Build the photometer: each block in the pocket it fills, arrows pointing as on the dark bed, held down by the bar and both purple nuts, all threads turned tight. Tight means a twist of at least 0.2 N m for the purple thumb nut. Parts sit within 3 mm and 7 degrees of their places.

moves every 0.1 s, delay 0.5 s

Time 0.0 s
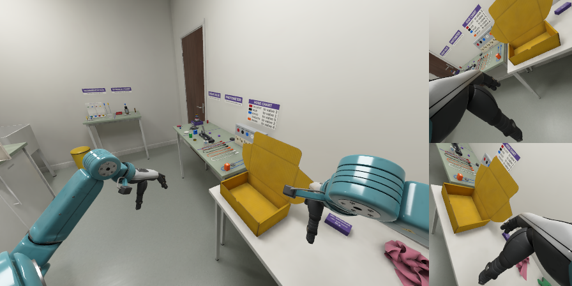C525 R561584313500600500550500587096t515488623i521606624m504606625e606554249 L440602350500600500450500413096t515512623i521394624m504394625e395597282 E530525

hold
Lm500502500
Li498500500m500519499
Li496500500m500544485
Li495500500m501555462
Lm502542456
Li498500500m502519468
Lm501504486
Lm500501494
Lm500500496
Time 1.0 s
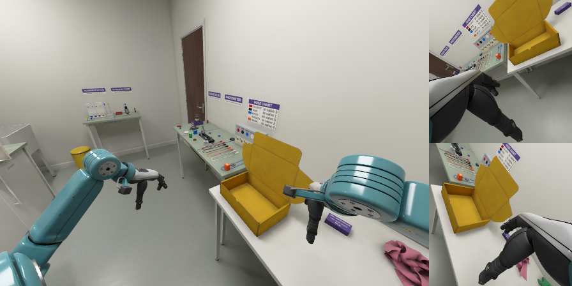C525 R561584313500600500550500587096t515488623i521606624m504606625e606554249 L440602350500600500450500413081t515512623i518394624m504438610e395597282 E530525

Rm500498500 Lm500500497
Ri498500500m500481499
Ri496500500m500456485 Lm500500499
Ri495500500m501445462
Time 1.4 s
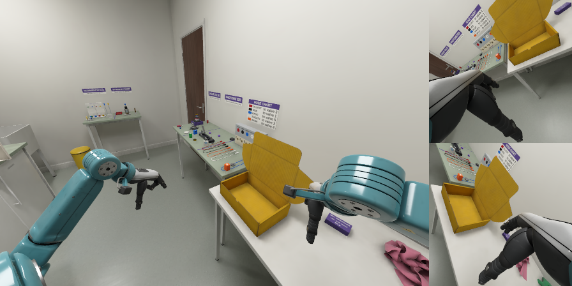C525 R561584313500600500550500587096t515488623i521606624m504606625e606554249 L440602350500600500450500413072t515512623i516395624m506456578e395597282 E530525

Rm502458456
Ri498500500m502481468
Rm501495486
Rm501499493
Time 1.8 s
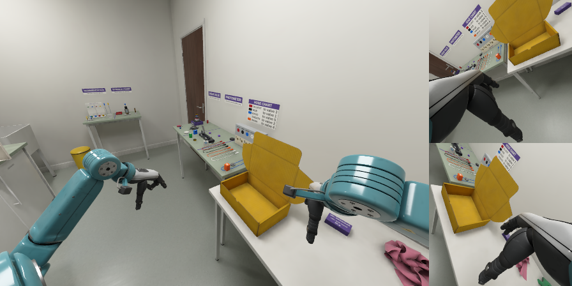C525 R561584313500600500550500587092t515488623i519605624m504585623e606554249 L440602350500600500450500413072t515512623i516395624m506456575e395597282 E530525

Ri499499500m500500495
Rt500506501i499494501m500500497 Lt500494501i499506501
R500501500t500511501i500489501e500495500 L500501500t500489501i499511501
Rt500512501i500486501e502494499 Lt500489501i500511501
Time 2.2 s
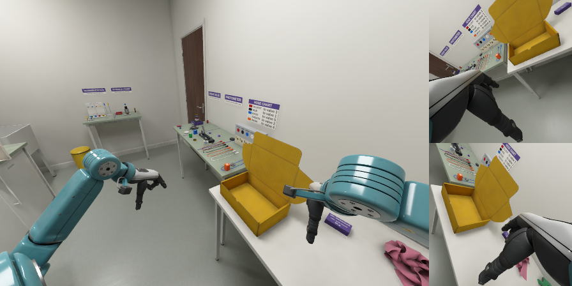C525 R561584313500600500550500587071t515488623i516605624m506543579e606554249 L440602350500600500450500413072t515512623i516395624m506456574e395597282 E530525

Rt500513500i500489500 Lt500487500i500512500
Rt500507501i500493501m500500499 Lt500494501i500507501
Rt500521500i501480500m500500497 Lt500480500i501520500m500500497
Rt500503500i500497500m500500499 Lt500498500i500501500m500501500
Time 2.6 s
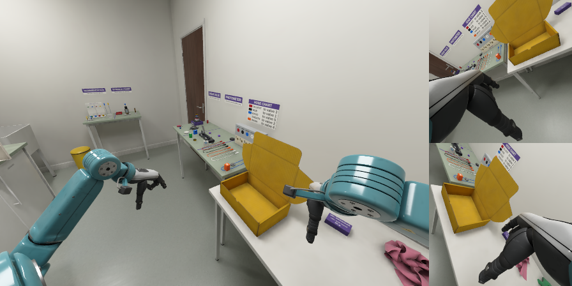C525 R561584313500600500550500587063t515493624i515599625m506543574e606554249 L440603350500600500450500413063t515507624i515401625m506456574e395597281 E530525

Rt501512499i501489499m500500499 Lt501488499i501511499m500500499
Rt500493499i500509499m500500502 Lt500506499i500492499m500500502 B500501500
Ri500508500 B502504499
Rt499492500i499509500 Lt499507500i499492500m500500501 B504508498
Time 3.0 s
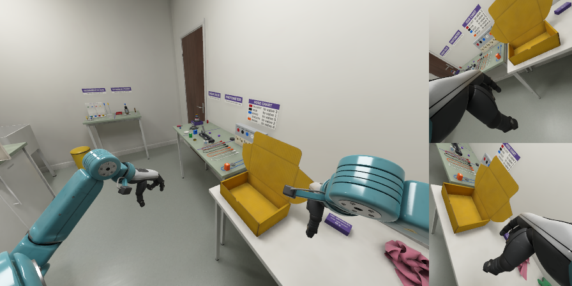C525 R561584313500600500550500587034t515512625i516579626m506544573e606552249 L440602350500600500450500413036t515489625i516420626m506456573e395597282 E530525

B506514497
B508519497
B510524496
B513529495
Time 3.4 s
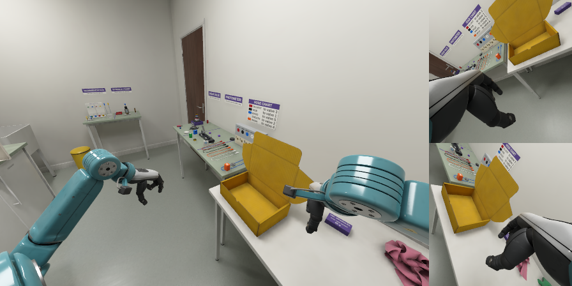C525 R561584313500600500550500587041t515509624i516586625m506543574e606552249 L440602350500600500450500413041t515492624i516414625m506457574e395597281 E530525

B515533493
B516537492
B518542492
B520546492
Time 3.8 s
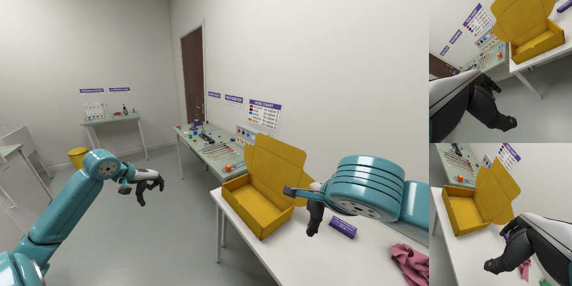C525 R561584313500600500550500587044t515506624i515587625m506544574e606552249 L440602350500600500450500413044t515494624i515412625m506457574e395597282 E530525

B522549491
B523552490
B524554489
B525557489
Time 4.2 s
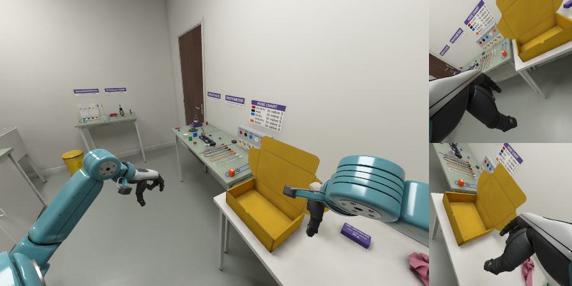C525 R561584313500600500550500587044t515506624i515587625m506544574e606552249 L440602350500600500450500413044t515494624i515412625m506457574e395597282 E530525

B527560489
B528562488
B528563488
B528564488
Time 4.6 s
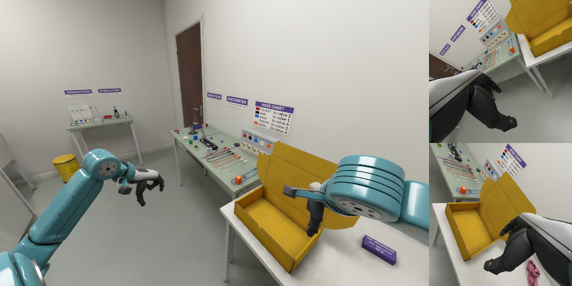C525 R561584313500600500550500587044t515506624i515587625m506544574e606552249 L440602350500600500450500413044t515494624i515412625m506457574e395596282 E530525

B529565487
B529566487
B529566487
B529565488
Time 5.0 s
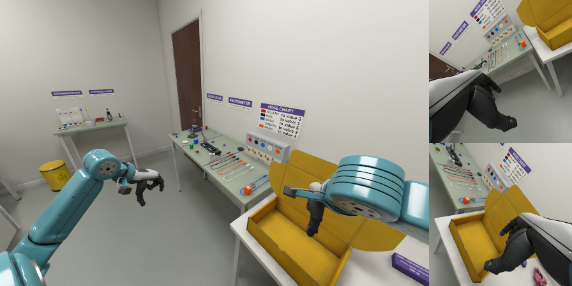C525 R561584313500600500550500587044t515506624i515587625m506544574e606552249 L440602350500600500450500413044t515494624i515412625m506457574e395596281 E530525

B529564488
B528563488
B527562488
B526560488
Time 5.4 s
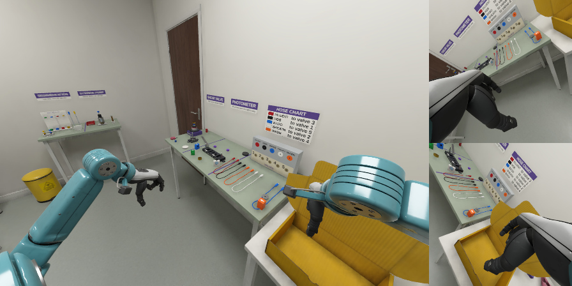C525 R561584313500600500550500587044t515506624i515587625m506544574e609552246 L440602350500600500450500413044t515494624i515412625m506457574e397596278 E530525

B526557489
B525554490
B523551490
B521548490
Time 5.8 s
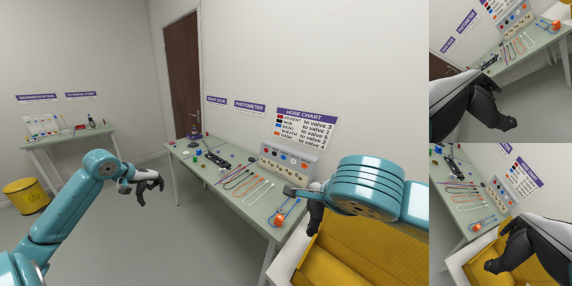C525 R561584313500600500550500587044t515506624i515587625m506544574e609552246 L440602350500600500450500413044t515494624i515412625m506457574e397596278 E530525

B519545491
B518541492
B516537493
B514533494
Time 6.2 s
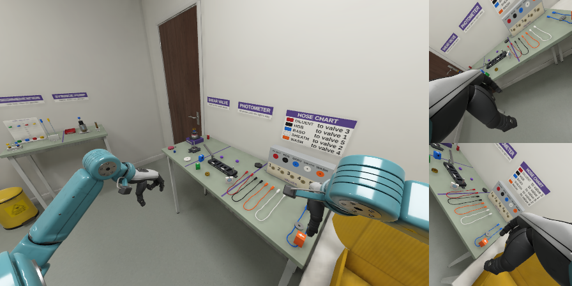C525 R561584313500600500550500587044t515506624i515587625m506544574e608552247 L440602350500600500450500413044t515494624i515412625m506457574e397596279 E530525

B512528495
B510523496
B508518497
B506514497
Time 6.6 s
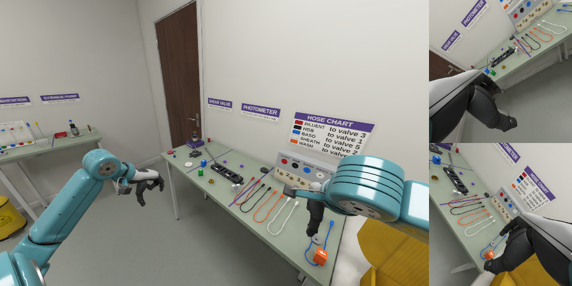C525 R561584313500600500550500587044t515506624i515587625m506544574e608552247 L440602350500600500450500413044t515494624i515412625m506457574e396596279 E530525

B504509498
hold
B502503499
B506507498
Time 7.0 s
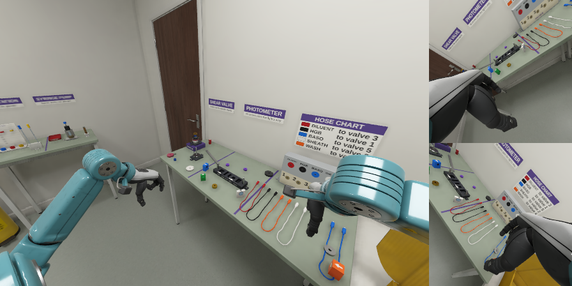C525 R561584313500600500550500587044t515506624i515587625m506544574e607552249 L440602350500600500450500413044t515494624i515412625m506457574e395596281 E530525

B510514496
B515520494
B519526493
B523531491
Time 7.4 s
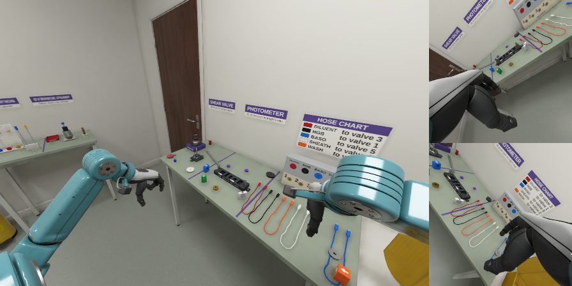C525 R561584313500600500550500587044t515506624i515587625m506544574e606552249 L440602350500600500450500413044t515494624i515412625m506457574e395597282 E530525

B526535490
B529539489
B532543487
B535547486
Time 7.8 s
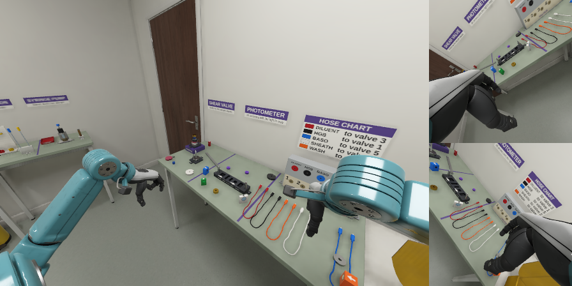C525 R561584313500600500550500587044t515506624i515587625m506544574e606552249 L440602350500600500450500413044t515494624i515412625m506457574e395597282 E530525

B538550486
B540552485
B541554484
B541555484
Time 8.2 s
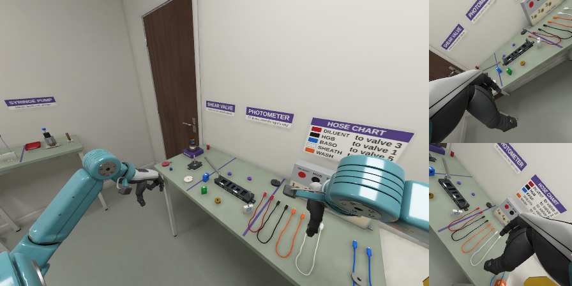C525 R561584313500600500550500587044t515506624i515587625m506544574e606552249 L440602350500600500450500413044t515494624i515412625m506457574e395597282 E530525

B542555484
B542555483
B541555483
B540554484
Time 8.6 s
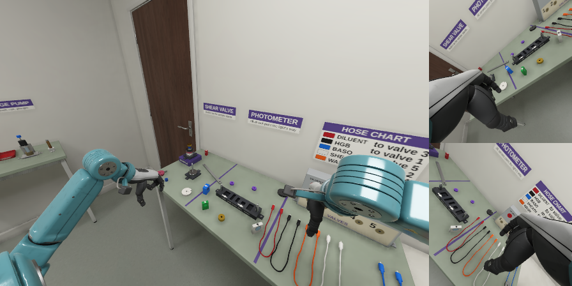C525 R561584313500600500550500587044t515506624i515587625m506544574e608552246 L440602350500600500450500413044t515494624i515412625m506457574e396596277 E530525

B539552485
B538549486
B535546487
B532543488
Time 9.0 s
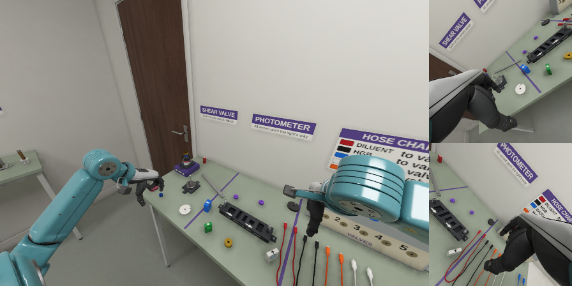C525 R561584313500600500550500587044t515506624i515587625m506544574e608552246 L440602350500600500450500413044t515494624i515412625m506457574e396596277 E530525

B529539489
B526534490
B522529491
B518524492
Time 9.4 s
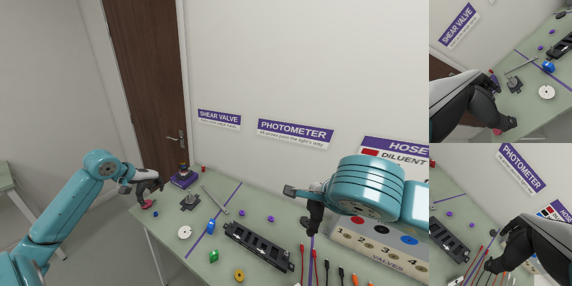C525 R561584313500600500550500587044t515506624i515587625m506544574e606552248 L440602350500600500450500413044t515494624i515412625m506457574e395596281 E530525

B514519494
B510514496
B505508498
hold
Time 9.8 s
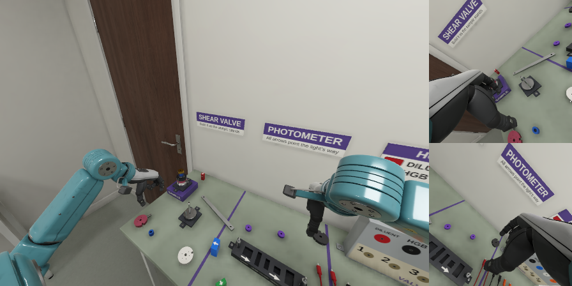C525 R561584313500600500550500587044t515506624i515587625m506544574e607552247 L440602350500600500450500413044t515494624i515412625m506457574e396596279 E530525

hold
hold
hold
hold
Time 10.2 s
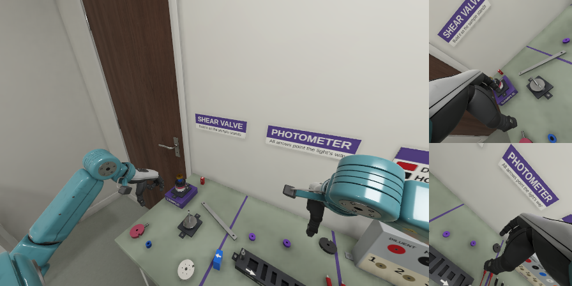C525 R561584313500600500550500587044t515506624i515587625m506544574e607552248 L440603350500600500450500413044t515494624i515412625m506457574e395596281 E530525

hold
hold
E494505
E473523
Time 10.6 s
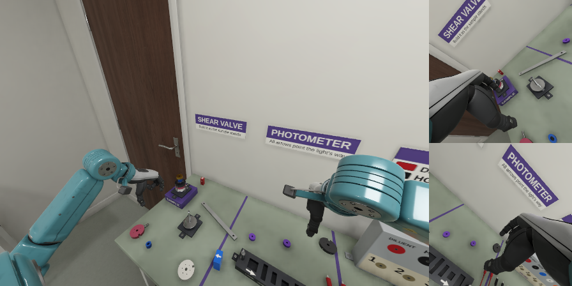C525 R561584313500600500550500587044t515506624i515587625m506544574e606552249 L440602350500600500450500413044t515494624i515412625m506457574e395597281 E530525

E442550
E414574
E402585
E411577
E440553
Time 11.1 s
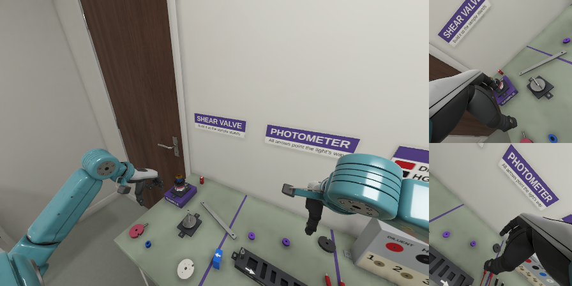C528 R555583317500600500544500590044t515506624i515587625m506544574e605551256 L432601346500600500456500410044t515494624i515412625m506457574e392595275 E527528

hold
hold
hold
hold
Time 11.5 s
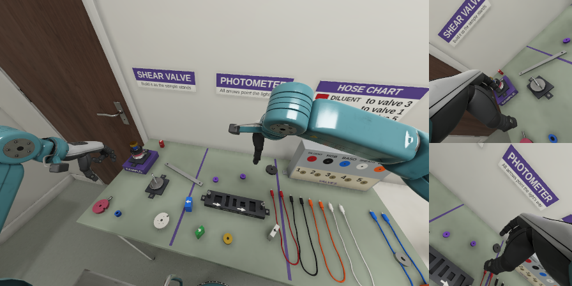C545 R520576334500600500510500599044t515506624i515587625m506544574e588544294 L395594317500600500490500400044t515494624i515412625m506457574e382588237 E506546

hold
hold
hold
R499501499
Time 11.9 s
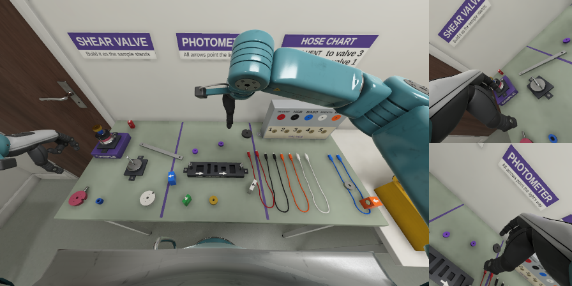C551 R509574336500600500499500600044t515506624i515587625m506544574e580542304 L386592307500600500501500400044t515494624i515412625m506457574e382586225 E500552

R497503498498500502500
R494507495495499504500
R490510492493499506500e500503500
R486514487490499508500e499503500
R482516483487499511500e500506499
R479517479484500513500e500510499
R476517475481501515500e500511499
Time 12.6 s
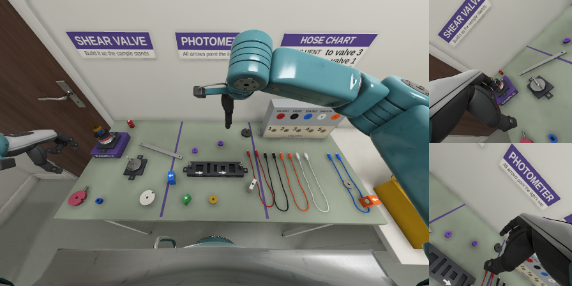C551 R507576335496600495498505600044t515506624i515587625m506544574e580544304 L386592307500600500501500400044t515494624i515412625m506457574e382586225 E500552

R472516471477502518500e500513498
R469512468474504520500e501514497
R468507465471506521500e500515497
R467502465467509522500e500517497
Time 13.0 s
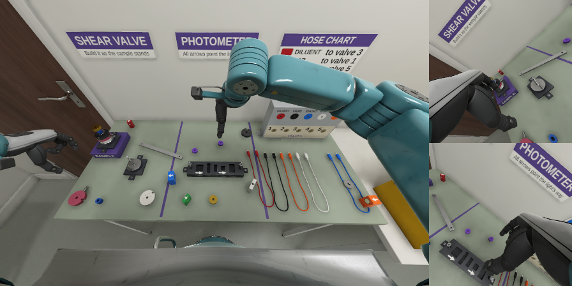C551 R498582326480595475496524597044t515506624i515587625m506544574e580546304 L386592307500600500501500400044t515494624i515412625m506457574e382586225 E500552

R466495467463512523500e501518496
R466487471460515523500e501519495
R467479479456518523500e500520494
R469475490452521523500e500522492
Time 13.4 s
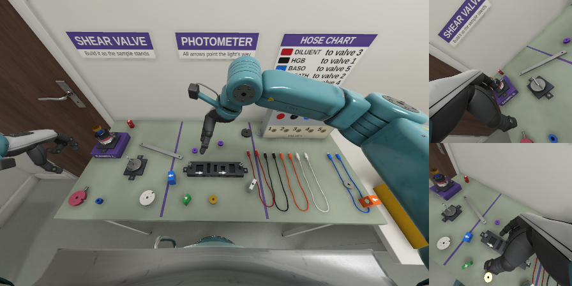C551 R486586313457574448491554584044t515506624i515587625m506544574e580552303 L386592307500600500501500400044t515494624i515412625m506457574e382586225 E500552

R473473504449524521500e500523491
R478475518446527519500e500523491
R484481531443528517500e500523491
R490491544441529515500e499522490
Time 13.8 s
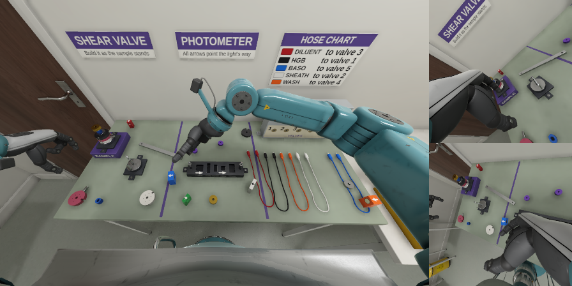C551 R470579300428518433481588544044t515506624i515587625m506544574e580559301 L386592307500600500501500400044t515494624i515412625m506457574e382586225 E500552

R495502552440530513500e498520490
R499515555441531511500e496518491
R502527554442530509500e493515493
R504535548445528506500
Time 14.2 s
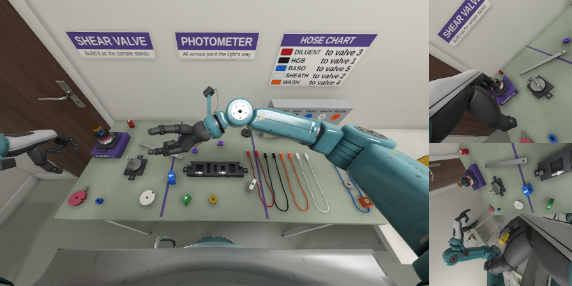C551 R459565311413452487457586474044t515506624i515587625m506544574e580568297 L386592307500600500501500400044t515494624i515412625m506457574e382586225 E500552

R502539537449525503500
R500540526454523500500e485503502
R498537515459520496500e484498505
R497534504463515492500e483494507
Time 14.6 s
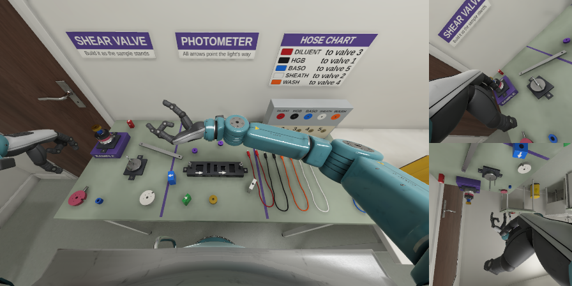C551 R459572334428458556430545444044t515506624i515587625m506544574e578576294 L386592307500600500501500400044t515494624i515412625m506457574e382586225 E500552

R496529494467511489500e483491509
R496526485471507487500e484489509
R498522479473503486500e485487509
R500519473475500485500e487486508
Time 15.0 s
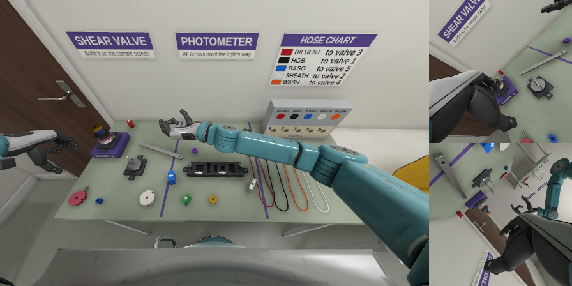C551 R461590347454510588412508453044t515506624i515587625m506544574e572578294 L386592307500600500501500400044t515494624i515412625m506457574e382586225 E500552

R502515468476497485500e488487508
R503511465477494485500e488487507
R505507463478492485500e489488506
R506503461480490486500e490488505
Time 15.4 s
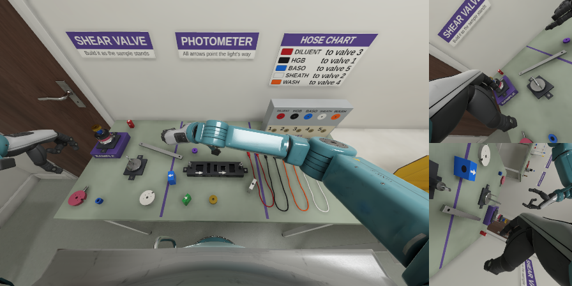C551 R460603342470554578408506461044t515506624i515587625m506544574e565574298 L386592307500600500501500400044t515494624i515412625m506457574e382586225 E500552

R507500460481489488500e491489505
R508496461482488489500
R509493463483488490500
R509491466485488491500e492491503
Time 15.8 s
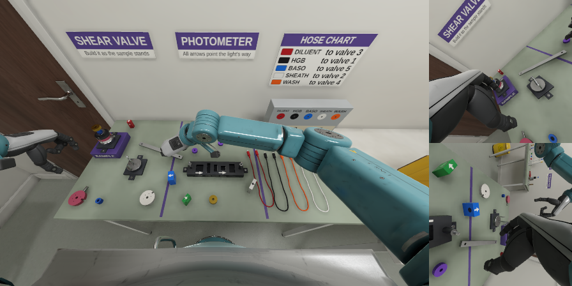C551 R462610324482584551415512450044t515506624i515587625m506544574e560569300 L386592307500600500501500400044t515494624i515412625m506457574e382586225 E500552

R509490469486489492500e493491503
R509489473488489493500e494492502
R509489477489490495500e495494502
R508489481491492496500e496495501
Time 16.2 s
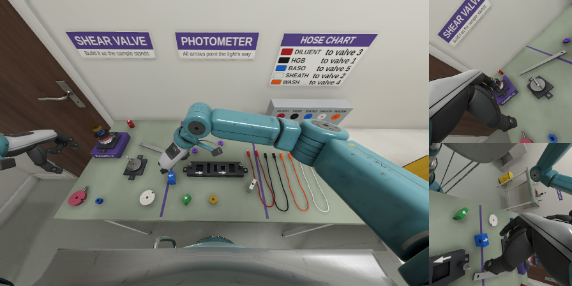C551 R466608306490596525427510433044t515506624i515587625m506544574e557565302 L386592307500600500501500400044t515494624i515412625m506457574e382586225 E500552

R507491485492493496500e496496501
R505493488494494497500e496497501
R503496492496496498500e498498501
R502497496498498499500
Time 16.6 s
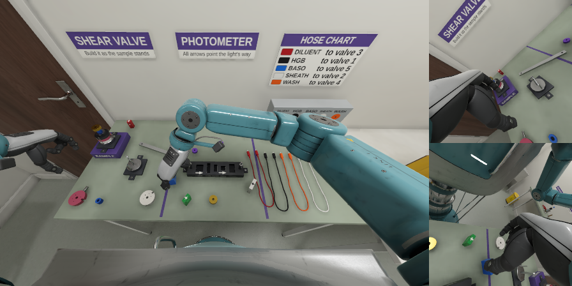C551 R471604295496600508439504421044t515506624i515587625m506544574e554561303 L386592307500600500501500400044t515494624i515412625m506457574e382586225 E500552

R501499498
hold
hold
hold
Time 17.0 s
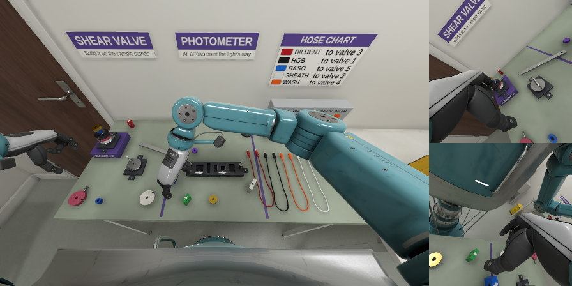C551 R473601290500600500445500417044t515506624i515587625m506544574e553560303 L386592307500600500501500400044t515494624i515412625m506457574e382586225 E500552

R500513501t500505500i500495500 Lt500495500i500505500
R500527501
R500540500i500495500 Li500505500
R500546500t500504500i500495500 Lt500497500i500504500
R500541500i500495500 Lt501489499i501511499m500500497
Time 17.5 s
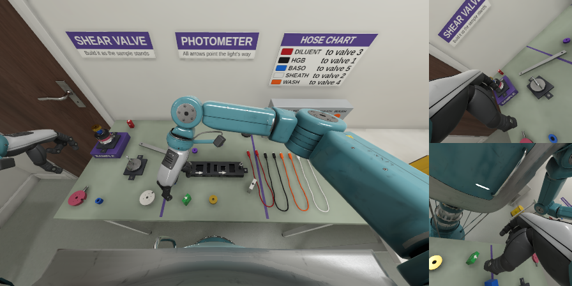C551 R473601289500600500445500416044t515506624i515587625m506544574e553560304 L386592307500600500501500400044t515494624i515412625m506457574e382586225 E500552

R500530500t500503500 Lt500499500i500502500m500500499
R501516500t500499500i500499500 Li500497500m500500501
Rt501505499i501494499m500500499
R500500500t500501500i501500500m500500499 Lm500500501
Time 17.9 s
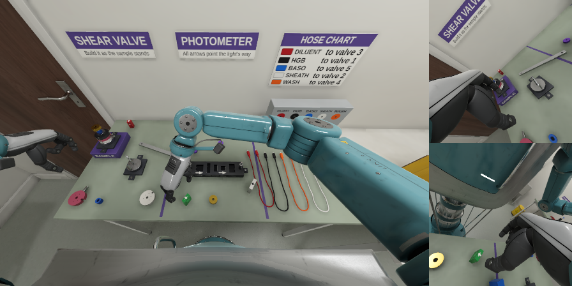C551 R473613290500600500445500416037t515511624i515582625m506544574e553567301 L386592307500600500501500400037t515489624i515418625m506457574e382586225 E500552

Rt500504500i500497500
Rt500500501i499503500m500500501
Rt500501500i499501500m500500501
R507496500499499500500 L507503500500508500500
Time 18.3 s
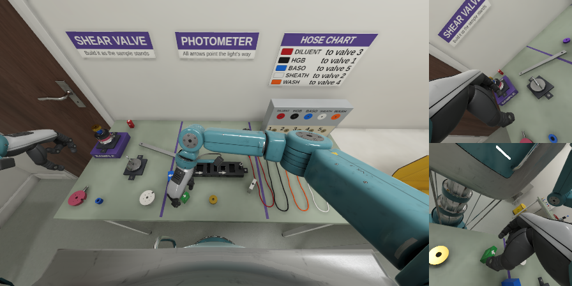C551 R473624290500600500445500416032t515514624i515577625m506544574e553572299 L386592307500600500501500400034t515487624i515419625m506457574e382586225 E500552

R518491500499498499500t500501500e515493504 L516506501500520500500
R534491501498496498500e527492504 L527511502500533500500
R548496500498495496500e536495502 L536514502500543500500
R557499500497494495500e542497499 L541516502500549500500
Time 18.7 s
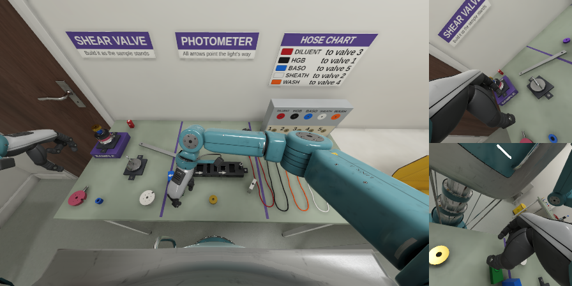C551 R473624290500600500445500416029t515516625i515576625m506543574e553571299 L386592307500600500501500400035t515488624i515418625m506457574e382586225 E500552

R560500500497493495500e543495496 L542516502500552500500
R561500500497493495500 L541516502500553499500e496493531
R561500499497493495500 L541517502500552499500e502497539
R561500499497492495500 L542517503500552499500e509501545
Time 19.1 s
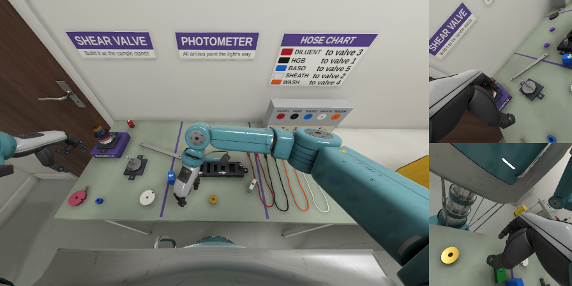C551 R486621290503600498449500414029t515517625i515577625m506544574e563569300 L396597308500600500458500409035t515488624i515418625m506457574e381585227 E500552

R561500499497492494500 L543516503500552500500e514501550
R560501499498493494500 L543516502500553500500e513493551
R560501500498493494500 L543517502500553500500e513485552
R560500500498493494500 L542517502500552500500e517482553
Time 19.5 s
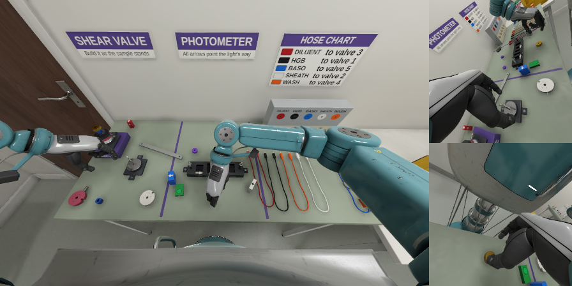C551 R512621290510599495458500409029t515517625i515577625m506544574e582567298 L414604309500600500407500463035t515488624i515418625m506457574e379583239 E500552

R560500499498493494500 L542517501500552499500e525482553
R561501499498493495500 L541517501500551499500e531480552
R560500499499493495500 L540518502501549500500e536478549
R560500499499493494500 L531520501501539500500e533483538
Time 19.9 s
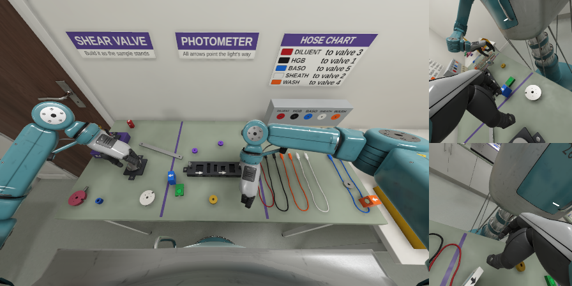C551 R535622289517598494467500406029t515517625i515577625m506544574e598563291 L430610310500600500404500530035t515488624i515418625m506457574e384580261 E500552

R560500500499493494500 L520521500500525500500e524490523
R560500499499493494500 L509516499500512500500e514497510
R559500499499493494500 L503507500e505499503
R560501499499493494500 L500501500500501500500
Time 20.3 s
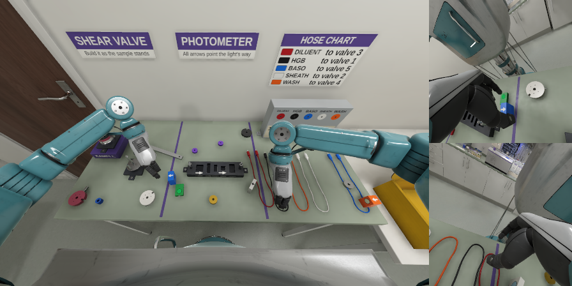C551 R564622289525597494478500403029t515517625i515577625m506544574e611558283 L450618311500600500458500591035t515488624i515418625m506457574e397572283 E500552

R560501499499493494500 L500500500
R560500499500493494500
R560500500501493494500
R559501499500493494500
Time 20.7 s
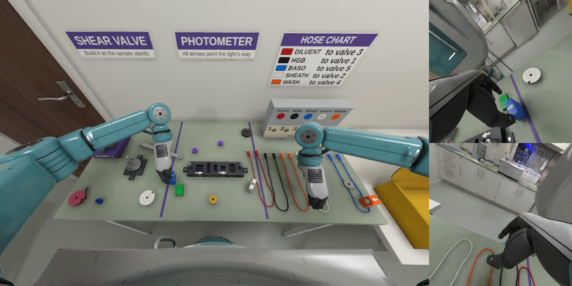C551 R590622289533594496488500401029t515517625i515577625m506544574e621553273 L455624311500600500481500598035t515488624i515418625m506457574e404569289 E500552

R556502499500493494500
R545505500500494495500
R530509500501496497500
R515509501
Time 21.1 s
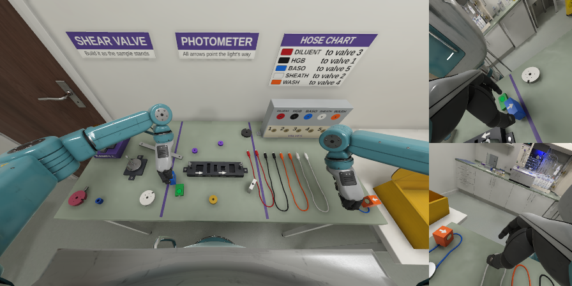C551 R616622289541591499498500400029t515517625i515577625m506544574e628550262 L455624311500600500482500598035t515488624i515418625m506457574e404569290 E500552

hold
R501501501
hold
hold
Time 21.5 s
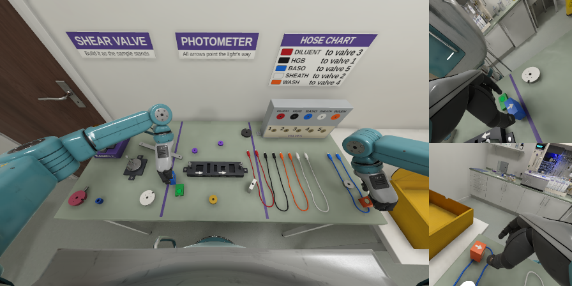C551 R634623289546589502505499400029t515517625i515577625m506544574e630548257 L455624311500600500482500598035t515488624i515418625m506457574e404569290 E500552

L500509501t500496500i500504500
L499518501t500495500i500505500
L499522501t500495500i500505500
L500519501t500496500i500505500
L500511500t500496500i500505500
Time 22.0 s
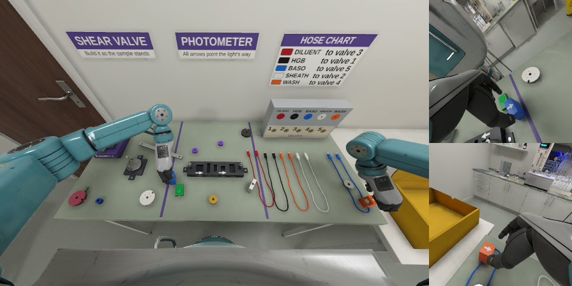C551 R637625289546589503506500400029t515517625i515577625m506544574e630549257 L455624311500600500482500598035t515488624i515418625m506457574e404569289 E500552

Lt500496500i500505500
L500500500t500496500i500504500
Lt500496500i500504500
Lt500497500i500503500
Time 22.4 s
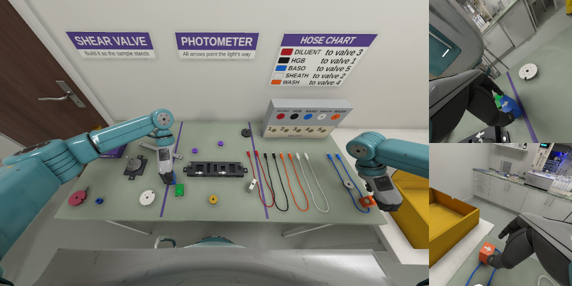C551 R637625289546589503506500400029t515517625i515577625m506544574e630549257 L455632312500600499482500598028t515483624i515424625m506457574e406572289 E500552

L500498500t501493499i501507499m500500498
L500491500t501488497i501512497m500500497
L500485500t501487497m500500497
L500488500t501486497i502514497m500500497
Li502514497m500500497
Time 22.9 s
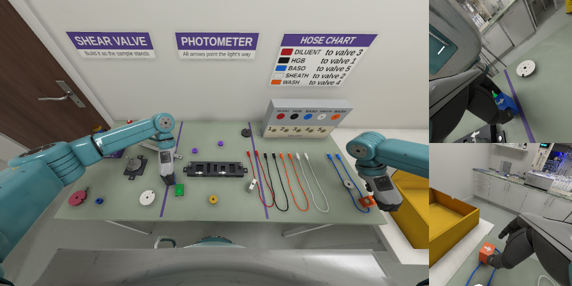C551 R637625289546589503506500400029t515517625i515577625m506544574e630549257 L455633312500600500482500598023t515480625i515428626m506457574e406572289 E500552

L500499500m500500497
Lm500500497
hold
L500493500m500500497
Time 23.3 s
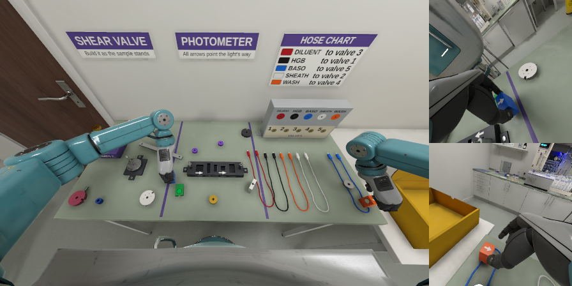C551 R637625289546589503506500400029t515517625i515577625m506544574e630549257 L455629312500600500482500598021t515479624i516429625m506457570e405571289 E500552

L500480500e494489503
L504467501500494500500m500500497e491479506
L510459502500485500500e490477505
L520465504500472500500
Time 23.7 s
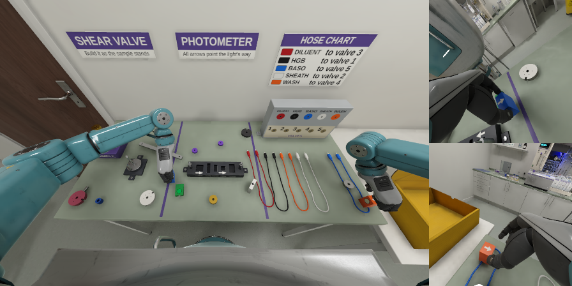C551 R637625289546589503506500400029t515517625i515577625m506544574e630549257 L455628312500600500482500598021t515479624i516429625m506457567e405571289 E500552

L529482506500460500500m500499499
L535496507500452499500
L536500507500450499500
L537500507500449499500e490505491
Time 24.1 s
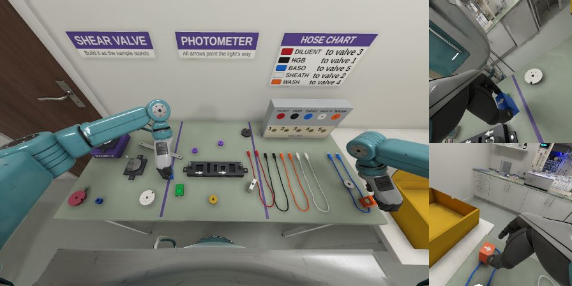C551 R637624289546589503506500400029t515517625i515577625m506544574e630549256 L457616312500600500472500596021t515479624i516429625m506457564e402564291 E500552

L537500507500449499500e492503493
L536501507500450499500
L535501507500452499500
L535500507501453499500
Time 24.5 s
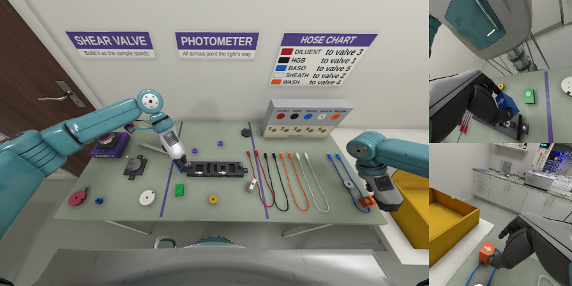C551 R637624289546589503506500400029t515517625i515577625m506544574e630549257 L472611315499600500415499552021t515479624i516429625m506456563e399565288 E500552

L535500507501453499500
L536500507501452499500
L537500507501450499500
L538499508501449500500
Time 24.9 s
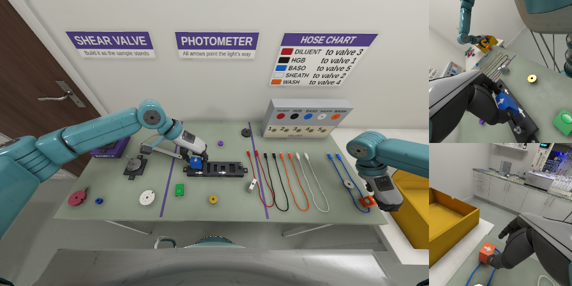C551 R637624289546588503506500400029t515517625i515577625m506544574e630549257 L487611318499600499401499483021t515479624i516429625m506456563e398566287 E500552

L537499509501448500500
L535505508501451500500
L529521505501460500500
L520533503501472501500
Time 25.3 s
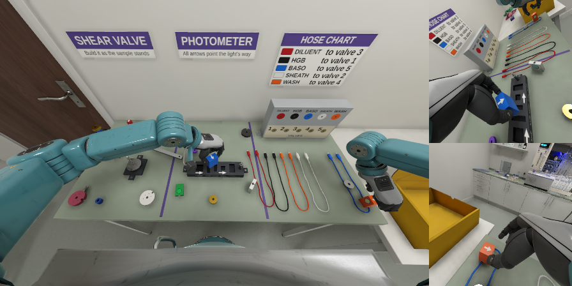C551 R637624289547588503506500400029t515517625i515577625m506544574e630549257 L500612321500600499429500430021t515479624i516429625m506456563e412574291 E500552

L509535502501486501500
L503527501
L500515500
hold
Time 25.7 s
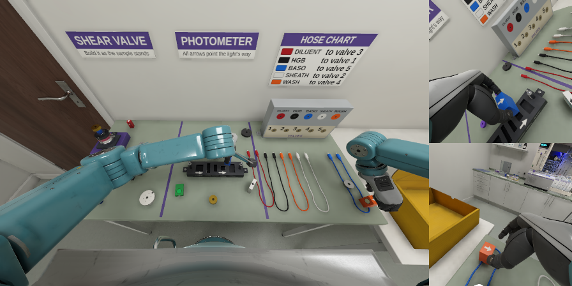C551 R637624289546589503506500400029t515517625i515577625m506544574e630549257 L515617324501600499493499400021t515479624i516429625m506456563e439582292 E500552

hold
hold
L500500499
L500501498500501500500
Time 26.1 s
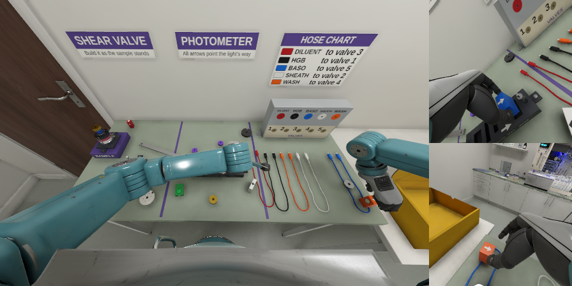C551 R637624289546588503506500400029t515517625i515577625m506544574e630549257 L517626325501600500501500400021t515479624i516429625m506456563e445587288 E500552

L500503497
L500505498500501500500
L500505499
L500505500
L500506500e499498500
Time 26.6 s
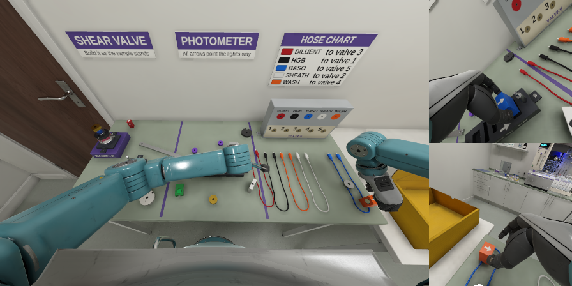C551 R637624289546589503506500400029t515517625i515577625m506544574e630549257 L517626324501600500500500400021t515479624i516429625m506456563e444587288 E500552

L500506500e499498500
L500505500
L500506500
L500505500
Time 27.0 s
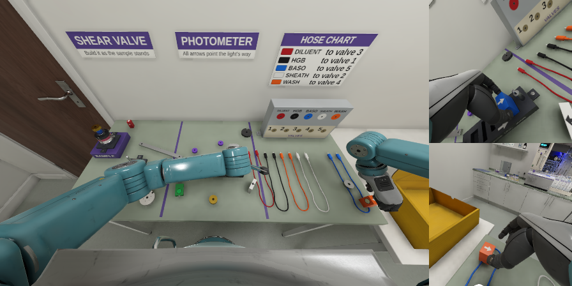C551 R637624289546589503506500400029t515517625i515577625m506544574e630549257 L517628324501600500500500400021t515479624i516429625m506456563e444588287 E500552

hold
hold
Lt501491498i501509498
L500500500t500498500i500502500
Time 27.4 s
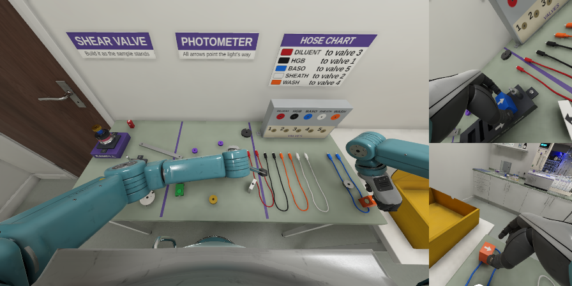C551 R637625289546589503506500400029t515517625i515577625m506544574e630549257 L517631324501600500500500400021t515479624i516429625m506456563e444588287 E500552

Lt500501500i500499500
Lt500501500i500499500
Lt500502500i500498500
L500497500t500502500i500498500
L500489500t500506500i500493500m500501503
L499480499500501501500t500502500i500497500m500501506
L492476495500506503500t500502500i500498500m500501507
L483477489501513505500m500500506
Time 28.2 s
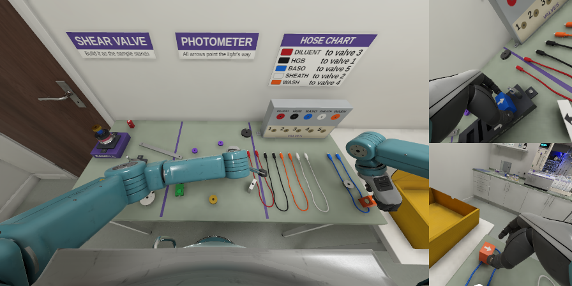C551 R637625289546589503506500400029t515517625i515577625m506544574e630549257 L517632324501600500500500400025t515481624i515427625m506456563e444588287 E500552

L470488481502523507500m500500505
L461500474502530510500e448491503
L457506470503533511500m500500502e443488500
L457508470505534512500e443486495
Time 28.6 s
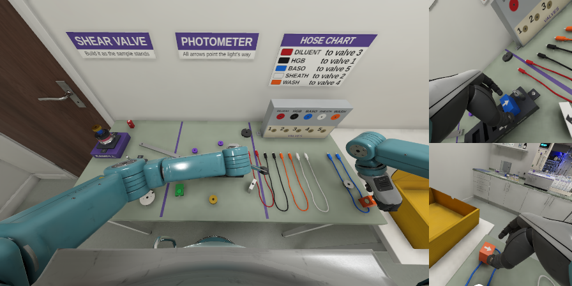C551 R637625289546589503506500400029t515517625i515577625m506544574e630549257 L516625323499600500496500400029t515484624i515422625m506457568e443586288 E500552

L456510469508535512500e444484489
L456511469510535513500m500500501
L457514470515534514500
L459516473520533514500
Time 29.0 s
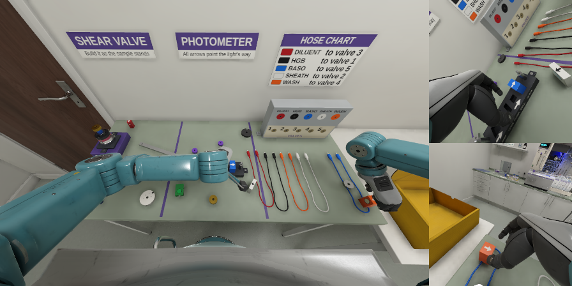C551 R637625289546589503506500400029t515517625i515577625m506544574e630549257 L498622312486599509452501412030t515485624i515423625m506457573e423582289 E500552

L462517474524532512500
L465517477525530510500e458488463
L471514481521524507500e466488467
L479510487515517504500e475490474
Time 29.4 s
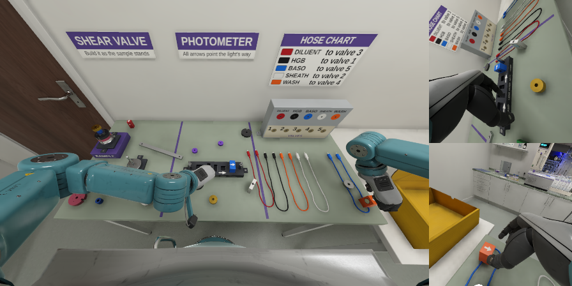C551 R637625289546589503506500400029t515517625i515577625m506544574e630549257 L482626301478592533419501442030t515485624i515423625m506457574e400576283 E500552

L489505494508509501500e487494485
R500500500
L500500500
hold
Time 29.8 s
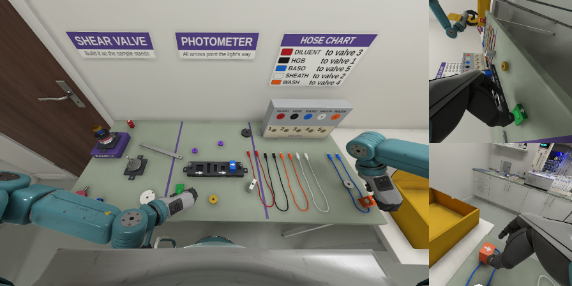C551 R637625289546589503506500400029t515517625i515577625m506544574e630549257 L468633293487572568402500482030t515485624i515423625m506457574e383571268 E500552

hold
L499507508
L498513515500499500500t500497500i500502500
L498515517t500495500i500505500
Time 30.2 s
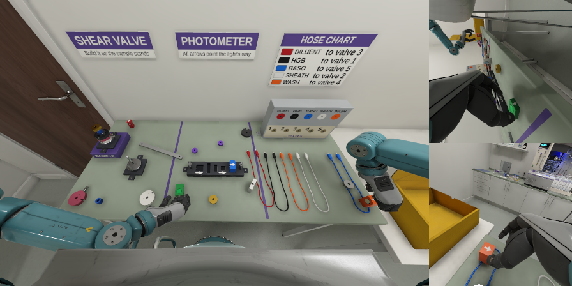C551 R637625289546589503506500400029t515517625i515577625m506544574e630549257 L465633291492567574401500490030t515485624i515423625m506457574e379570264 E500552

L499513514t500495500
L499508509t500495500i500505500
Lt500496500i500504500
Lt500496500i500504500
Lt500496500i499505500
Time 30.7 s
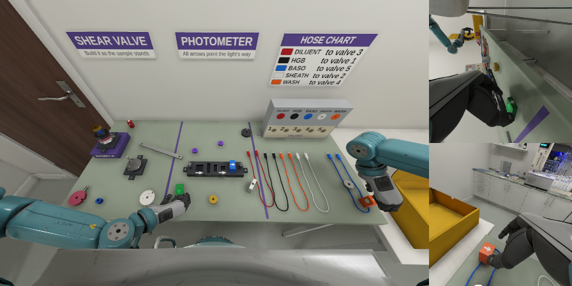C551 R637625289546589503506500400029t515517625i515577625m506544574e630549257 L464638296492567574401500489027t515483624i515424625m506457574e380570265 E500552

Lt500496500
Lt500495500i500505500
Lt501496499i501504499m500500499
L501499500t501491498i502509498m500500497
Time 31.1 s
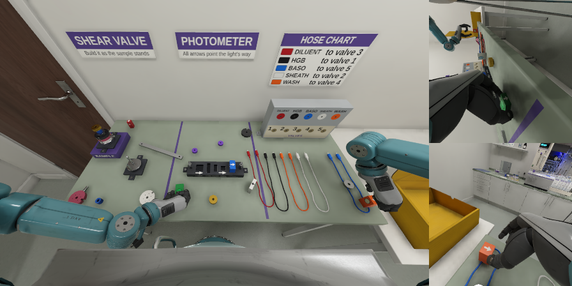C551 R637625289546589503506500400029t515517625i515577625m506544574e630549257 L464640298492567574401500489019t515478624i516430625m506457574e381571266 E500552

L502492502t501487496i502513496
L504486504m500500497
L503489503t501487497i501514496m500500497
Lm500500497
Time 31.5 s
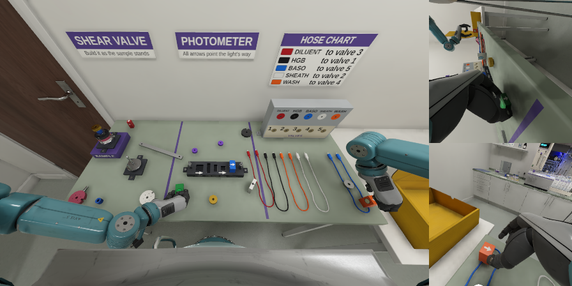C551 R637625289546589503506500400029t515517625i515577625m506544574e630549257 L464640298492567574401500489016t515475625i515432626m506457574e381571266 E500552

Lm500500497
hold
L500500500t501486497i502513497m500500497
L502494503496496499500
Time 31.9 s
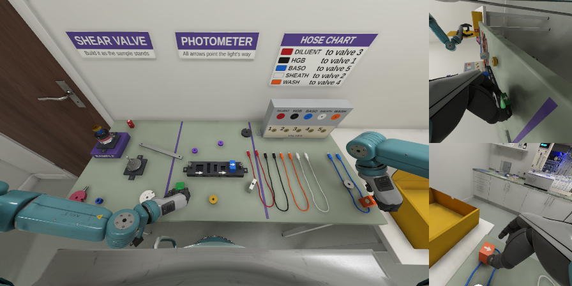C551 R637625289546589503506500400029t515517625i515577625m506544574e630549257 L465636299492567574401500489015t515475624i516433625m506457570e381569266 E500552

L507484507490490498500m500500497e507493516
L512475511483484496500e512489525
L515470513477479493500e516485530
L516471514475476490500m500499498
L516479515475475488500
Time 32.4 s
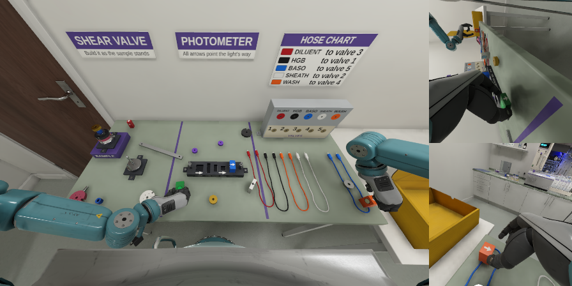C551 R637625289546589503506500400029t515517625i515577625m506544574e630549257 L465636299491567573401500488015t515475624i515433625m506457567e381569267 E500552

L515486515476475485500
L515490516478475483500
L514493515480475481500
L513494515481475479500
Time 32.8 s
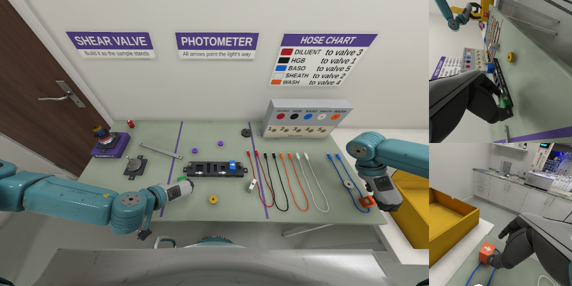C551 R637625289546588503506500400029t515517625i515577625m506544574e630549257 L470626303482585550407502463015t515474624i515433625m506457564e387563278 E500552

L514495515484475477500e499507495
L516496516487475476500
L519499518489475474500
L522503520491474473500
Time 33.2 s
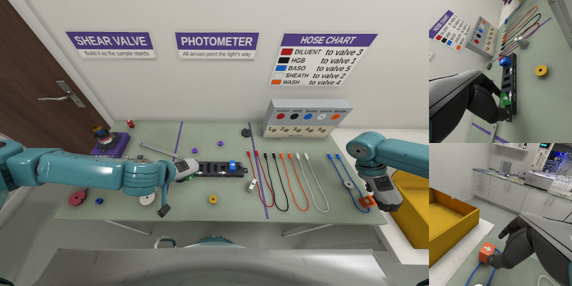C551 R637625289546588503506500400029t515517625i515577625m506544574e630549257 L477620309492599513428503431015t515474624i515433625m506456563e390562282 E500552

L525508521494475473500
L526513520497476474500
L520519515499481479500
L511523507500490488500e513527485
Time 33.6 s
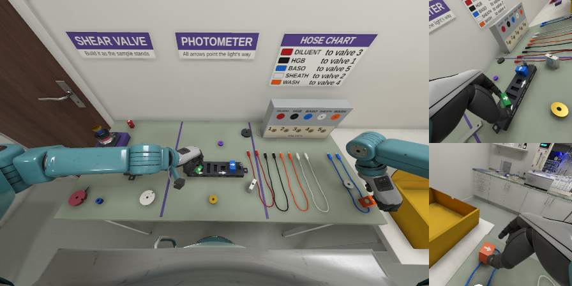C551 R637625289546589503506500400029t515517625i515577625m506544574e630549257 L485618315526596493459505409015t515474624i515433625m506456563e390568280 E500552

L504520502501496496500e507513492
Le503505497
Lt500487497i502514496m500499500
hold
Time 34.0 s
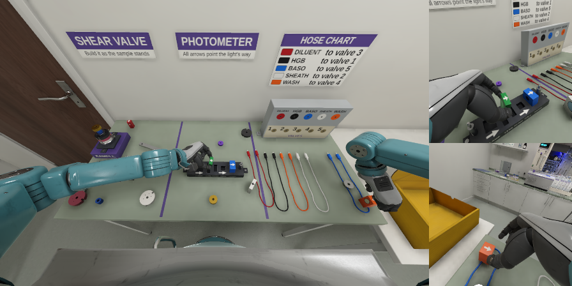C551 R637625289546589503506500400029t515517625i515577625m506544574e630549257 L497623324563577503498505400015t515474624i515433625m506456563e397584272 E500552

hold
L500501500
L500501498500501500500
L500502496
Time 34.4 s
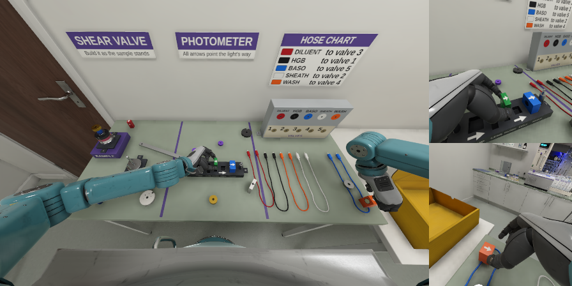C551 R637625289546589503506500400029t515517625i515577625m506544574e630549257 L498627325566575506502506400015t515474624i515433625m506456563e399588270 E500552

L499504497
L500505499
L500505500
L500505500
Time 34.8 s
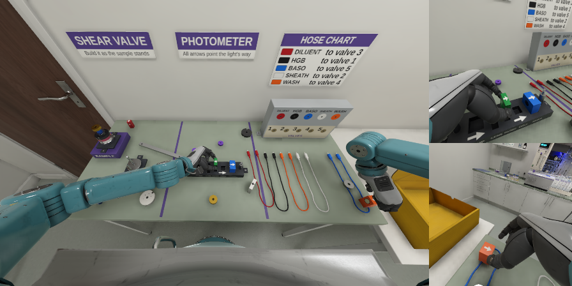C551 R637625289546589503506500400029t515517625i515577625m506544574e630549257 L498628324566575506502506400016t514475624i515433625m506455563e399588270 E500552

L500505500
L500506500
L500506500
L500505500
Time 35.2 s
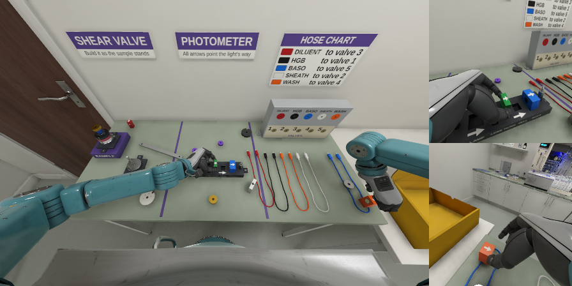C551 R637625289546589503506500400029t515517625i515577625m506544574e630549257 L498629324566575505501506400016t514475624i515433625m506455563e399588269 E500552

L500503500
hold
hold
R505509501t500505500i500495500 Lt500493499i501507499
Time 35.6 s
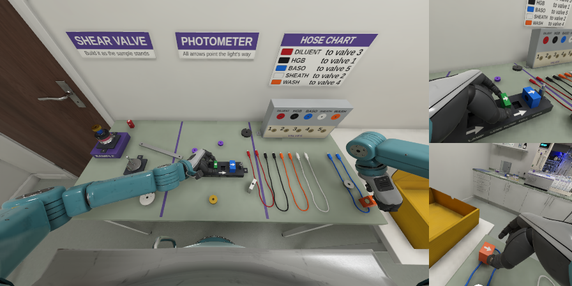C551 R637625289546589503506500400029t515517625i515577625m506544574e630549257 L498632324566575505501506400016t514475624i515433625m506455563e399589268 E500552

R509518502500500499500 L500501500t499500500i500501500
R511522502t500505500i500495500 Lt500501500i500499500
R510519501t500505500i500495500 Lt500502500i500499500
R506511500t500504500i500495500 L500500499t500502500i500498500
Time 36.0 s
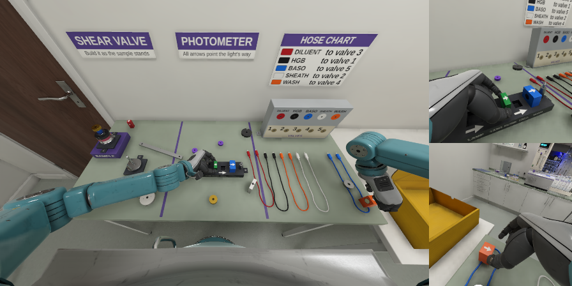C551 R637625289546588503506500400029t515517625i515577625m506544574e630549257 L498632324566575505501506400015t515474624i515433625m506455563e399590268 E500552

Rt500505500i500495500 L500497499t500503500i500498500
Rt500505500i500495500 L500489500t500506500i500493500m500501504
Rt500505500i500495500 L500481501m500502507
Rt500504499i501496499m500500499 L500481500m500502507
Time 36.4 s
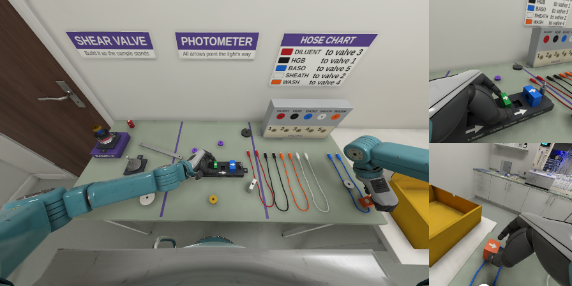C551 R640632290547588503506500400021t515522625i515572625m506543574e629552259 L498632324566575505501506400018t515476624i515431626m506455563e399590268 E500552

R500499500t500509497i501491497m500500497 L500485500m500500506
R500491500t501513496i502487496 L500491500m500500505
R500484500m500500497
R500488500t501513497m500500497e502492498 L500500499500501500500
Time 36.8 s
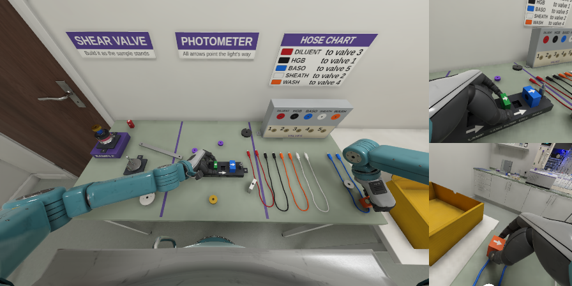C551 R641633290547588503506500400015t515526625i515568626m506543574e628552259 L498628324566575505501506400026t515481624i515425626m506456566e399588269 E500552

Rm500500497
Rm500500497
hold
Rm500500497
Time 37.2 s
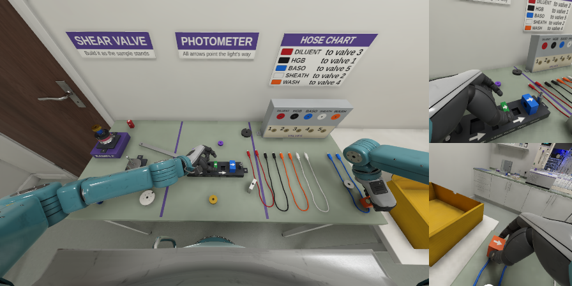C551 R641630290547588503506500400013t515527624i515567625m506544571e629551258 L498624324566575505501506400027t515483624i515423626m506457573e398587270 E500552

R496493500 L497494502500498500500t500499500i500503500
R488483502m500500497 L491484505499496500500t501495499i501506499
R475476505500504500500 L478480512499491501500t500497500i500503500e488488503
R460476509500509500500m500501498 L461485520499484502500t500498500i500503500e484487498
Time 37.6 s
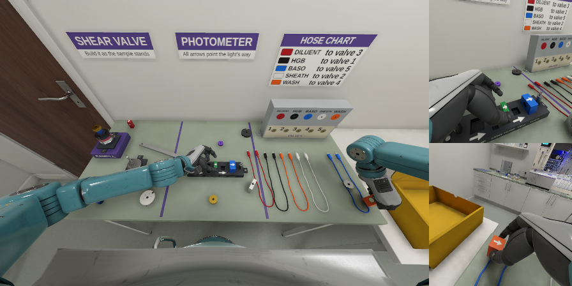C551 R641629290547588503506500400013t515527624i515567625m506544568e629550258 L498624324566575505500506400027t515483624i515423626m506457574e398587270 E500552

R448480513500514500500 L450492526499479503500t500494499i500507499m500500499e483490492
R441486515499517500500e484500534 L446495528499477503500t499500500i500501500m500500501e485491491
R438491516499519500500e479494540 L446496528498477503500t500495499i500505499m500499500
R438493516500520500500e476491541 L446497529498477503500t500501501i500497501m500499501
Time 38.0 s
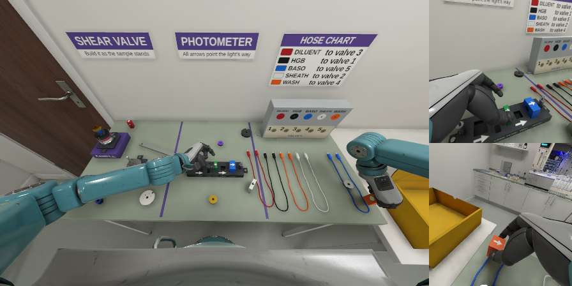C551 R636623291547588502504500400013t515527624i515567625m507544565e629548258 L493619326565575509507505400022t515480624i515428625m506457574e395584271 E500552

R439493516500520500500e476496535 L445497530498476503500i500498500
R439493516500520501500e476502530 L446496529497476503500
R438493516500520501500e475504527 L446496529497476503500
R438493516500520501500e475505525 L446496529497477503500
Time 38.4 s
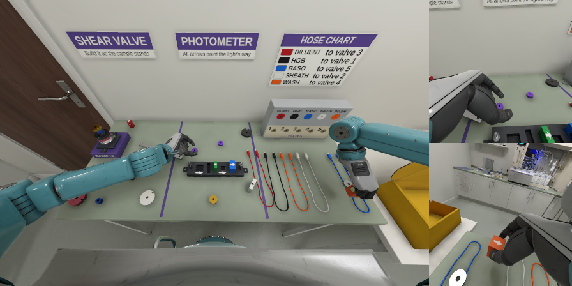C551 R609616297546588490478500402014t515527624i515567625m506545564e623548271 L468616340555579529542504409017t515476624i515431625m507457574e388580268 E500552

R438494516500523500500e475505522 L446497529497477502500
R438495516500527500500e477504519 L446496530497477502500
R439497516501533501500e483506512 L447496530497476502500
R441500516501541501500e493511503 L447496530497476501500
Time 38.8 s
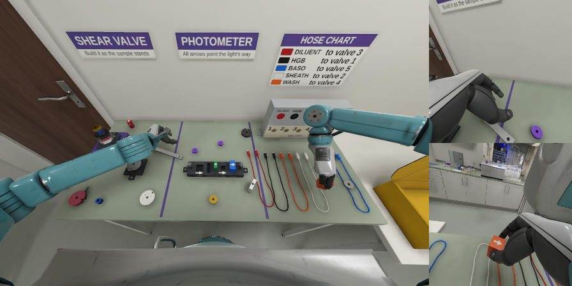C551 R586613302542588478455500411014t515527624i515567625m506545564e613547284 L447615351541582540567503426020t515478625i515429625m507456574e386576268 E500552

R443501516501548500500e503510496 L447496530497477501500
R445502515500551500500e510507491 L447497530497477501500
R446502514500551501500e514503488 L447496530497477501500
R447502514501552501500e514500488 L448496530497477501500
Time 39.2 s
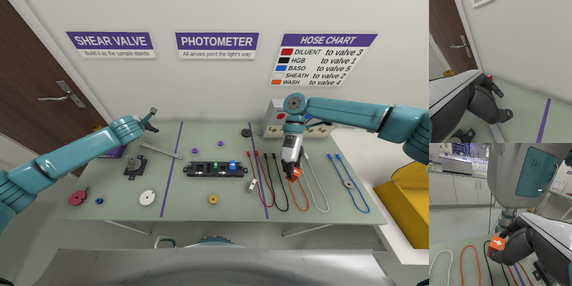C551 R560611307532588464425500434014t515527624i515567625m506545564e603549292 L423613363524585548588501453020t515478625i515429625m507456574e387574272 E500552

R452502512501547500500t502513497m500500499e511496492 L458497525498481500500
R462502509501538501500e506493497 L473497516499488500500
R468501507501531501500 L483498510499493501500
R471501507502529501500 L487499507500495501500
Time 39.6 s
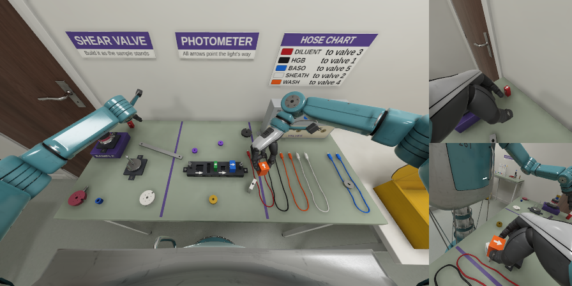C551 R535611313502588452400501498014t515527624i515567625m506545564e606552290 L399612376507587549599500485020t515478625i515429625m507456574e393571280 E500552

R473501506501526501500 L493500505500497500500
R476500504500522501500e489494509 L497500502
R477500503500520500500e492513504
R478500503500520500500e494531499
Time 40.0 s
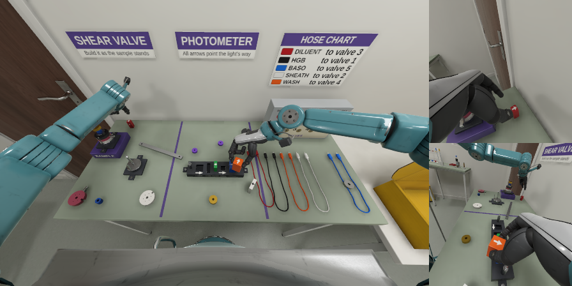C551 R517611317476588459415502553014t516527624i515567625m507545563e608549289 L385611383498588547600500505020t515478625i515429625m507456574e402566289 E500552

R477500505501522501500e489540498 L500500500
R469502507501530500500e475546503
R458501509501538500500e453547510
R459499509501537501500e446539511
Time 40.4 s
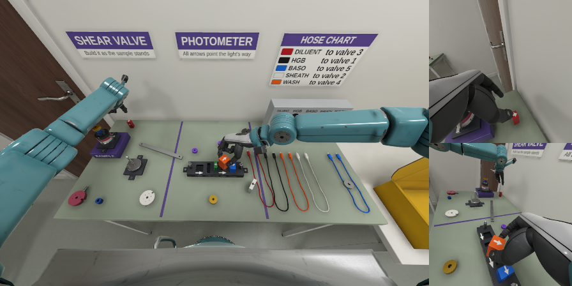C551 R505612319464588469437502577014t516527624i515567625m507545563e604547292 L383611384497588546600499508020t515478625i515429625m507456574e404566291 E500552

R468498506501529501500e451526509
R483500503501517500500e469513505
R494500501
hold
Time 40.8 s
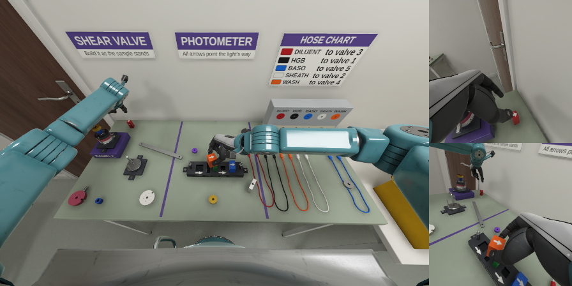C551 R489612322454588490480501598014t516527624i515567625m507545563e593565294 L383611384497588547600500508020t515478625i515429625m507456574e404566291 E500552

R500501499500500500500
hold
hold
R500502500e499510496 L500502500e502505500
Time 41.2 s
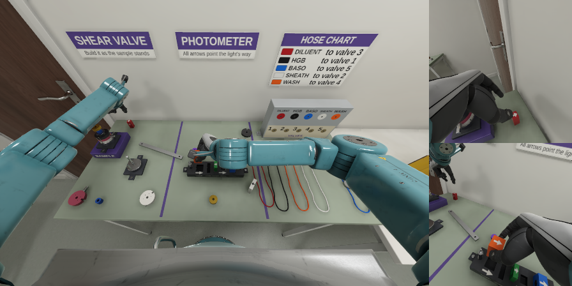C551 R483612324453588500501500600014t516527624i515567625m507545563e579572296 L383611384497588547600500508020t515478625i515429625m507456574e404566291 E500552

R500508500e496538484 L500508500e506519500
R500517501e492563473 L501518500e510534500
R500524501e487571468 L500525501e512541500
R500525500500500500500e483567467 L499525501e513541500
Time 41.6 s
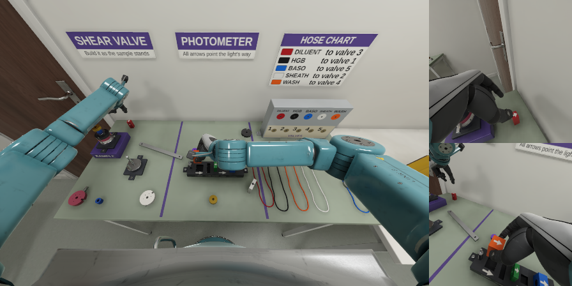C551 R483612324453588500501500600014t516527624i515567625m507545563e579572296 L383611384497588547600500508020t515478625i515429625m507456574e404566291 E500552

R500522500e480559468 L500521500e513539500
R500515500e477551471 L500514499e512536501
R500506500e477537474 Le512525501
Re485518484
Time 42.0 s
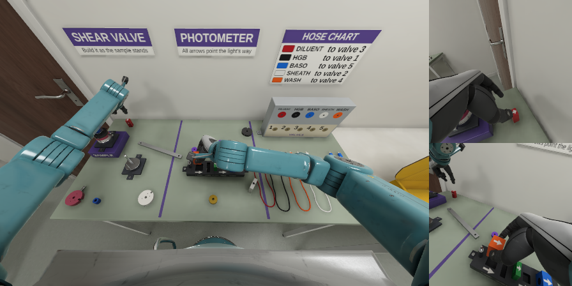C551 R483613322453588500501501600014t516527624i515567625m507545563e576588285 L384612383497589546600499508020t515478625i515429625m507456574e407572289 E500552

hold
hold
R500501500
hold
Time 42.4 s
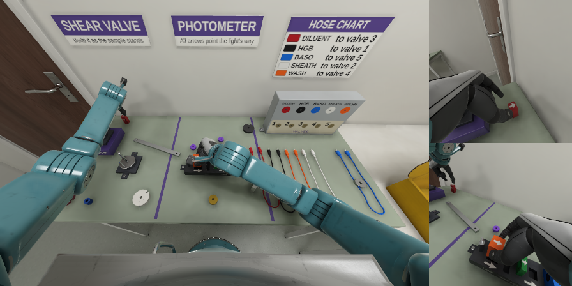C551 R483612319453588500501501600014t516527624i515567625m507545563e567602269 L383611380497589546600499508020t515478625i515429625m507456574e412579287 E500552

R500501500
R501503500
R501506500500499500500
R501506500
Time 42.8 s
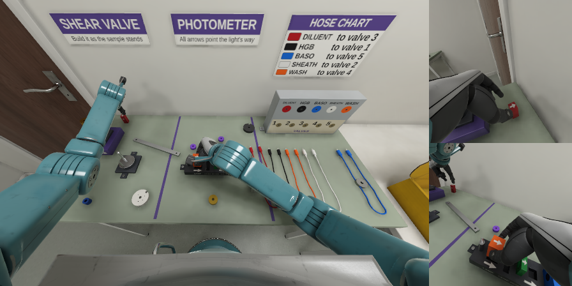C551 R483612320453588500501501600014t516527624i515567625m507545563e566603268 L383611380497588546600500508020t515478625i515429625m507456574e413579287 E500552

R501506500500499500500
R500506501
R500506500
R500505500
R500505500
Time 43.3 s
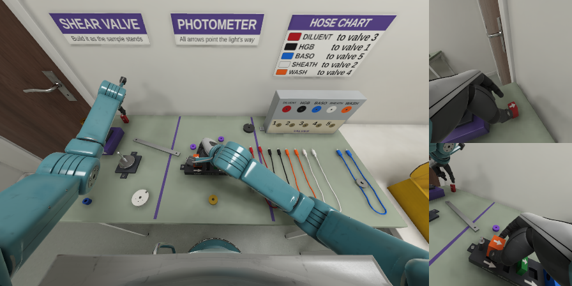C551 R483614320453588500500501600014t516527624i515567625m507545563e567603267 L383611380497588546600500508020t515478625i515429625m507456574e413579287 E500552

R500506500
R500506500
R500505500
R500504500
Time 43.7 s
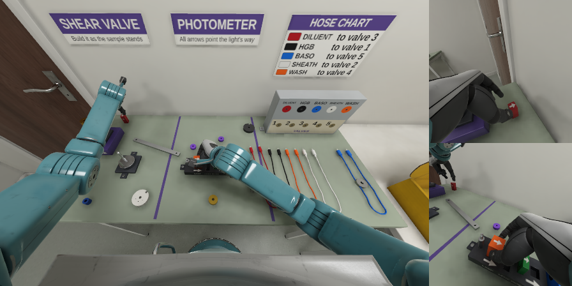C551 R483616320453588499500501600014t516527624i515567625m507545563e567604266 L383611380497588546600500508020t515478625i515429625m507456574e413579287 E500552

hold
L500500500
hold
hold
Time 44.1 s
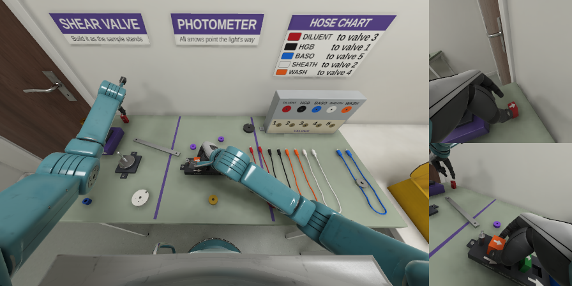C551 R483618320453588499500501600014t516527624i515567625m507545563e568604266 L383611380497588546600500508020t515478625i515429625m507456574e413579287 E500552

R500502500t500509498i501492498 L499511504t500495500i500503500
R500501500t500502500i500498500 L499520508501499501500t500494500i500504500
Rt500499500i500501500 L500523511t500494500
Rt500499500i500501500 L499520510500500500500t500495500i500504500
R500500500t500498500i500502500 L500512506t500495500i500504500
R500497500t500498500i500502500 L500504502t500495500i500504500
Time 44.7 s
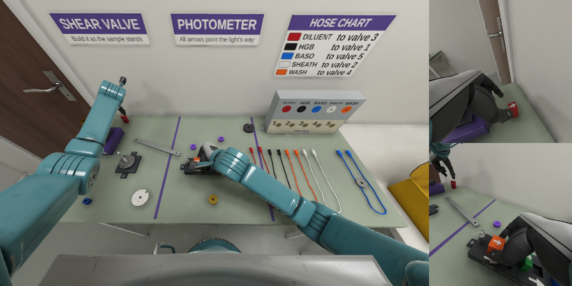C551 R483619320452588500500500600014t516527624i515567625m507545563e568604265 L383611380497588547600500508020t515478625i515429625m507456574e413579288 E500552

R500489500t500493500i500507500m500499503 Lt500495500i500504500
R500481500i500506500m500499506 L500500500t500495500i500504500
R500481500t499496500m500500507 Lt500497499i500502499
R500485500m500500506 L500499500t501493497i501506498m500501498
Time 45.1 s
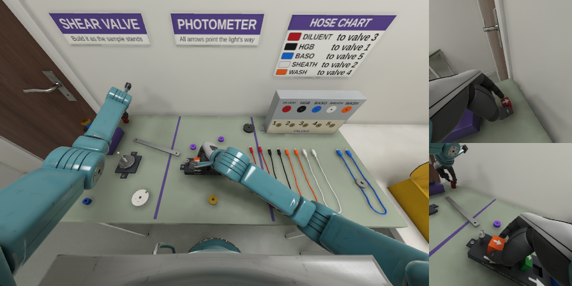C551 R483619320453588499500500600017t516525625i515568625m507545563e568604265 L383620384496588547600500508011t515471625i515433625m507456574e417576291 E500552

R500492500m500500506 L500492500t501489496i502511497m500500497
R500497500 L500485500t501489496i502511497
L500487500m500500497
Li501511497m500500497
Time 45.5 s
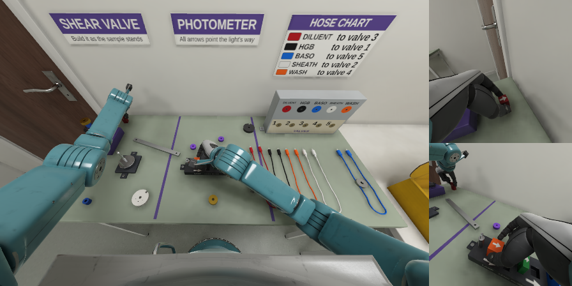C551 R483613320453588500500500600025t516519625i515574625m507544567e566603268 L383620385496588547600500508006t515467625i515436626m507456574e417576291 E500552

Lm500500497
Lm500500497
hold
R502495499500497499500t500495500i500505500 L500493499m500500497
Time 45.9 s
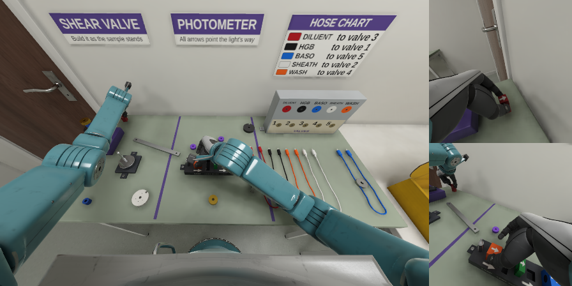C551 R483610320453588499500501600026t515518625i515575625m507544574e566603269 L383616385496588547600500508004t515466624i516437625m507456571e416575291 E500552

R505485498500491498500t500490500i500510500 L500480499
R513482496501480496500e522485517 L508471495500503500500m500500497
R522489493501467494500i500505500e539478519 L524470487500509500500
R529495490502457492500e547474516 L539478478500515500500
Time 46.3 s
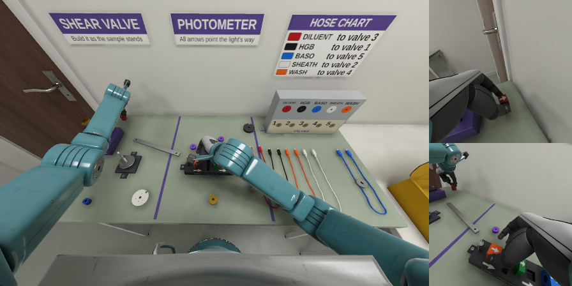C551 R483610320453588499500501600026t515518625i515575625m507544574e566603269 L383616385496588547600500508004t515466624i515437625m507456567e416575291 E500552

R532497489504453492500e543473514 L549490473500519500500m500499498
R532498488505452493500 L553498471500521500500
R531500487506452494500 L554501470499522500500
R531500487507452495500 L554501470499522500500
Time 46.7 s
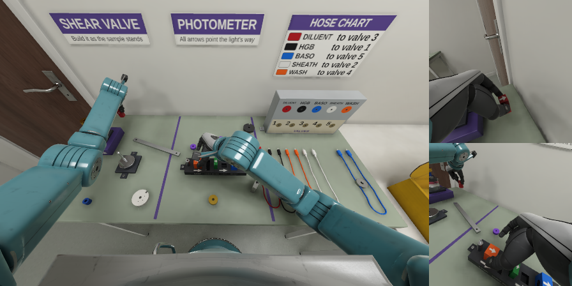C551 R489605317460591488472500596040t515509625i515584625m507544574e575597275 L388605382499588547600500503004t515466624i515437625m507456564e414578288 E500552

R532500486508452496500 L555501470499522500500e497516478
R532500486508451498500 L555501471500522499500e498512481
R532500485508451499500 L554501471500522499500e501511484
R533500485509452501500 L555501471499522500500e504511487
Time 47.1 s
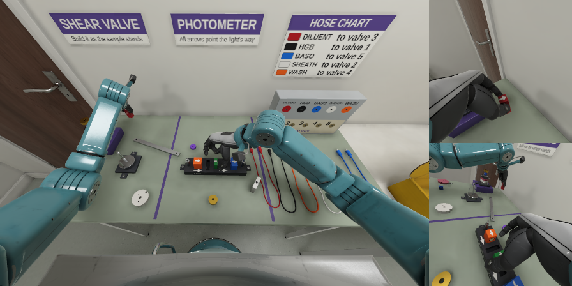C551 R503604312483596476417500556041t515509625i515585625m507544574e590586280 L410602370512588546597501474005t515466624i515437625m507455562e412590276 E500552

R534500485508452502500 L555501471499521500500e505509490
R534502485507452503500 L555501471499521499500e506508491
R532505486506454504500 L554501471500522499500e507507493
R526512489504463504500e509492499 L554500471500522500500e509506496
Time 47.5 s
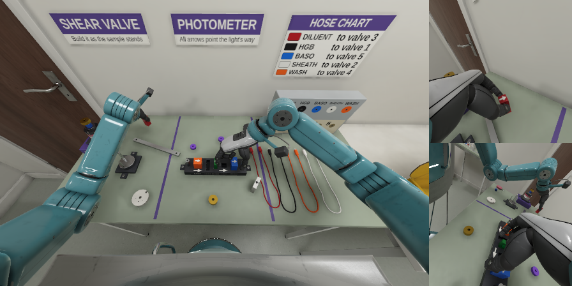C551 R515605307500598482400500498041t515509625i515585625m507544574e596579282 L430603360524588541586501449005t515466624i515437625m507455562e412597268 E500552

R516519493502478503500 L555500471499521500500e512505498
R508517497501490501500 L555500472499521499500e514504500
R502510499 L554500472500521499500e515504501
R500503500 L554500472500521500500e517504503
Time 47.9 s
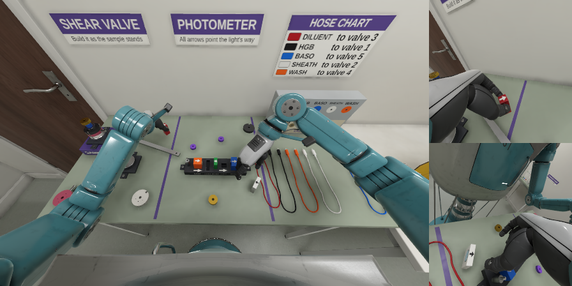C551 R529605302503600497424500435041t515509625i515585625m507544574e599576282 L454603347535588531566500425005t515466624i515437625m507455562e414600264 E500552

L555500472500521500500e519503505
L552505473500521500500
L547513476499519499500
L534520482499513499500
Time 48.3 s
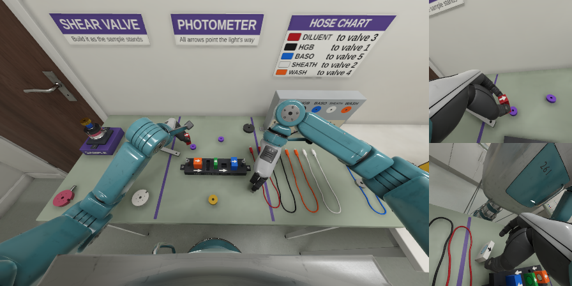C551 R535611299500600500446500416041t515509625i515585625m507544574e601576281 L477603335543588519540500408005t515466624i515437625m507455562e420602264 E500552

L517525491500507500500
L504521497
L499511500
hold
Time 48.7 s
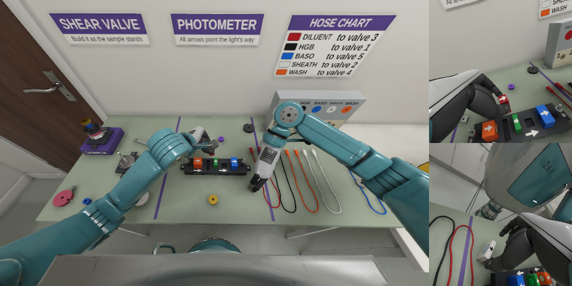C551 R535611299500600500446500416041t515509625i515585625m507544574e601576281 L500605323546589505510501401005t515466624i515437625m507455562e428603265 E500552

hold
hold
L500500501501500499500
L500502501503500499500
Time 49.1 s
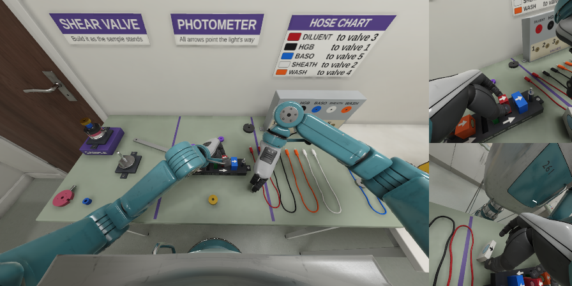C551 R535611299500600500446500416041t515509625i515585625m507544574e601576281 L507613319546589501501501400005t515466624i515437625m507455562e428605262 E500552

L500503501503501499500
L500505501
L500506501
L500506500
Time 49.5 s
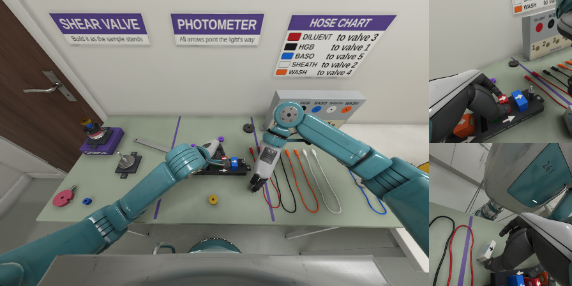C551 R535611299500600500446500416041t515509625i515585625m507544574e601576281 L507614319547588501501501400005t515466624i515437625m507455562e427605261 E500552

L500505499
L500506500
L500506500
L500505500
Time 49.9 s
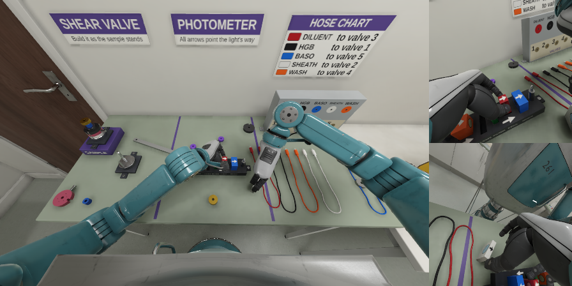C551 R535611299500600500446500416041t515509625i515585625m507544574e601576281 L507616320547588503500504400005t515466624i515437625m507455562e426606260 E500552

L500504500
Lt500490497i502512496
hold
hold
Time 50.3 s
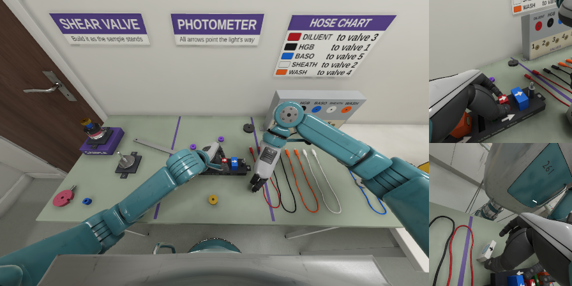C551 R535611299500600500446500416041t515509625i515585625m507544574e601576281 L507618319547588503500504400005t515466624i515437625m507455562e426606259 E500552

R500509500500499500500t500505500i500495500 Lt500495499i501505499
R500518500 L500500500t500499500i500499500
R500521500t500505500i500495500 Lt500501500i500499500
R500518500t500504500i500495500 Lt500501500i500498500
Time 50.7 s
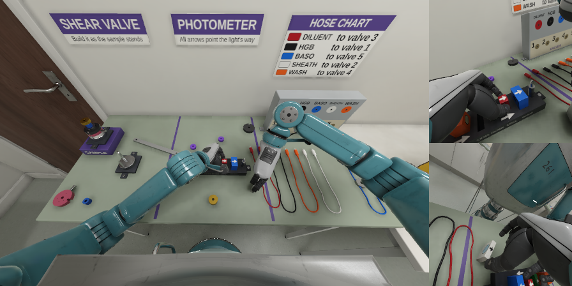C551 R535611299500600500446500416041t515509625i515585625m507544574e601576281 L507619319548588503500504400005t515466624i516438625m507455562e426606258 E500552

R500511500i500495500 L500499500t500502500i500498500
R500504500t500503500i500495500 L500497500t500502500i500497500
Rt500504500i500495500 L500489500t500507500i500495500m500501504
Rt500504500i500495500 L500481500i500497500m500502507e502496510
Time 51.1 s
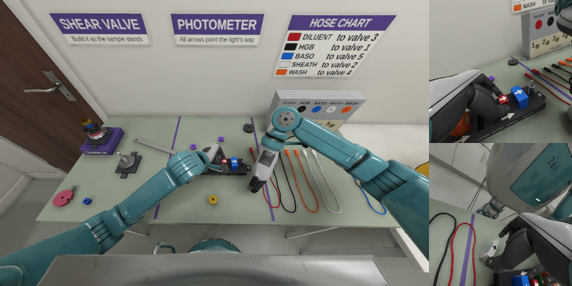C551 R535618299500600500446500416033t515513625i515579625m507544574e600578280 L507619319547588503500504400007t515468624i516436625m507455562e426606258 E500552

Rt500502500i500497500 L500480500i499498500m500502508e502495511
R500498500t501507499i501493499m500500498 L500485500m499500506
R500491500t501513498i501488498m500500497 L500492500t500501500m499499505
R500485500m500500497 L500497500t500501500m500500502
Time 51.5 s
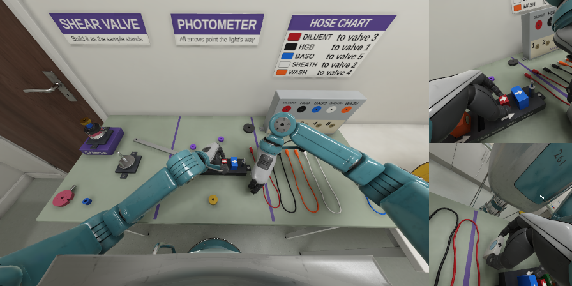C551 R535620299500600500446500416028t515516625i515575626m507544574e600579279 L507616319547588503500504400013t515472624i516432625m507456564e426606259 E500552

R500488500t501515497i502485497m500500497 Lm500500502
Ri502485497m500500497 Lm500500502
Rm500500497
Rm500500497
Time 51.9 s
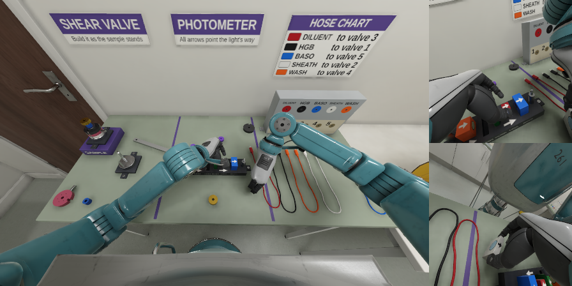C551 R535619299500600500446500416027t515517625i515574626m507544572e600578280 L507610319547588503500504400017t515475624i515430625m506457572e427605262 E500552

R500500500
R500492500m500500497 L497495501500500501500t500501500i500499500
R500478500 L490486504500501502500
R494471503500510500500m500500497 L476484509500503505500
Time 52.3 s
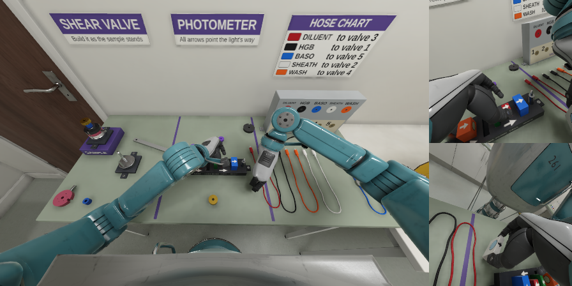C551 R535615299500600500446500416026t515518624i515574626m507544568e600577280 L507610319547588503500504400017t515476624i515430625m506457574e427605262 E500552

R484472508500527500500 L460489515500506508500
R476480512500541500500 L449495520500507510500
R472490514500549500500m500501499 L444498521500508511500
R470498515500552500500 L443499521500508511500
R470501515500552501500 L443500521501508511500e459476501
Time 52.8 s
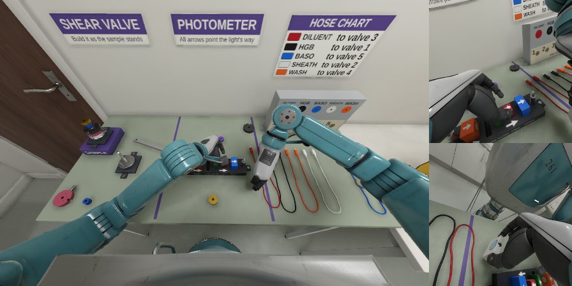C551 R534608300500600500442500419026t515518624i515574626m507544565e601575282 L502606321544590502498504400018t515476624i515429625m506457574e424602265 E500552

R470501515501552501500 L444500521501507511500e461475499
R470500514501553500500 L444500521501507511500e466476497
R469500515501553500500 L444500520502508511500
R469500515501553501500 L443500520502508511500
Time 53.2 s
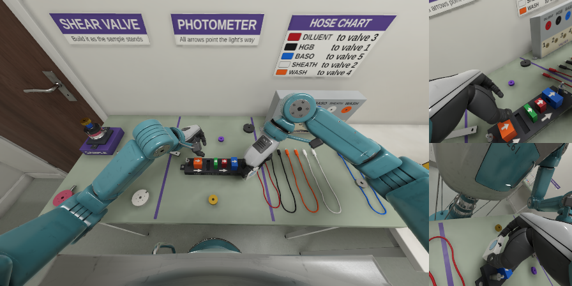C551 R523603305502600500404501472026t515518624i515574626m507545563e602576280 L478605329530595498486502401018t515477624i515429625m506457574e408595268 E500552

R469500515501553501500 L446506519502507510500
R469500515501553500500 L452517517502506509500
R470505514501552500500e435508515 L466525512502505507500
R472513513501548499500e444494518 L483527506
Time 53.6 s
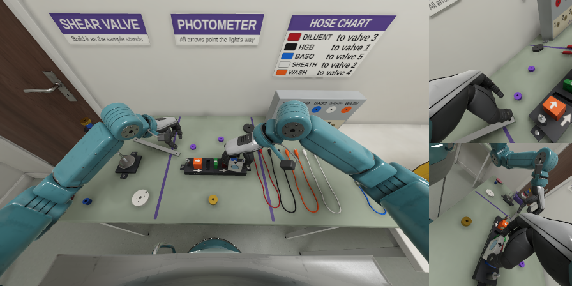C551 R511603311502600499411502546026t515518624i515574626m507545563e595581281 L454605338514599498475501403018t515477624i515429625m506457574e393584267 E500552

R480521510501536499500e463488515 L496521502
R490525505501519499500e485493506 L501510500
R498522501501506500500e499501499 L501503499
R500511500
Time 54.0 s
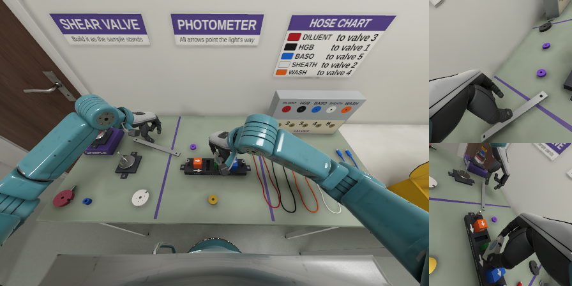C551 R498604317500600498467501595026t515518624i515574626m507545563e572587287 L434611345502600499466500406019t515477624i515429625m506457574e386579263 E500552

hold
R500500500500500500500
hold
hold
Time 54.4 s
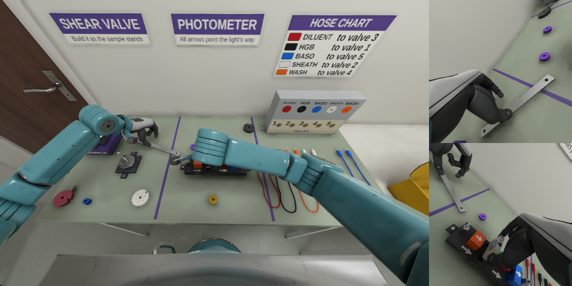C551 R492613320501600499501501600026t515518624i515574626m507545563e562584290 L432617345501600500465500406019t515477624i515429625m506457574e386581262 E500552

R500501500
hold
R500503500
R500505500
R500506500
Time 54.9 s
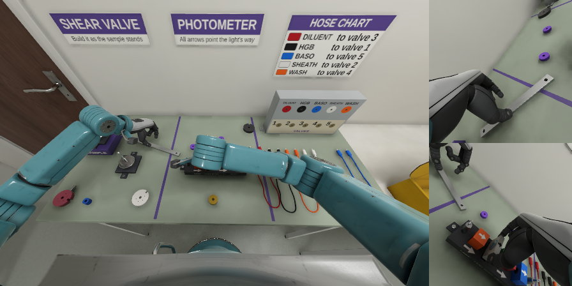C551 R492613320500600500501500600026t515518624i515574626m507545563e563584290 L432616345501600500466500406019t515477624i515429625m506457574e386581262 E500552

R500506500
R500506500
R500505500
R500505500
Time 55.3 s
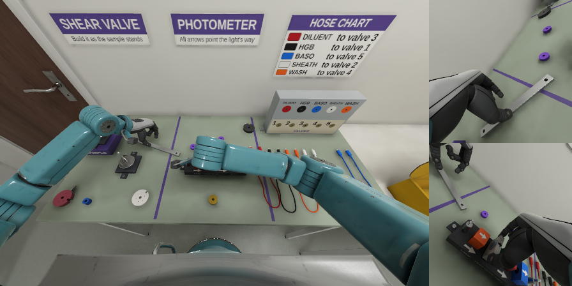C551 R492615320500600500501500600026t515518624i515574626m507545563e563585289 L432616345501600500466500406019t515477624i515429625m506457574e386581262 E500552

R500505500
hold
R500502500
hold
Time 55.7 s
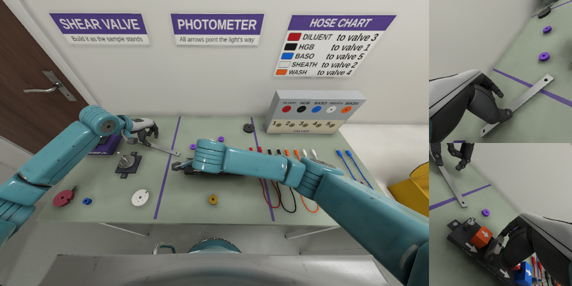C551 R492617320500600500501500600026t515518624i515574626m507545563e563586289 L432616345501600500466500406019t515477624i515429625m506457574e386581262 E500552

hold
R500501500t500511499i501489498 L500511501t500497500i500502500
R500500500t500504500i500496500 L500521501500500501500t500495500i500504500
Rt500499500i500501500 L501525500t500495500i500504500
Rt500499500i500501500 L501522500t500496500i500504500
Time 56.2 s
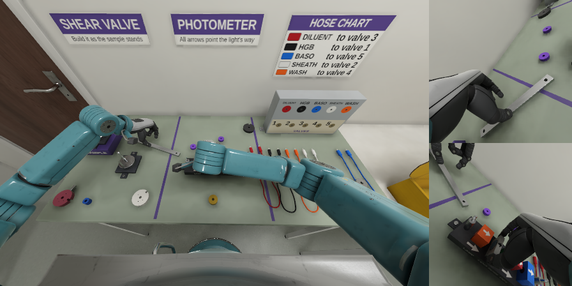C551 R492618320500600500501500600026t515518624i515573625m507545563e563586288 L432616345501600500466500406019t515477624i515429625m506457574e386581262 E500552

R500500500t500498500i500502500 L500513500t500496500i500505500
R500497500t500498500i500502500 Lt500496500
R500489500t500495500i500507500m500500502 Lt500496500i500505500
R500482500t500495500i500508500m500499506 Lt500495500i500505500
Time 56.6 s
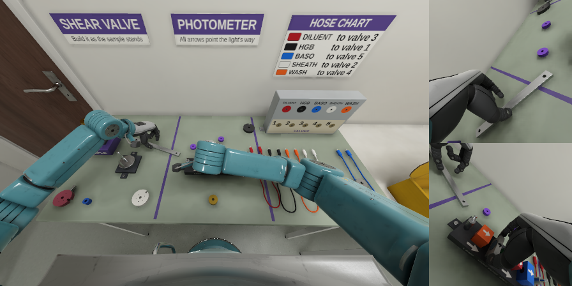C551 R492618320500600500501500600029t515516625i515575626m507545563e563586288 L433624345500600500466500406012t515472624i515433625m506457574e387583261 E500552

R500481500i500506500 Lt500495500i501506500
R500485500m500500506 L499501499t500499500i500502500
R500491500m500500506 L499494499t500494498i501508498m500500499
L500487499t501488496i502513495m500500497
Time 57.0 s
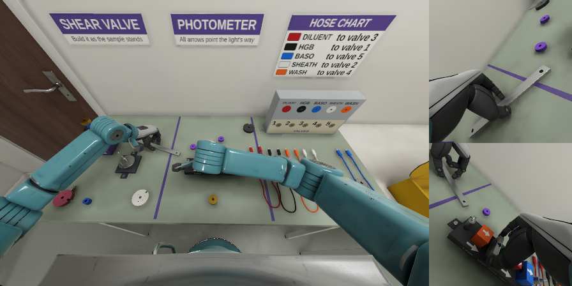C551 R492615320500600500501500600034t515513625i515579626m507545564e563586289 L433626345500600500466500406007t515468625i515436626m506457574e388584260 E500552

L500487500t502484494i503516494
R500500500m500500501 Lm500500497
Lt502483495i503516495m500500497
L500499501m500500497
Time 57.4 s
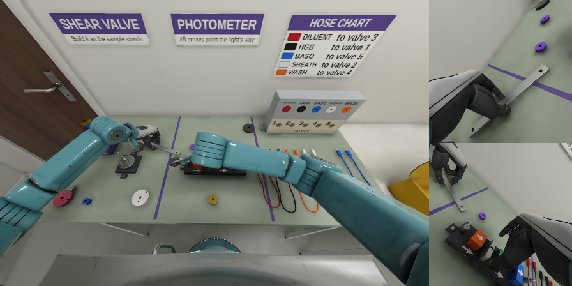C551 R492610320500600500501500600039t515510625i515583626m507544572e562584290 L432624345500600500466500406005t515467625i515438626m506457574e388584260 E500552

Lm500500497
Ri500501500m500500501
Rt500495501i502507501m499501512 Lm500500497
Rt500487500i505512500m498513534
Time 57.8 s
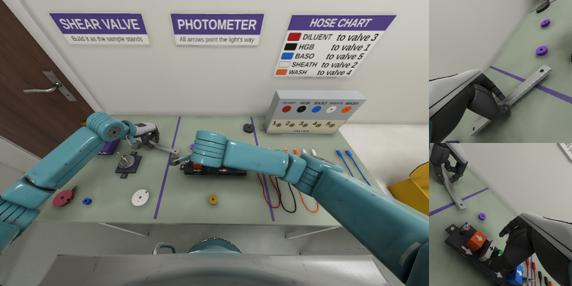C551 R492610320500600500501500600039t515510625i515583626m507544574e562584290 L432622345500600500466500406004t515466624i516439626m506456570e387583261 E500552

Rt500481499i506518499m499543547 Lm500500497
Rt500483498i506516498m501557538
Ri505510498m502549517 Lm500499497
hold
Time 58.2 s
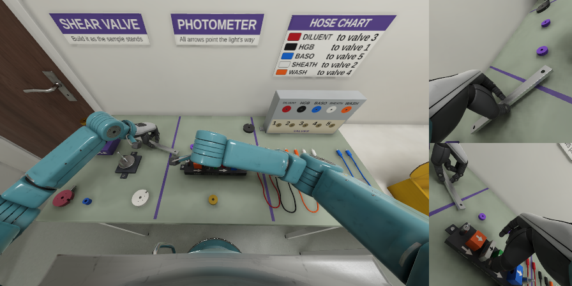C551 R492610320500600500501500600041t515509625i515585626m506543577e562584290 L432622345500600500466500406003t515466625i517439626m506456567e387583261 E500552

Rm500510499
hold
R501499504500495500500t500505501i500495500m500494500 L500493500
R504498511500486500500t500511501i500490500m500488500 L500480500
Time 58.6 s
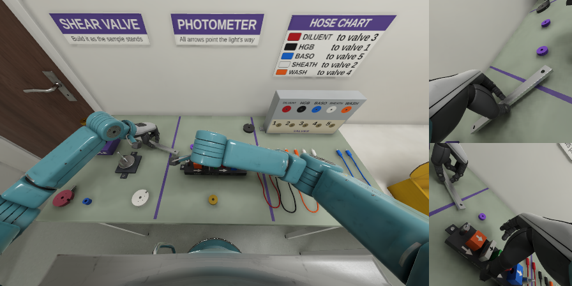C551 R492610320500600500501500600096t515489623i523605624m506596626e562584290 L432622345500600500466500406004t515466625i517439626m506456564e387583261 E500552

R508498520500475500500t500515501i500491500m500488500e532486506 L500466500
R512499528500464500500t500513500i500495498m500488500 L500456500
R514499534499457500500t500512500i500493499m500488500 L507455497500499500500
R514500537499454501500t500513500i500490500m500488500 L518461493500497500500
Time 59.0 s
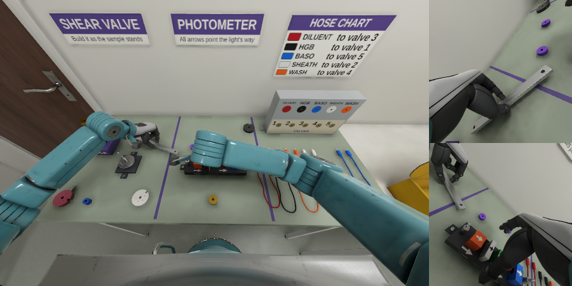C551 R492610320500600500498500600096t515489623i524601626m506604625e563583291 L433621345500600500466500406004t515466625i517439626m506455563e387582261 E500552

R514500536500454501500t500513500i500488500m500488500 L529473489500495500500t503484494
R514499534500457501500t500510500i500488500m500494500e512474509 L536488486500494500500
R513499533500460501500t500503500i500495500m500495500 L540497484500494500500
R512500532500462501500t500502500i500495500m500496500 L542500484500494500500
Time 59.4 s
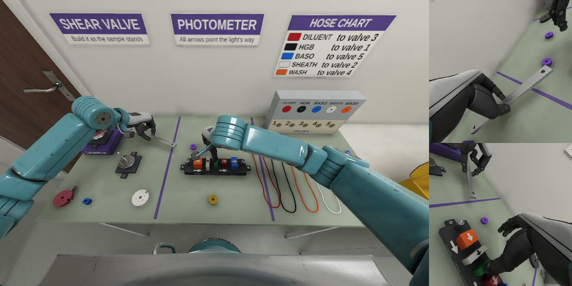C551 R497610333502600499445502583065t515507624i524589625m506586625e577576293 L434603344500600500467500406004t515466625i517439626m506455563e386577265 E500552

R511502530500463501500i500499500m500498500 L543500484500493501500
R508508522501471501500t500499500i500498500m500499500 L545500483500493501500
R505513513501482501500t500502500i500498500m500498500 L547500482500493500500
R503511505500491500500t501508499i500495499m500495499 L548499481500493500500
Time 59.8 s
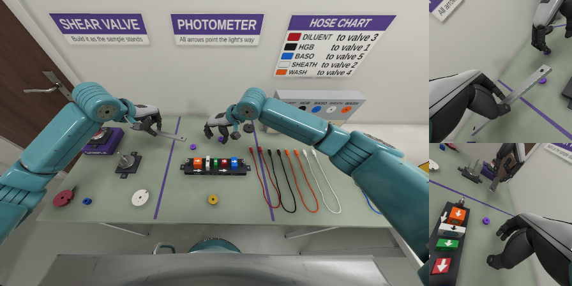C551 R502610346502600499409502542045t515518624i524577625m506578625e582567297 L448598339500600500474500403004t516466624i517439626m506455563e392579271 E500552

R502505502t500502500i500499500m500499500 L548499481500493500500
Rt500499500i500501500m500501500 L548500481500493500500
L547500482500492500500e547503513
L546504482499493500500e540494515
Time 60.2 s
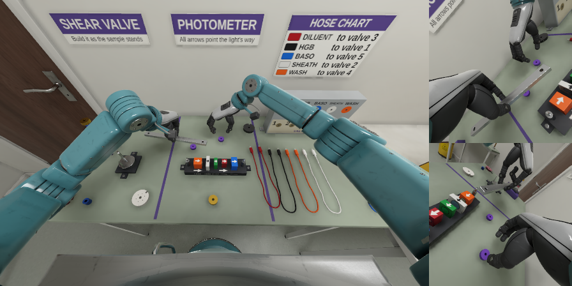C551 R505613356500600500400500501041t515519624i524574625m506574625e571564301 L469598331499600500485500401004t516466624i517439626m506455563e406585279 E500552

L542510484500494500500e528483519
L527517489500496501500e512483515
L511521495500498500500e499491507
L502516499e495497501
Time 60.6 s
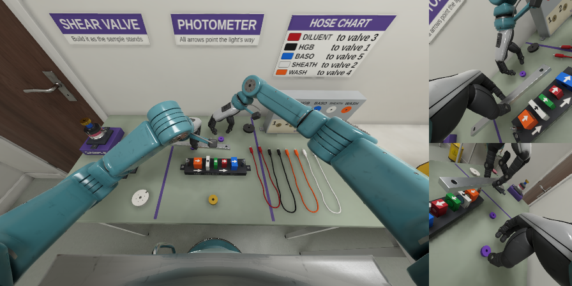C551 R506614356500600499400500500039t515520624i524574625m506574625e569564301 L490598324499600500497500400004t516466624i517439626m506455563e426587285 E500552

hold
hold
hold
L500501500
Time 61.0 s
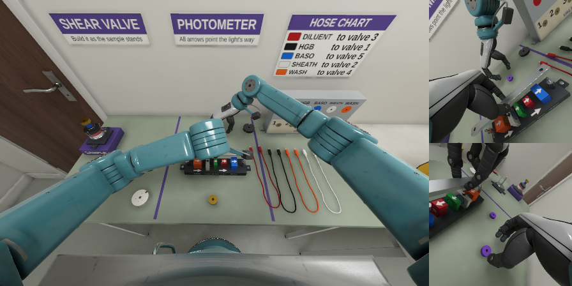C551 R506614356500600500400500500040t515519624i524574625m506574625e569564301 L499605320498600500502500400004t516466624i517439626m506455563e432582290 E500552

L499502499e498497502
L499504498500501501500e497494504
L500504499e497494504
L500505500e498496502
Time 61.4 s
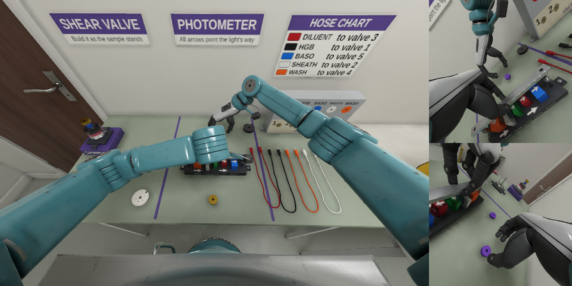C551 R506614356500600500400500500040t515519624i524574625m506574625e569564301 L499606320498600500502500400004t516466624i517439626m506455563e431582290 E500552

L500505500
L500505500
L500505500
L499504500
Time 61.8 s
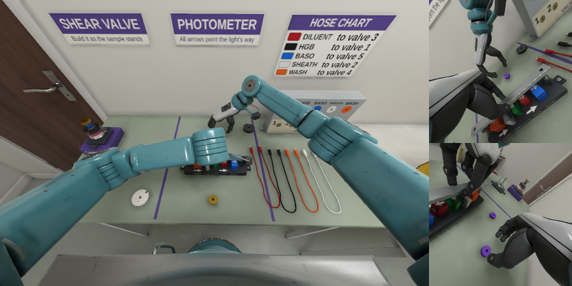C551 R506614356500600500400500500040t515519624i524574625m506574625e569564301 L499607319497600500501500400004t516466624i517439626m506455563e430580291 E500552

L500504500
L500505500
L500505500
L500504500
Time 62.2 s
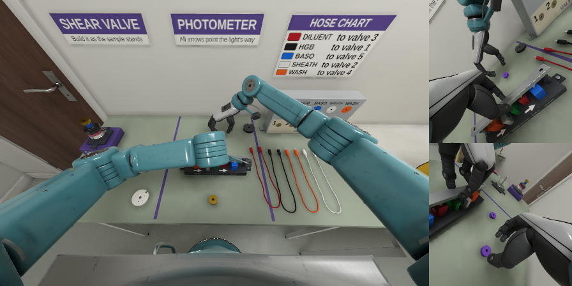C551 R506614356500600500400500500040t515519624i524574625m506574625e569564301 L499610320497600500501500400004t516466624i517439626m506455563e430580291 E500552

hold
Lt503485495
hold
hold
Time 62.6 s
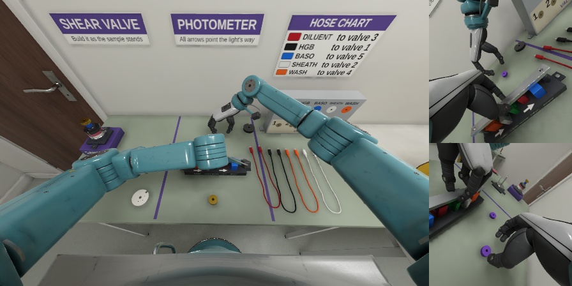C551 R506614356500600500400500500040t515519624i524574625m506574625e569564301 L499612320497600500501500400004t516466624i517439626m506455563e429581290 E500552

R499512500t500505500i500495500m500495500 Lt501491498i500509497
R499525500501500500500 L500500500t500499500i500501500
R500530499i500495500m500495500 Lt500501500i500499500
R501526500t500504500i500495500m500495500 L500499500t500501499i500498500
R500516500t500504500i500495500m500495500 Lt500501500i500498500
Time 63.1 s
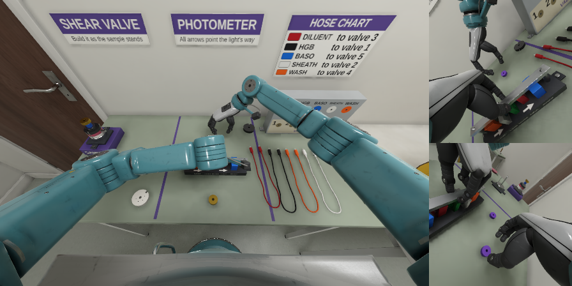C551 R506614356500600500400500500040t515519624i524574625m506574625e569564301 L499612320497600500501500400004t517466624i517439626m506455563e429581290 E500552

Ri500495500m500495500 L500497500t500502500i500497500
Rt500504500i500495500m500495500 L500489500t500507500i500494500m500500502
Rt500501500i500495500m500495500 L500481500t499506500m500501506e502487509
Ri500499500m500499500 L500481500i499497500e501482511
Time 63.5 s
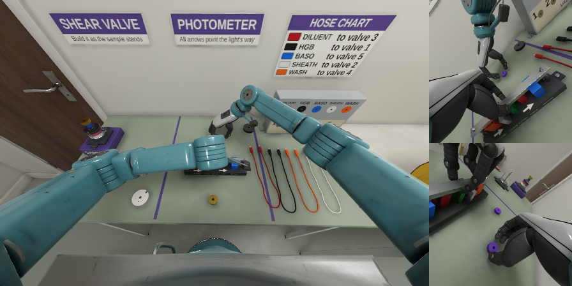C551 R506624356500600500400500500029t515524624i524568625m506568625e567568299 L499612320497600500501500400007t516468625i516437626m506455563e429581290 E500552

R501498500t500506499i500498499m500498499 L500485500m500500506e500485509
R500491500t501512497i499497499m500497498 L500492500m500500506e500492505
R500485500t501515496i499495498m500494497 L500497500
R500488500t501513496i499494498
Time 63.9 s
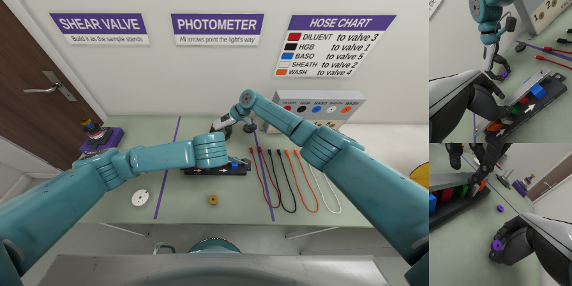C551 R505626356500600500400500500022t515526625i524563626m506563626e566569299 L499608320498600500501500400015t516474624i516432626m506456565e430579292 E500552

Rt500513497i499492498m500493498
R500499500 Lm500500501
Ri499493498
hold
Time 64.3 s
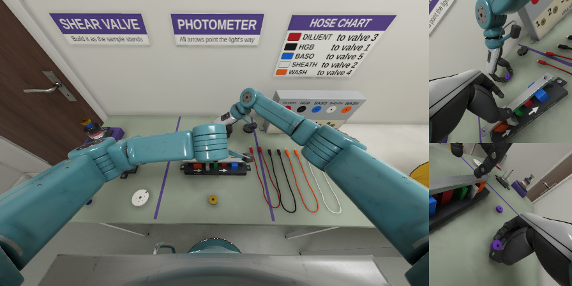C551 R505622356500600501400500500020t516528624i524563625m506563625e567568299 L499604320498600500501500400016t515475625i515431626m506457573e430575295 E500552

Lt500501500i500499500m500500501
Lt499509501i501489501m499499510
Lt499522502i503477501m498485535
Lt500531500i506470499m497457548
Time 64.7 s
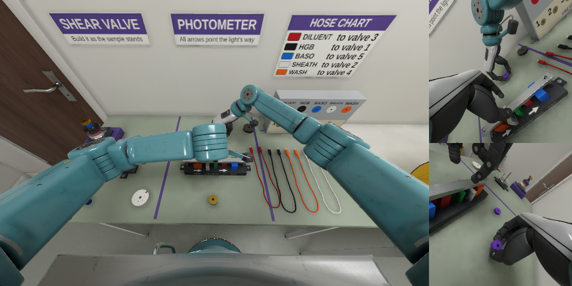C551 R506621356500600500400500500019t515528624i524562625m506563626e568567300 L499604320497600500501500400016t515475625i515431626m506457574e430575295 E500552

Lt501528497i505475497m499443538
Li506485497m502456516
Lm503475502
Lt500503499m502489499
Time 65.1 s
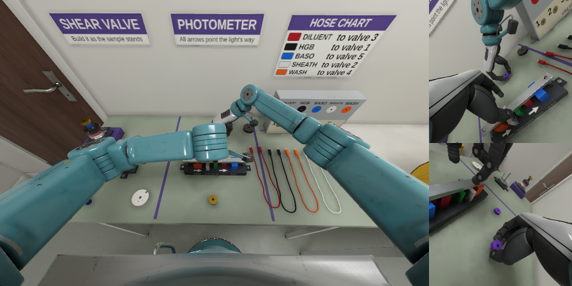C551 R506621356500600500400500500019t515528624i524562625m506563626e568567300 L499604320497600500501500400031t515484626i516420627m506456588e430575295 E500552

hold
Rt502514496m500493497 Lm500497500
hold
R500495500 L496500504500502500500t500491501i500504501m500506500
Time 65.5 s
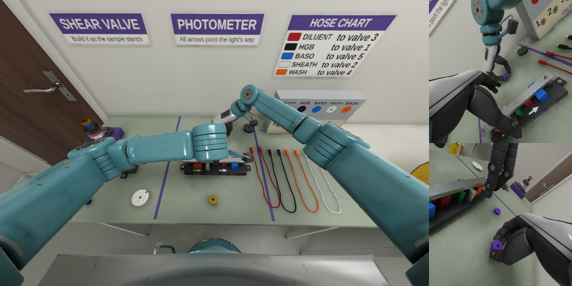C551 R506621356500600500400500500019t515528624i524562625m506563626e568567300 L499604320497600500501500400096t515511623i524394624m506398625e430575295 E500552

R500484500 L487501513500506500500t500485501i500510501m500512500
R501470499500497500500 L476502525500511499500t500484501i500512501m500512500
R503459494500490500500e507479507 L465504536500516498500t500487500i500512500m500512500
R507461486499479500500 L458506542499519498500t500487500i500511500m500512500
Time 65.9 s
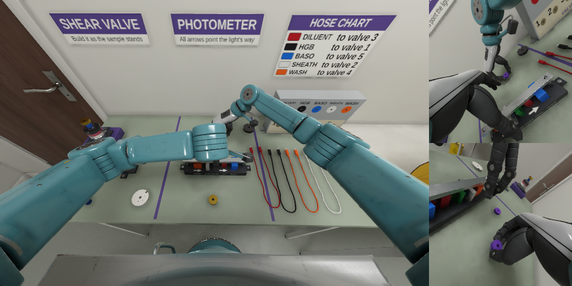C551 R506621356500600500400500500019t516528624i524562625m507562625e568567300 L499604320497600500501500400096t515512623i524394624m506394625e430575295 E500552

R512477478499465500500 L457509543500519499500t500486500i500511500m500512500
R515493472499455500500 L463513537500516499500t500493500i500512500m500512500
R516500470500451500500 L477520523500510499500t500496500i500512500m500511500
R516500469500450500500 L490520510500505499500t500498500i500505500m500505500
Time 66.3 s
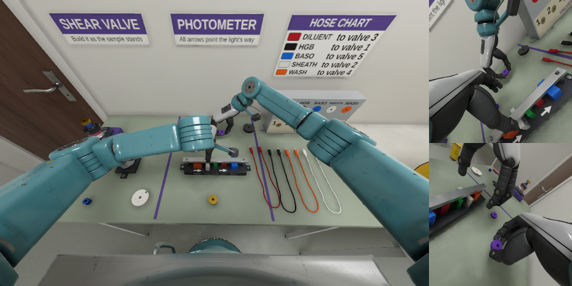C551 R507608354500600501401500489019t516528624i524562625m507562625e570562301 L488605331499600500482500402070t516494624i524409625m506409625e416572293 E500552

R517500469499450499500e492489503 L498512503i500504500m500504500
R516500469499450499500e499479505 Lt500501500i500501500m500501500
R517501469499450499500e504473505 Lt500498500i500504500m500503500
R517501469499451499500e505473504 Lt499500500i500501500m500501500
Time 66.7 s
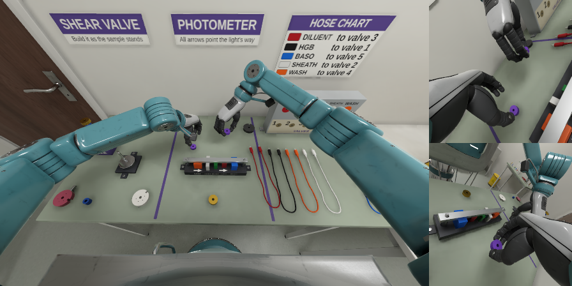C551 R512604344500600501421500439019t516528624i524562625m507562625e567558303 L475611344500600500464499407047t516484624i524422626m506422625e402569287 E500552

R517501470499453500500e505475503 Lt500497500i500502500m500501500
R514503474499459500500e505478501 Lt500498500i500499500m500499500
R510508481499470499500e501486501
R506511489499482499500e499496500
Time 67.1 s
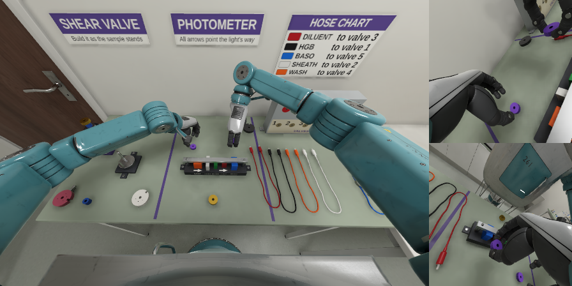C551 R520604330500600501490501401019t516528624i524562625m507562625e567551305 L474613344500600500462500407041t516483624i524426626m506426625e401570286 E500552

R503507495
L500500500
hold
hold
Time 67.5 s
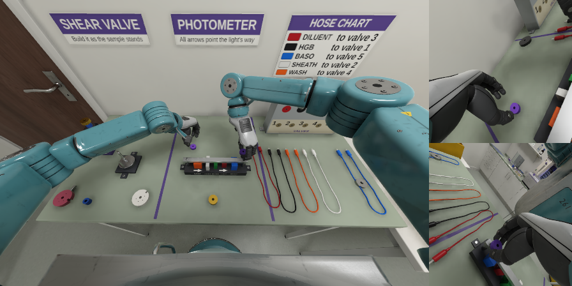C551 R525606320500600500541500409019t516528624i524562625m507562625e569542306 L474613344500600500463500407040t515481624i524426626m506426625e401570286 E500552

hold
hold
R499501500
R499503500
R500504500
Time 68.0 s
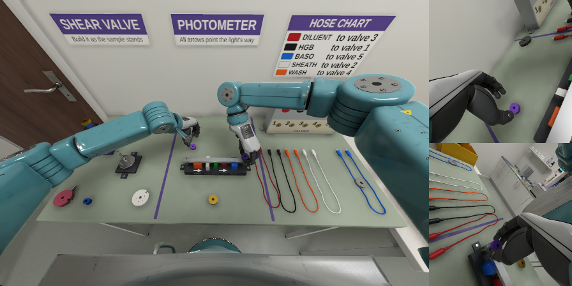C551 R526607319500600500544500410019t516528624i524562625m507562625e569542305 L474614344500600500463500407040t515481624i524426626m506426625e401570286 E500552

R500504500
R500504500
R500503500t500513496m499493497
hold
hold
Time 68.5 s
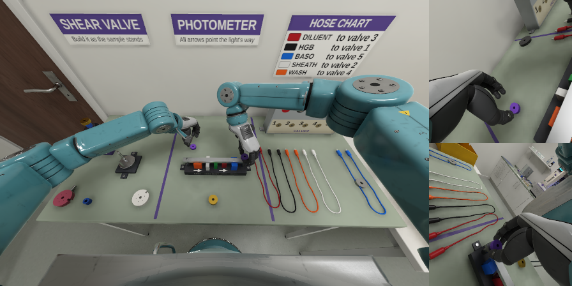C551 R526608319500600500544500410019t516528624i524562625m507562625e568543305 L474614344500600500463500407040t515481624i524426626m506426625e401570286 E500552

L500513500t500496500i500505500m500504500
L500526500t500495500i500506500m500505500
L500530500500501500500i500506500m500505500
L501526500t500496500i500506500m500505500e502508497
L501516500t500496500i500506500m500505500
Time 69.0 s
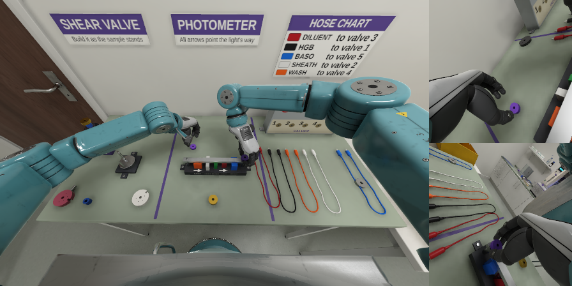C551 R526609319500600500544500410019t516529624i524563625m506562625e568544305 L474614345500600500463500407040t515481624i524426626m506426625e401570286 E500552

L500506500t500496500i500506500m500505500
Lt500496500i500506500m500505500
Lt499498500i500506500m500505500
Lt500497499i499502499m500501499
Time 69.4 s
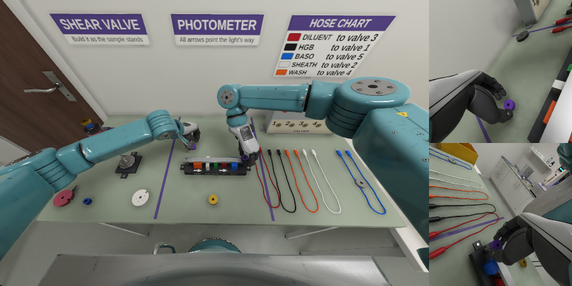C551 R526609319500600500544500410019t516529624i524563625m506562625e568543305 L474625344500600500462500408029t516476624i524432626m506431625e402575284 E500552

L500499500t500492498i499503499m500502499
L500491500t501486496i499504498m500504498
L500484501t501486496i499506498m500505498
L500488501t502486497i499508498m500507498
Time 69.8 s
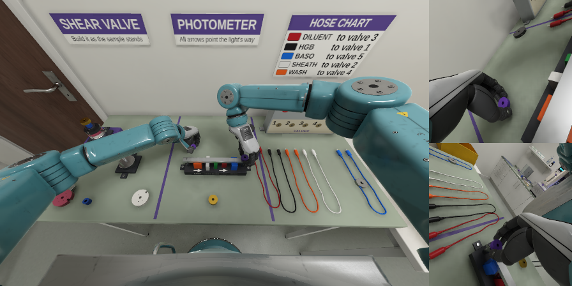C551 R526609319500600500544500410019t516529624i524563625m506562625e568543305 L474626344500600500462500408021t515474625i524439626m506436626e402575284 E500552

L500496500
hold
Lm499507497
L500500500
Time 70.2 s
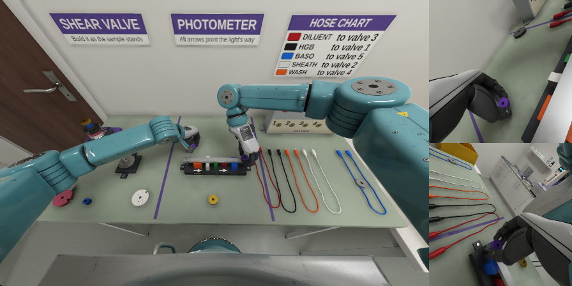C551 R526609319500600500544500410019t516529624i524563625m506562625e568543305 L474623344500600500462500408020t515472624i524438626m506436625e402574284 E500552

L500493500
L500481500
L499467497500496500500
L499457490500489500500
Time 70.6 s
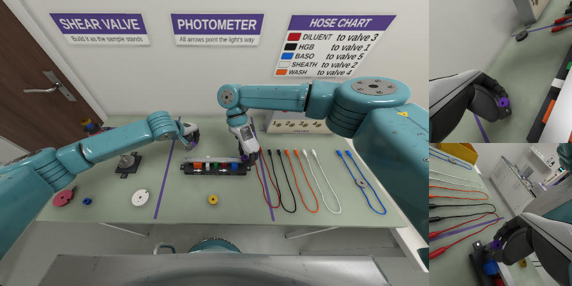C551 R526609319500600500544500410019t516529624i524563625m506562625e568543305 L474621344500600500462500408019t515472624i524439626m507436626e402573285 E500552

L498463479500477500500
L498481466500463500500e515504507
L498495463500459500500e522511507
L498500470500465500500
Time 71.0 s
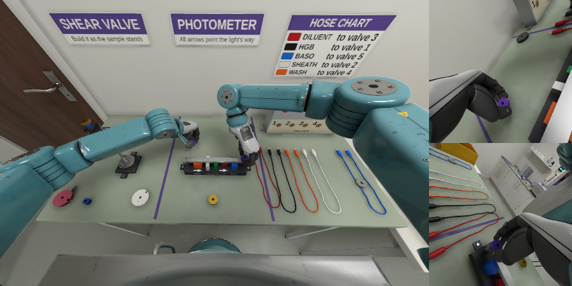C551 R526609319500600500544500410019t516529624i524563625m506562625e568543305 L474614344500600500464500407019t516472624i524439626m506437625e401571286 E500552

L498501476500472501500e522510505
L500502478499475501500e515484516
L500506480499478500500e509465522
L498510485499482500500e507466518
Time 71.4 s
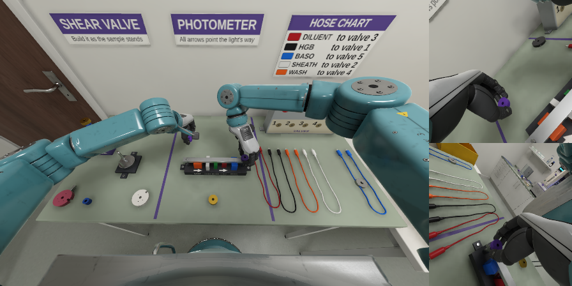C551 R526609319500600500544500410019t516529624i524563625m506562625e568543306 L474604332501600501508501400019t516472624i524439626m506437625e405571288 E500552

L498508491499489501500e505480510
Rt499512497 L499503497e503491504
hold
hold
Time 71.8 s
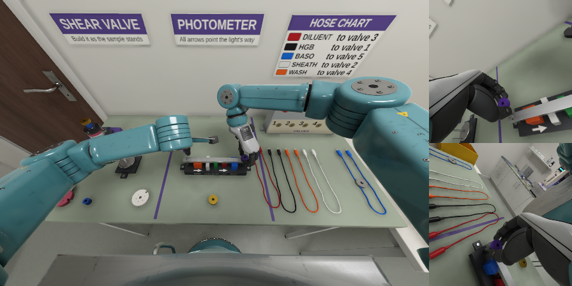C551 R526609319500600500544500410019t516529624i524563625m506562625e568543305 L473605322501600501544500410019t516472624i524439626m506437625e412566294 E500552

L500501500
L501502500e500496502
L501503501e500493503
L501504501e500494502
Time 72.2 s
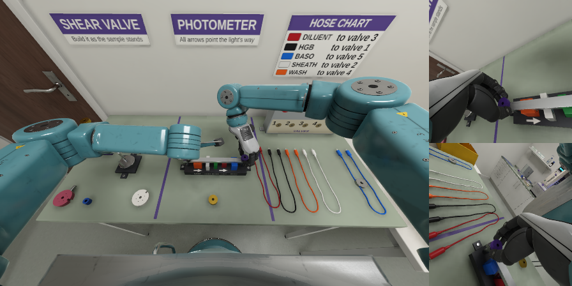C551 R526609319500600500544500410019t515529624i524563625m506562625e568543305 L473607320500600500552500415019t516472624i524439626m506437625e413561297 E500552

L500504500e499494502
L500504500e499495502
L500504500e499497501
Le499497501
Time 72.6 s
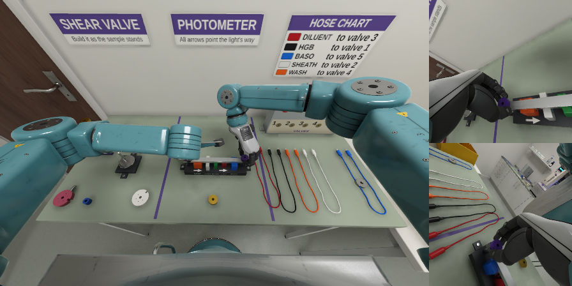C551 R526609319500600500544500410019t515529624i524563625m506562625e568543305 L473608320500600500552500415019t516472624i524439626m506437625e414560297 E500552

R500500500 L500500500
hold
hold
hold
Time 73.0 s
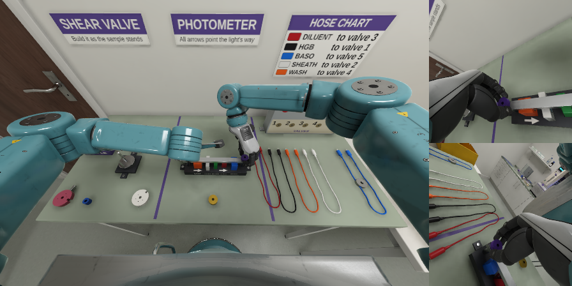C551 R526609319500600500544500410019t515529624i524563625m506562625e568543305 L473609320500600500552500415018t516471624i524439626m506437625e414558298 E500552

hold
Lt500487496i498507497m500506498
R500500500500507500500 L500500500500507500500
R500500500500527500500 L500501499500528500500e476481495
R500500500500547500500 L499501499500547499500t500488497
R500500500500555500500e537504491 L499500499500555500500
R500500500500556500500 L499500499500557500500t499487497
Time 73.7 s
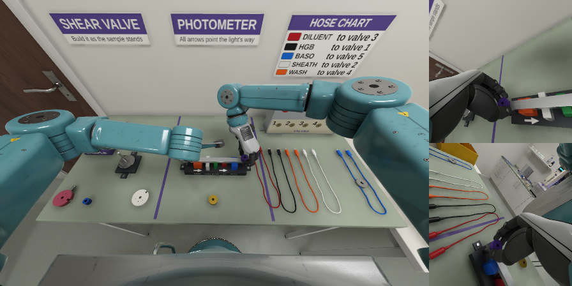C551 R526609319500600500544500410019t515529624i524563625m506562625e569543305 L473609320500600500552500415018t516471624i524439626m506437625e414557298 E500552

R500500501500557500500t502513496e545500484 L499501499500557500500
R500500501500555500500 L498501499499555500500
R500500501500547500500 L498501499499548499500
R500500501500541501500e533496481 L498501500500541499500
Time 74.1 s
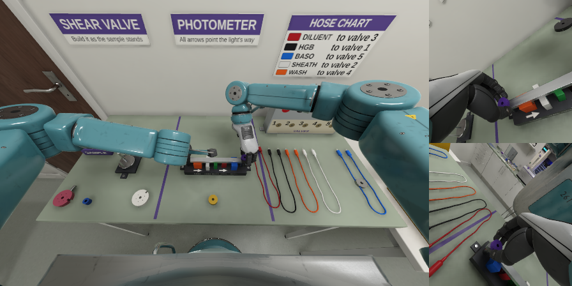C551 R526609319500600500499500400019t514528624i524562625m506562625e579545303 L473609320500600500508500400018t516471624i524439625m506437625e400549293 E500552

R500499500501538501500 L498501500500538499500
R501499500501535500500 L499500501500535500500
R500500501500533500500e520489486 L499500501500533500500
R500500501500533500500t503513497e514481490 L499501501500533500500
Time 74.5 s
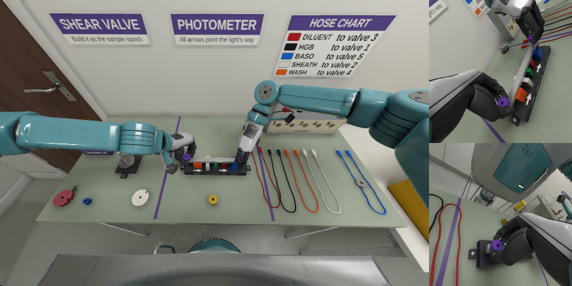C551 R526609319501600500422500437019t514529624i524562625m506563625e596545296 L473609320499600499428499430018t516471624i524439625m506436625e387542285 E500552

R501500500500533500500 L499501502499534500500
R501500500500533500500 L500500502499534500500e514512511
R500500500500533500500e509497492 L500500501500534499500
R500500499500534499500e510516491 L500500501500535499500t498489497
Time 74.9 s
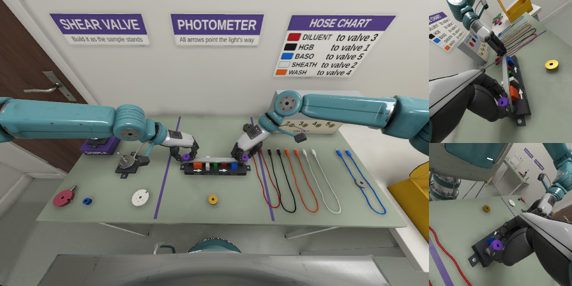C551 R526609320500600500401500485019t515529624i524562625m506563625e607542290 L473609320500600500403500475018t516471624i524439625m506436626e389536286 E500552

R500500499500537499500 L501500501500538500500
R500500500500540500500 L501500501500540500500
R500499500501545500500 L501500501500545500500e538504520
R500499500501552500500 L501500501500551500500
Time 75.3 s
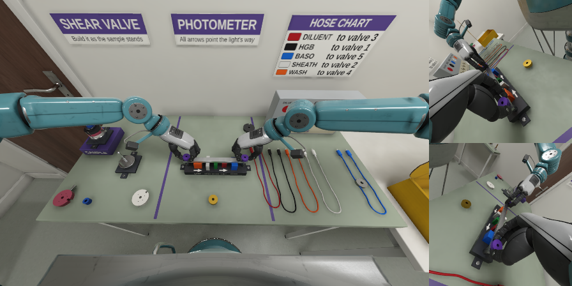C551 R526609320500600500404500526019t516529624i524563625m506563625e611536286 L473609320500600500402500518018t516471624i524438625m506436625e394541290 E500552

R500499501501556500500 L501500501500556501500e550500519
R500499501501558500500t502511497 L502500501500557501500
R500498500501558499500t501506499i499497499m500497499e450519528 L502500500500557500500t499495499i499503499m500503499e545496511
R500498500500557499500t499500500i500501500m500501500e447513526 L502500500500557500500t500501500i500499500m500499500
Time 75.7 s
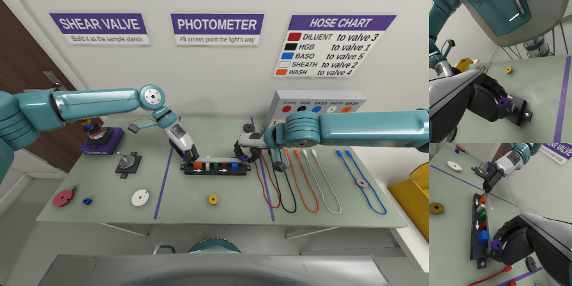C551 R526609319501600499438501579019t515529624i524563625m506563625e611544285 L473609320501600500432500573018t516471624i524439625m506436625e406544297 E500552

R500498500501528499500t500499500i500501500 L502499500500529501500
R500499500501484499500t500499500i500502500m500502500 L502499499500485501500t499502500i500499500m500498500
R500499500500454499500t501499500i500502500m500502500e538481484 L501500499500454500500t499502500i500498500m500498500e472504494
R500499500500445499500t500497500i500504500m500504500 L501500499500445500500t500503500i500497500m500497500
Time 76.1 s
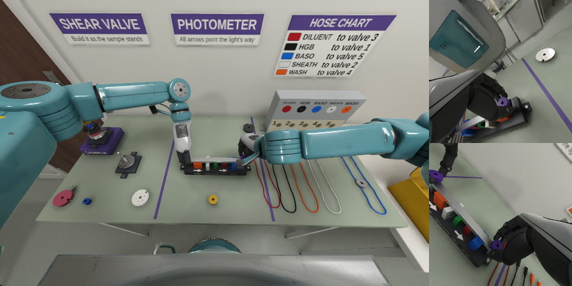C551 R526609319499600499505501600019t515529624i524563625m506563625e596553295 L472609320500600500496500600019t516471624i524439625m506436625e424544303 E500552

R500500499500443499500t500495500i500505500m500505500 L500500500499444500500t500505500i500493500m500496500e456502487
R501501499499443499500t500496500 L500500500499443499500t499503500i500495500
R501500500499447500500t500499500e524478481 L500500500500448499500t499501500e455498481
R500500501500455501500 L499499499500456500500
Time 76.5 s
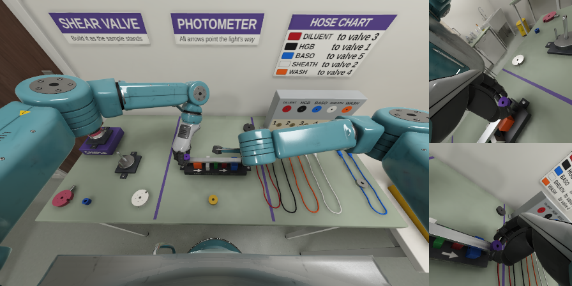C551 R526608320500600500510500599024t515526625i524565625m506565626e596551295 L473609320500600501501499600024t516474625i524436626m506434626e423544303 E500552

R500500501500460501500 L500499499499461500500
R501500501500463500500 L500500500499463499500m501500500e474493484
R501499502500466500500 L500500500500465499500
R500500501500467500500 L500500500500467500500e482484488
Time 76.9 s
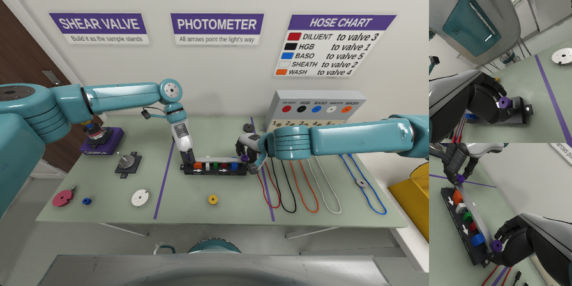C551 R526609319501600499442502582033t515522625i524569625m506570626e611543286 L473609320500600500435500576032t516477625i524430626m506430626e405544297 E500552

R499501500499467500500e492506508 L500501500500467500500
R500500500499467500500 L500500501500468500500
R499499499500468501500 L500499500500469500500
R499500499500469501500 L500500498499470500500e493493494
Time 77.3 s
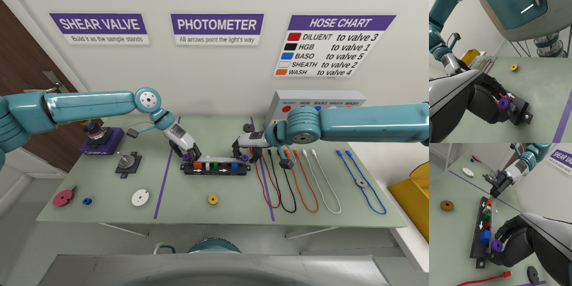C551 R526609320501600500405501532032t515523625i524570625m506570626e611536286 L473609320500600500403500522032t515477625i524430626m507430626e394541290 E500552

R500500500500467500500 L501500498499468500500e489514492
R500500500500464500500 L500501500500464500500e490531492
R500500500500462500500e472504518 L499500502501461500500
R500500500500457500500 L500499503501456500500
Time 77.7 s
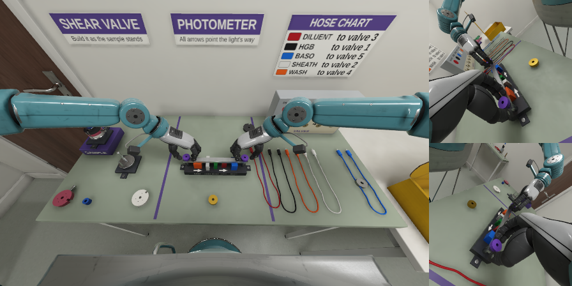C551 R526608320501600500400501491032t515523625i524570625m506570626e607540290 L473609320500600500402500482032t515477625i524430626m507430626e390533287 E500552

R500500500500450499500e457501521 L501499502501449500500
R500501500500445499500 L501500502501444499500
R500500501500443499500t500502500i500499500m500499500e453498516 L500499501501443499500t500498500i500502500m500501500
R500500501500443500500t500506500i500495500m500494500 L500500500500443500500t500494500i500506500m500506500
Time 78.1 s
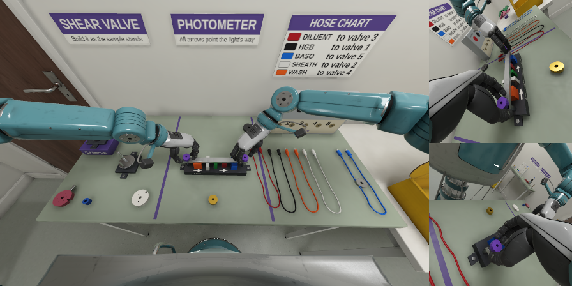C551 R526608319500600500417500444032t515523625i524570625m506570626e597543296 L473609319499600499422499438032t515477625i524430626m507430626e387541284 E500552

R500500500501443500500t500506500e463493508 L500500500500443501500e552513524
R500501500501458499500t500506500i500495500m500494500 L501500499500457501500t500494500i500507500m500506500e541502518
R501500500501480499500t500500499i500495500m500494500 L501500500500480501500t500499500i499507500m500506500
Ri500497500m500499500 Lt500499499i499502499m500502499
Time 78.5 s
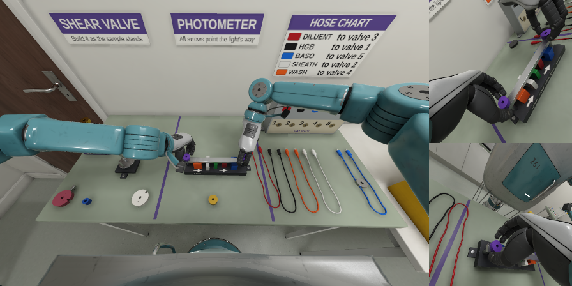C551 R526608319500600499486499401032t515523625i524570625m506570626e579544303 L473609320501600500495500400031t515477625i524430626m507430626e398550291 E500552

Rt500506498i499498499m500498498 Lt501493498i499503498m499504498
Rt500512498i499497499m500496498 Lt501487497i499504498m499505497
R500500501500500500500t501516496i499495498m500494497 L500500499t502485496i499507498m499507497
Rt501514497
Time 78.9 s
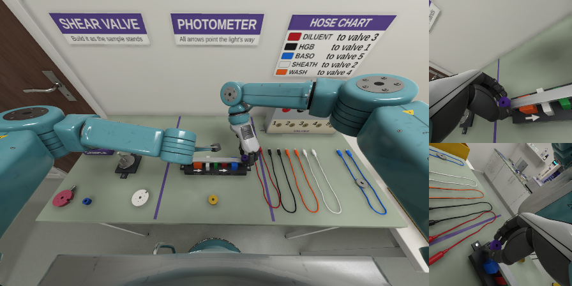C551 R526608319500600500542500409022t515528625i524565626m506564626e568542305 L473609320501600501550500414021t515472625i525436626m507435626e413554299 E500552

R500500500500514500500i499494498m500493497 L500500500500514500500e490489498
R501500500500537500500 L500500500500536500500e471478492
R501500500500552500500t501510498i499495499m500494498 L500500500500551500500
R500500500500556500500t501509498i499496499e540504490 L500500500500556500500e453480476
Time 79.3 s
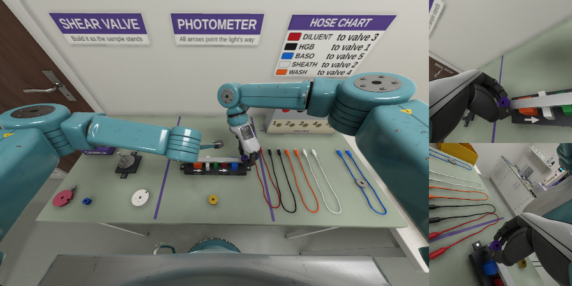C551 R526608319500600500544500410020t515529624i524564625m506564625e568542305 L473609320501600500551500414019t515471624i524437625m506436625e413554299 E500552

R500500500500557500500t502511497i499495499 L500500500500557500500
R500500500500557500500t502512497m500493498e547499482 L500501500500557500500
R500500500500552501500t502513496i499494498m500493497 L500501500499552500500t500488497
R500500500500543501500 L500500500499543499500e490477492
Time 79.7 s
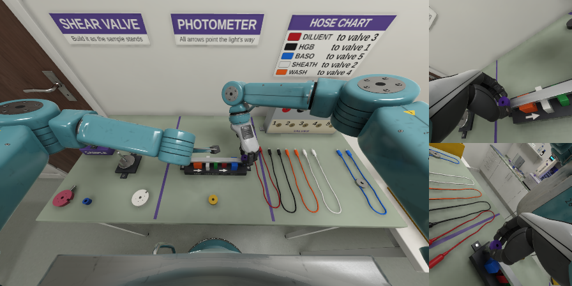C551 R526608320500600500501500400019t514529624i524564625m506564625e576543304 L473609320500600500510500401019t516470624i524437625m506436625e403547295 E500552

R500500500500537501500 L500500499500537499500
R500500500500534501500t502509498i499496499m500495498e523492485 L500500499500535499500
R500500500500532500500 L500500500500532500500
R500500501500530500500 L500500501500529500500e504506504
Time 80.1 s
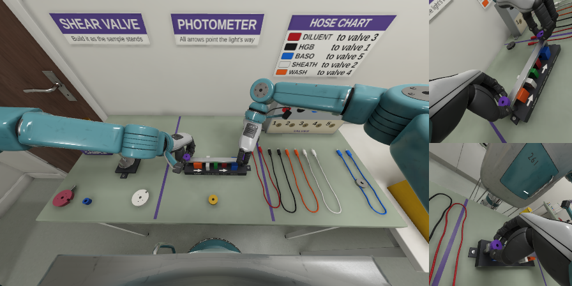C551 R526608320501600500429501430019t515529624i524563625m506564626e594543298 L473609320499600500435499424019t516470624i524437625m506436625e389539286 E500552

R500500501500529500500e513485490 L500500500500529500500
R500500501500529500500 L500500500500530500500
R500500500501530500500 L500500500500531500500
R500500500500530500500 L500500500500531499500
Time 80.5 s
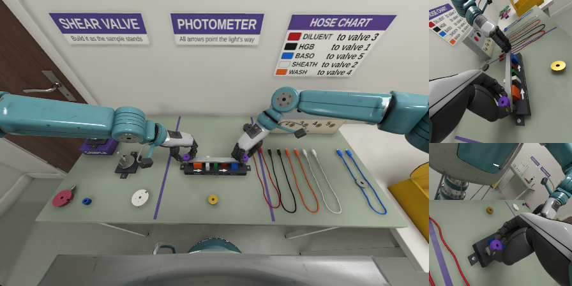C551 R526608320500600500405500468020t515529624i524564625m507564625e605540291 L473609320500600500408500460019t515470624i524437625m506436625e390530287 E500552

R500501500499530500500t501510497m499494498e507501494 L501500500500531499500t499487496
R500501499500533500500t502509498e510522492 L501500500500534500500
R500500500501538500500t502510498e508532493 L501500500501537500500
R500500501500541500500t503511497 L500500500501539500500
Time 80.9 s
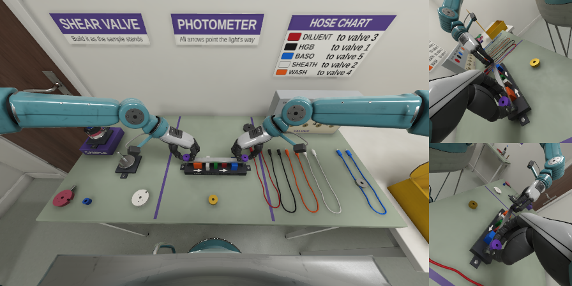C551 R526608320501600500401501516020t516529624i524564625m507564625e609534288 L473609320500600500400500507019t516470624i524437625m506437625e392538289 E500552

R500500501500546500500t503513497i499495499 L500500500501546500500e537503518
R500500501501553500500i499494498 L500500500500553500500
R500500501502557501500 L501500500500556501500e548499517
R500500501501558500500t501510497i499495498m500495498 L501500500501557501500t500489497i499505498m500505498
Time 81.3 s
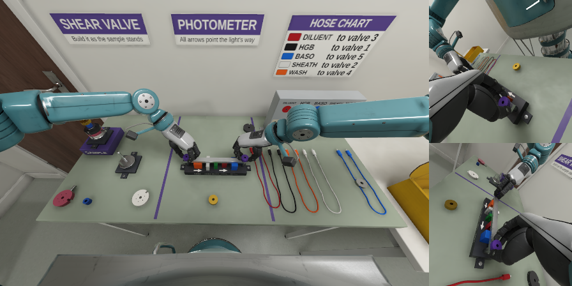C551 R526608319501600500416501554020t515529624i524564625m506564625e612539285 L473609320500600500412500547019t515471624i524437625m506437625e400543294 E500552

R500500501501557500500t500504499i500499500m500498500e450517526 L500500500501557501500t500496499i500502499m500502499e542494510
R500500501501552499500t500500499i500501500m500501500e453511522 L500500500501552501500t499500500i500499500m500499500
R500500500500516499500t501500500i500502501m500502500 L500500500501516501500t500501500i500498500m500498500
R500500500500473499500t501499500i500503500m500503500 L500500500500473501500t499501500i500498500m500498500
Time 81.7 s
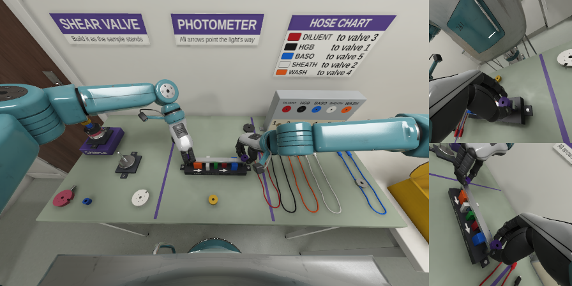C551 R526608319500600499481501598019t516529624i524563625m506563625e604549291 L473609320501600500472501596019t515471624i524437625m506437625e417544302 E500552

R501500500500449499500t501499500i500503500m500503500e544480481 L500500500500449500500t500502500i500497500m500497500e467504494
R501500500499443499500t500496500i500505500m500505500 L500500501501443500500t500504500i500494500m500495500
R500500500499442500500e542479472 L499500501501443500500t501504499m500495500e453500486
R500501499499443500500i500503500 L499500500500444500500t501502500
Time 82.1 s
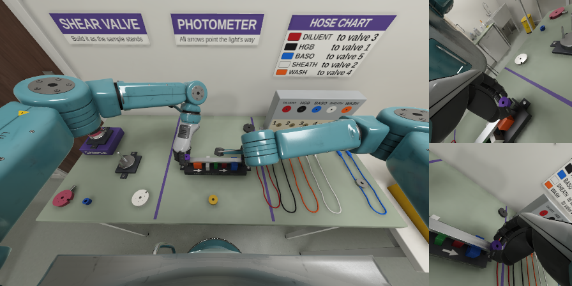C551 R526609320500600500542500591022t514527624i524564625m506564625e589554298 L473609320501600500534500594021t515473625i524436625m506436625e429543304 E500552

R501500499499450500500t500499500 L500500500500450500500e457496481
R500500500499457501500 L500501500500457499500
R500500501500461501500 L500500500500461499500
R500499501500464501500 L499500500500464499500m501500500e476491485
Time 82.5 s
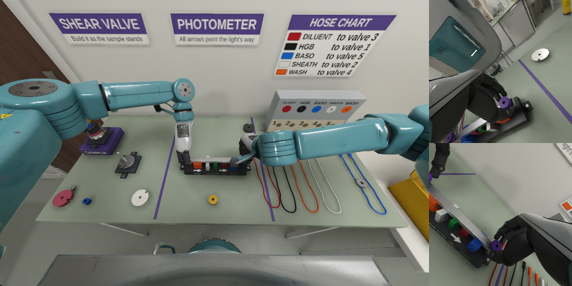C551 R526608320501600499474501596029t516524624i524568625m506568625e606545289 L473609320500600500465500594029t514476625i524432625m506432625e413544300 E500552

R500499501500466501500e492486507 L500500500500466500500
R500500501500467500500 L500500500500467500500e486481490
R500500501500467500500 L500500500500468500500
R500500500499468500500 L499499500500469500500
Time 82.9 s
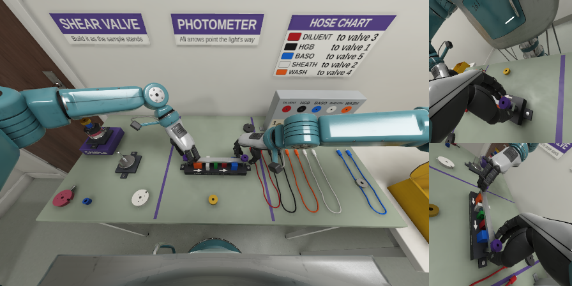C551 R526609319501600499418501557032t516523624i524570625m506570625e612538285 L473609320500600500413500549033t515477625i524430625m506430625e398542293 E500552

R500500499499470501500 L500500499499470500500
R499500499500471501500e486509511 L500500499499471499500e495495495
R500500500500469500500 L501500498499470499500e491517493
R500500500500465499500 L500500500500465500500e490535492
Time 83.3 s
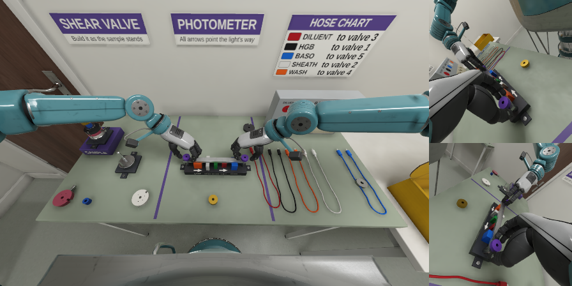C551 R526608320501600500400501505032t516523624i524570625m506570625e608536288 L473609320499600501400500496033t515477625i524429625m507430625e391535288 E500552

R499500500500463500500 L500500502501462500500e494540494
R500500500500457500500 L500500502501456500500
R500500500500450500500 L500499502501449500500
R500500500500445500500e453500519 L500499502501445500500
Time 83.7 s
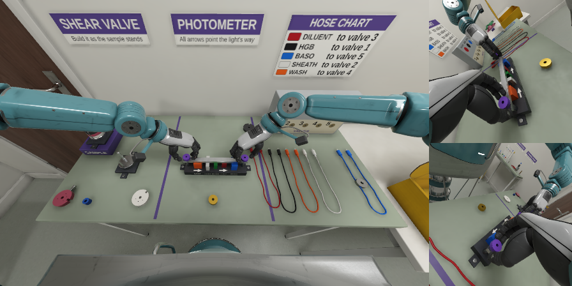C551 R526608320500600500408500462032t516523624i524570625m506570625e602541293 L473609319500600499411500454033t515477625i524429625m507430625e389533286 E500552

R500501501501444499500t499501500m501499500 L500500501501443500500t500499500
R501500501501443499500t499506500i500495500m501495500 L501500500500443500500t500494500i500504500m500505500e548519526
R501500500500443499500e463494508 L501500500500443500500e552513524
R500500500500458499500t500505500i500495500m500495500 L501500500500458501500t500494500i500505500m500505500e540503518
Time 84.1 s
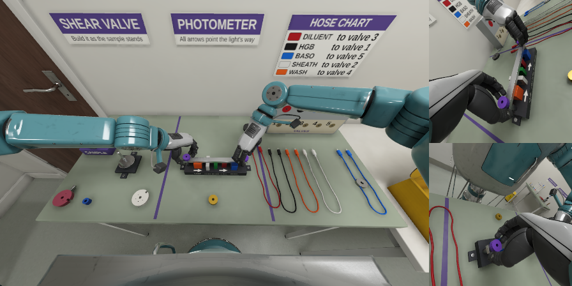C551 R526608320500600500440500420032t516523624i524570625m506570625e589544300 L473609319500600499447499415033t515477625i524429625m507430625e390547286 E500552

R500500500500480499500t500505500i500495500m500495500 L500500499500480502500t500499500i500505500m500505500
Rt500499500i500495500m499500500 Lm500505500
Ri500495500 Li499505500m500500499
Rt500505499i499499500m500497499 Lt500494499i499501500m499502499
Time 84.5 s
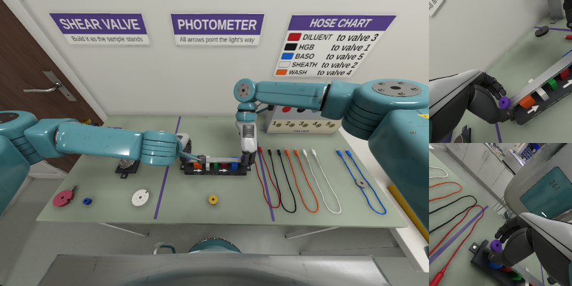C551 R526608319500600499528500404025t515527624i524567625m507566625e571542305 L473609320502600500536499407026t515473625i524432625m507433625e408555296 E500552

R500500501501506500500t501511497i499498498m500494498 L501500500500506500500t501489497i499502499m499504498e497492500
R499500501501525501500t501509498i499499499m500495499 L500501500500525500500t501486496i499504498m499506498e481477497
R499500500501545501500t501508498i499497499 L500501500500545500500t501490497m500505498
R500500500500555500500t501509498i499495499m500494498e536504492 L500500500499555500500
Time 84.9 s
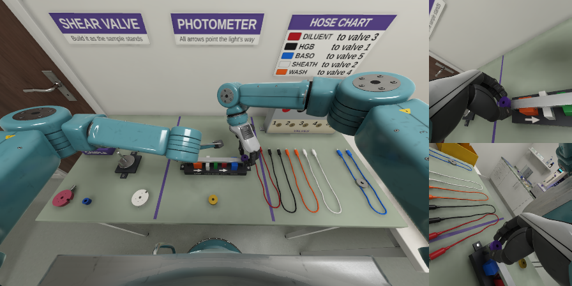C551 R526608319501600499544499410022t515527625i524563626m506565626e568541306 L473609320500600500552500415022t515473625i524436625m507436626e413555298 E500552

R500501500500557500500 L500500500499557500500t499489497m500505498
R500500500500557500500t501510498e546500484 L500500500500557499500t499487497i499505499
R500500500500555501500t501511497i499494498m500493497 L500500500500555499500i499506498m500506498
R499500501500547501500t501513496i499494498 L500500500500548499500
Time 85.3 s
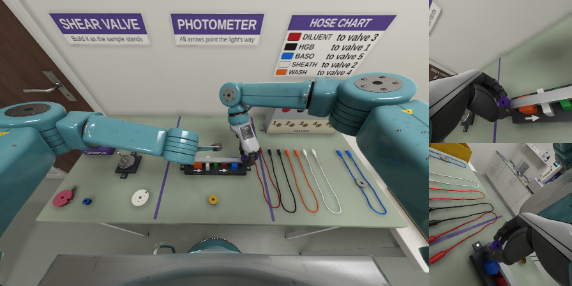C551 R526608320500600501511501401020t515529624i524564625m506565626e574543305 L473609320500600500521500402020t516471624i524436625m506436625e406548297 E500552

R499500501500539501500e530495483 L500500500500540499500
R499500501500535500500i499494498 L500500499500536499500
R500500500500533500500 L500500500500534500500
R500500500500531501500t500513497m499493498e519490487 L500500501500531500500e506496505
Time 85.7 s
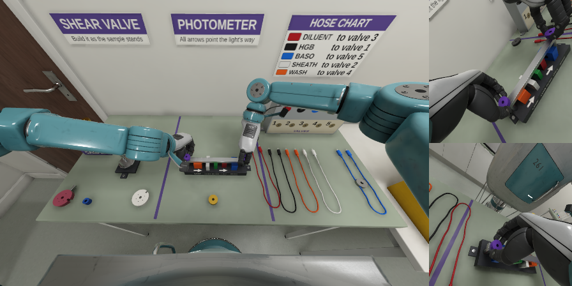C551 R526608320501600500443501418020t515529624i524564625m507564626e592543299 L473609320499600500451499413019t516471624i524436625m506436625e389541286 E500552

R500500501501530500500 L500500501500530500500
R500500501501530500500e511480491 L500500500500530500500
R500500501500530500500 L501500500500531500500
R500500501500530500500 L501500500500531499500
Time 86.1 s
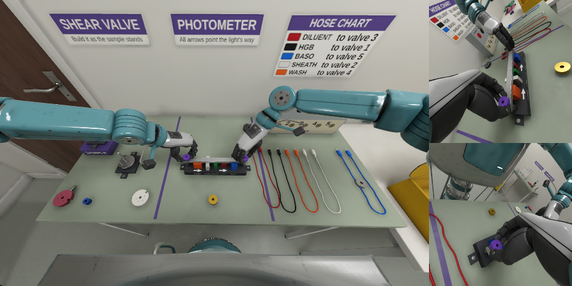C551 R526609320501600500407501463019t516529624i524563625m507564625e604541292 L473609320500600500411500455019t515470624i524436625m506436625e389533286 E500552

R500500501500530500500e505492495 L501500499500530499500t498488496
R499501500499531500500e510513493 L501500499500531500500
R500501500500535500500e511530492 L501500500500535500500
R500500501501538500500 L500500500500538500500
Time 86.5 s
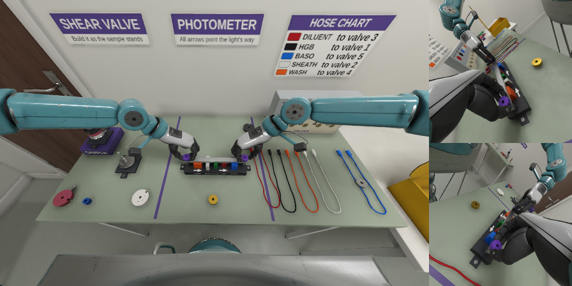C551 R526609320501600500401501511019t516529624i524563625m506564625e608533288 L473609320499600500400499502019t516470624i524436625m506436625e392538288 E500552

R500500501501543500500 L500500500500543500500
R500500501501550500500 L500500500501550501500e542503519
R500500502501555501500 L500500500501555501500
R500500501501557501500 L500500500501556501500e546497515
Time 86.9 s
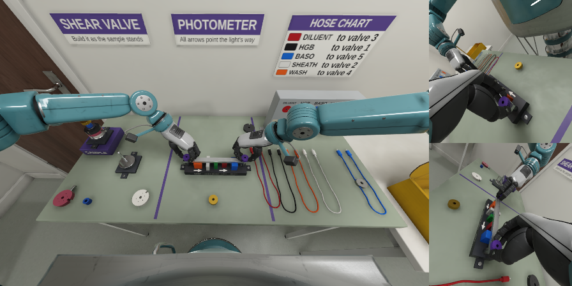C551 R526609319501600499416501554019t515529625i524563625m506563625e611537286 L473609320500600500412500547019t515471624i524436625m506437625e399543293 E500552

R501500501501558500500t500508498i499497499m500496498 L500500500500557501500t499493498i500503499m500503499
R501500501500557500500t500501500i500499500m500499500e450516525 L500500500500557501500t500499500i500501500m500501500e539493507
R500500501500536499500t500499500i500501500m500501500 L500499500500536501500t500501500i500499500m500499500
R500500500500493499500t500499500i500502500m500502500e504491500 L500499500501493501500t500501500i500498500m500498500
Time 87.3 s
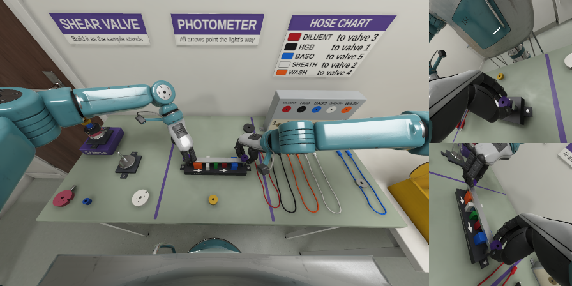C551 R526609319501600500470501595019t515529625i524563625m506563625e605547290 L473609320501600500463500593019t515471624i524436625m506437625e415545301 E500552

R501500500500459499500t501499500i500503500m500503500 L500500500501459501500t500502500i500497500m500497500
R501500499500445500500t500498500i500504500m500503500e547480476 L500501500500445500500t500502500i500497500m500497500
R500501499499442500500t500496499i500505500m500505500 L499501500500443500500t500503500i500497500m500496500
R500500499499442500500e539479473 L499500500500443500500e452499484
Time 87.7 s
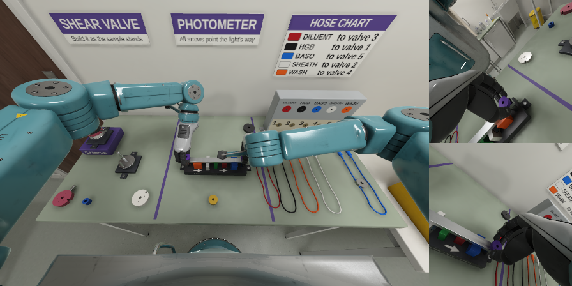C551 R526608320499600500538500592021t514527625i524563625m506564626e588553299 L473609320501600499530500595021t515473624i524436625m506437625e430543304 E500552

R500500499500446501500t500499500 L500500500500447500500m500497500
R500499500500454501500i500502501 L500499500500455500500i500499500
R500499501500460501500 L500500500500461499500i500498501e468495483
R500499501499463501500 L499500500500464499500
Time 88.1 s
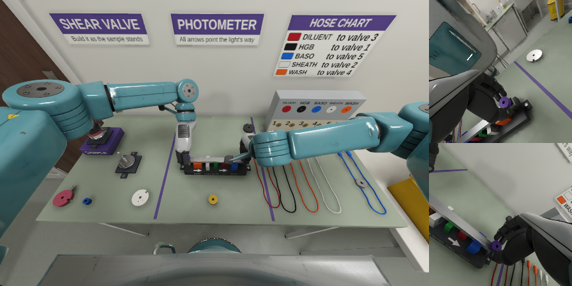C551 R526609320501600499474501597028t515524625i524567625m506568626e604546291 L473609320500600500465500594027t515475624i524432625m506433625e416545301 E500552

R501499501500466501500 L499500500500466499500
R500499502500468500500 L500500500500468500500e482488488
R500500501500469500500e496516505 L500500500500469500500e487480490
R499500500500468500500e496529504 L500500500500469500500
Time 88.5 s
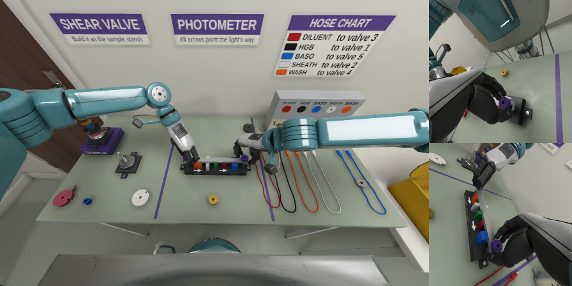C551 R526609319501600500418501557033t515523625i524570626m506570626e611538286 L473609320500600500413500550031t515477624i524431625m506430625e400543294 E500552

R500501499500469501500 L500500500500469500500
R500500499500469501500 L500500499499469500500e495488495
R500500500500468500500 L500500499499469500500e491504493
R500500500500465500500 L501500499500466500500e490525492
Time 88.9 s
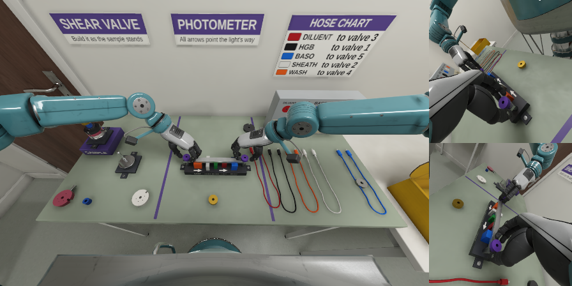C551 R526608320501600500401501514032t515523625i524571626m506570626e609536288 L473609320500600500400500504032t515477624i524429626m506430625e392538288 E500552

R500500500500463500500 L500500501500463500500
R500500500500460499500 L500500502501459500500
R500500500500453499500 L500499502501452500500
R500501500500447499500 L500499502501446499500
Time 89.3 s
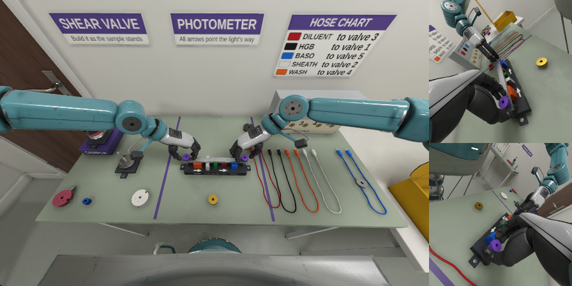C551 R526608320500600500405500468032t515523625i524571626m506570626e604544291 L473609319499600500408499461032t515477624i524429626m506430625e389533286 E500552

R500500500500444500500e454494518 L500499502501443499500
R500500500500443500500t500505500i500495500m500496500 L501500501500443500500t501496500i500505500m500503500
R500500501500443499500t500507500i500493500m500494500e459490511 L501500500500443501500t501495500i500506500m500505500e551520524
R500500501501449499500i500493500 L501501499500448501500t500495500i500507500e548507522
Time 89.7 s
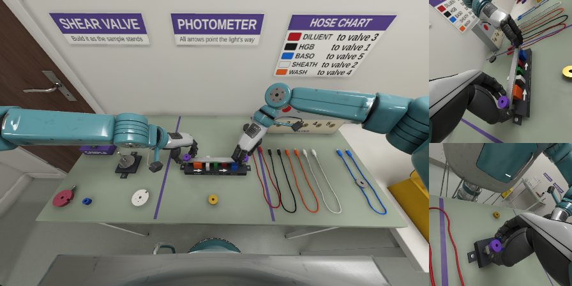C551 R526608320500600500432500426032t515523625i524571626m506570626e591547299 L473609319499600499439499421032t515477624i524429626m506430625e389544286 E500552

R500499501501469499500t500506500i500493500m500494500 L500500499500469501500t500495500i500507500m500505500
Rt500501499i500497499m500499499 L500500500500489501500t500501500i500507500m500505500
Rt500506498i499495498m500497498 L500500500500498501500i499501499m500505500
R500501500500500500500t501511497i498494498m500495498 Lt501496499i499504499m500501500
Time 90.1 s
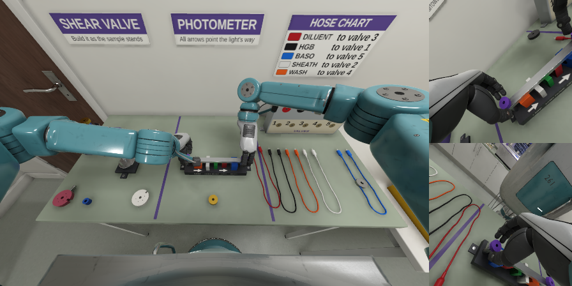C551 R526609319500600499518499402025t515527625i524567626m506567626e573545305 L473609320501600500526499403026t515474624i524433626m506432625e406554295 E500552

Rt501514496i498492498m500494498 Lt501489498i499506498m500501499
Rm500494498 Lt501485497i499508498m500503498
R500500500500514500500 L500500500500515500500t501489497i499507498e489488498
R500500500500537500500 L500501500500537500500
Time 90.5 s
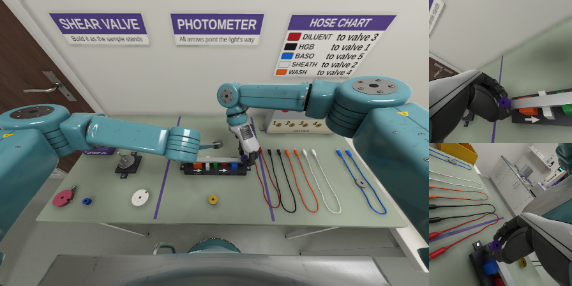C551 R526608320500600500544500410021t515529625i525564626m506565625e568543305 L473609320501600500552500415022t515474625i525437626m506437626e413554299 E500552

R500500500500552500500 L500501500499551500500e456477483
R500500500500556500500 L500500500499556500500t501488497i498508498m500504498
R500500500501556501500e545501486 L500500499500557500500t501487497e456480474
R500500500501556501500 L499501499500558499500t501486496i498509497m500505498
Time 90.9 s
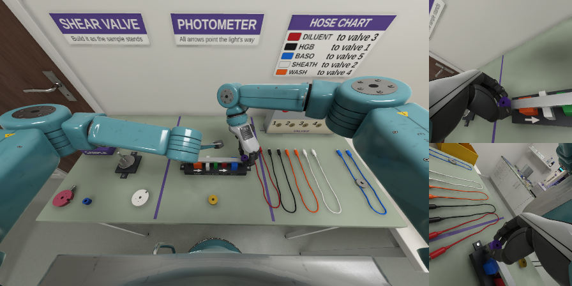C551 R526609320500600500542500409019t515530624i524564626m506564625e569543305 L473609320500600500550500413019t515471624i525437626m506436625e412552298 E500552

R500500500500551500500e544497480 L499501499499552499500
R499500500499543500500 L499501499500543499500
R499500501500538501500 L499501499500538499500e500476499
R500500500500535501500 L499500500499535500500
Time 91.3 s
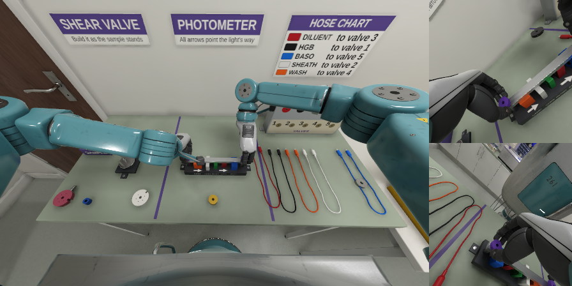C551 R526609320501600500461501408019t514530624i524564626m506564625e585546301 L473609320499600500470500405019t515471624i524438626m506437625e394544290 E500552

R500500500500532501500 L499500501500531500500
R499500501500529500500e516489489 L500500501500529500500e503507503
R499500501501529499500e513482491 L500500501500529500500
R500500501500530500500 L499500501500530500500
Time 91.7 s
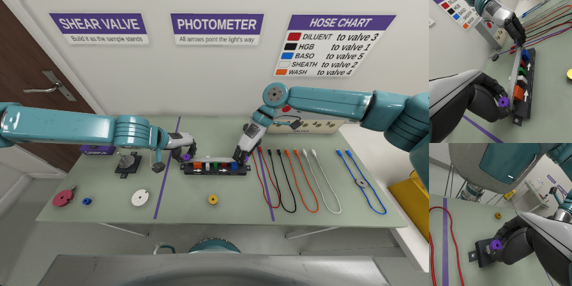C551 R526609319501600500416501446019t514530624i524563626m506564625e600544294 L473609320500600500421500439019t514471624i524437626m506436625e388535285 E500552

R500500501500531500500e507482494 L500500500500532500500
R500500501500532500500 L500500500500533499500
R499500500500532500500e506503494 L500500500500533499500
R499500500500535500500e509523492 L500500500500536500500
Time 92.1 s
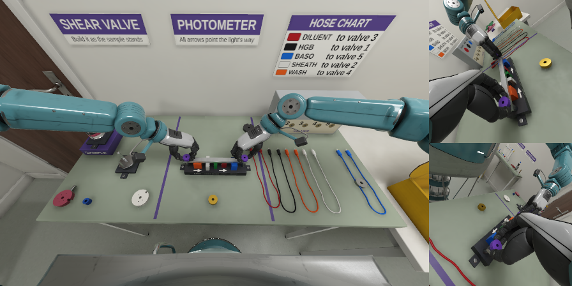C551 R526609320501600500401501489019t514530624i524563626m506564625e608540289 L473609320500600500402500480019t514471624i524438626m506436625e390535287 E500552

R500500501500539500500t503514496 L500500500501539501500
R500500501501543500500 L500500500501542500500t502489497i499508497m500505498
R500500501501550500500 L500500500500548500500t502487497i498509497e541502519
R500500502501555501500 L500500500500554501500
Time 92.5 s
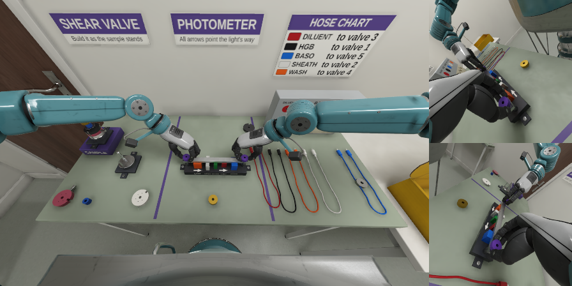C551 R526609319501600500408501539019t514529624i524563626m506564625e611536286 L473609320501600500405501531019t514471624i524438626m506436625e396541291 E500552

R500500502501557501500 L500500500501557501500e548497516
R500500501501558500500t502509498i499496499m500497499 L500500501501557500500t501491498i499506499m500503499
R500500501500558499500t500502500i500499500m500499500e448516527 L500500501500557500500t500498500i500501500m500501500e539494509
R500500501500544499500t500499500i500501500m500501500 L500500500500543501500t499500500i500499500m500499500
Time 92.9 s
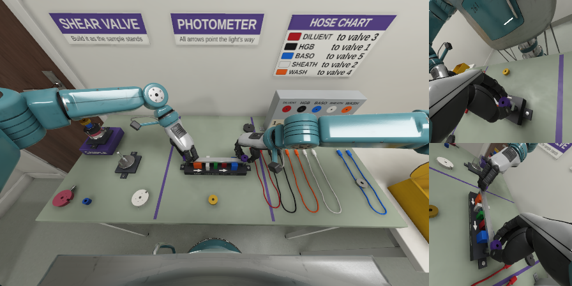C551 R526609319501600499440501580019t514529624i524563626m506564625e610546287 L473609320501600500433501575019t515471624i524438626m506436625e409544298 E500552

R500500501500502499500i500502500m500502500e495496503 L500500500501502501500t499501500m500498500
R500500500500464499500t501499500i500503500m500503500e531483488 L500500500501464501500t499502500i500498500m500497500
R500500500500446499500t501499500i500503500m500503500 L499500500500446500500i500498500m500497500
R501501500499443499500t500496500i500507500m500505500e546479474 L499501500500443500500t500505499i500493499m500496500e456503489
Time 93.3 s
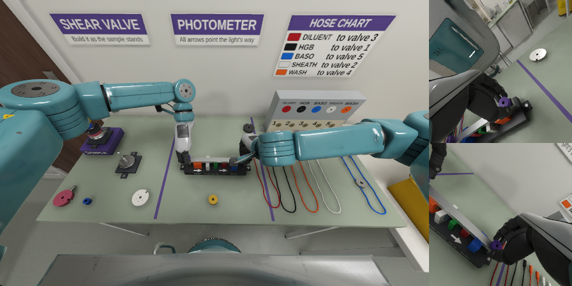C551 R526609320499600500518500598020t514529624i524563626m506563625e592554297 L473609320501600500509500600020t515472624i524437626m506437625e427543304 E500552

R501501500499442500500t500496499i500505500 L499501501500443500500t500503499i500494499m500496500
R500500499499444500500 L500500500500446500500t501502500i500496500
R500500499500451501500t501500500e517479487 L500499500500452499500e460496482
R500499500500458501500 L500500500500459499500
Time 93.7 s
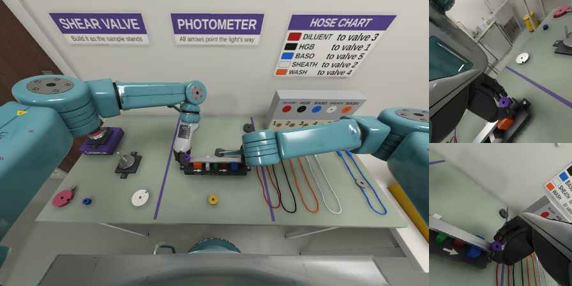C551 R526609320500600500498500600026t515526625i524566626m506566625e599550294 L473609320500600500489500599025t514474625i524435626m506434625e421544303 E500552

R501499501499462501500t500501500 L500500500500462500500
R501499502499465501500 L500500499500465500500
R500500502500467500500 L500499500500466499500e481486487
R500500501500467500500 L499500500500467500500e485478489
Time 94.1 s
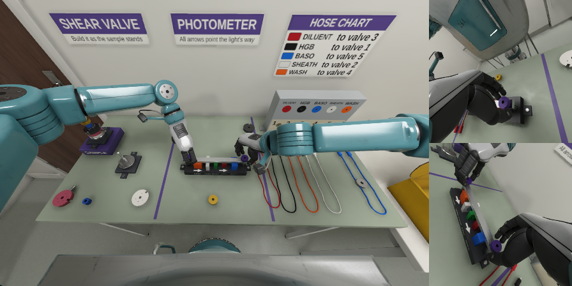C551 R526609319501600500434501575033t515522624i524571626m506570625e611542285 L473609320500600500428500569033t515477624i524429626m506430625e403543296 E500552

R500500500500468500500 L499500500500468500500
R499500499500469501500e489511509 L500500500500470500500
R499500499500470501500 L500500499500471499500e497484496
R499500500500470500500 L501500498499471499500e494500495
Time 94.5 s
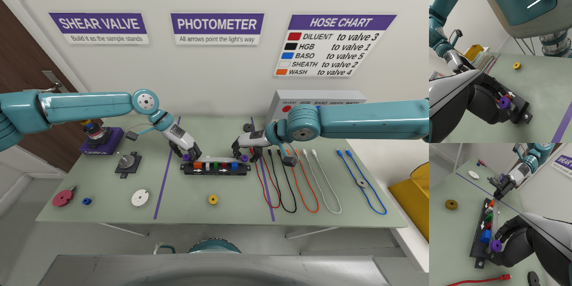C551 R526608320501600500405501530032t515523624i524571626m506570625e610535287 L473609320500600500402500522033t515477624i524429626m506430625e393539289 E500552

R500500500500467500500 L501500499499468500500e488522492
R500500500500464500500 L501500501500464500500e490537492
R500500500500462500500 L499500502501461500500e496538495
R500501500500456499500 L499499502501455500500
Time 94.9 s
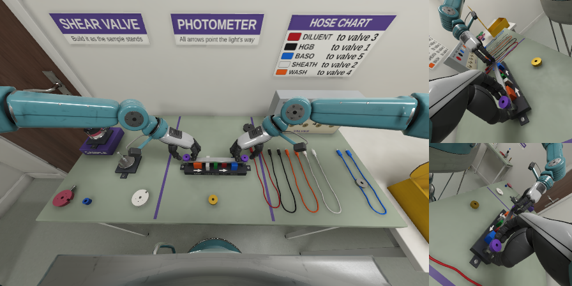C551 R526609320500600500401500485033t515523624i524571626m506570625e606540290 L473609320499600501403500476033t515477624i524429626m506430625e390531287 E500552

R500500501500449499500e456502520 L500499502501447500500
R500500501500444500500 L501499502501443500500
R500500500500443500500t500501500i500496499m500498500e455497514 L501500501500443500500t500497500i500504500m500502500
R500500500501443499500t500504500i500493499m500495500 L501500500500443500500t500494500i500507500m500505500
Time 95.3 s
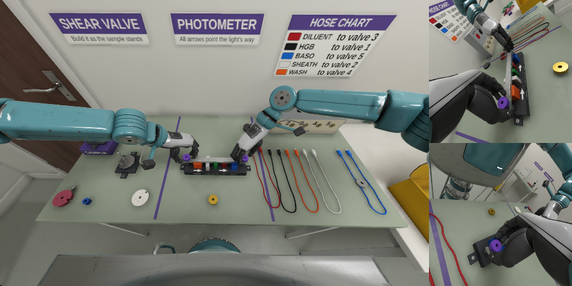C551 R526609320500600500420500440033t515523624i524571626m506570625e596543297 L473609319500600499425499434033t515477624i524429626m506430625e387543284 E500552

R501500501501446499500i500494500e466493507 L500500499500446501500t500494500i500507500e550510522
R501500501500464499500t500504500i500496500m500495500 L500500499500464501500t500495500i500507499m500505500e534500515
Rt500504500i500501500m500495500 Lt500500499m500505500
Rm501500500 L500501500500497501500i499502499m500505500
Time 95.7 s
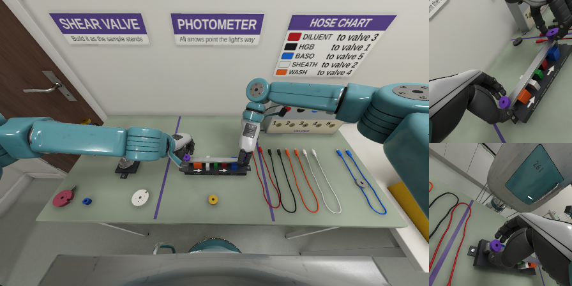C551 R526609320499600499482499402032t515523624i524571626m506570625e577544304 L473609320500600500491500400032t515477625i524429626m506430625e400553292 E500552

Rt500501500i500497500m500499500 Lt501496499i499503499m500500499
Rt500505499i499494499m500496498 Lt501490499i499504499m500501499
R500501500501510500500t500504499i499495499 L501500500500511500500t502486497i499507498m500503498e492489500
R500501500501532500500t500505499m500495498 L500500500500532500500t502486496i498508498m500505498
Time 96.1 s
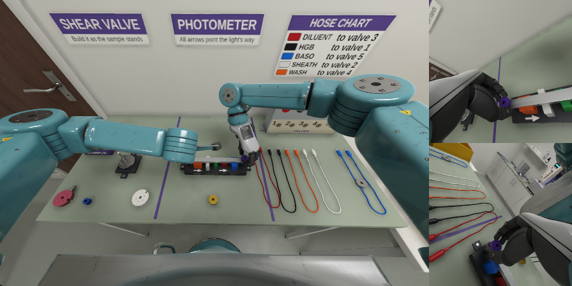C551 R526609320500600499544499410023t515527624i524565626m506565626e568542306 L473609320501600500552500414022t515473625i525436626m506436625e413555298 E500552

R500500500500549500500t501507498i499496499e530505494 L500500501500549500500m500506498e458477485
R499500500500556501500t501508498m500495498 L500500501500556500500t501489497m500505498
R499501501500557501500t502509498i499495499m500494498e544502487 L500500500500557500500t500487497i499508498e455479474
R500500501500557501500t501510497i499494498 L500500499499558500500
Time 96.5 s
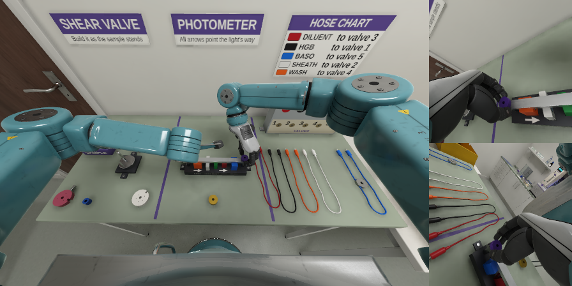C551 R526609320501600500539500408021t515528624i524564625m506565625e569542306 L473609320500600500547500412020t515471624i525437626m506436625e412554298 E500552

R500500500500553500500t501511497m499493498e544497481 L500501499499554500500
R500500500500545501500 L500501500500545499500
R500500501500538501500 L500501499500538499500e496477497
R500500501500535501500m500494498 L500500499499535499500
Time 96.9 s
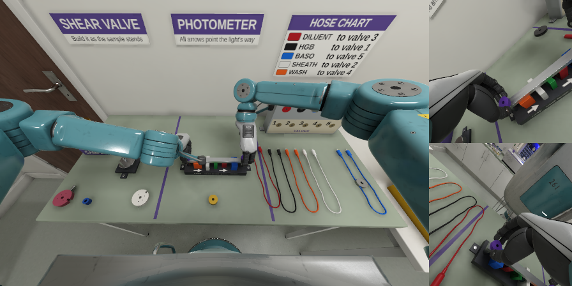C551 R526609320501600500465501406021t515529624i524564625m507565625e584544302 L473609320500600500474500404019t516471624i524437626m506437625e395545290 E500552

R500500501500533500500 L499500500500532500500
R500500500500531500500e517488488 L500500501500530500500e505504504
R500500501501530500500e512481491 L500501501500530500500t502489497
R500500501501530500500 L500500500500531499500t501489497
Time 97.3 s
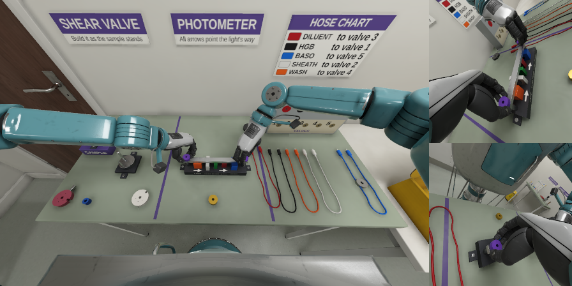C551 R526609320501600500414500449020t515529624i524564625m506564625e600543294 L473609320500600500418500442019t514470624i524437626m506436625e388536285 E500552

R500500501500530500500 L500500500500531500500t501488496
R500500500500530500500 L500500500500531500500
R500500500500530500500e505498495 L500500499500532500500
R499501500499533500500e511520492 L500500500500534500500t500489497
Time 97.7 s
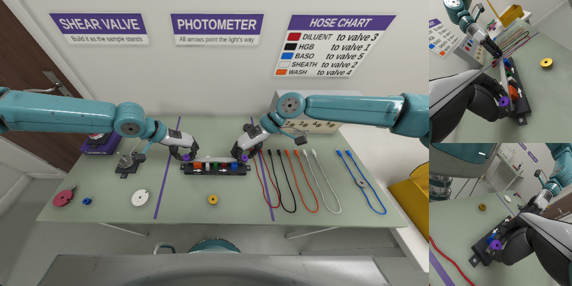C551 R526609320501600500401501488020t515529624i524564625m506564625e607538289 L473609320500600500402500478019t515470624i525437626m506436625e390535287 E500552

R500501500500537500500e510533492 L500500500500536500500t500492498i499506498m500504499
R500500501501540500500 L500500500501539500500
R500500501501546500500 L500500500501545500500
R500500501501552500500 L500500500500552500500e544501519
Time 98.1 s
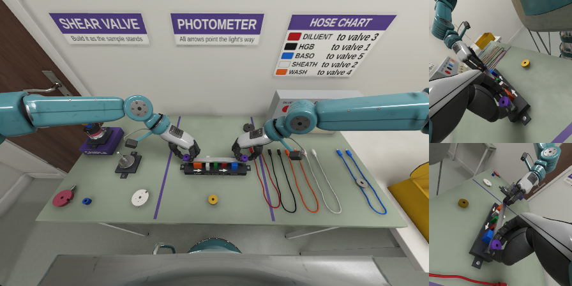C551 R526609319501600500405501531020t515529624i524564625m506564625e610532287 L473609320500600500403500522019t515470624i525437626m506436625e395542291 E500552

R500500501501556501500 L500500500500555501500
R500500501501557501500t502509498i499496499m500495498e457519527 L499500500501556501500m500503499e545496513
R500500501501557500500t501504499i500498500m500498499 L499500500501557500500t500496499i499502499m500501499
R500500501500554499500t500500499i500501500m500501500e451513523 L499500500500554501500t500501500i500499500m500499500e534493506
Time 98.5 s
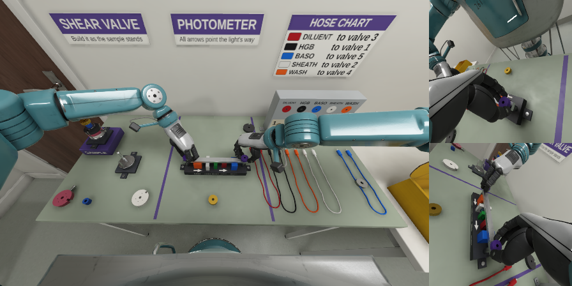C551 R526609319501600499442501581020t514529624i524563625m506564625e610544286 L473609320501600500435500576019t515471624i525437626m506436625e407545298 E500552

R500500501500520499500t500499500i500502500m500502500 L500500500500520501500t500501500
R500500501500477499500i500503500m500502500 L500500500501476501500t500501500i500498500m500498500
R500500500499451499500t501499500i500503500m500503500e542479482 L499500500501450500500t500502500i500498500m500497500e467504494
R500500499499443499500t500498500i500504500m500504500 L500500500500444500500t500504500i500495500m500495500
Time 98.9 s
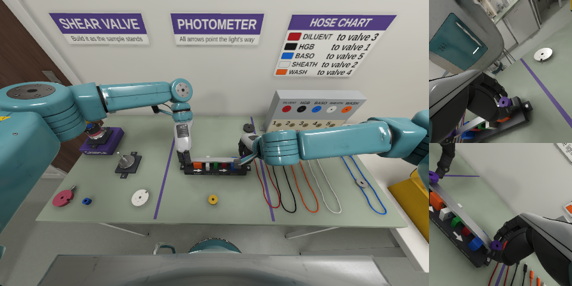C551 R526609320499600500519500598020t514528624i524563625m506563625e594553296 L473609320501600500511500599020t515472624i525437625m506437625e425544304 E500552

R500500499499442500500t500498500e544479472 L500500500500443500500t500504500i500494500e455501487
R501501499499443501500 L500500500500443499500t500502500
R501500500500448501500i500501500m500502500 L500500500500449499500i499498500e456497481
R500499500500456501500i500501500 L500500500499457499500
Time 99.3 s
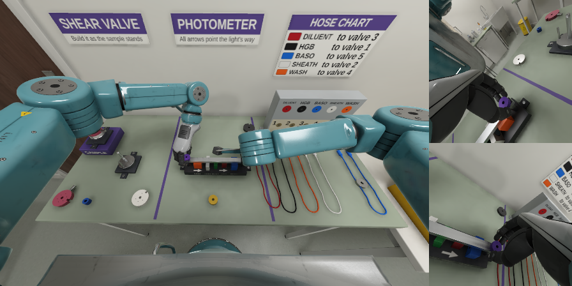C551 R526609320500600500517500599025t515525624i524565625m506565625e597550295 L473609320500600501508499600024t515474624i525435625m506435625e423544303 E500552

R500499501499461501500i500501500e501476500 L500500500499461499500
R500500501499464501500i500501500 L499500500500464499500
R500499502500467501500t501500500 L499499500500466499500e479489486
R500499501500468500500e495509504 L500500500500468500500e483481489
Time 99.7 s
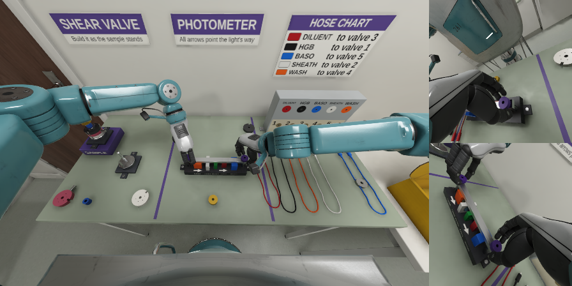C551 R526609319501600499440501580030t514524624i524569625m506569625e611542286 L473609320500600501432499574032t515477624i524430625m506430625e404544296 E500552

R500500501500467500500 L500500500500468500500
R500501499500467500500 L500500500500468500500
R499499499500468501500 L500500499500469500500
R500500499500469501500 L500500498499470500500e495495495
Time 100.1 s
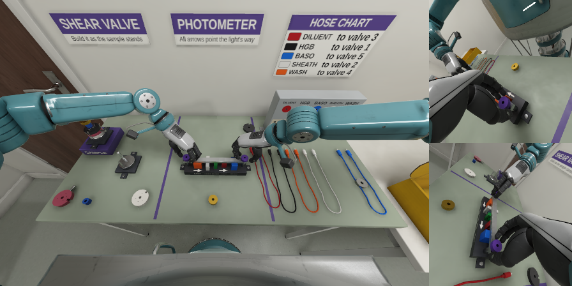C551 R526609319501600500406501535032t514524624i524570625m506570625e610534287 L473609320500600500404500527032t515477624i524430625m506430625e394541290 E500552

R500500500500468500500 L501500499499468500500e491516493
R500500500500465499500 L500500501500465500500e491531492
R499500501500463500500 L500500502501462500500
R500500501500458500500 L500499502501456500500
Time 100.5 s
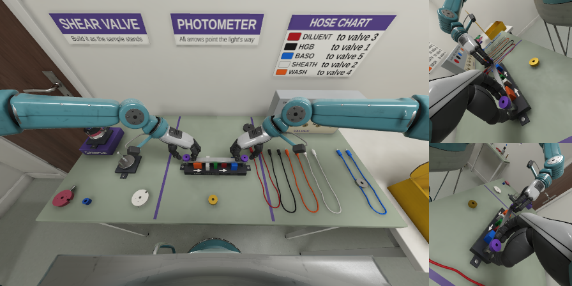C551 R526609320500600500401500484032t515524624i524570625m506570625e607541290 L472609320500600500403500475032t515477624i524430625m506430625e390533287 E500552

R501501500500450499500e457501521 L501499501501449500500
R500501500500445499500 L500499502501445499500
R500500500500443500500e454496516 L500500501501443499500t501499500i500501500e540519525
R500500500500443500500t500504500i500496500m500495500 L500500500500443500500t501495500i500505500m500504500
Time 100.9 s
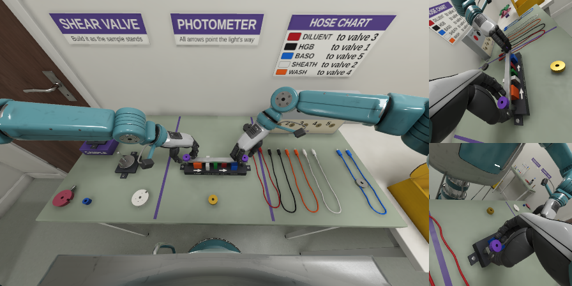C551 R526609320500600500421500438032t515524624i524570625m506570625e597545296 L473610320499600499427499432032t515477624i524430625m506430625e387542284 E500552

R501499501501444499500 L501500500500443501500e552514524
R501500501501458499500t500504500i500496500m500495500 L501501500500458501500t500495500i500505500m500504500e541504518
R500500501500480499500t500504500i500496500m500495500 L500500500500480502500t500499500i500505500m500504500
Ri500496500m500499500 Lt500501500i500505500m500504500
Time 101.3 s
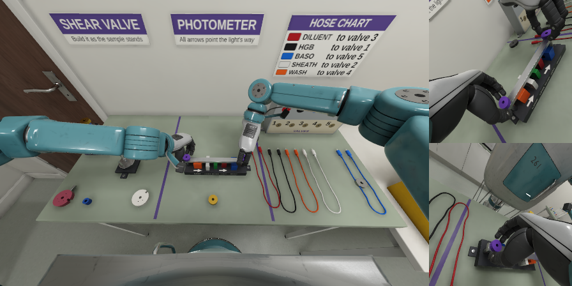C551 R526609320500600499476499403032t515524624i524570625m506570625e579545303 L473609320501600500485500401032t515477624i524430625m506430625e398551291 E500552

Rt500499500i500496500 L500500500i500501500m500504500
R500501500501500500500t500503499i499499500m500497499 Lt500499500i500502500m501500500
Rt500508498i499497499m500494498 Lt500493499i499504499m500501500
Rt501512497i499495498m500493498 Lt501488497i499506498m500504498
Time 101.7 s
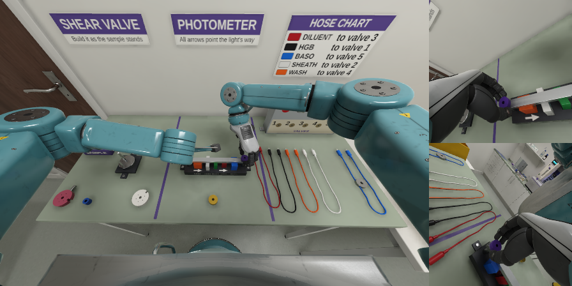C551 R526609320500600500542500409024t515527624i524566625m506566625e568544305 L473609320501600501550500413023t515473624i524435626m506434625e413554298 E500552

R500500500500505500500t500509498i499496498m500495498 L500500500500505500500t501490498e496494500
R500500500500525500500 L500501500500525499500t500490498i499507498m500505498e479483495
R500500500500546500500e526503495 L500501500500545499500
R500500500500555500500t501509498 L500500500500555500500
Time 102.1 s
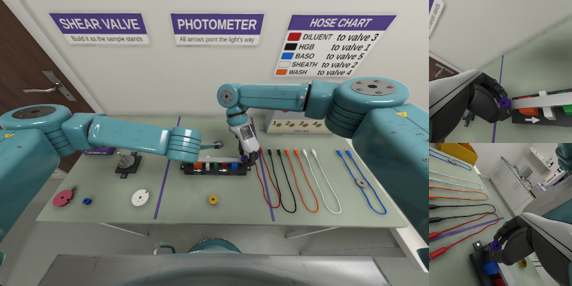C551 R526609320500600500544500410021t515528624i524564626m506565625e568543305 L473609320500600500552500414022t515473625i524436626m507436625e413554299 E500552

R500500500501556500500t501510497 L500500499500557500500t501489497i499507498m500505498
R500500500501557501500i499495499m499494498e546501484 L500501499499557500500t501487497i499508498m500506498e460480475
R500500500500555501500t501511497 L499501499499555500500
R500500500500547501500 L499501499500547499500
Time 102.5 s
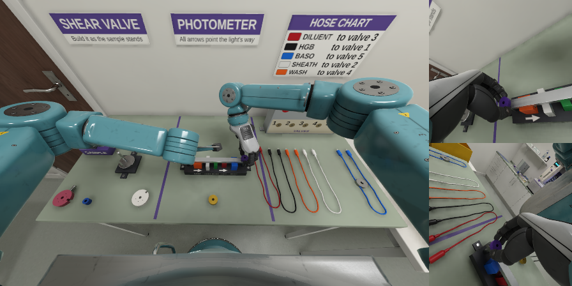C551 R526609320501600500521500402020t515529624i524564625m507564625e574544305 L473609320500600500530500405020t515472624i524437625m506437625e405548296 E500552

R499500501500539500500m500494498e530495483 L499501499500540499500e495478496
R499500501500536500500 L499501499499536500500i498509497
R499500500500533501500 L499501499499532500500
R500500500500530501500 L499501500499529500500e505495504
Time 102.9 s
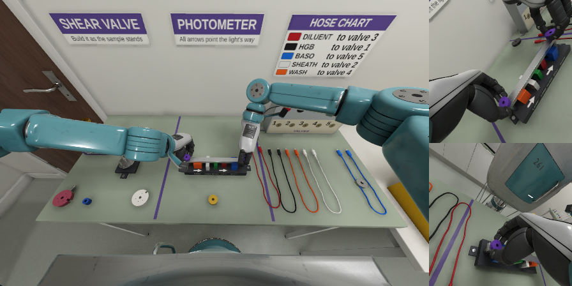C551 R526609320501600501443501418020t516529624i524564625m506564625e593545298 L473609320499600500450499413019t515471624i524437626m507437625e390540286 E500552

R499500501500528500500e514486490 L499501500499528500500
R499500501500528500500 L499501500499528500500
R500500501500530500500e507481494 L499501500499530500500
R500500500500532500500 L500501499499532500500
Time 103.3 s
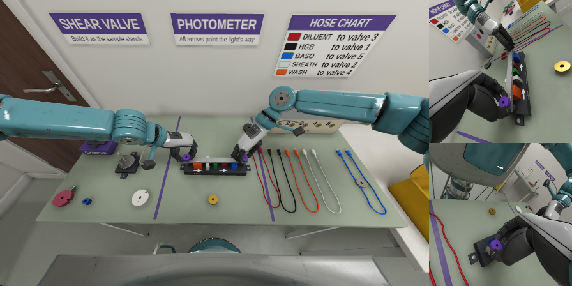C551 R526609319501600500405501468020t516529624i523564625m506564625e604543291 L473609320500600501408500460019t514471624i524437626m507436625e389531286 E500552

R499500500500532500500t499511497e506496494 L500500499499533500500
R499501500500533500500e509517492 L499500499499534500500
R500501500500537500500 L500500500500537500500
R500500501500540500500 L499501500500540500500t502492498i499507498m499505498
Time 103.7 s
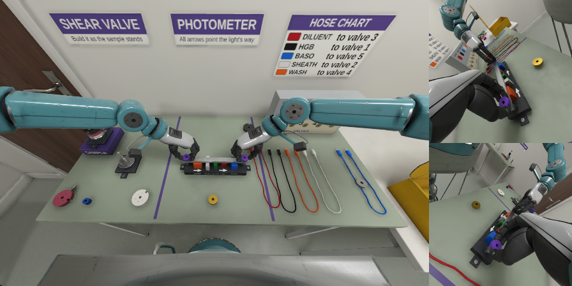C551 R526609320501600500400501504020t516529624i523564625m506563625e609537288 L473609320500600501400500495019t515471624i524437626m507436625e391536288 E500552

R500500501501546500500 L499501500500545500500
R500500502501552500500 L500500500500551501500e544501519
R500500502501556501500 L499500500500555501500t502490497m500506498
R500500502501557500500i500496499 L499500500500556501500m500505498e546497514
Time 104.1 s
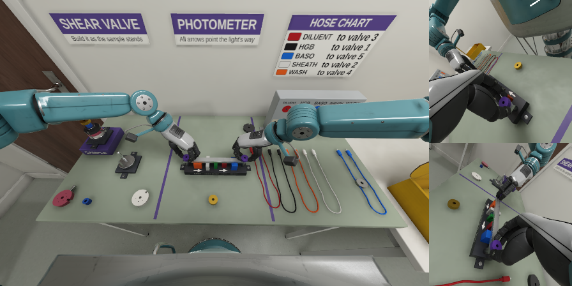C551 R526609319501600499417501555020t515529624i523564625m506564625e612539285 L473609320501600500413500549019t515471624i524437626m507436625e399542293 E500552

R500500502501558500500t500505499i500498500m500498499e452520527 L499500500500556500500t501495499i499503499m500502499
R500500501500557499500t500501500i500501500m500501500e449514524 L499500500501556500500t500499500i500499500m500499500
R500500501500528499500t500499500 L500500500500528500500t500501500m500498500
R500500500500484499500i500503500m500502500 L500500500500484501500t500501500i500498500m500498500
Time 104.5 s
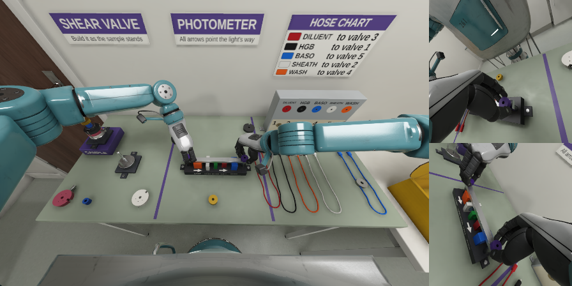C551 R526609319501600499464501593020t515529624i523564625m506564625e605549290 L473609320500600500457500590020t515472625i524437626m506437625e416544301 E500552

R501500500500454499500t501499500i500503500m500502500e540481484 L500501500500454500500t500502500i500498500m500498500e471504495
R501500500500444500500t501498500i500504500m500504500 L500500500500444500500t500503500i500496500m500497500
R500500500499443500500t500497500e545478473 L500499500500443500500t500504500i500494500m500495500
R500500500499442500500 L500500500500443499500t500502500
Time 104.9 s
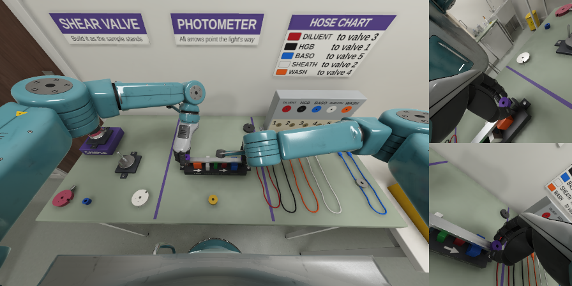C551 R525609320500600500541500591022t514527624i524564625m506565625e588555298 L473609320501600500533500594022t515473625i524436626m506436625e429542304 E500552

R500500499500447500500m500502500 L500500500500447499500e455497481
R500499500500455501500i500501500 L500500499499455499500
R501499501499460501500 L500499500500460499500m501500500
R501499501499463501500 L500500500500463499500e473492484
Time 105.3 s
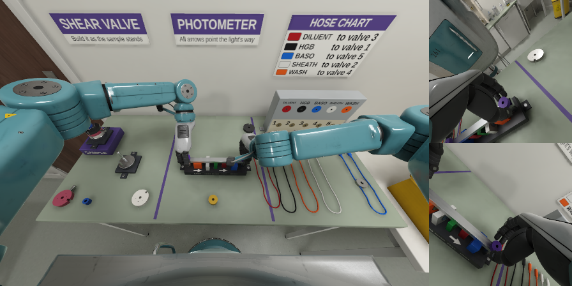C551 R526609320501600499470501595029t515525624i524568625m506568625e605547290 L473609320499600500461499592029t515476625i524432626m506432625e415544301 E500552

R500499501500465501500i500501500 L500500500500466499500
R500500501500466501500t501500500e492495508 L500500500500467500500e485483489
R500500501500467500500 L500500500500467500500
R499499500500469500500 L500499500500468500500e492476493
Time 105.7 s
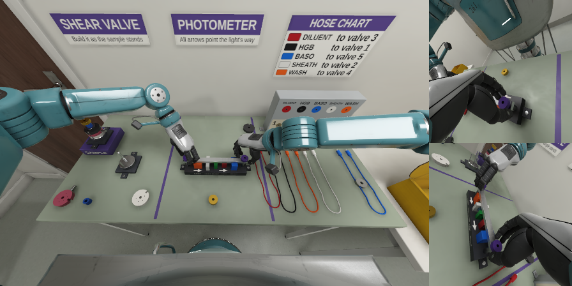C551 R526609319502600499416502554031t515523624i524569625m506570625e612539285 L473610320500600500411500547032t515477625i524429626m506430625e399543293 E500552

R499500499500470501500 L500500499499470500500
R500500499500470501500 L500500499499471500500e496489496
R500500500500469500500 L501500499499470500500e490511493
R499500500500466499500 L501500500500467500500e487531491
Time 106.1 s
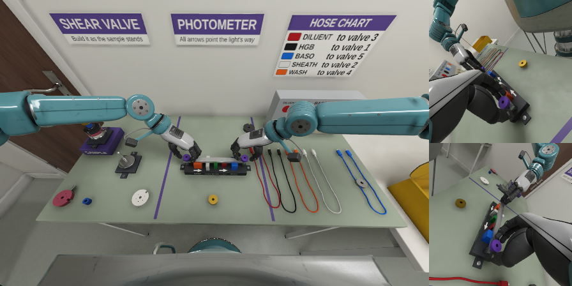C551 R526609320501600500400501508032t515523624i524570625m506570625e609536288 L472610320500600501400500499032t515477625i524429626m507430625e391536288 E500552

R499500500500464499500 L500500501501463500500e491539492
R500501500500460500500 L499500502501459500500
R501500500500452500500e461502520 L500499502501451500500
R500500500500446500500 L501499502501446499500
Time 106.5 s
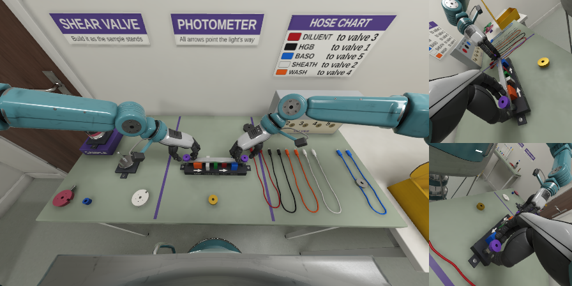C551 R526609320500600500405500470032t515523624i524570625m506570625e603541292 L472609319499600499407499462032t515477625i524429626m507430625e389532286 E500552

R500500501500444499500e453498517 L501499502501443499500
R500500501500444499500t500504500i500497500m500496500 L500500501500443500500t500495500i500506500m500504500
R501500500500443499500t500505500i500496500m500495500e460494509 L500500500500443501500t500494500m500505500e551518523
R501500500500452499500m500495500 L500501499500452501500i500506500e545508519
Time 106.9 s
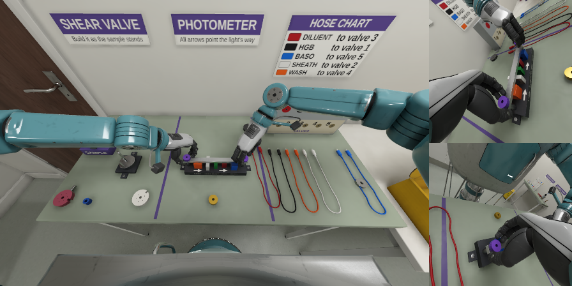C551 R526609320500600500435500424032t515523624i524570625m506570625e590544300 L472610320499600499442499419032t515477625i524429626m507430625e389546286 E500552

R500500501501473499500t500504500i500496500m500495500 L501500499500473501500t500499500i500506500m500505500
Rt500504500i500496500m500495500 Li500506499m500505500
Rt499499500m501500500 L500500500500499501500i500501499m500505500
Rt500502499i499500500m500498499 Lt501495499i499503499m500500499
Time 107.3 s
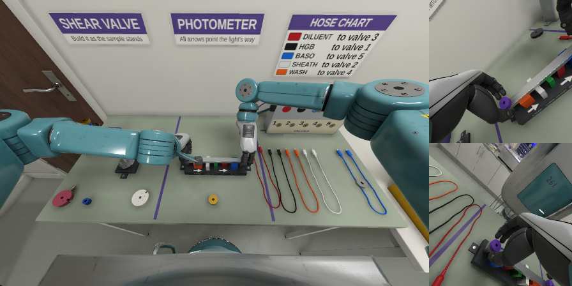C551 R526609320500600499511499401029t515525624i524569625m506568625e572543305 L473609320501600500520499402028t515475625i524432626m507432625e406555295 E500552

R500500500500501500500t500507498i499498499m500496498 L501500499500502500500t502490498i499505499m499502499e500495501
R500500500500516500500t501512497i499496499m500493498 L501500500500516500500t502486496i498508498m499504497e489480500
R500500500500535500500t501513497i500495499m500493498 L500501500499535500500t501490497i499507498m499504498
R500500500500546501500t501508498i500496499m500495498 L500500500499545500500t501491498i499507498m500504499
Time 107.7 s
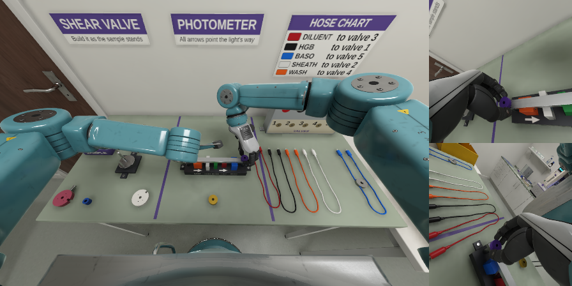C551 R526609320500600500544500410021t516529625i524565625m506564626e568542306 L473609320501600500552500415022t514474625i525437626m507437626e413556298 E500552

R500501500500548501500e535503492 L500500500500548500500t501489497i499508498m500504499
R500500500500548500500 L500500500500549500500t501488497m500505499
R500500500500548500500t501509498m499495498 L500500499500549500500t500489497m500504498
R500500500500548500500e541498483 L500500499500549499500t500488497m500505498e473482480
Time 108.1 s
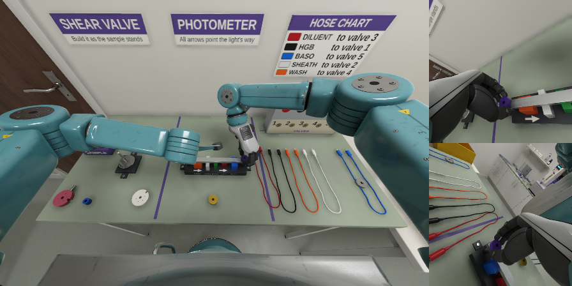C551 R526609320501600500521500402020t515530624i524565625m507564626e571543305 L473610320500600500530500405019t515471624i524437626m506437624e408550297 E500552

R500500500500548500500t501508498i499497499 L500501499499548499500t500487497i498509498
R500500500500543500500 L499501499499542499500
R500500500500535501500e527494484 L500500499500535500500i498509497m500506498
R499500500500531501500m500496499 L499501499500531500500t501488497
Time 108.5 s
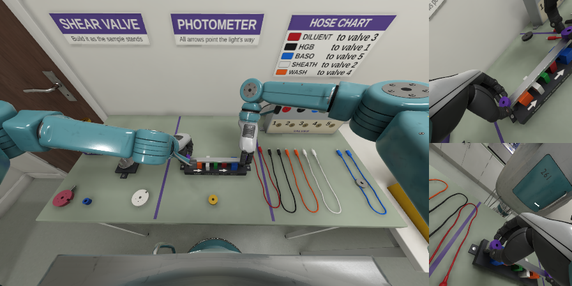C551 R526609320500600500453500412020t516529624i524564625m506564625e587544301 L473609320499600500461500408019t515471624i525437626m506437625e392544288 E500552

R499500500500530500500t500504499i500499499m500498499 L499501500499530500500t501494499i499504499m500503499
R500500500500530500500t500501500i500501500m500501500 L500500500499530500500t501500500i500500501m500500499e504508504
R499500500501530500500t500499500e512484490 L500500500500531500500t500501500i500499500m500499500e503526503
R499500500500518500500t500498500i500502500m500502500 Lt499501500i500499500m500498500
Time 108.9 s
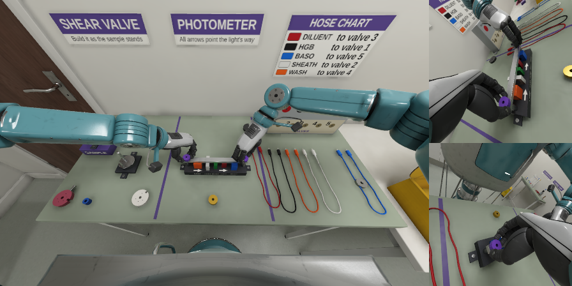C551 R526609320501600500413501451020t516529624i524565625m506564625e601542294 L473609320500600500418500443019t514470624i524437626m506436625e388536285 E500552

R500500500500494500500t501498500i500502500m500503500 L500501499500494500500t499502499i500498499m500498500
R500500500500474500500t501498500i500504500m500504500 L500501500500474501500t499503500i500497500m500496500e494492495
R500500500499466501500t500497500i500502500m500504500 L500500500500467500500t500505500i500493499m500494500
R499500500499466500500i500502500 L500500500500467500500t500503500i500494499
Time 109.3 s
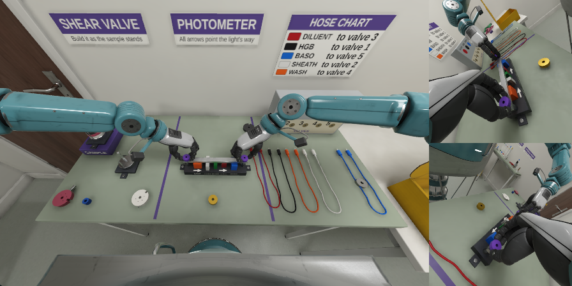C551 R526609320501600500400501493022t515528624i524565625m506564625e608537289 L473609320500600500401500483021t515472625i524436627m506436625e390538287 E500552

R500500500500467500500 L501500499500467500500t501502500i500497499m500498500
R500500500500462500500e472504517 L500500500500462500500
R500501500500456500500m501501500 L500499501500455499500
R499500501500453500500 L500499502501452499500i500501500
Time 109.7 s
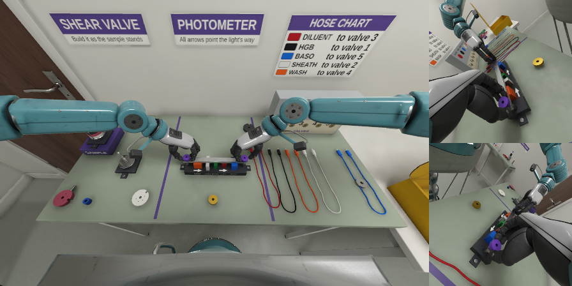C551 R526609320501600500402501479027t516526624i524569625m506568625e604540291 L472610320499600500404499471026t514474624i524433626m506432625e388537285 E500552

R500500501500452499500e459500517 L501499501501451500500
R500500500500452499500 L501499501501451500500
R500500500500452499500t500501500m500499500e462496511 L500500500500451500500t500499500e539517523
R500500500500452500500t500505500i500497500m500495500 L500501500500451500500t500495500i500504500m500504500
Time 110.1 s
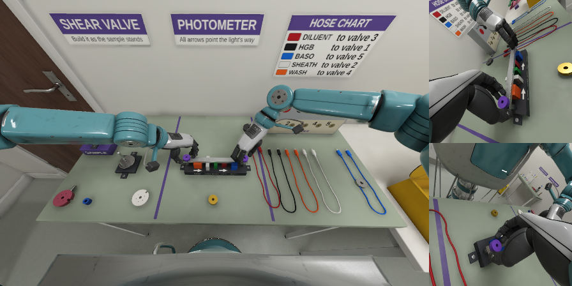C551 R526609320500600500433500426031t515524624i524570625m506570625e593543298 L472610320500600499439499421033t515477624i524429625m506429625e388543285 E500552

R500500500500452500500e471494506 L501500500500452501500e545510520
R500500500500466500500t500505500m500495500 L501500499500466501500t500495500i500504500m500504500e533500514
R500499500500485499500t500504500i500497500m500495500 L500500500500485501500t500501500i500504500m500504500
R500500500t500499500i500497501m499500500 Lt500501500i500504500m500504500
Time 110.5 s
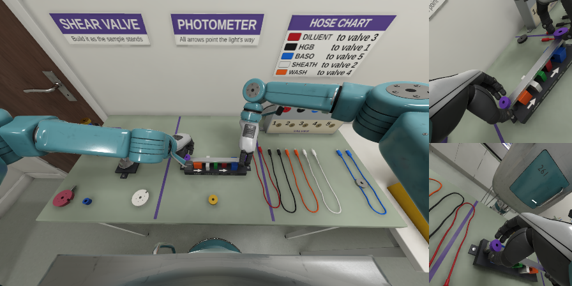C551 R526609320500600500488500401032t515524624i524570625m507571625e576543304 L473609320501600500496500400032t515477624i524430625m506429625e400552293 E500552

R500500500500500500500i500497501m500501500 Li500504500m501504500
Rt500502499i500501500m500498499 Li499505500m501504500
R500500500500502500500t500509498i499498499m500495499 L501500499500502500500i499499500m500505500
R500500500501509500500t501515496i499495498m500492497 L501500499500508500500t501493498i499502499m500502499e495490501
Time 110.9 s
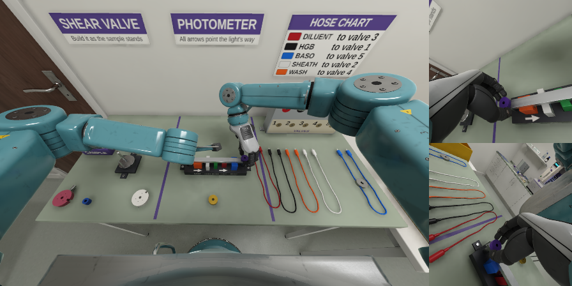C551 R526609320500600500543500410023t516528625i524567625m507566625e568542306 L473609320501600501551500414024t515473625i524434625m506433625e413554299 E500552

R500500500501515500500t501515496i499494498 L501500499499514500500t502482496i499507498m499506497
R500500500500517500500t501517495i499493497m499491496 L500500500499517500500t502476492i498512496m499510495
R500500500500517500500t502520494i499492497m499489496 L500500500500518500500t501480494m499509496
R500500500500517500500t502521493i499491497 L500500500500518500500t501480494i498512496m500510496
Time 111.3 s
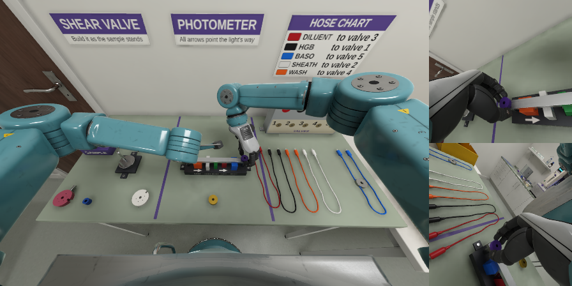C551 R526609320501600500543499410022t516528624i524566625m506565625e568542306 L473609320500600501551500414022t515475625i524437626m507438626e413554299 E500552

R500500500500517501500m500489496 L500500500500517500500e485491494
R500500500500518501500t502521493 L500500500500517500500
R500500500500517500500t502522492m500488495 L501500500500517500500
R500500500500517500500e511499498 L501500500500517500500
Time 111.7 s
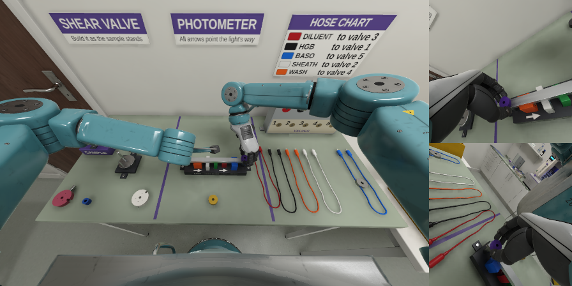C551 R526609320501600500524500403020t515530624i524565624m506564625e571543305 L473609320500600500533500406019t516471624i524437625m506438625e408549297 E500552

R500500500500517500500t502523492i498490498 L501500499500518499500t501479493
R500500500500517500500t503524491i498489497m499487495 L501500499500518499500t501478493i498513496m500510496
R500500500500518500500t503527490i498488497m499485494 L501500499500517500500t502475491i498515495m500511495
R500500500500518500500t503528489i498488496 L501500499500517500500t502472489i498516494m499513494e489492493
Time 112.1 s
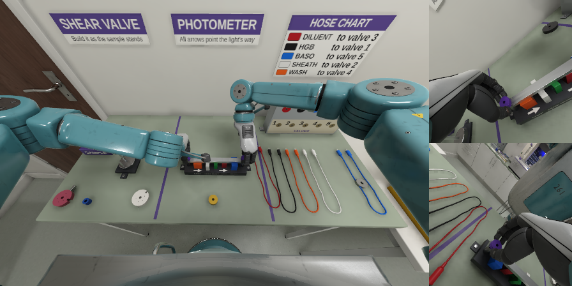C551 R526609320500600500499500400019t515531624i524564624m506564625e576544304 L472609320500600500508500400018t515471624i524437625m506439625e402547295 E500552

R500500500500517500500 L501500499499518500500m499513494
R500500500500517500500i497488496 L501500499499518500500
R499500500500515501500e513497495 L501500499500515500500i497517494
R499500500500509501500 L501500499500509499500
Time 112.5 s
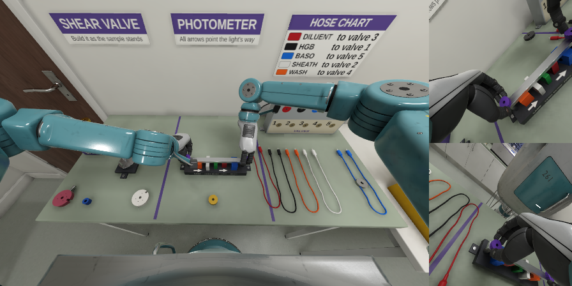C551 R526609320501600500474500403019t515531624i524564625m507564625e582544302 L473609320500600501483501401018t515471624i524437625m506439625e396545291 E500552

hold
hold
R499500500501506500500 L501500499500507500500
R499500500501512500500 L501500499500513500500
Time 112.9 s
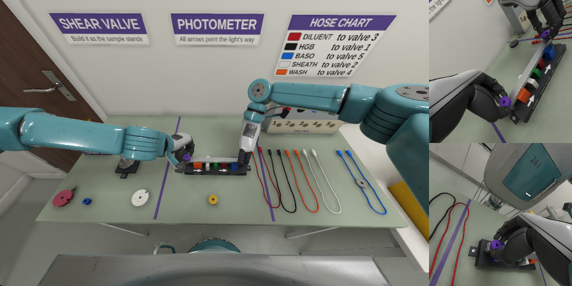C551 R526609320501600500451500413019t515531624i524564625m507564625e588544300 L473609320500600500459500409017t515470624i524437625m505439625e391542288 E500552

R499500500500514500500 L501500499499516500500
R499500500500514500500t506528488m498485493 L501500499499517500500
R499500500500514500500 L501500499499517500500
R500500500500515500500 L501500498500517500500e501487500
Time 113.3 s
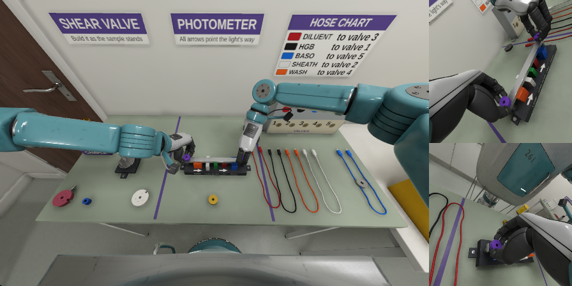C551 R526609320500600500446500416019t515531624i524564625m507564625e589543300 L473609320501600501453501412017t515470624i524437625m505439625e390541287 E500552

R499500499500515501500 L501500498500517500500
R499500500501514501500 L501500498499517500500t498473490
R499500500500514500500 L500500498499517500500
R499499500500515500500e510494494 L500501498499517500500
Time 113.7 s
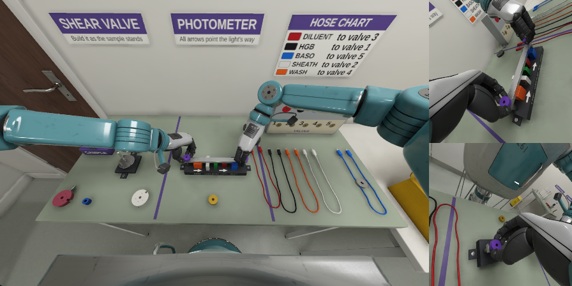C551 R526609320501600500430500429018t513531624i524564625m506563625e594543297 L472609320500600500434501425017t516470624i524436625m505440625e388539285 E500552

R499499500501515500500 L500501498499517501500
R499500500501514500500t508528489m500487494 L500500498500516501500t496474490
R499500500500509500500 L500500498500511500500
Lt494474490
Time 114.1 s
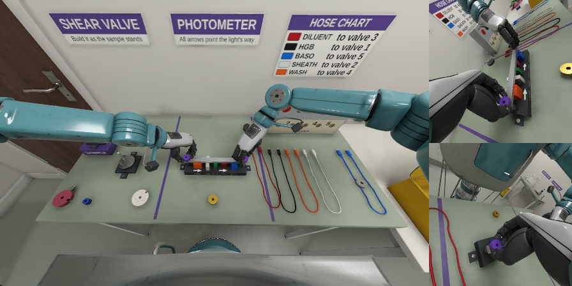C551 R526609320500600500415500447018t513531624i524564625m505563624e599543295 L473609320501600500416501445017t518470624i524437625m505440625e388533285 E500552

hold
hold
R500500500t510528489
Lt493474489
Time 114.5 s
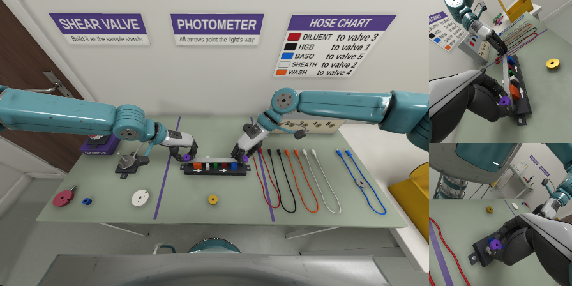C551 R526609320500600500407500462017t512531624i524564625m506563624e602541293 L473609320500600501407500463017t519470624i524437625m505440625e390529287 E500552

hold
hold
Rt506518495i498493498m500492497
Rt501503500i500499500m500498500 Lt493474490
Rt500499500i500501500m500501500
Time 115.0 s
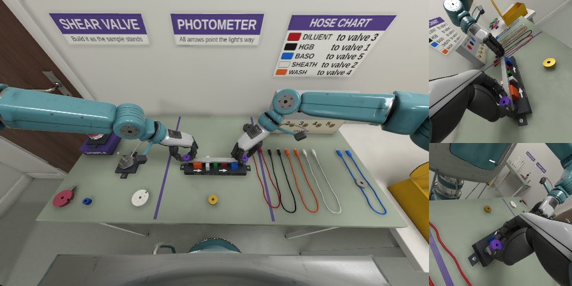C551 R526609320500600500407500463018t513531624i524564625m506563624e603541292 L473609320501600501407501464017t518470624i524437625m505440625e390529287 E500552

Rt500499500i500502500m500501500
Rt500499499i500502499m500502499
Rt500498500i500502500m500502500
Rt501494500i500506500m500506500
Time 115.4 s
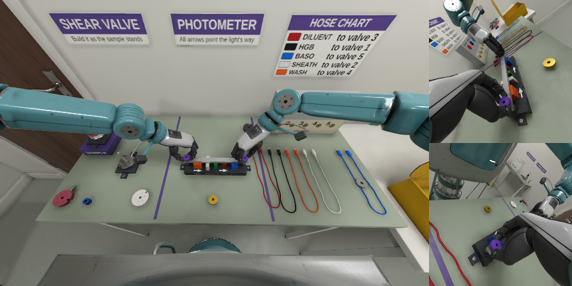C551 R526609320500600500407500463018t513530624i524564625m506563625e603541292 L473609320501600501407501464017t517470624i524437625m505439625e390529287 E500552

Rt502494500
Rt502496500i500503500
Lt494474489
hold
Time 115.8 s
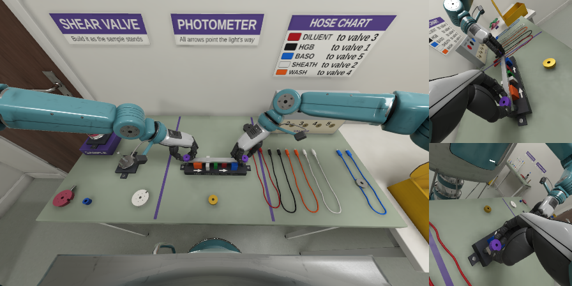C551 R526609320500600500407500463024t512528624i524567625m506566625e603541292 L473609320501600501407501464017t515470624i524437625m505439625e390529287 E500552

hold
R499500499500499500500t501504500i499497500m500496500
R498500499500498500500i499496500
Rt501504500m500496500 L500500499
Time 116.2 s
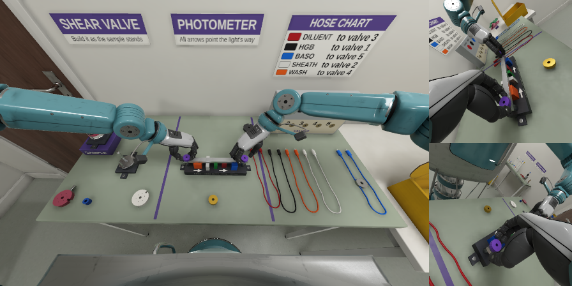C551 R526609320500600500407500464034t514522624i524572625m506571625e603541292 L473609320501600501407501464017t515470624i524437625m505439625e390529287 E500552

Rt500503500i500497500m500496500
Rt500503500i500497500m500496500 Lt493474490
Rt500498500i500497500m501496500
Rt500498500i500497500m501496500
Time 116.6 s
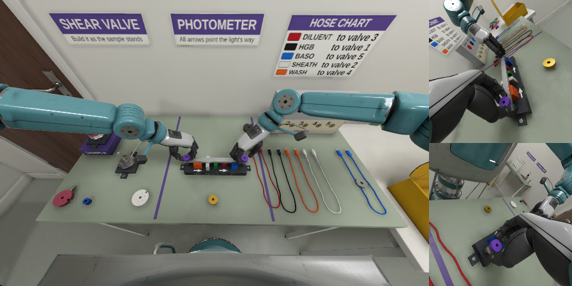C551 R526609320500600500407500462028t515526624i523568625m506568625e602541293 L473609320501600501407501464017t515470624i524437625m505439625e390529287 E500552

Ri500497500m500496500
Ri500496500m500501500 Lt500476491
Rt500504500i500500499m500499500 Lt509483494i497517493
Rt501513497i499496498m500495497 Lt516484495i497514495
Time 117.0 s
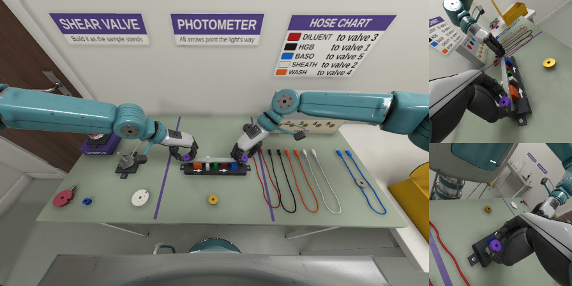C551 R526609320500600500408500462024t515526624i523565625m506563625e602541293 L473609320501600500407501464017t514471624i524437625m505439625e391529287 E500552

Rt502522493i499491497m499489495 Lt514490497i497515495m500511495
Rt502523492i498489497m499488495
Rt502517495i499491498m499491497 Lt513489497i498516495m500511495
Rt502517495i498490497m500490496 Li498516494
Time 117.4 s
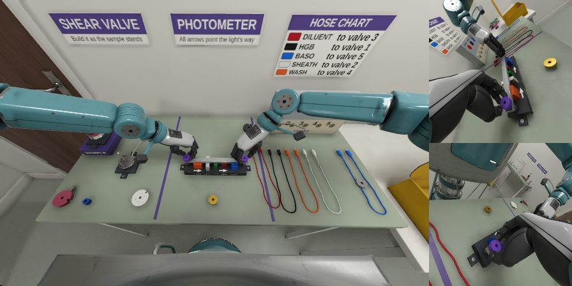C551 R525609319500600500408500462023t515525624i524564625m507563625e602541293 L473609321501600501406501465000t503453617i524440625m505443624e391529287 E500552

hold
R500499499501504500500 L498503495499502501500
R500499499501511500500 L498503495499505501500
R500499499500516500500 L498503495498507500500
R500499500500517500500t503521493i498490497m499489495 L497503495498508500500
R500499500500518500500t505524491i498488496m498487494 L497503494499508501500
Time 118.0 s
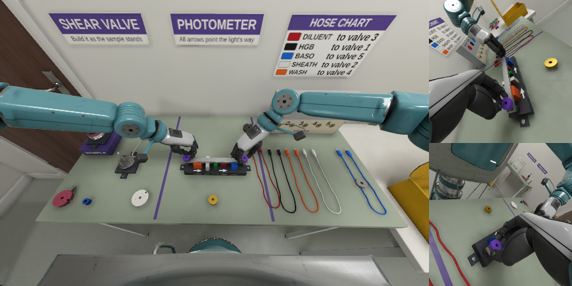C551 R525609319500600500408500462019t515529624i524563625m506562625e602542293 L473609321501600501406501465000t504452618i525440626m506443624e391529287 E500552

R500499499500518500500t506527490i498487496m498485494e506490495 L497502494499508501500
R500499499500518500500m499486494 L497502494498508501500
R499499499500517500500t508525491 L497503494498508500500t512490496i496518493m499513494
R499499499500513500500i498486495 L497503494499506500500
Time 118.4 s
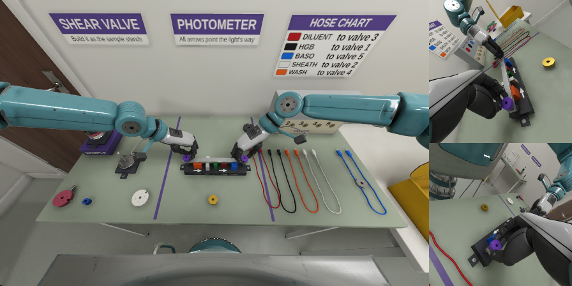C551 R525609319500600500402500480019t513529624i524563625m507562625e605540290 L473609321501600501404501473000t505451618i525440626m506444624e391530287 E500552

L497503494499503501500
Rt511526490 Lt511489496i496519494
L496503494
Rt512526490 Lt511488495i495519493m500513493
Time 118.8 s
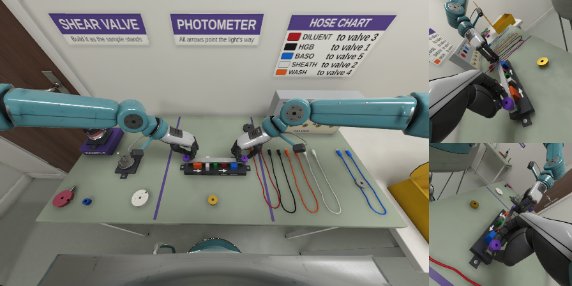C551 R526609320500600500400500503016t510530623i524563625m506561625e608537288 L473609321501600501402501482000t506449617i525440626m506445624e391533287 E500552

R499499498500502499500 Lt511487495
R499499498501508499500t513526490i496487495 Li494519492m499514493
R500499498501514500500 L495503493498501501500i495520492
R500499499500517500500e500488499
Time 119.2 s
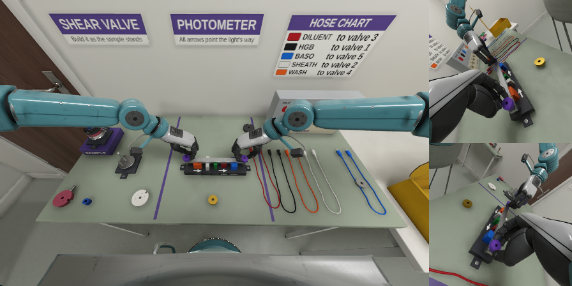C551 R525609320500600500401500511016t510531623i525562625m506561625e608536288 L473609321501600502401501486000t506449618i526441626m505446624e391533287 E500552

R499499499500518500500t514526490i497486495
R499499498500518500500
R499499498500518500500
R499499498500518500500t515526490
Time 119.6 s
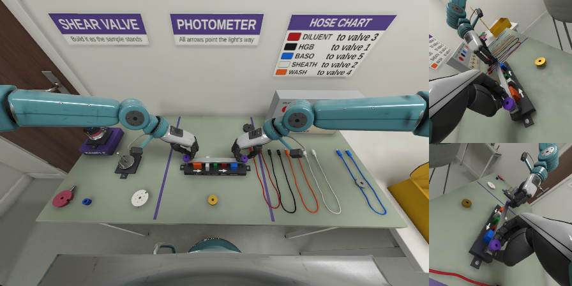C551 R525609320500600500402500518016t510530623i525562625m506561625e609534287 L474609321501600502401501486000t508448618i524441626m509446625e391533287 E500552

R498499497500516500500
R497499496500510500500t515525490i497484494m500492496
hold
hold
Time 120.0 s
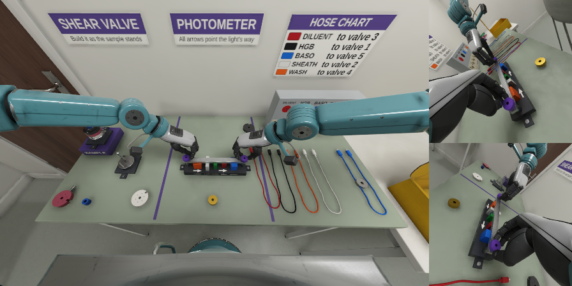C551 R526609320500600500410500544016t510531623i524563625m506559624e609532286 L474608321501600502401501486000t508449618i525442626m509446625e391533287 E500552

R496499494499502500500
R496499494499508500500t516525490m499494497
R496499494499514500500
R496499494500517500500
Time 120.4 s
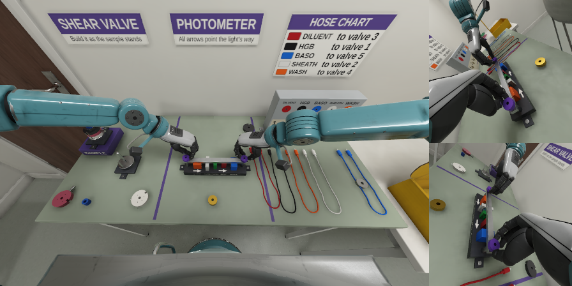C551 R526609320500600501418500557013t511531623i524563625m506556623e610535285 L473608321501600502401501486000t508449618i525442626m509446625e391533287 E500552

R496499495500517500500t517526489i496483493m500496498
R495498495500511500500
Ri497482493m500499500
hold
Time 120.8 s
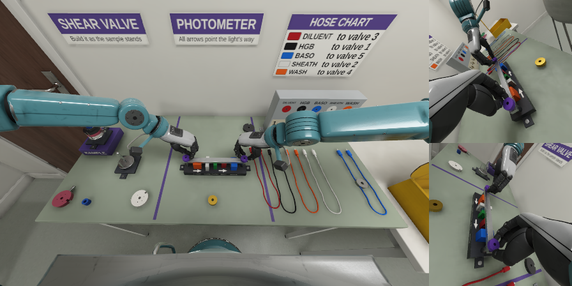C551 R526609320500600500424500566013t511532623i524563625m506555623e610536285 L473608321501600502401501486000t508449618i525442626m509446625e391533287 E500552

hold
Rt509513496i499491497 Lt510491496i496516494m496512493
R493497495t500499500i499500500m500500499 L494502493t508506502i498504497m497502496
Ri500501500m500501500 Lt506523506i500491499m499489499
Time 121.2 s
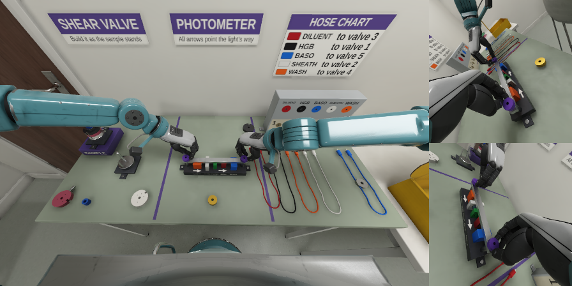C551 R527609320501600501436500577011t512533623i522563625m506553622e610539286 L473608321501600501401501486000t507448618i525442626m509445626e390533287 E500552

R494497495t501499500i500502500m500502500e498496502 L495501494t508530507i501487499m500486499
R495496495t502499500i500502500m500502500 L496500494t509535508i500487499m500487500
Rt502499500i500503500m500502500 Lt510532505m499492500
Rt504493500i501508500m501513500 Lt512524502i499497500
Rt505491501m501516501 L499500500t504504500
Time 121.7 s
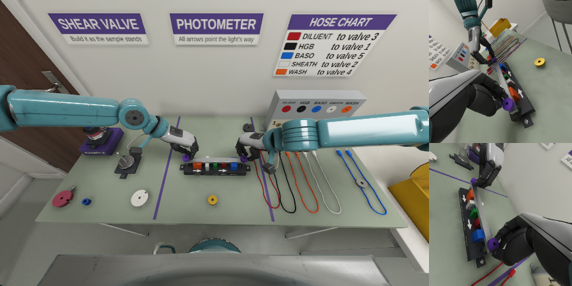C551 R526609320501600501436500577013t511531623i522564625m506554622e610539286 L473609321501600501401501486000t506448617i524440626m507442626e390533287 E500552

Rt505492501i501504500m501518502 L499499500t500494500i500501500
Rt502497501m500506502 Lt497491500i500501500
Rt500500501i501499500m500500501
hold
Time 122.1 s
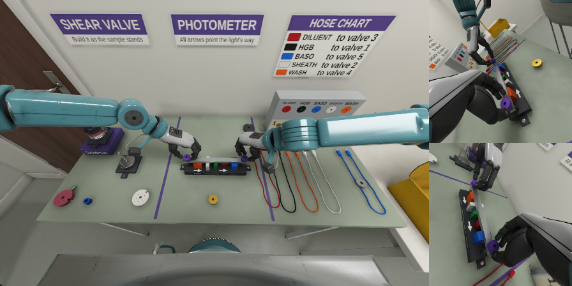C551 R526608320501600501436500577023t511527623i522568625m506560623e610538287 L473609320500600500401500487043t516486624i524427625m507428625e391533287 E500552

R500498500i501500500 L500498500
R500489500 L500489500e498491498
R501478500t500498499i500503500m500503500 L500478500t500503500i500497500m500496500e498487497
R503470500t500492499i500509500m500508500 L498471498t500509500i500491500m500491500e495487494
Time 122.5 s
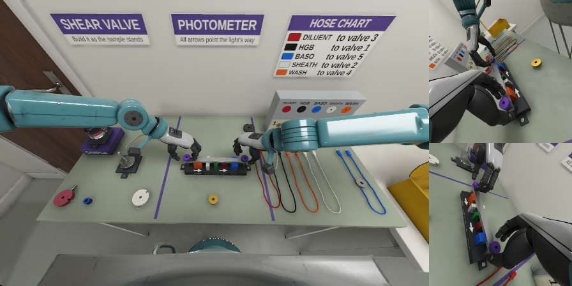C551 R526608320501600501436500577038t516520624i523572625m506574625e610538287 L473609320500600500401500486037t516480624i524427625m506428625e391533287 E500552

R507467500t500489499i500511500m500511500 L495469496t500511500i500489500m500489500e491486490
R517469499t500491500 L486472491e485489484
R526473499 L477475485e477491476
R526481499 L472481481
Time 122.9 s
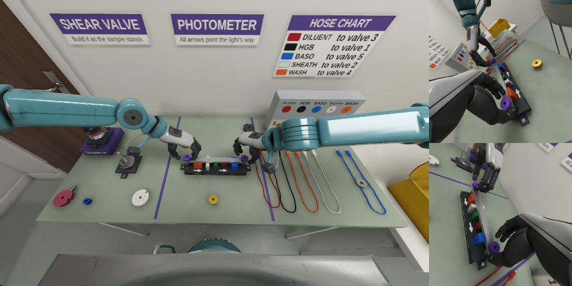C551 R526604320501600501436500577038t515520625i524573625m506573625e610535286 L473604320500600500401500486038t515480624i524427625m506427625e390530286 E500552

R521487500 L472485481i500499500
R511494500499500500500 L476489484
R504498500 L483492489
L491496494
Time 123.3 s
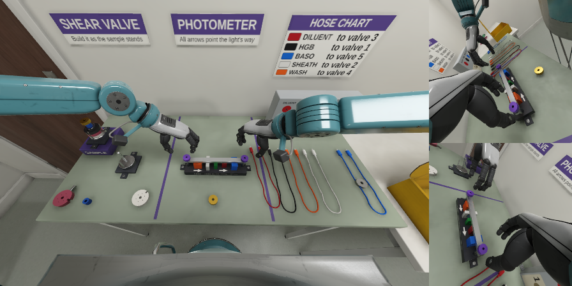C551 R531592319501600501436500577058t515510624i524583625m506583625e617528279 L469593317500600500401500486058t515489625i524417625m507417625e384525279 E500552

R500500501
hold
hold
hold
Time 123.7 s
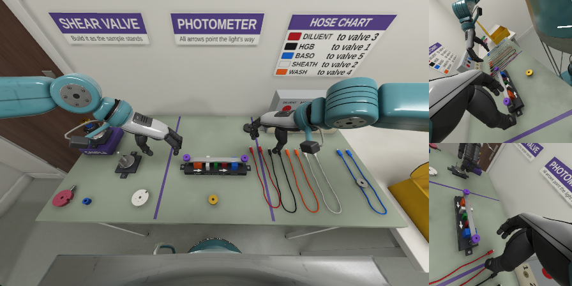C551 R538587319500600500436500577060t515509624i524584625m506584625e621528274 L458587310500600500401501486059t515491624i524416625m507416625e375526268 E500552

R497504500500501500500t500507500i500494500m500495500 L504504503500508500500t500495500i500505500m500505500
R493508500500502500500 L508508506500516500500
R489512501500503500500 L512511509500523500500t500495500i500505500m500505500
R487514501500504500500t500504500i500495500m500495500 L514513510500527500500t500496500i500505500m500505500e525504532
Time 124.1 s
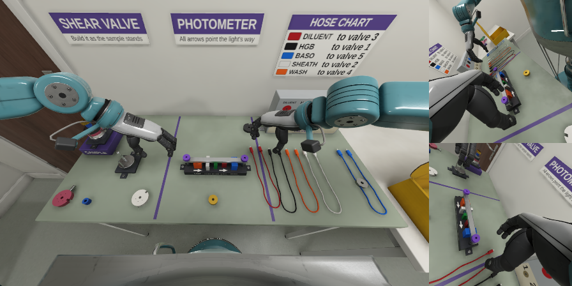C551 R538587319500600500436500577060t515509624i524584625m506584625e621527274 L456586308500600500401500486060t515491624i524416625m507416625e375526267 E500552

R486515500501504500500t500504500 L516514510500530500500t500496500i500505500m500505500
R485517500501504501500t500499500i500501500m500500501 L516513511500531500500t500496500
R485518500500504501500t500507499i499497500m500497500 L516514511500531500500t500498500i500501500m500501500
R487518501500503500500t500501500i500499500m500498500e485509515 L516514511501531500500t500489498i500505499m500505499
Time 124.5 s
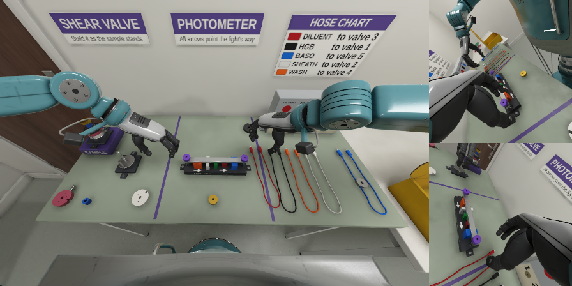C551 R535590319500600500438500578049t515515624i524578625m506579625e619528277 L459589311500600500400500507051t515486624i524420625m506421625e379527274 E500552

R490519500500502500500t500506499i500497500m500496499e487509512 L516516511501530500500t500498500i500501500m500501500
R493520500500502500500t501513498i499493499m500493498e491511509 L515518510500528500500t500492499i500505500m500504499
R496520500t500499500i500500501m500500501e494511506 L511522507500521500500t500504501i500498501m500498501
R499517500i500502501m500502501 L506525504501513500500
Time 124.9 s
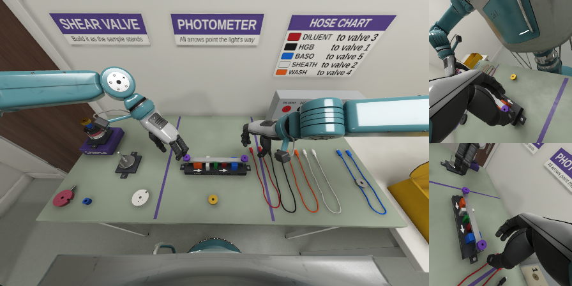C551 R528598320500600500443500582041t515519624i524575625m506576625e613533283 L467596316500600499416500554042t516482624i524425625m506425625e392532288 E500552

R499513500 L502522502
R500509499t500496501 L501515500
R500505500 L500508500
L500503500500500500500
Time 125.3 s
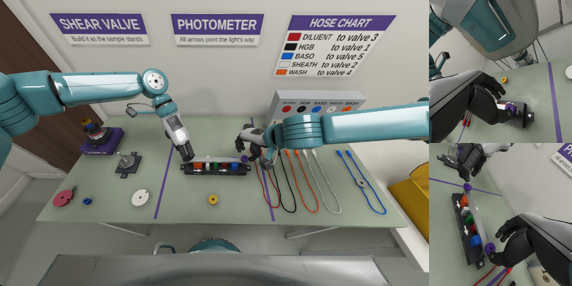C551 R526605320500600500445500584028t516527623i523570625m506571624e609537288 L472603319500600499439501579033t516476624i524428625m506428625e407538298 E500552

R500500500
hold
hold
R500500499t500506500i500494500m500495500 L500499501t500494500i500506500m500506500
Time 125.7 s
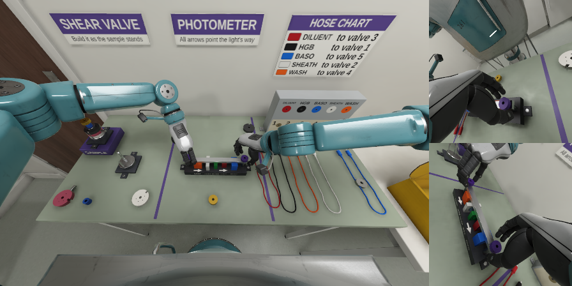C551 R526610320500600500445500584040t515519624i524574626m506574625e609539288 L473610320500600500442500582039t515480625i524426626m506426626e410542299 E500552

R501500499 L500498501
R501500499t500506500i500493500m500495500 Lt500494500i500507500m500506500
Rt500505500i500493500m500495500 Lt500495500i500507500m500506500
Rt500505500i500493500m500495500 Lt500495500i500506500m500506500
Rt500504500i500493500m500495500 Lt499495500i500507500m500506500
Rt499500500i500498499m500494500 Lt500499499i500502499m500502499
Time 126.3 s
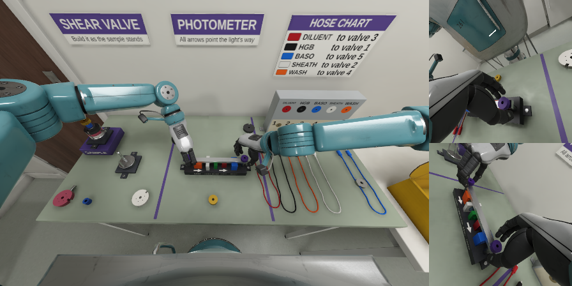C551 R526610320500600500445500584035t515522625i524571626m506572626e609539288 L473610320500600500442500582034t516478625i524429626m506429626e410542299 E500552

Rm500494500 Lt501485495i499508497m499508496
Rt501509498i499492498m500497498 Lt503471488i497515494m499514493
Rt502524492i498485496m499491495 Lt504462482i497520492m499519490
Rt504537484i496479492m499485491 Lt505464483
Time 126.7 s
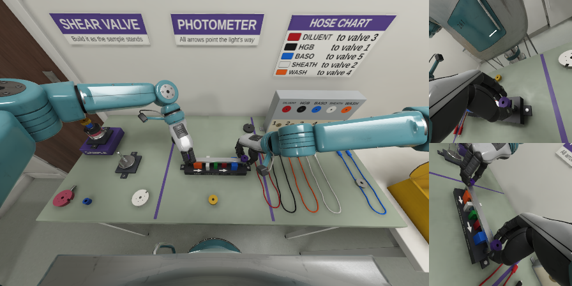C551 R526610319500600500445500584023t515527625i524564626m506566626e609539288 L473610320500600500442500582022t516472625i524436626m506435626e410542299 E500552

Rt504531487i497482493m499486493 Lm499519491
Rt504527490i497483494m500488495
Rt505531487i497482493m500486494
Rt505527490i496484495m500488495
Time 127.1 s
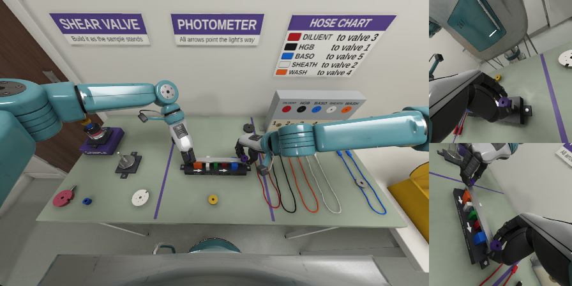C551 R526610319500600500445500584019t515528624i525562626m506563625e609539288 L473610320500600500442500582017t515469624i524438625m506436625e410542299 E500552

Ri496484494
R500499500500501500500 L501499500500501500500
R500499500500506500500 L501499500500506500500e507497503
R500500500500512500500t505529488i496483493m499487494 L501500500500512500500
R500500500500514500500t506533486i496481493m499485493 L500499500500516500500
R500499500500514500500t508536484i496480492m499483492 L500499500500517500500i495519492
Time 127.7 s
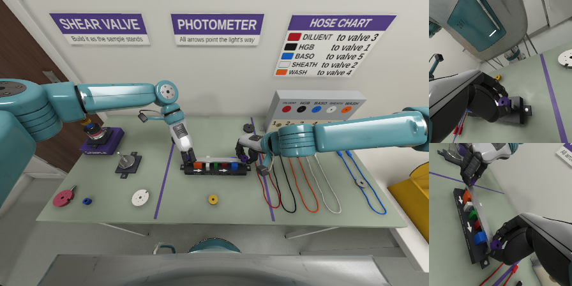C551 R526610319500600500445500584018t515529624i525562626m507563625e609540288 L473610320500600500443500582016t515469624i526439625m505436625e410542299 E500552

R501499500500515500500t509538482i495479491m499482491 L500500500500516500500
R500499500501515500500t510538482 L500499500500516500500
R500500500501515500500t511537482 L500499500500516500500e514497504
R501499500500514500500 L500499499500516500500
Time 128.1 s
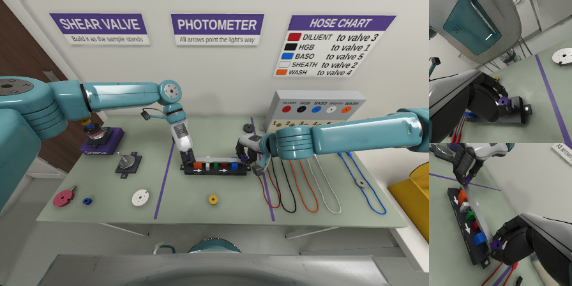C551 R526610319500600500457500590018t512530624i525561626m506563625e607541289 L473610320500600500456500590016t517469624i526438625m505438625e414542301 E500552

Rt514537482i496478491 L500499499501510500500t498466484i495520492
R500499500500503499500
Rt516537482
Lt495466484
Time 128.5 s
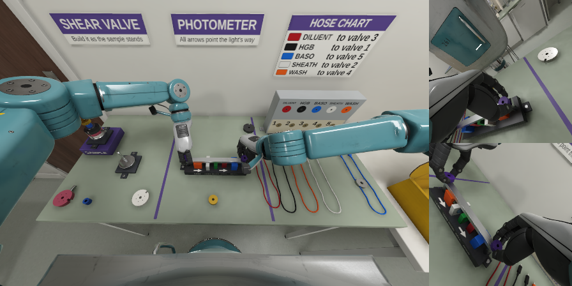C551 R526610319500600501477499597017t509530624i524561626m506562625e604544292 L473610320500600499478501597015t521468623i526438625m504438625e420542302 E500552

hold
hold
R500500500500498500500t511529488i496482493m499487494 L499499500500498500500t495474490i496516494m501513494
R500500500500496500500t503511497i499494498m500495498 L499499500500495500500t498491497i499505498m501504498
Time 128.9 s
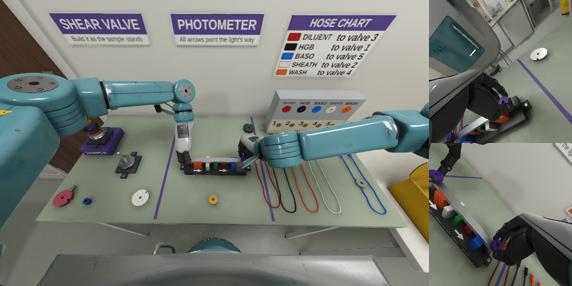C551 R526610319500600501484499599016t509531623i525561626m506562625e602545293 L473610320501600500486500599014t522468623i525438625m504439624e422541303 E500552

R500500500499493500500t498500500i500501500m500501500 L499499500500491500500t500501500i500499500m500499500
R500500500499490500500t497499500i500501500e507493496 L500500500500488500500m500499500
R500500500500487500500t498499500i500502500m500502500 L500500500500485500500t501501500i500499500m500499500
R499500499500484500500t499499499i500502500m500502500 L501500500500482500500t501501500i500498500m500498500
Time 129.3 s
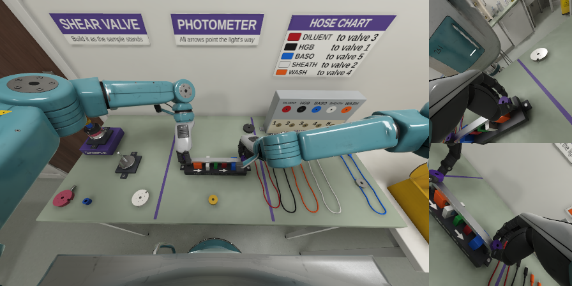C551 R526610319500600501481499598017t513530624i524562626m506562625e602545293 L473610320500600500484500599015t521468623i525438625m503439625e421542303 E500552

R499500499500484500500t500496499i500507499m500506500 L501500501500482500500t500505500i500494500m500494500e487497496
R498500499500486500500t502493500i499509499m500510500 L501500501500483500500t496508500i499492500m502492500
R499500499500488500500t503495500i499506499m500508500 L501500501500486500500t494507500i499495500m502494500
R499500499500491500500t503498501m500503500 L501500501500490500500t495503500i499498500m502497500
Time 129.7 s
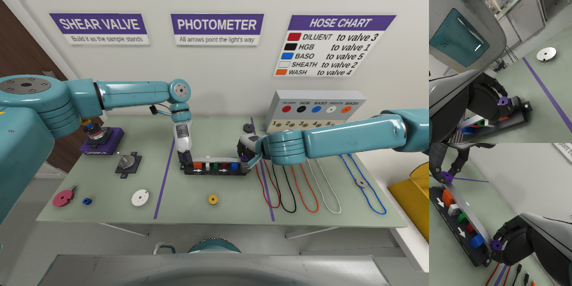C551 R526609319500600500468500595022t511527624i525564626m506564625e605542291 L473609320500600500469500595020t521471624i525436625m503437625e417542302 E500552

R499500500500495500500m500498500 L501500501500494500500
R500500500 Lt498499500m501500500
Rt501501500
hold
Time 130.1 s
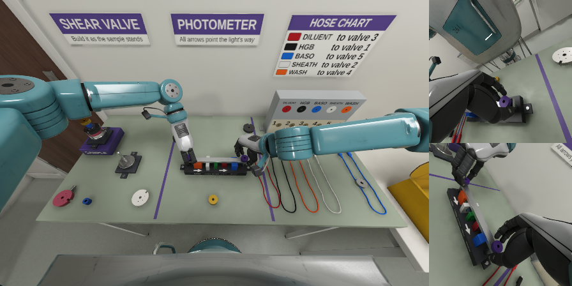C551 R525610319500600500449500586036t513522624i524572625m506573625e608541289 L473610321500600500446500584034t519478624i525429626m505429625e412541300 E500552

hold
Rt501505500i500496500m500496500 L500500499t500496501i500506500m500505500
R501500501 L499500499
Rt500505500i500496500m500496500 Lt500496500i500506500
Rt500505500i500496500m500496500 Lt500495500i500506500m500505500
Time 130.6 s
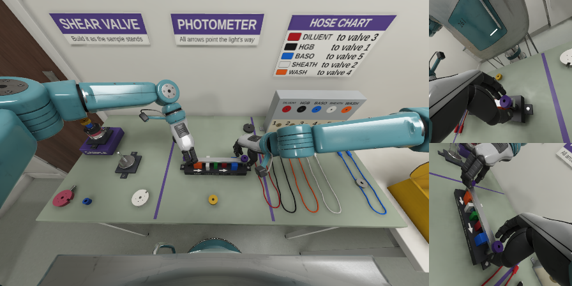C551 R525610319500600500445500584034t515522624i524572625m506571625e608540288 L473610321500600500442500581034t515477624i524429626m506429625e411541300 E500552

Rt500505500i500496500m500496500 Lt500495500i500501500
Rt500499500i500496500m500496500 Lm500505500
Ri500496500m500501500 Lt500499500i499503499m501500500
R500500500i500496500m500501500 Lt501487496i498511497m500506497
Ri500496500 Lt502476491i498516495m499511495
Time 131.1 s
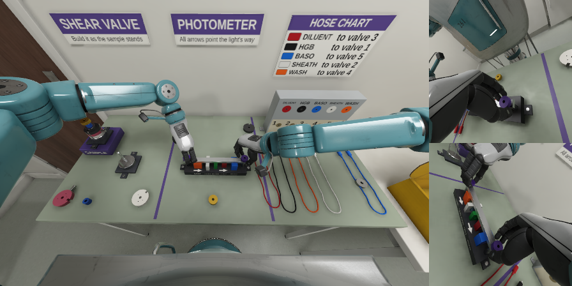C551 R525610319500600500445500584025t515527625i524567625m506567625e609540288 L473609320500600500442500582024t515473624i524434626m506434625e411541300 E500552

R500500500500501500500t500507498i499498499m500497499 L500500500500501500500t502475490i498516495m499512495
R500500500500504500500t501516496i499495498m500493498 L500500500500504500500t503475490i497516495m499512495
R500500500500508500500t501518495i499493497m500492497 L500500500500508500500t503475490m500512495
R500500500500510500500t502520494i499491497m500491497 L500499500500510500500t503474490i497516495m500512495
R500500501500509500500t502522493i498490497m499489496 L500499500500510500500t503473490i497517495
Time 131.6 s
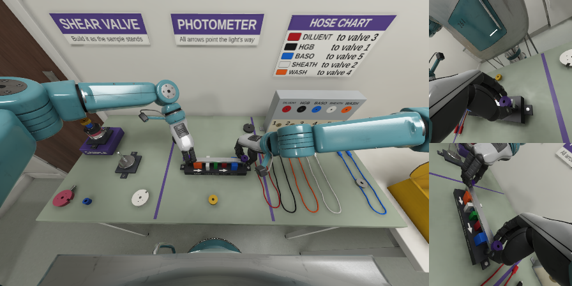C551 R525609319500600500445500584023t515526625i524562626m506566625e609540288 L473610320500600500442500582019t515470624i524436626m506437625e411541300 E500552

R500499501500506500500t503524492i498490497m499488495 L500500500500506500500t502471488i497518493m500513494
Rt503525491i498489497m499487495 Lt502468486i496520493m499514494
Rt504528489i497488496m499486494 Lt502466485i496520492m499515493
Rt505531487i497487495m499484493
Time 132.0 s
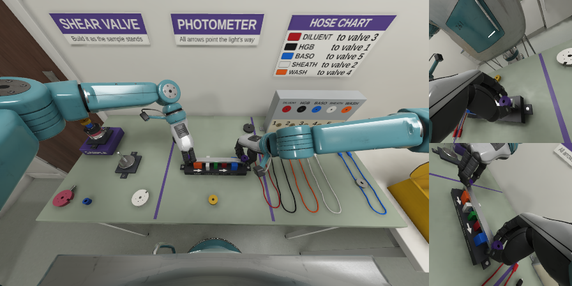C551 R525610319500600500452500588019t515530624i524561625m507565625e607542289 L473610320500600500449500586018t516469624i524436626m506438625e413542300 E500552

Rt505533485i497486494m499483492
R501500501500503500500e498497502 L500500500500504500500
R501500501500508500500m500483492 L500500500500510500500
R501500502500511500500 L501500500500514500500e512497503
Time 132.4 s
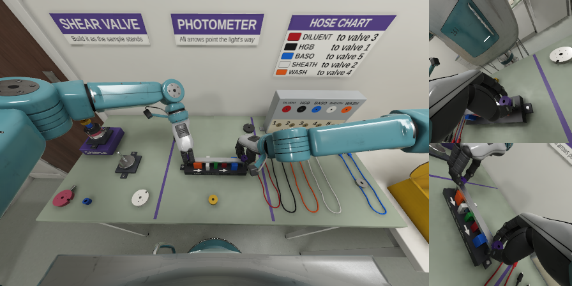C551 R525610319500600500458500591017t514530624i523560625m505565625e607542290 L473610320500600500455500589017t517469624i524436626m505439624e414542301 E500552

R501500502500512500500 L500500500500515500500
R501499502500512499500 L500499500500515500500t499466485m500513494
R501500502500513499500 L500500500500515500500
R502500502501510500500t509532486 L500500500500512500500
R502499502501506500500 Lt495467485i498521492
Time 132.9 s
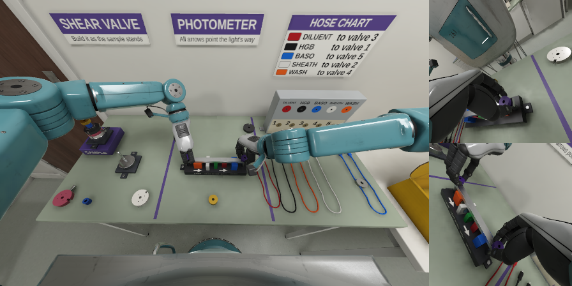C551 R525610319500600500465500594016t513531624i524559625m505565625e605542291 L473610320500600500463500593017t518470624i523436626m505439624e418542302 E500552

hold
Rt512533485i498489495m499481491 L499499499500501500500
Lt493467485m501511495
hold
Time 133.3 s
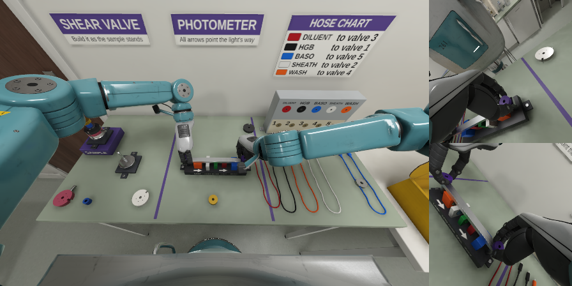C551 R525610319500600500481500598016t510531623i524558624m506566625e601544293 L474610320500600500484500599016t521469624i523435626m505441624e422542303 E500552

L499500500500502500500t492467484
L499500499500506500500
L499500499500509500500
L499500499500507500500t492467484
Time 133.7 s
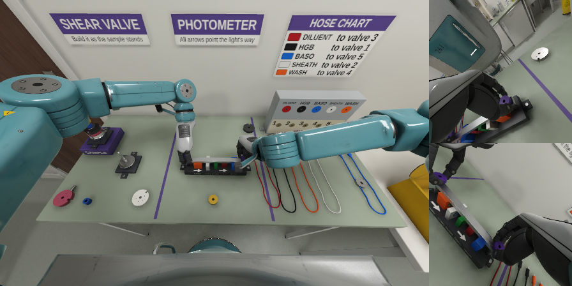C551 R525610319500600500483500598016t511531624i524558624m506565625e601544293 L474610320500600500486500599016t521469624i525436626m505441624e422542303 E500552

Rt512533485
Lt491467485
hold
hold
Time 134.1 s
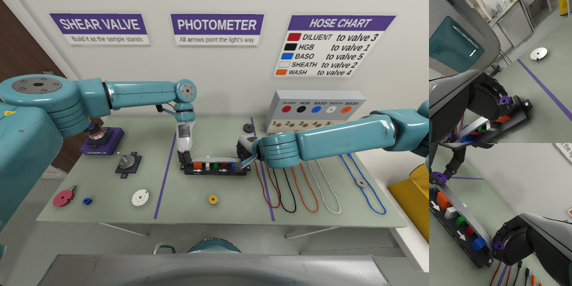C551 R525610319500600500483500598016t512531624i524558624m506566625e601544293 L474610320501600500492500600016t520469624i525436626m505440624e423542303 E500552

R502499501t506518494i498494498m499490496 L500499500t495483494i498510497m500506497
R502498501t499500500i500499500m500499500 L500498500t501500500i500500501m500501500
Rt500499500i500501500m500501500 Lt500501500i500499500m500499500
Rt500499500i500501500m500501500 Lt500501500i500499500m500499500
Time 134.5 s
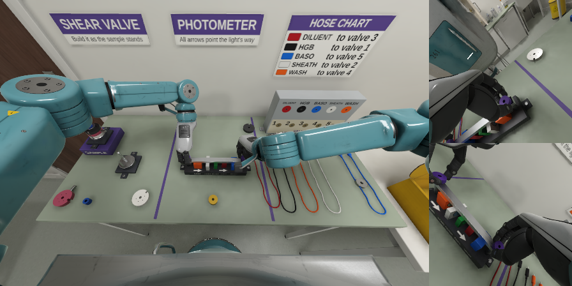C551 R525610319500600500483500598016t513531624i524558624m506565625e601544293 L474610320501600500494500600016t519470624i525436626m505440625e424542303 E500552

R501498501t501499500i500502500m500502500 L499498500t499501499i500498499m500498499
R501497501t501498500i500502500m500503500 L499497500t499502499i500498499m500498499
R501489500t501492500i500510500m500508500 L500489500t497508500i499493499m501490500e500491501
R500480499t502496500i499507500m500502500 L500480499t497504501i499497500m501493501e499485501
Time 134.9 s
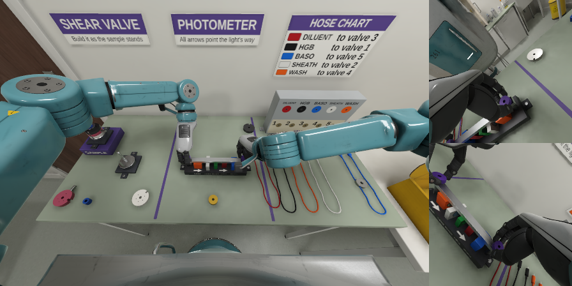C551 R525609319500600501483499599020t512528624i525560625m506567626e601544293 L474609320501600500495500600020t520472624i525434626m505439625e424542303 E500552

R502472500t502494500i499510501m500505500 L498473498t497507501i499494500m501490501
R507468500t501492500i499511501m500509500 L495470496t498510500i500491500m501489500
R517470499t500487500i500514500m500514500e518479486 L486472491t498513500i500487500m500487500
R526474499t500490500i500511500m500509500 L478476485
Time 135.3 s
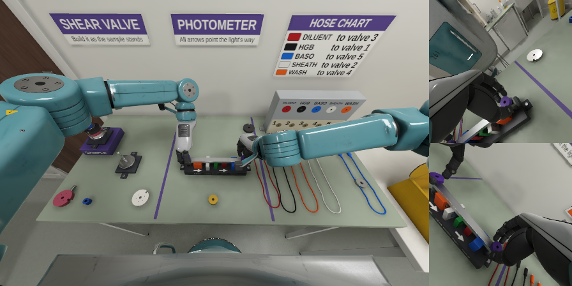C551 R525606319500600501484499599031t513523624i525566625m506572625e601543293 L473606320501600500495500600030t519476624i525430625m505432625e424540303 E500552

R526480499 L472480481m500495500
R521487499 L471485481
R512494500 L476489484e476491489
L483492489
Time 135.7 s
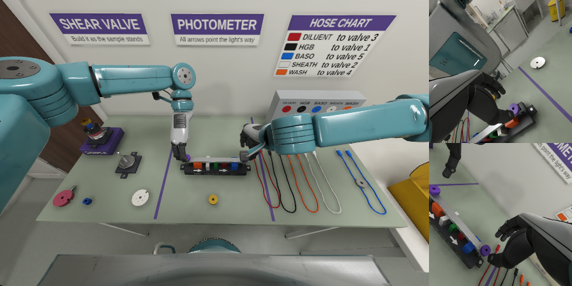C551 R530594319500600501484499599054t515513624i524580625m506583626e606536290 L469594317501600500495500600054t516487624i524419626m506419625e419534302 E500552

L491496494
hold
hold
hold
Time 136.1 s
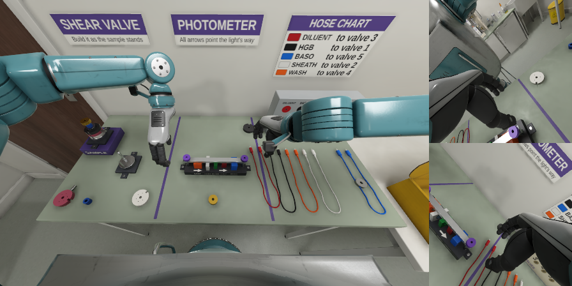C551 R537589319500600501484499599060t515510624i524584626m506585626e614532283 L460589311501600500495500600060t515491625i524416625m506416625e405529297 E500552

hold
hold
hold
hold
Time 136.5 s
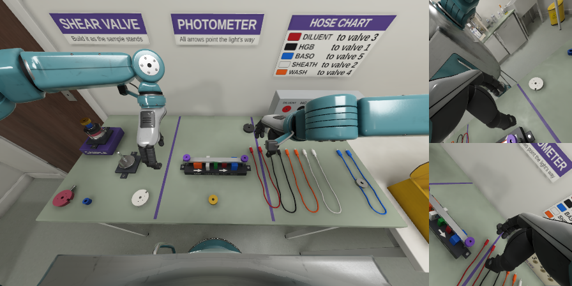C551 R538589319500600501484499599060t515510624i524584626m506585626e614532282 L457587309501600500495500600060t515491625i524416625m506416625e403528295 E500552

hold
hold
hold
hold
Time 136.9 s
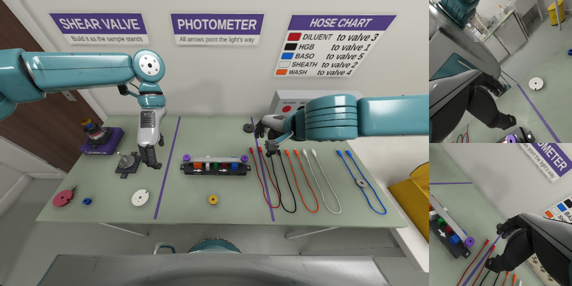C551 R538589319500600501484499599060t515510624i524584626m506585626e614532282 L457587309501600500495500600060t515491625i524416625m506416625e403528295 E500552

hold
hold
hold
hold
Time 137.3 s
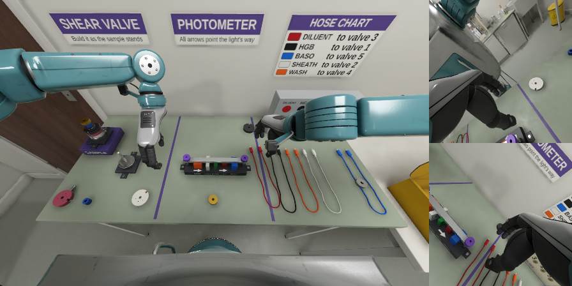C551 R538589319500600501484499599060t515510624i524584626m506585626e614532282 L457588309501600500495500600060t515491625i524416625m506416625e403528295 E500552

done
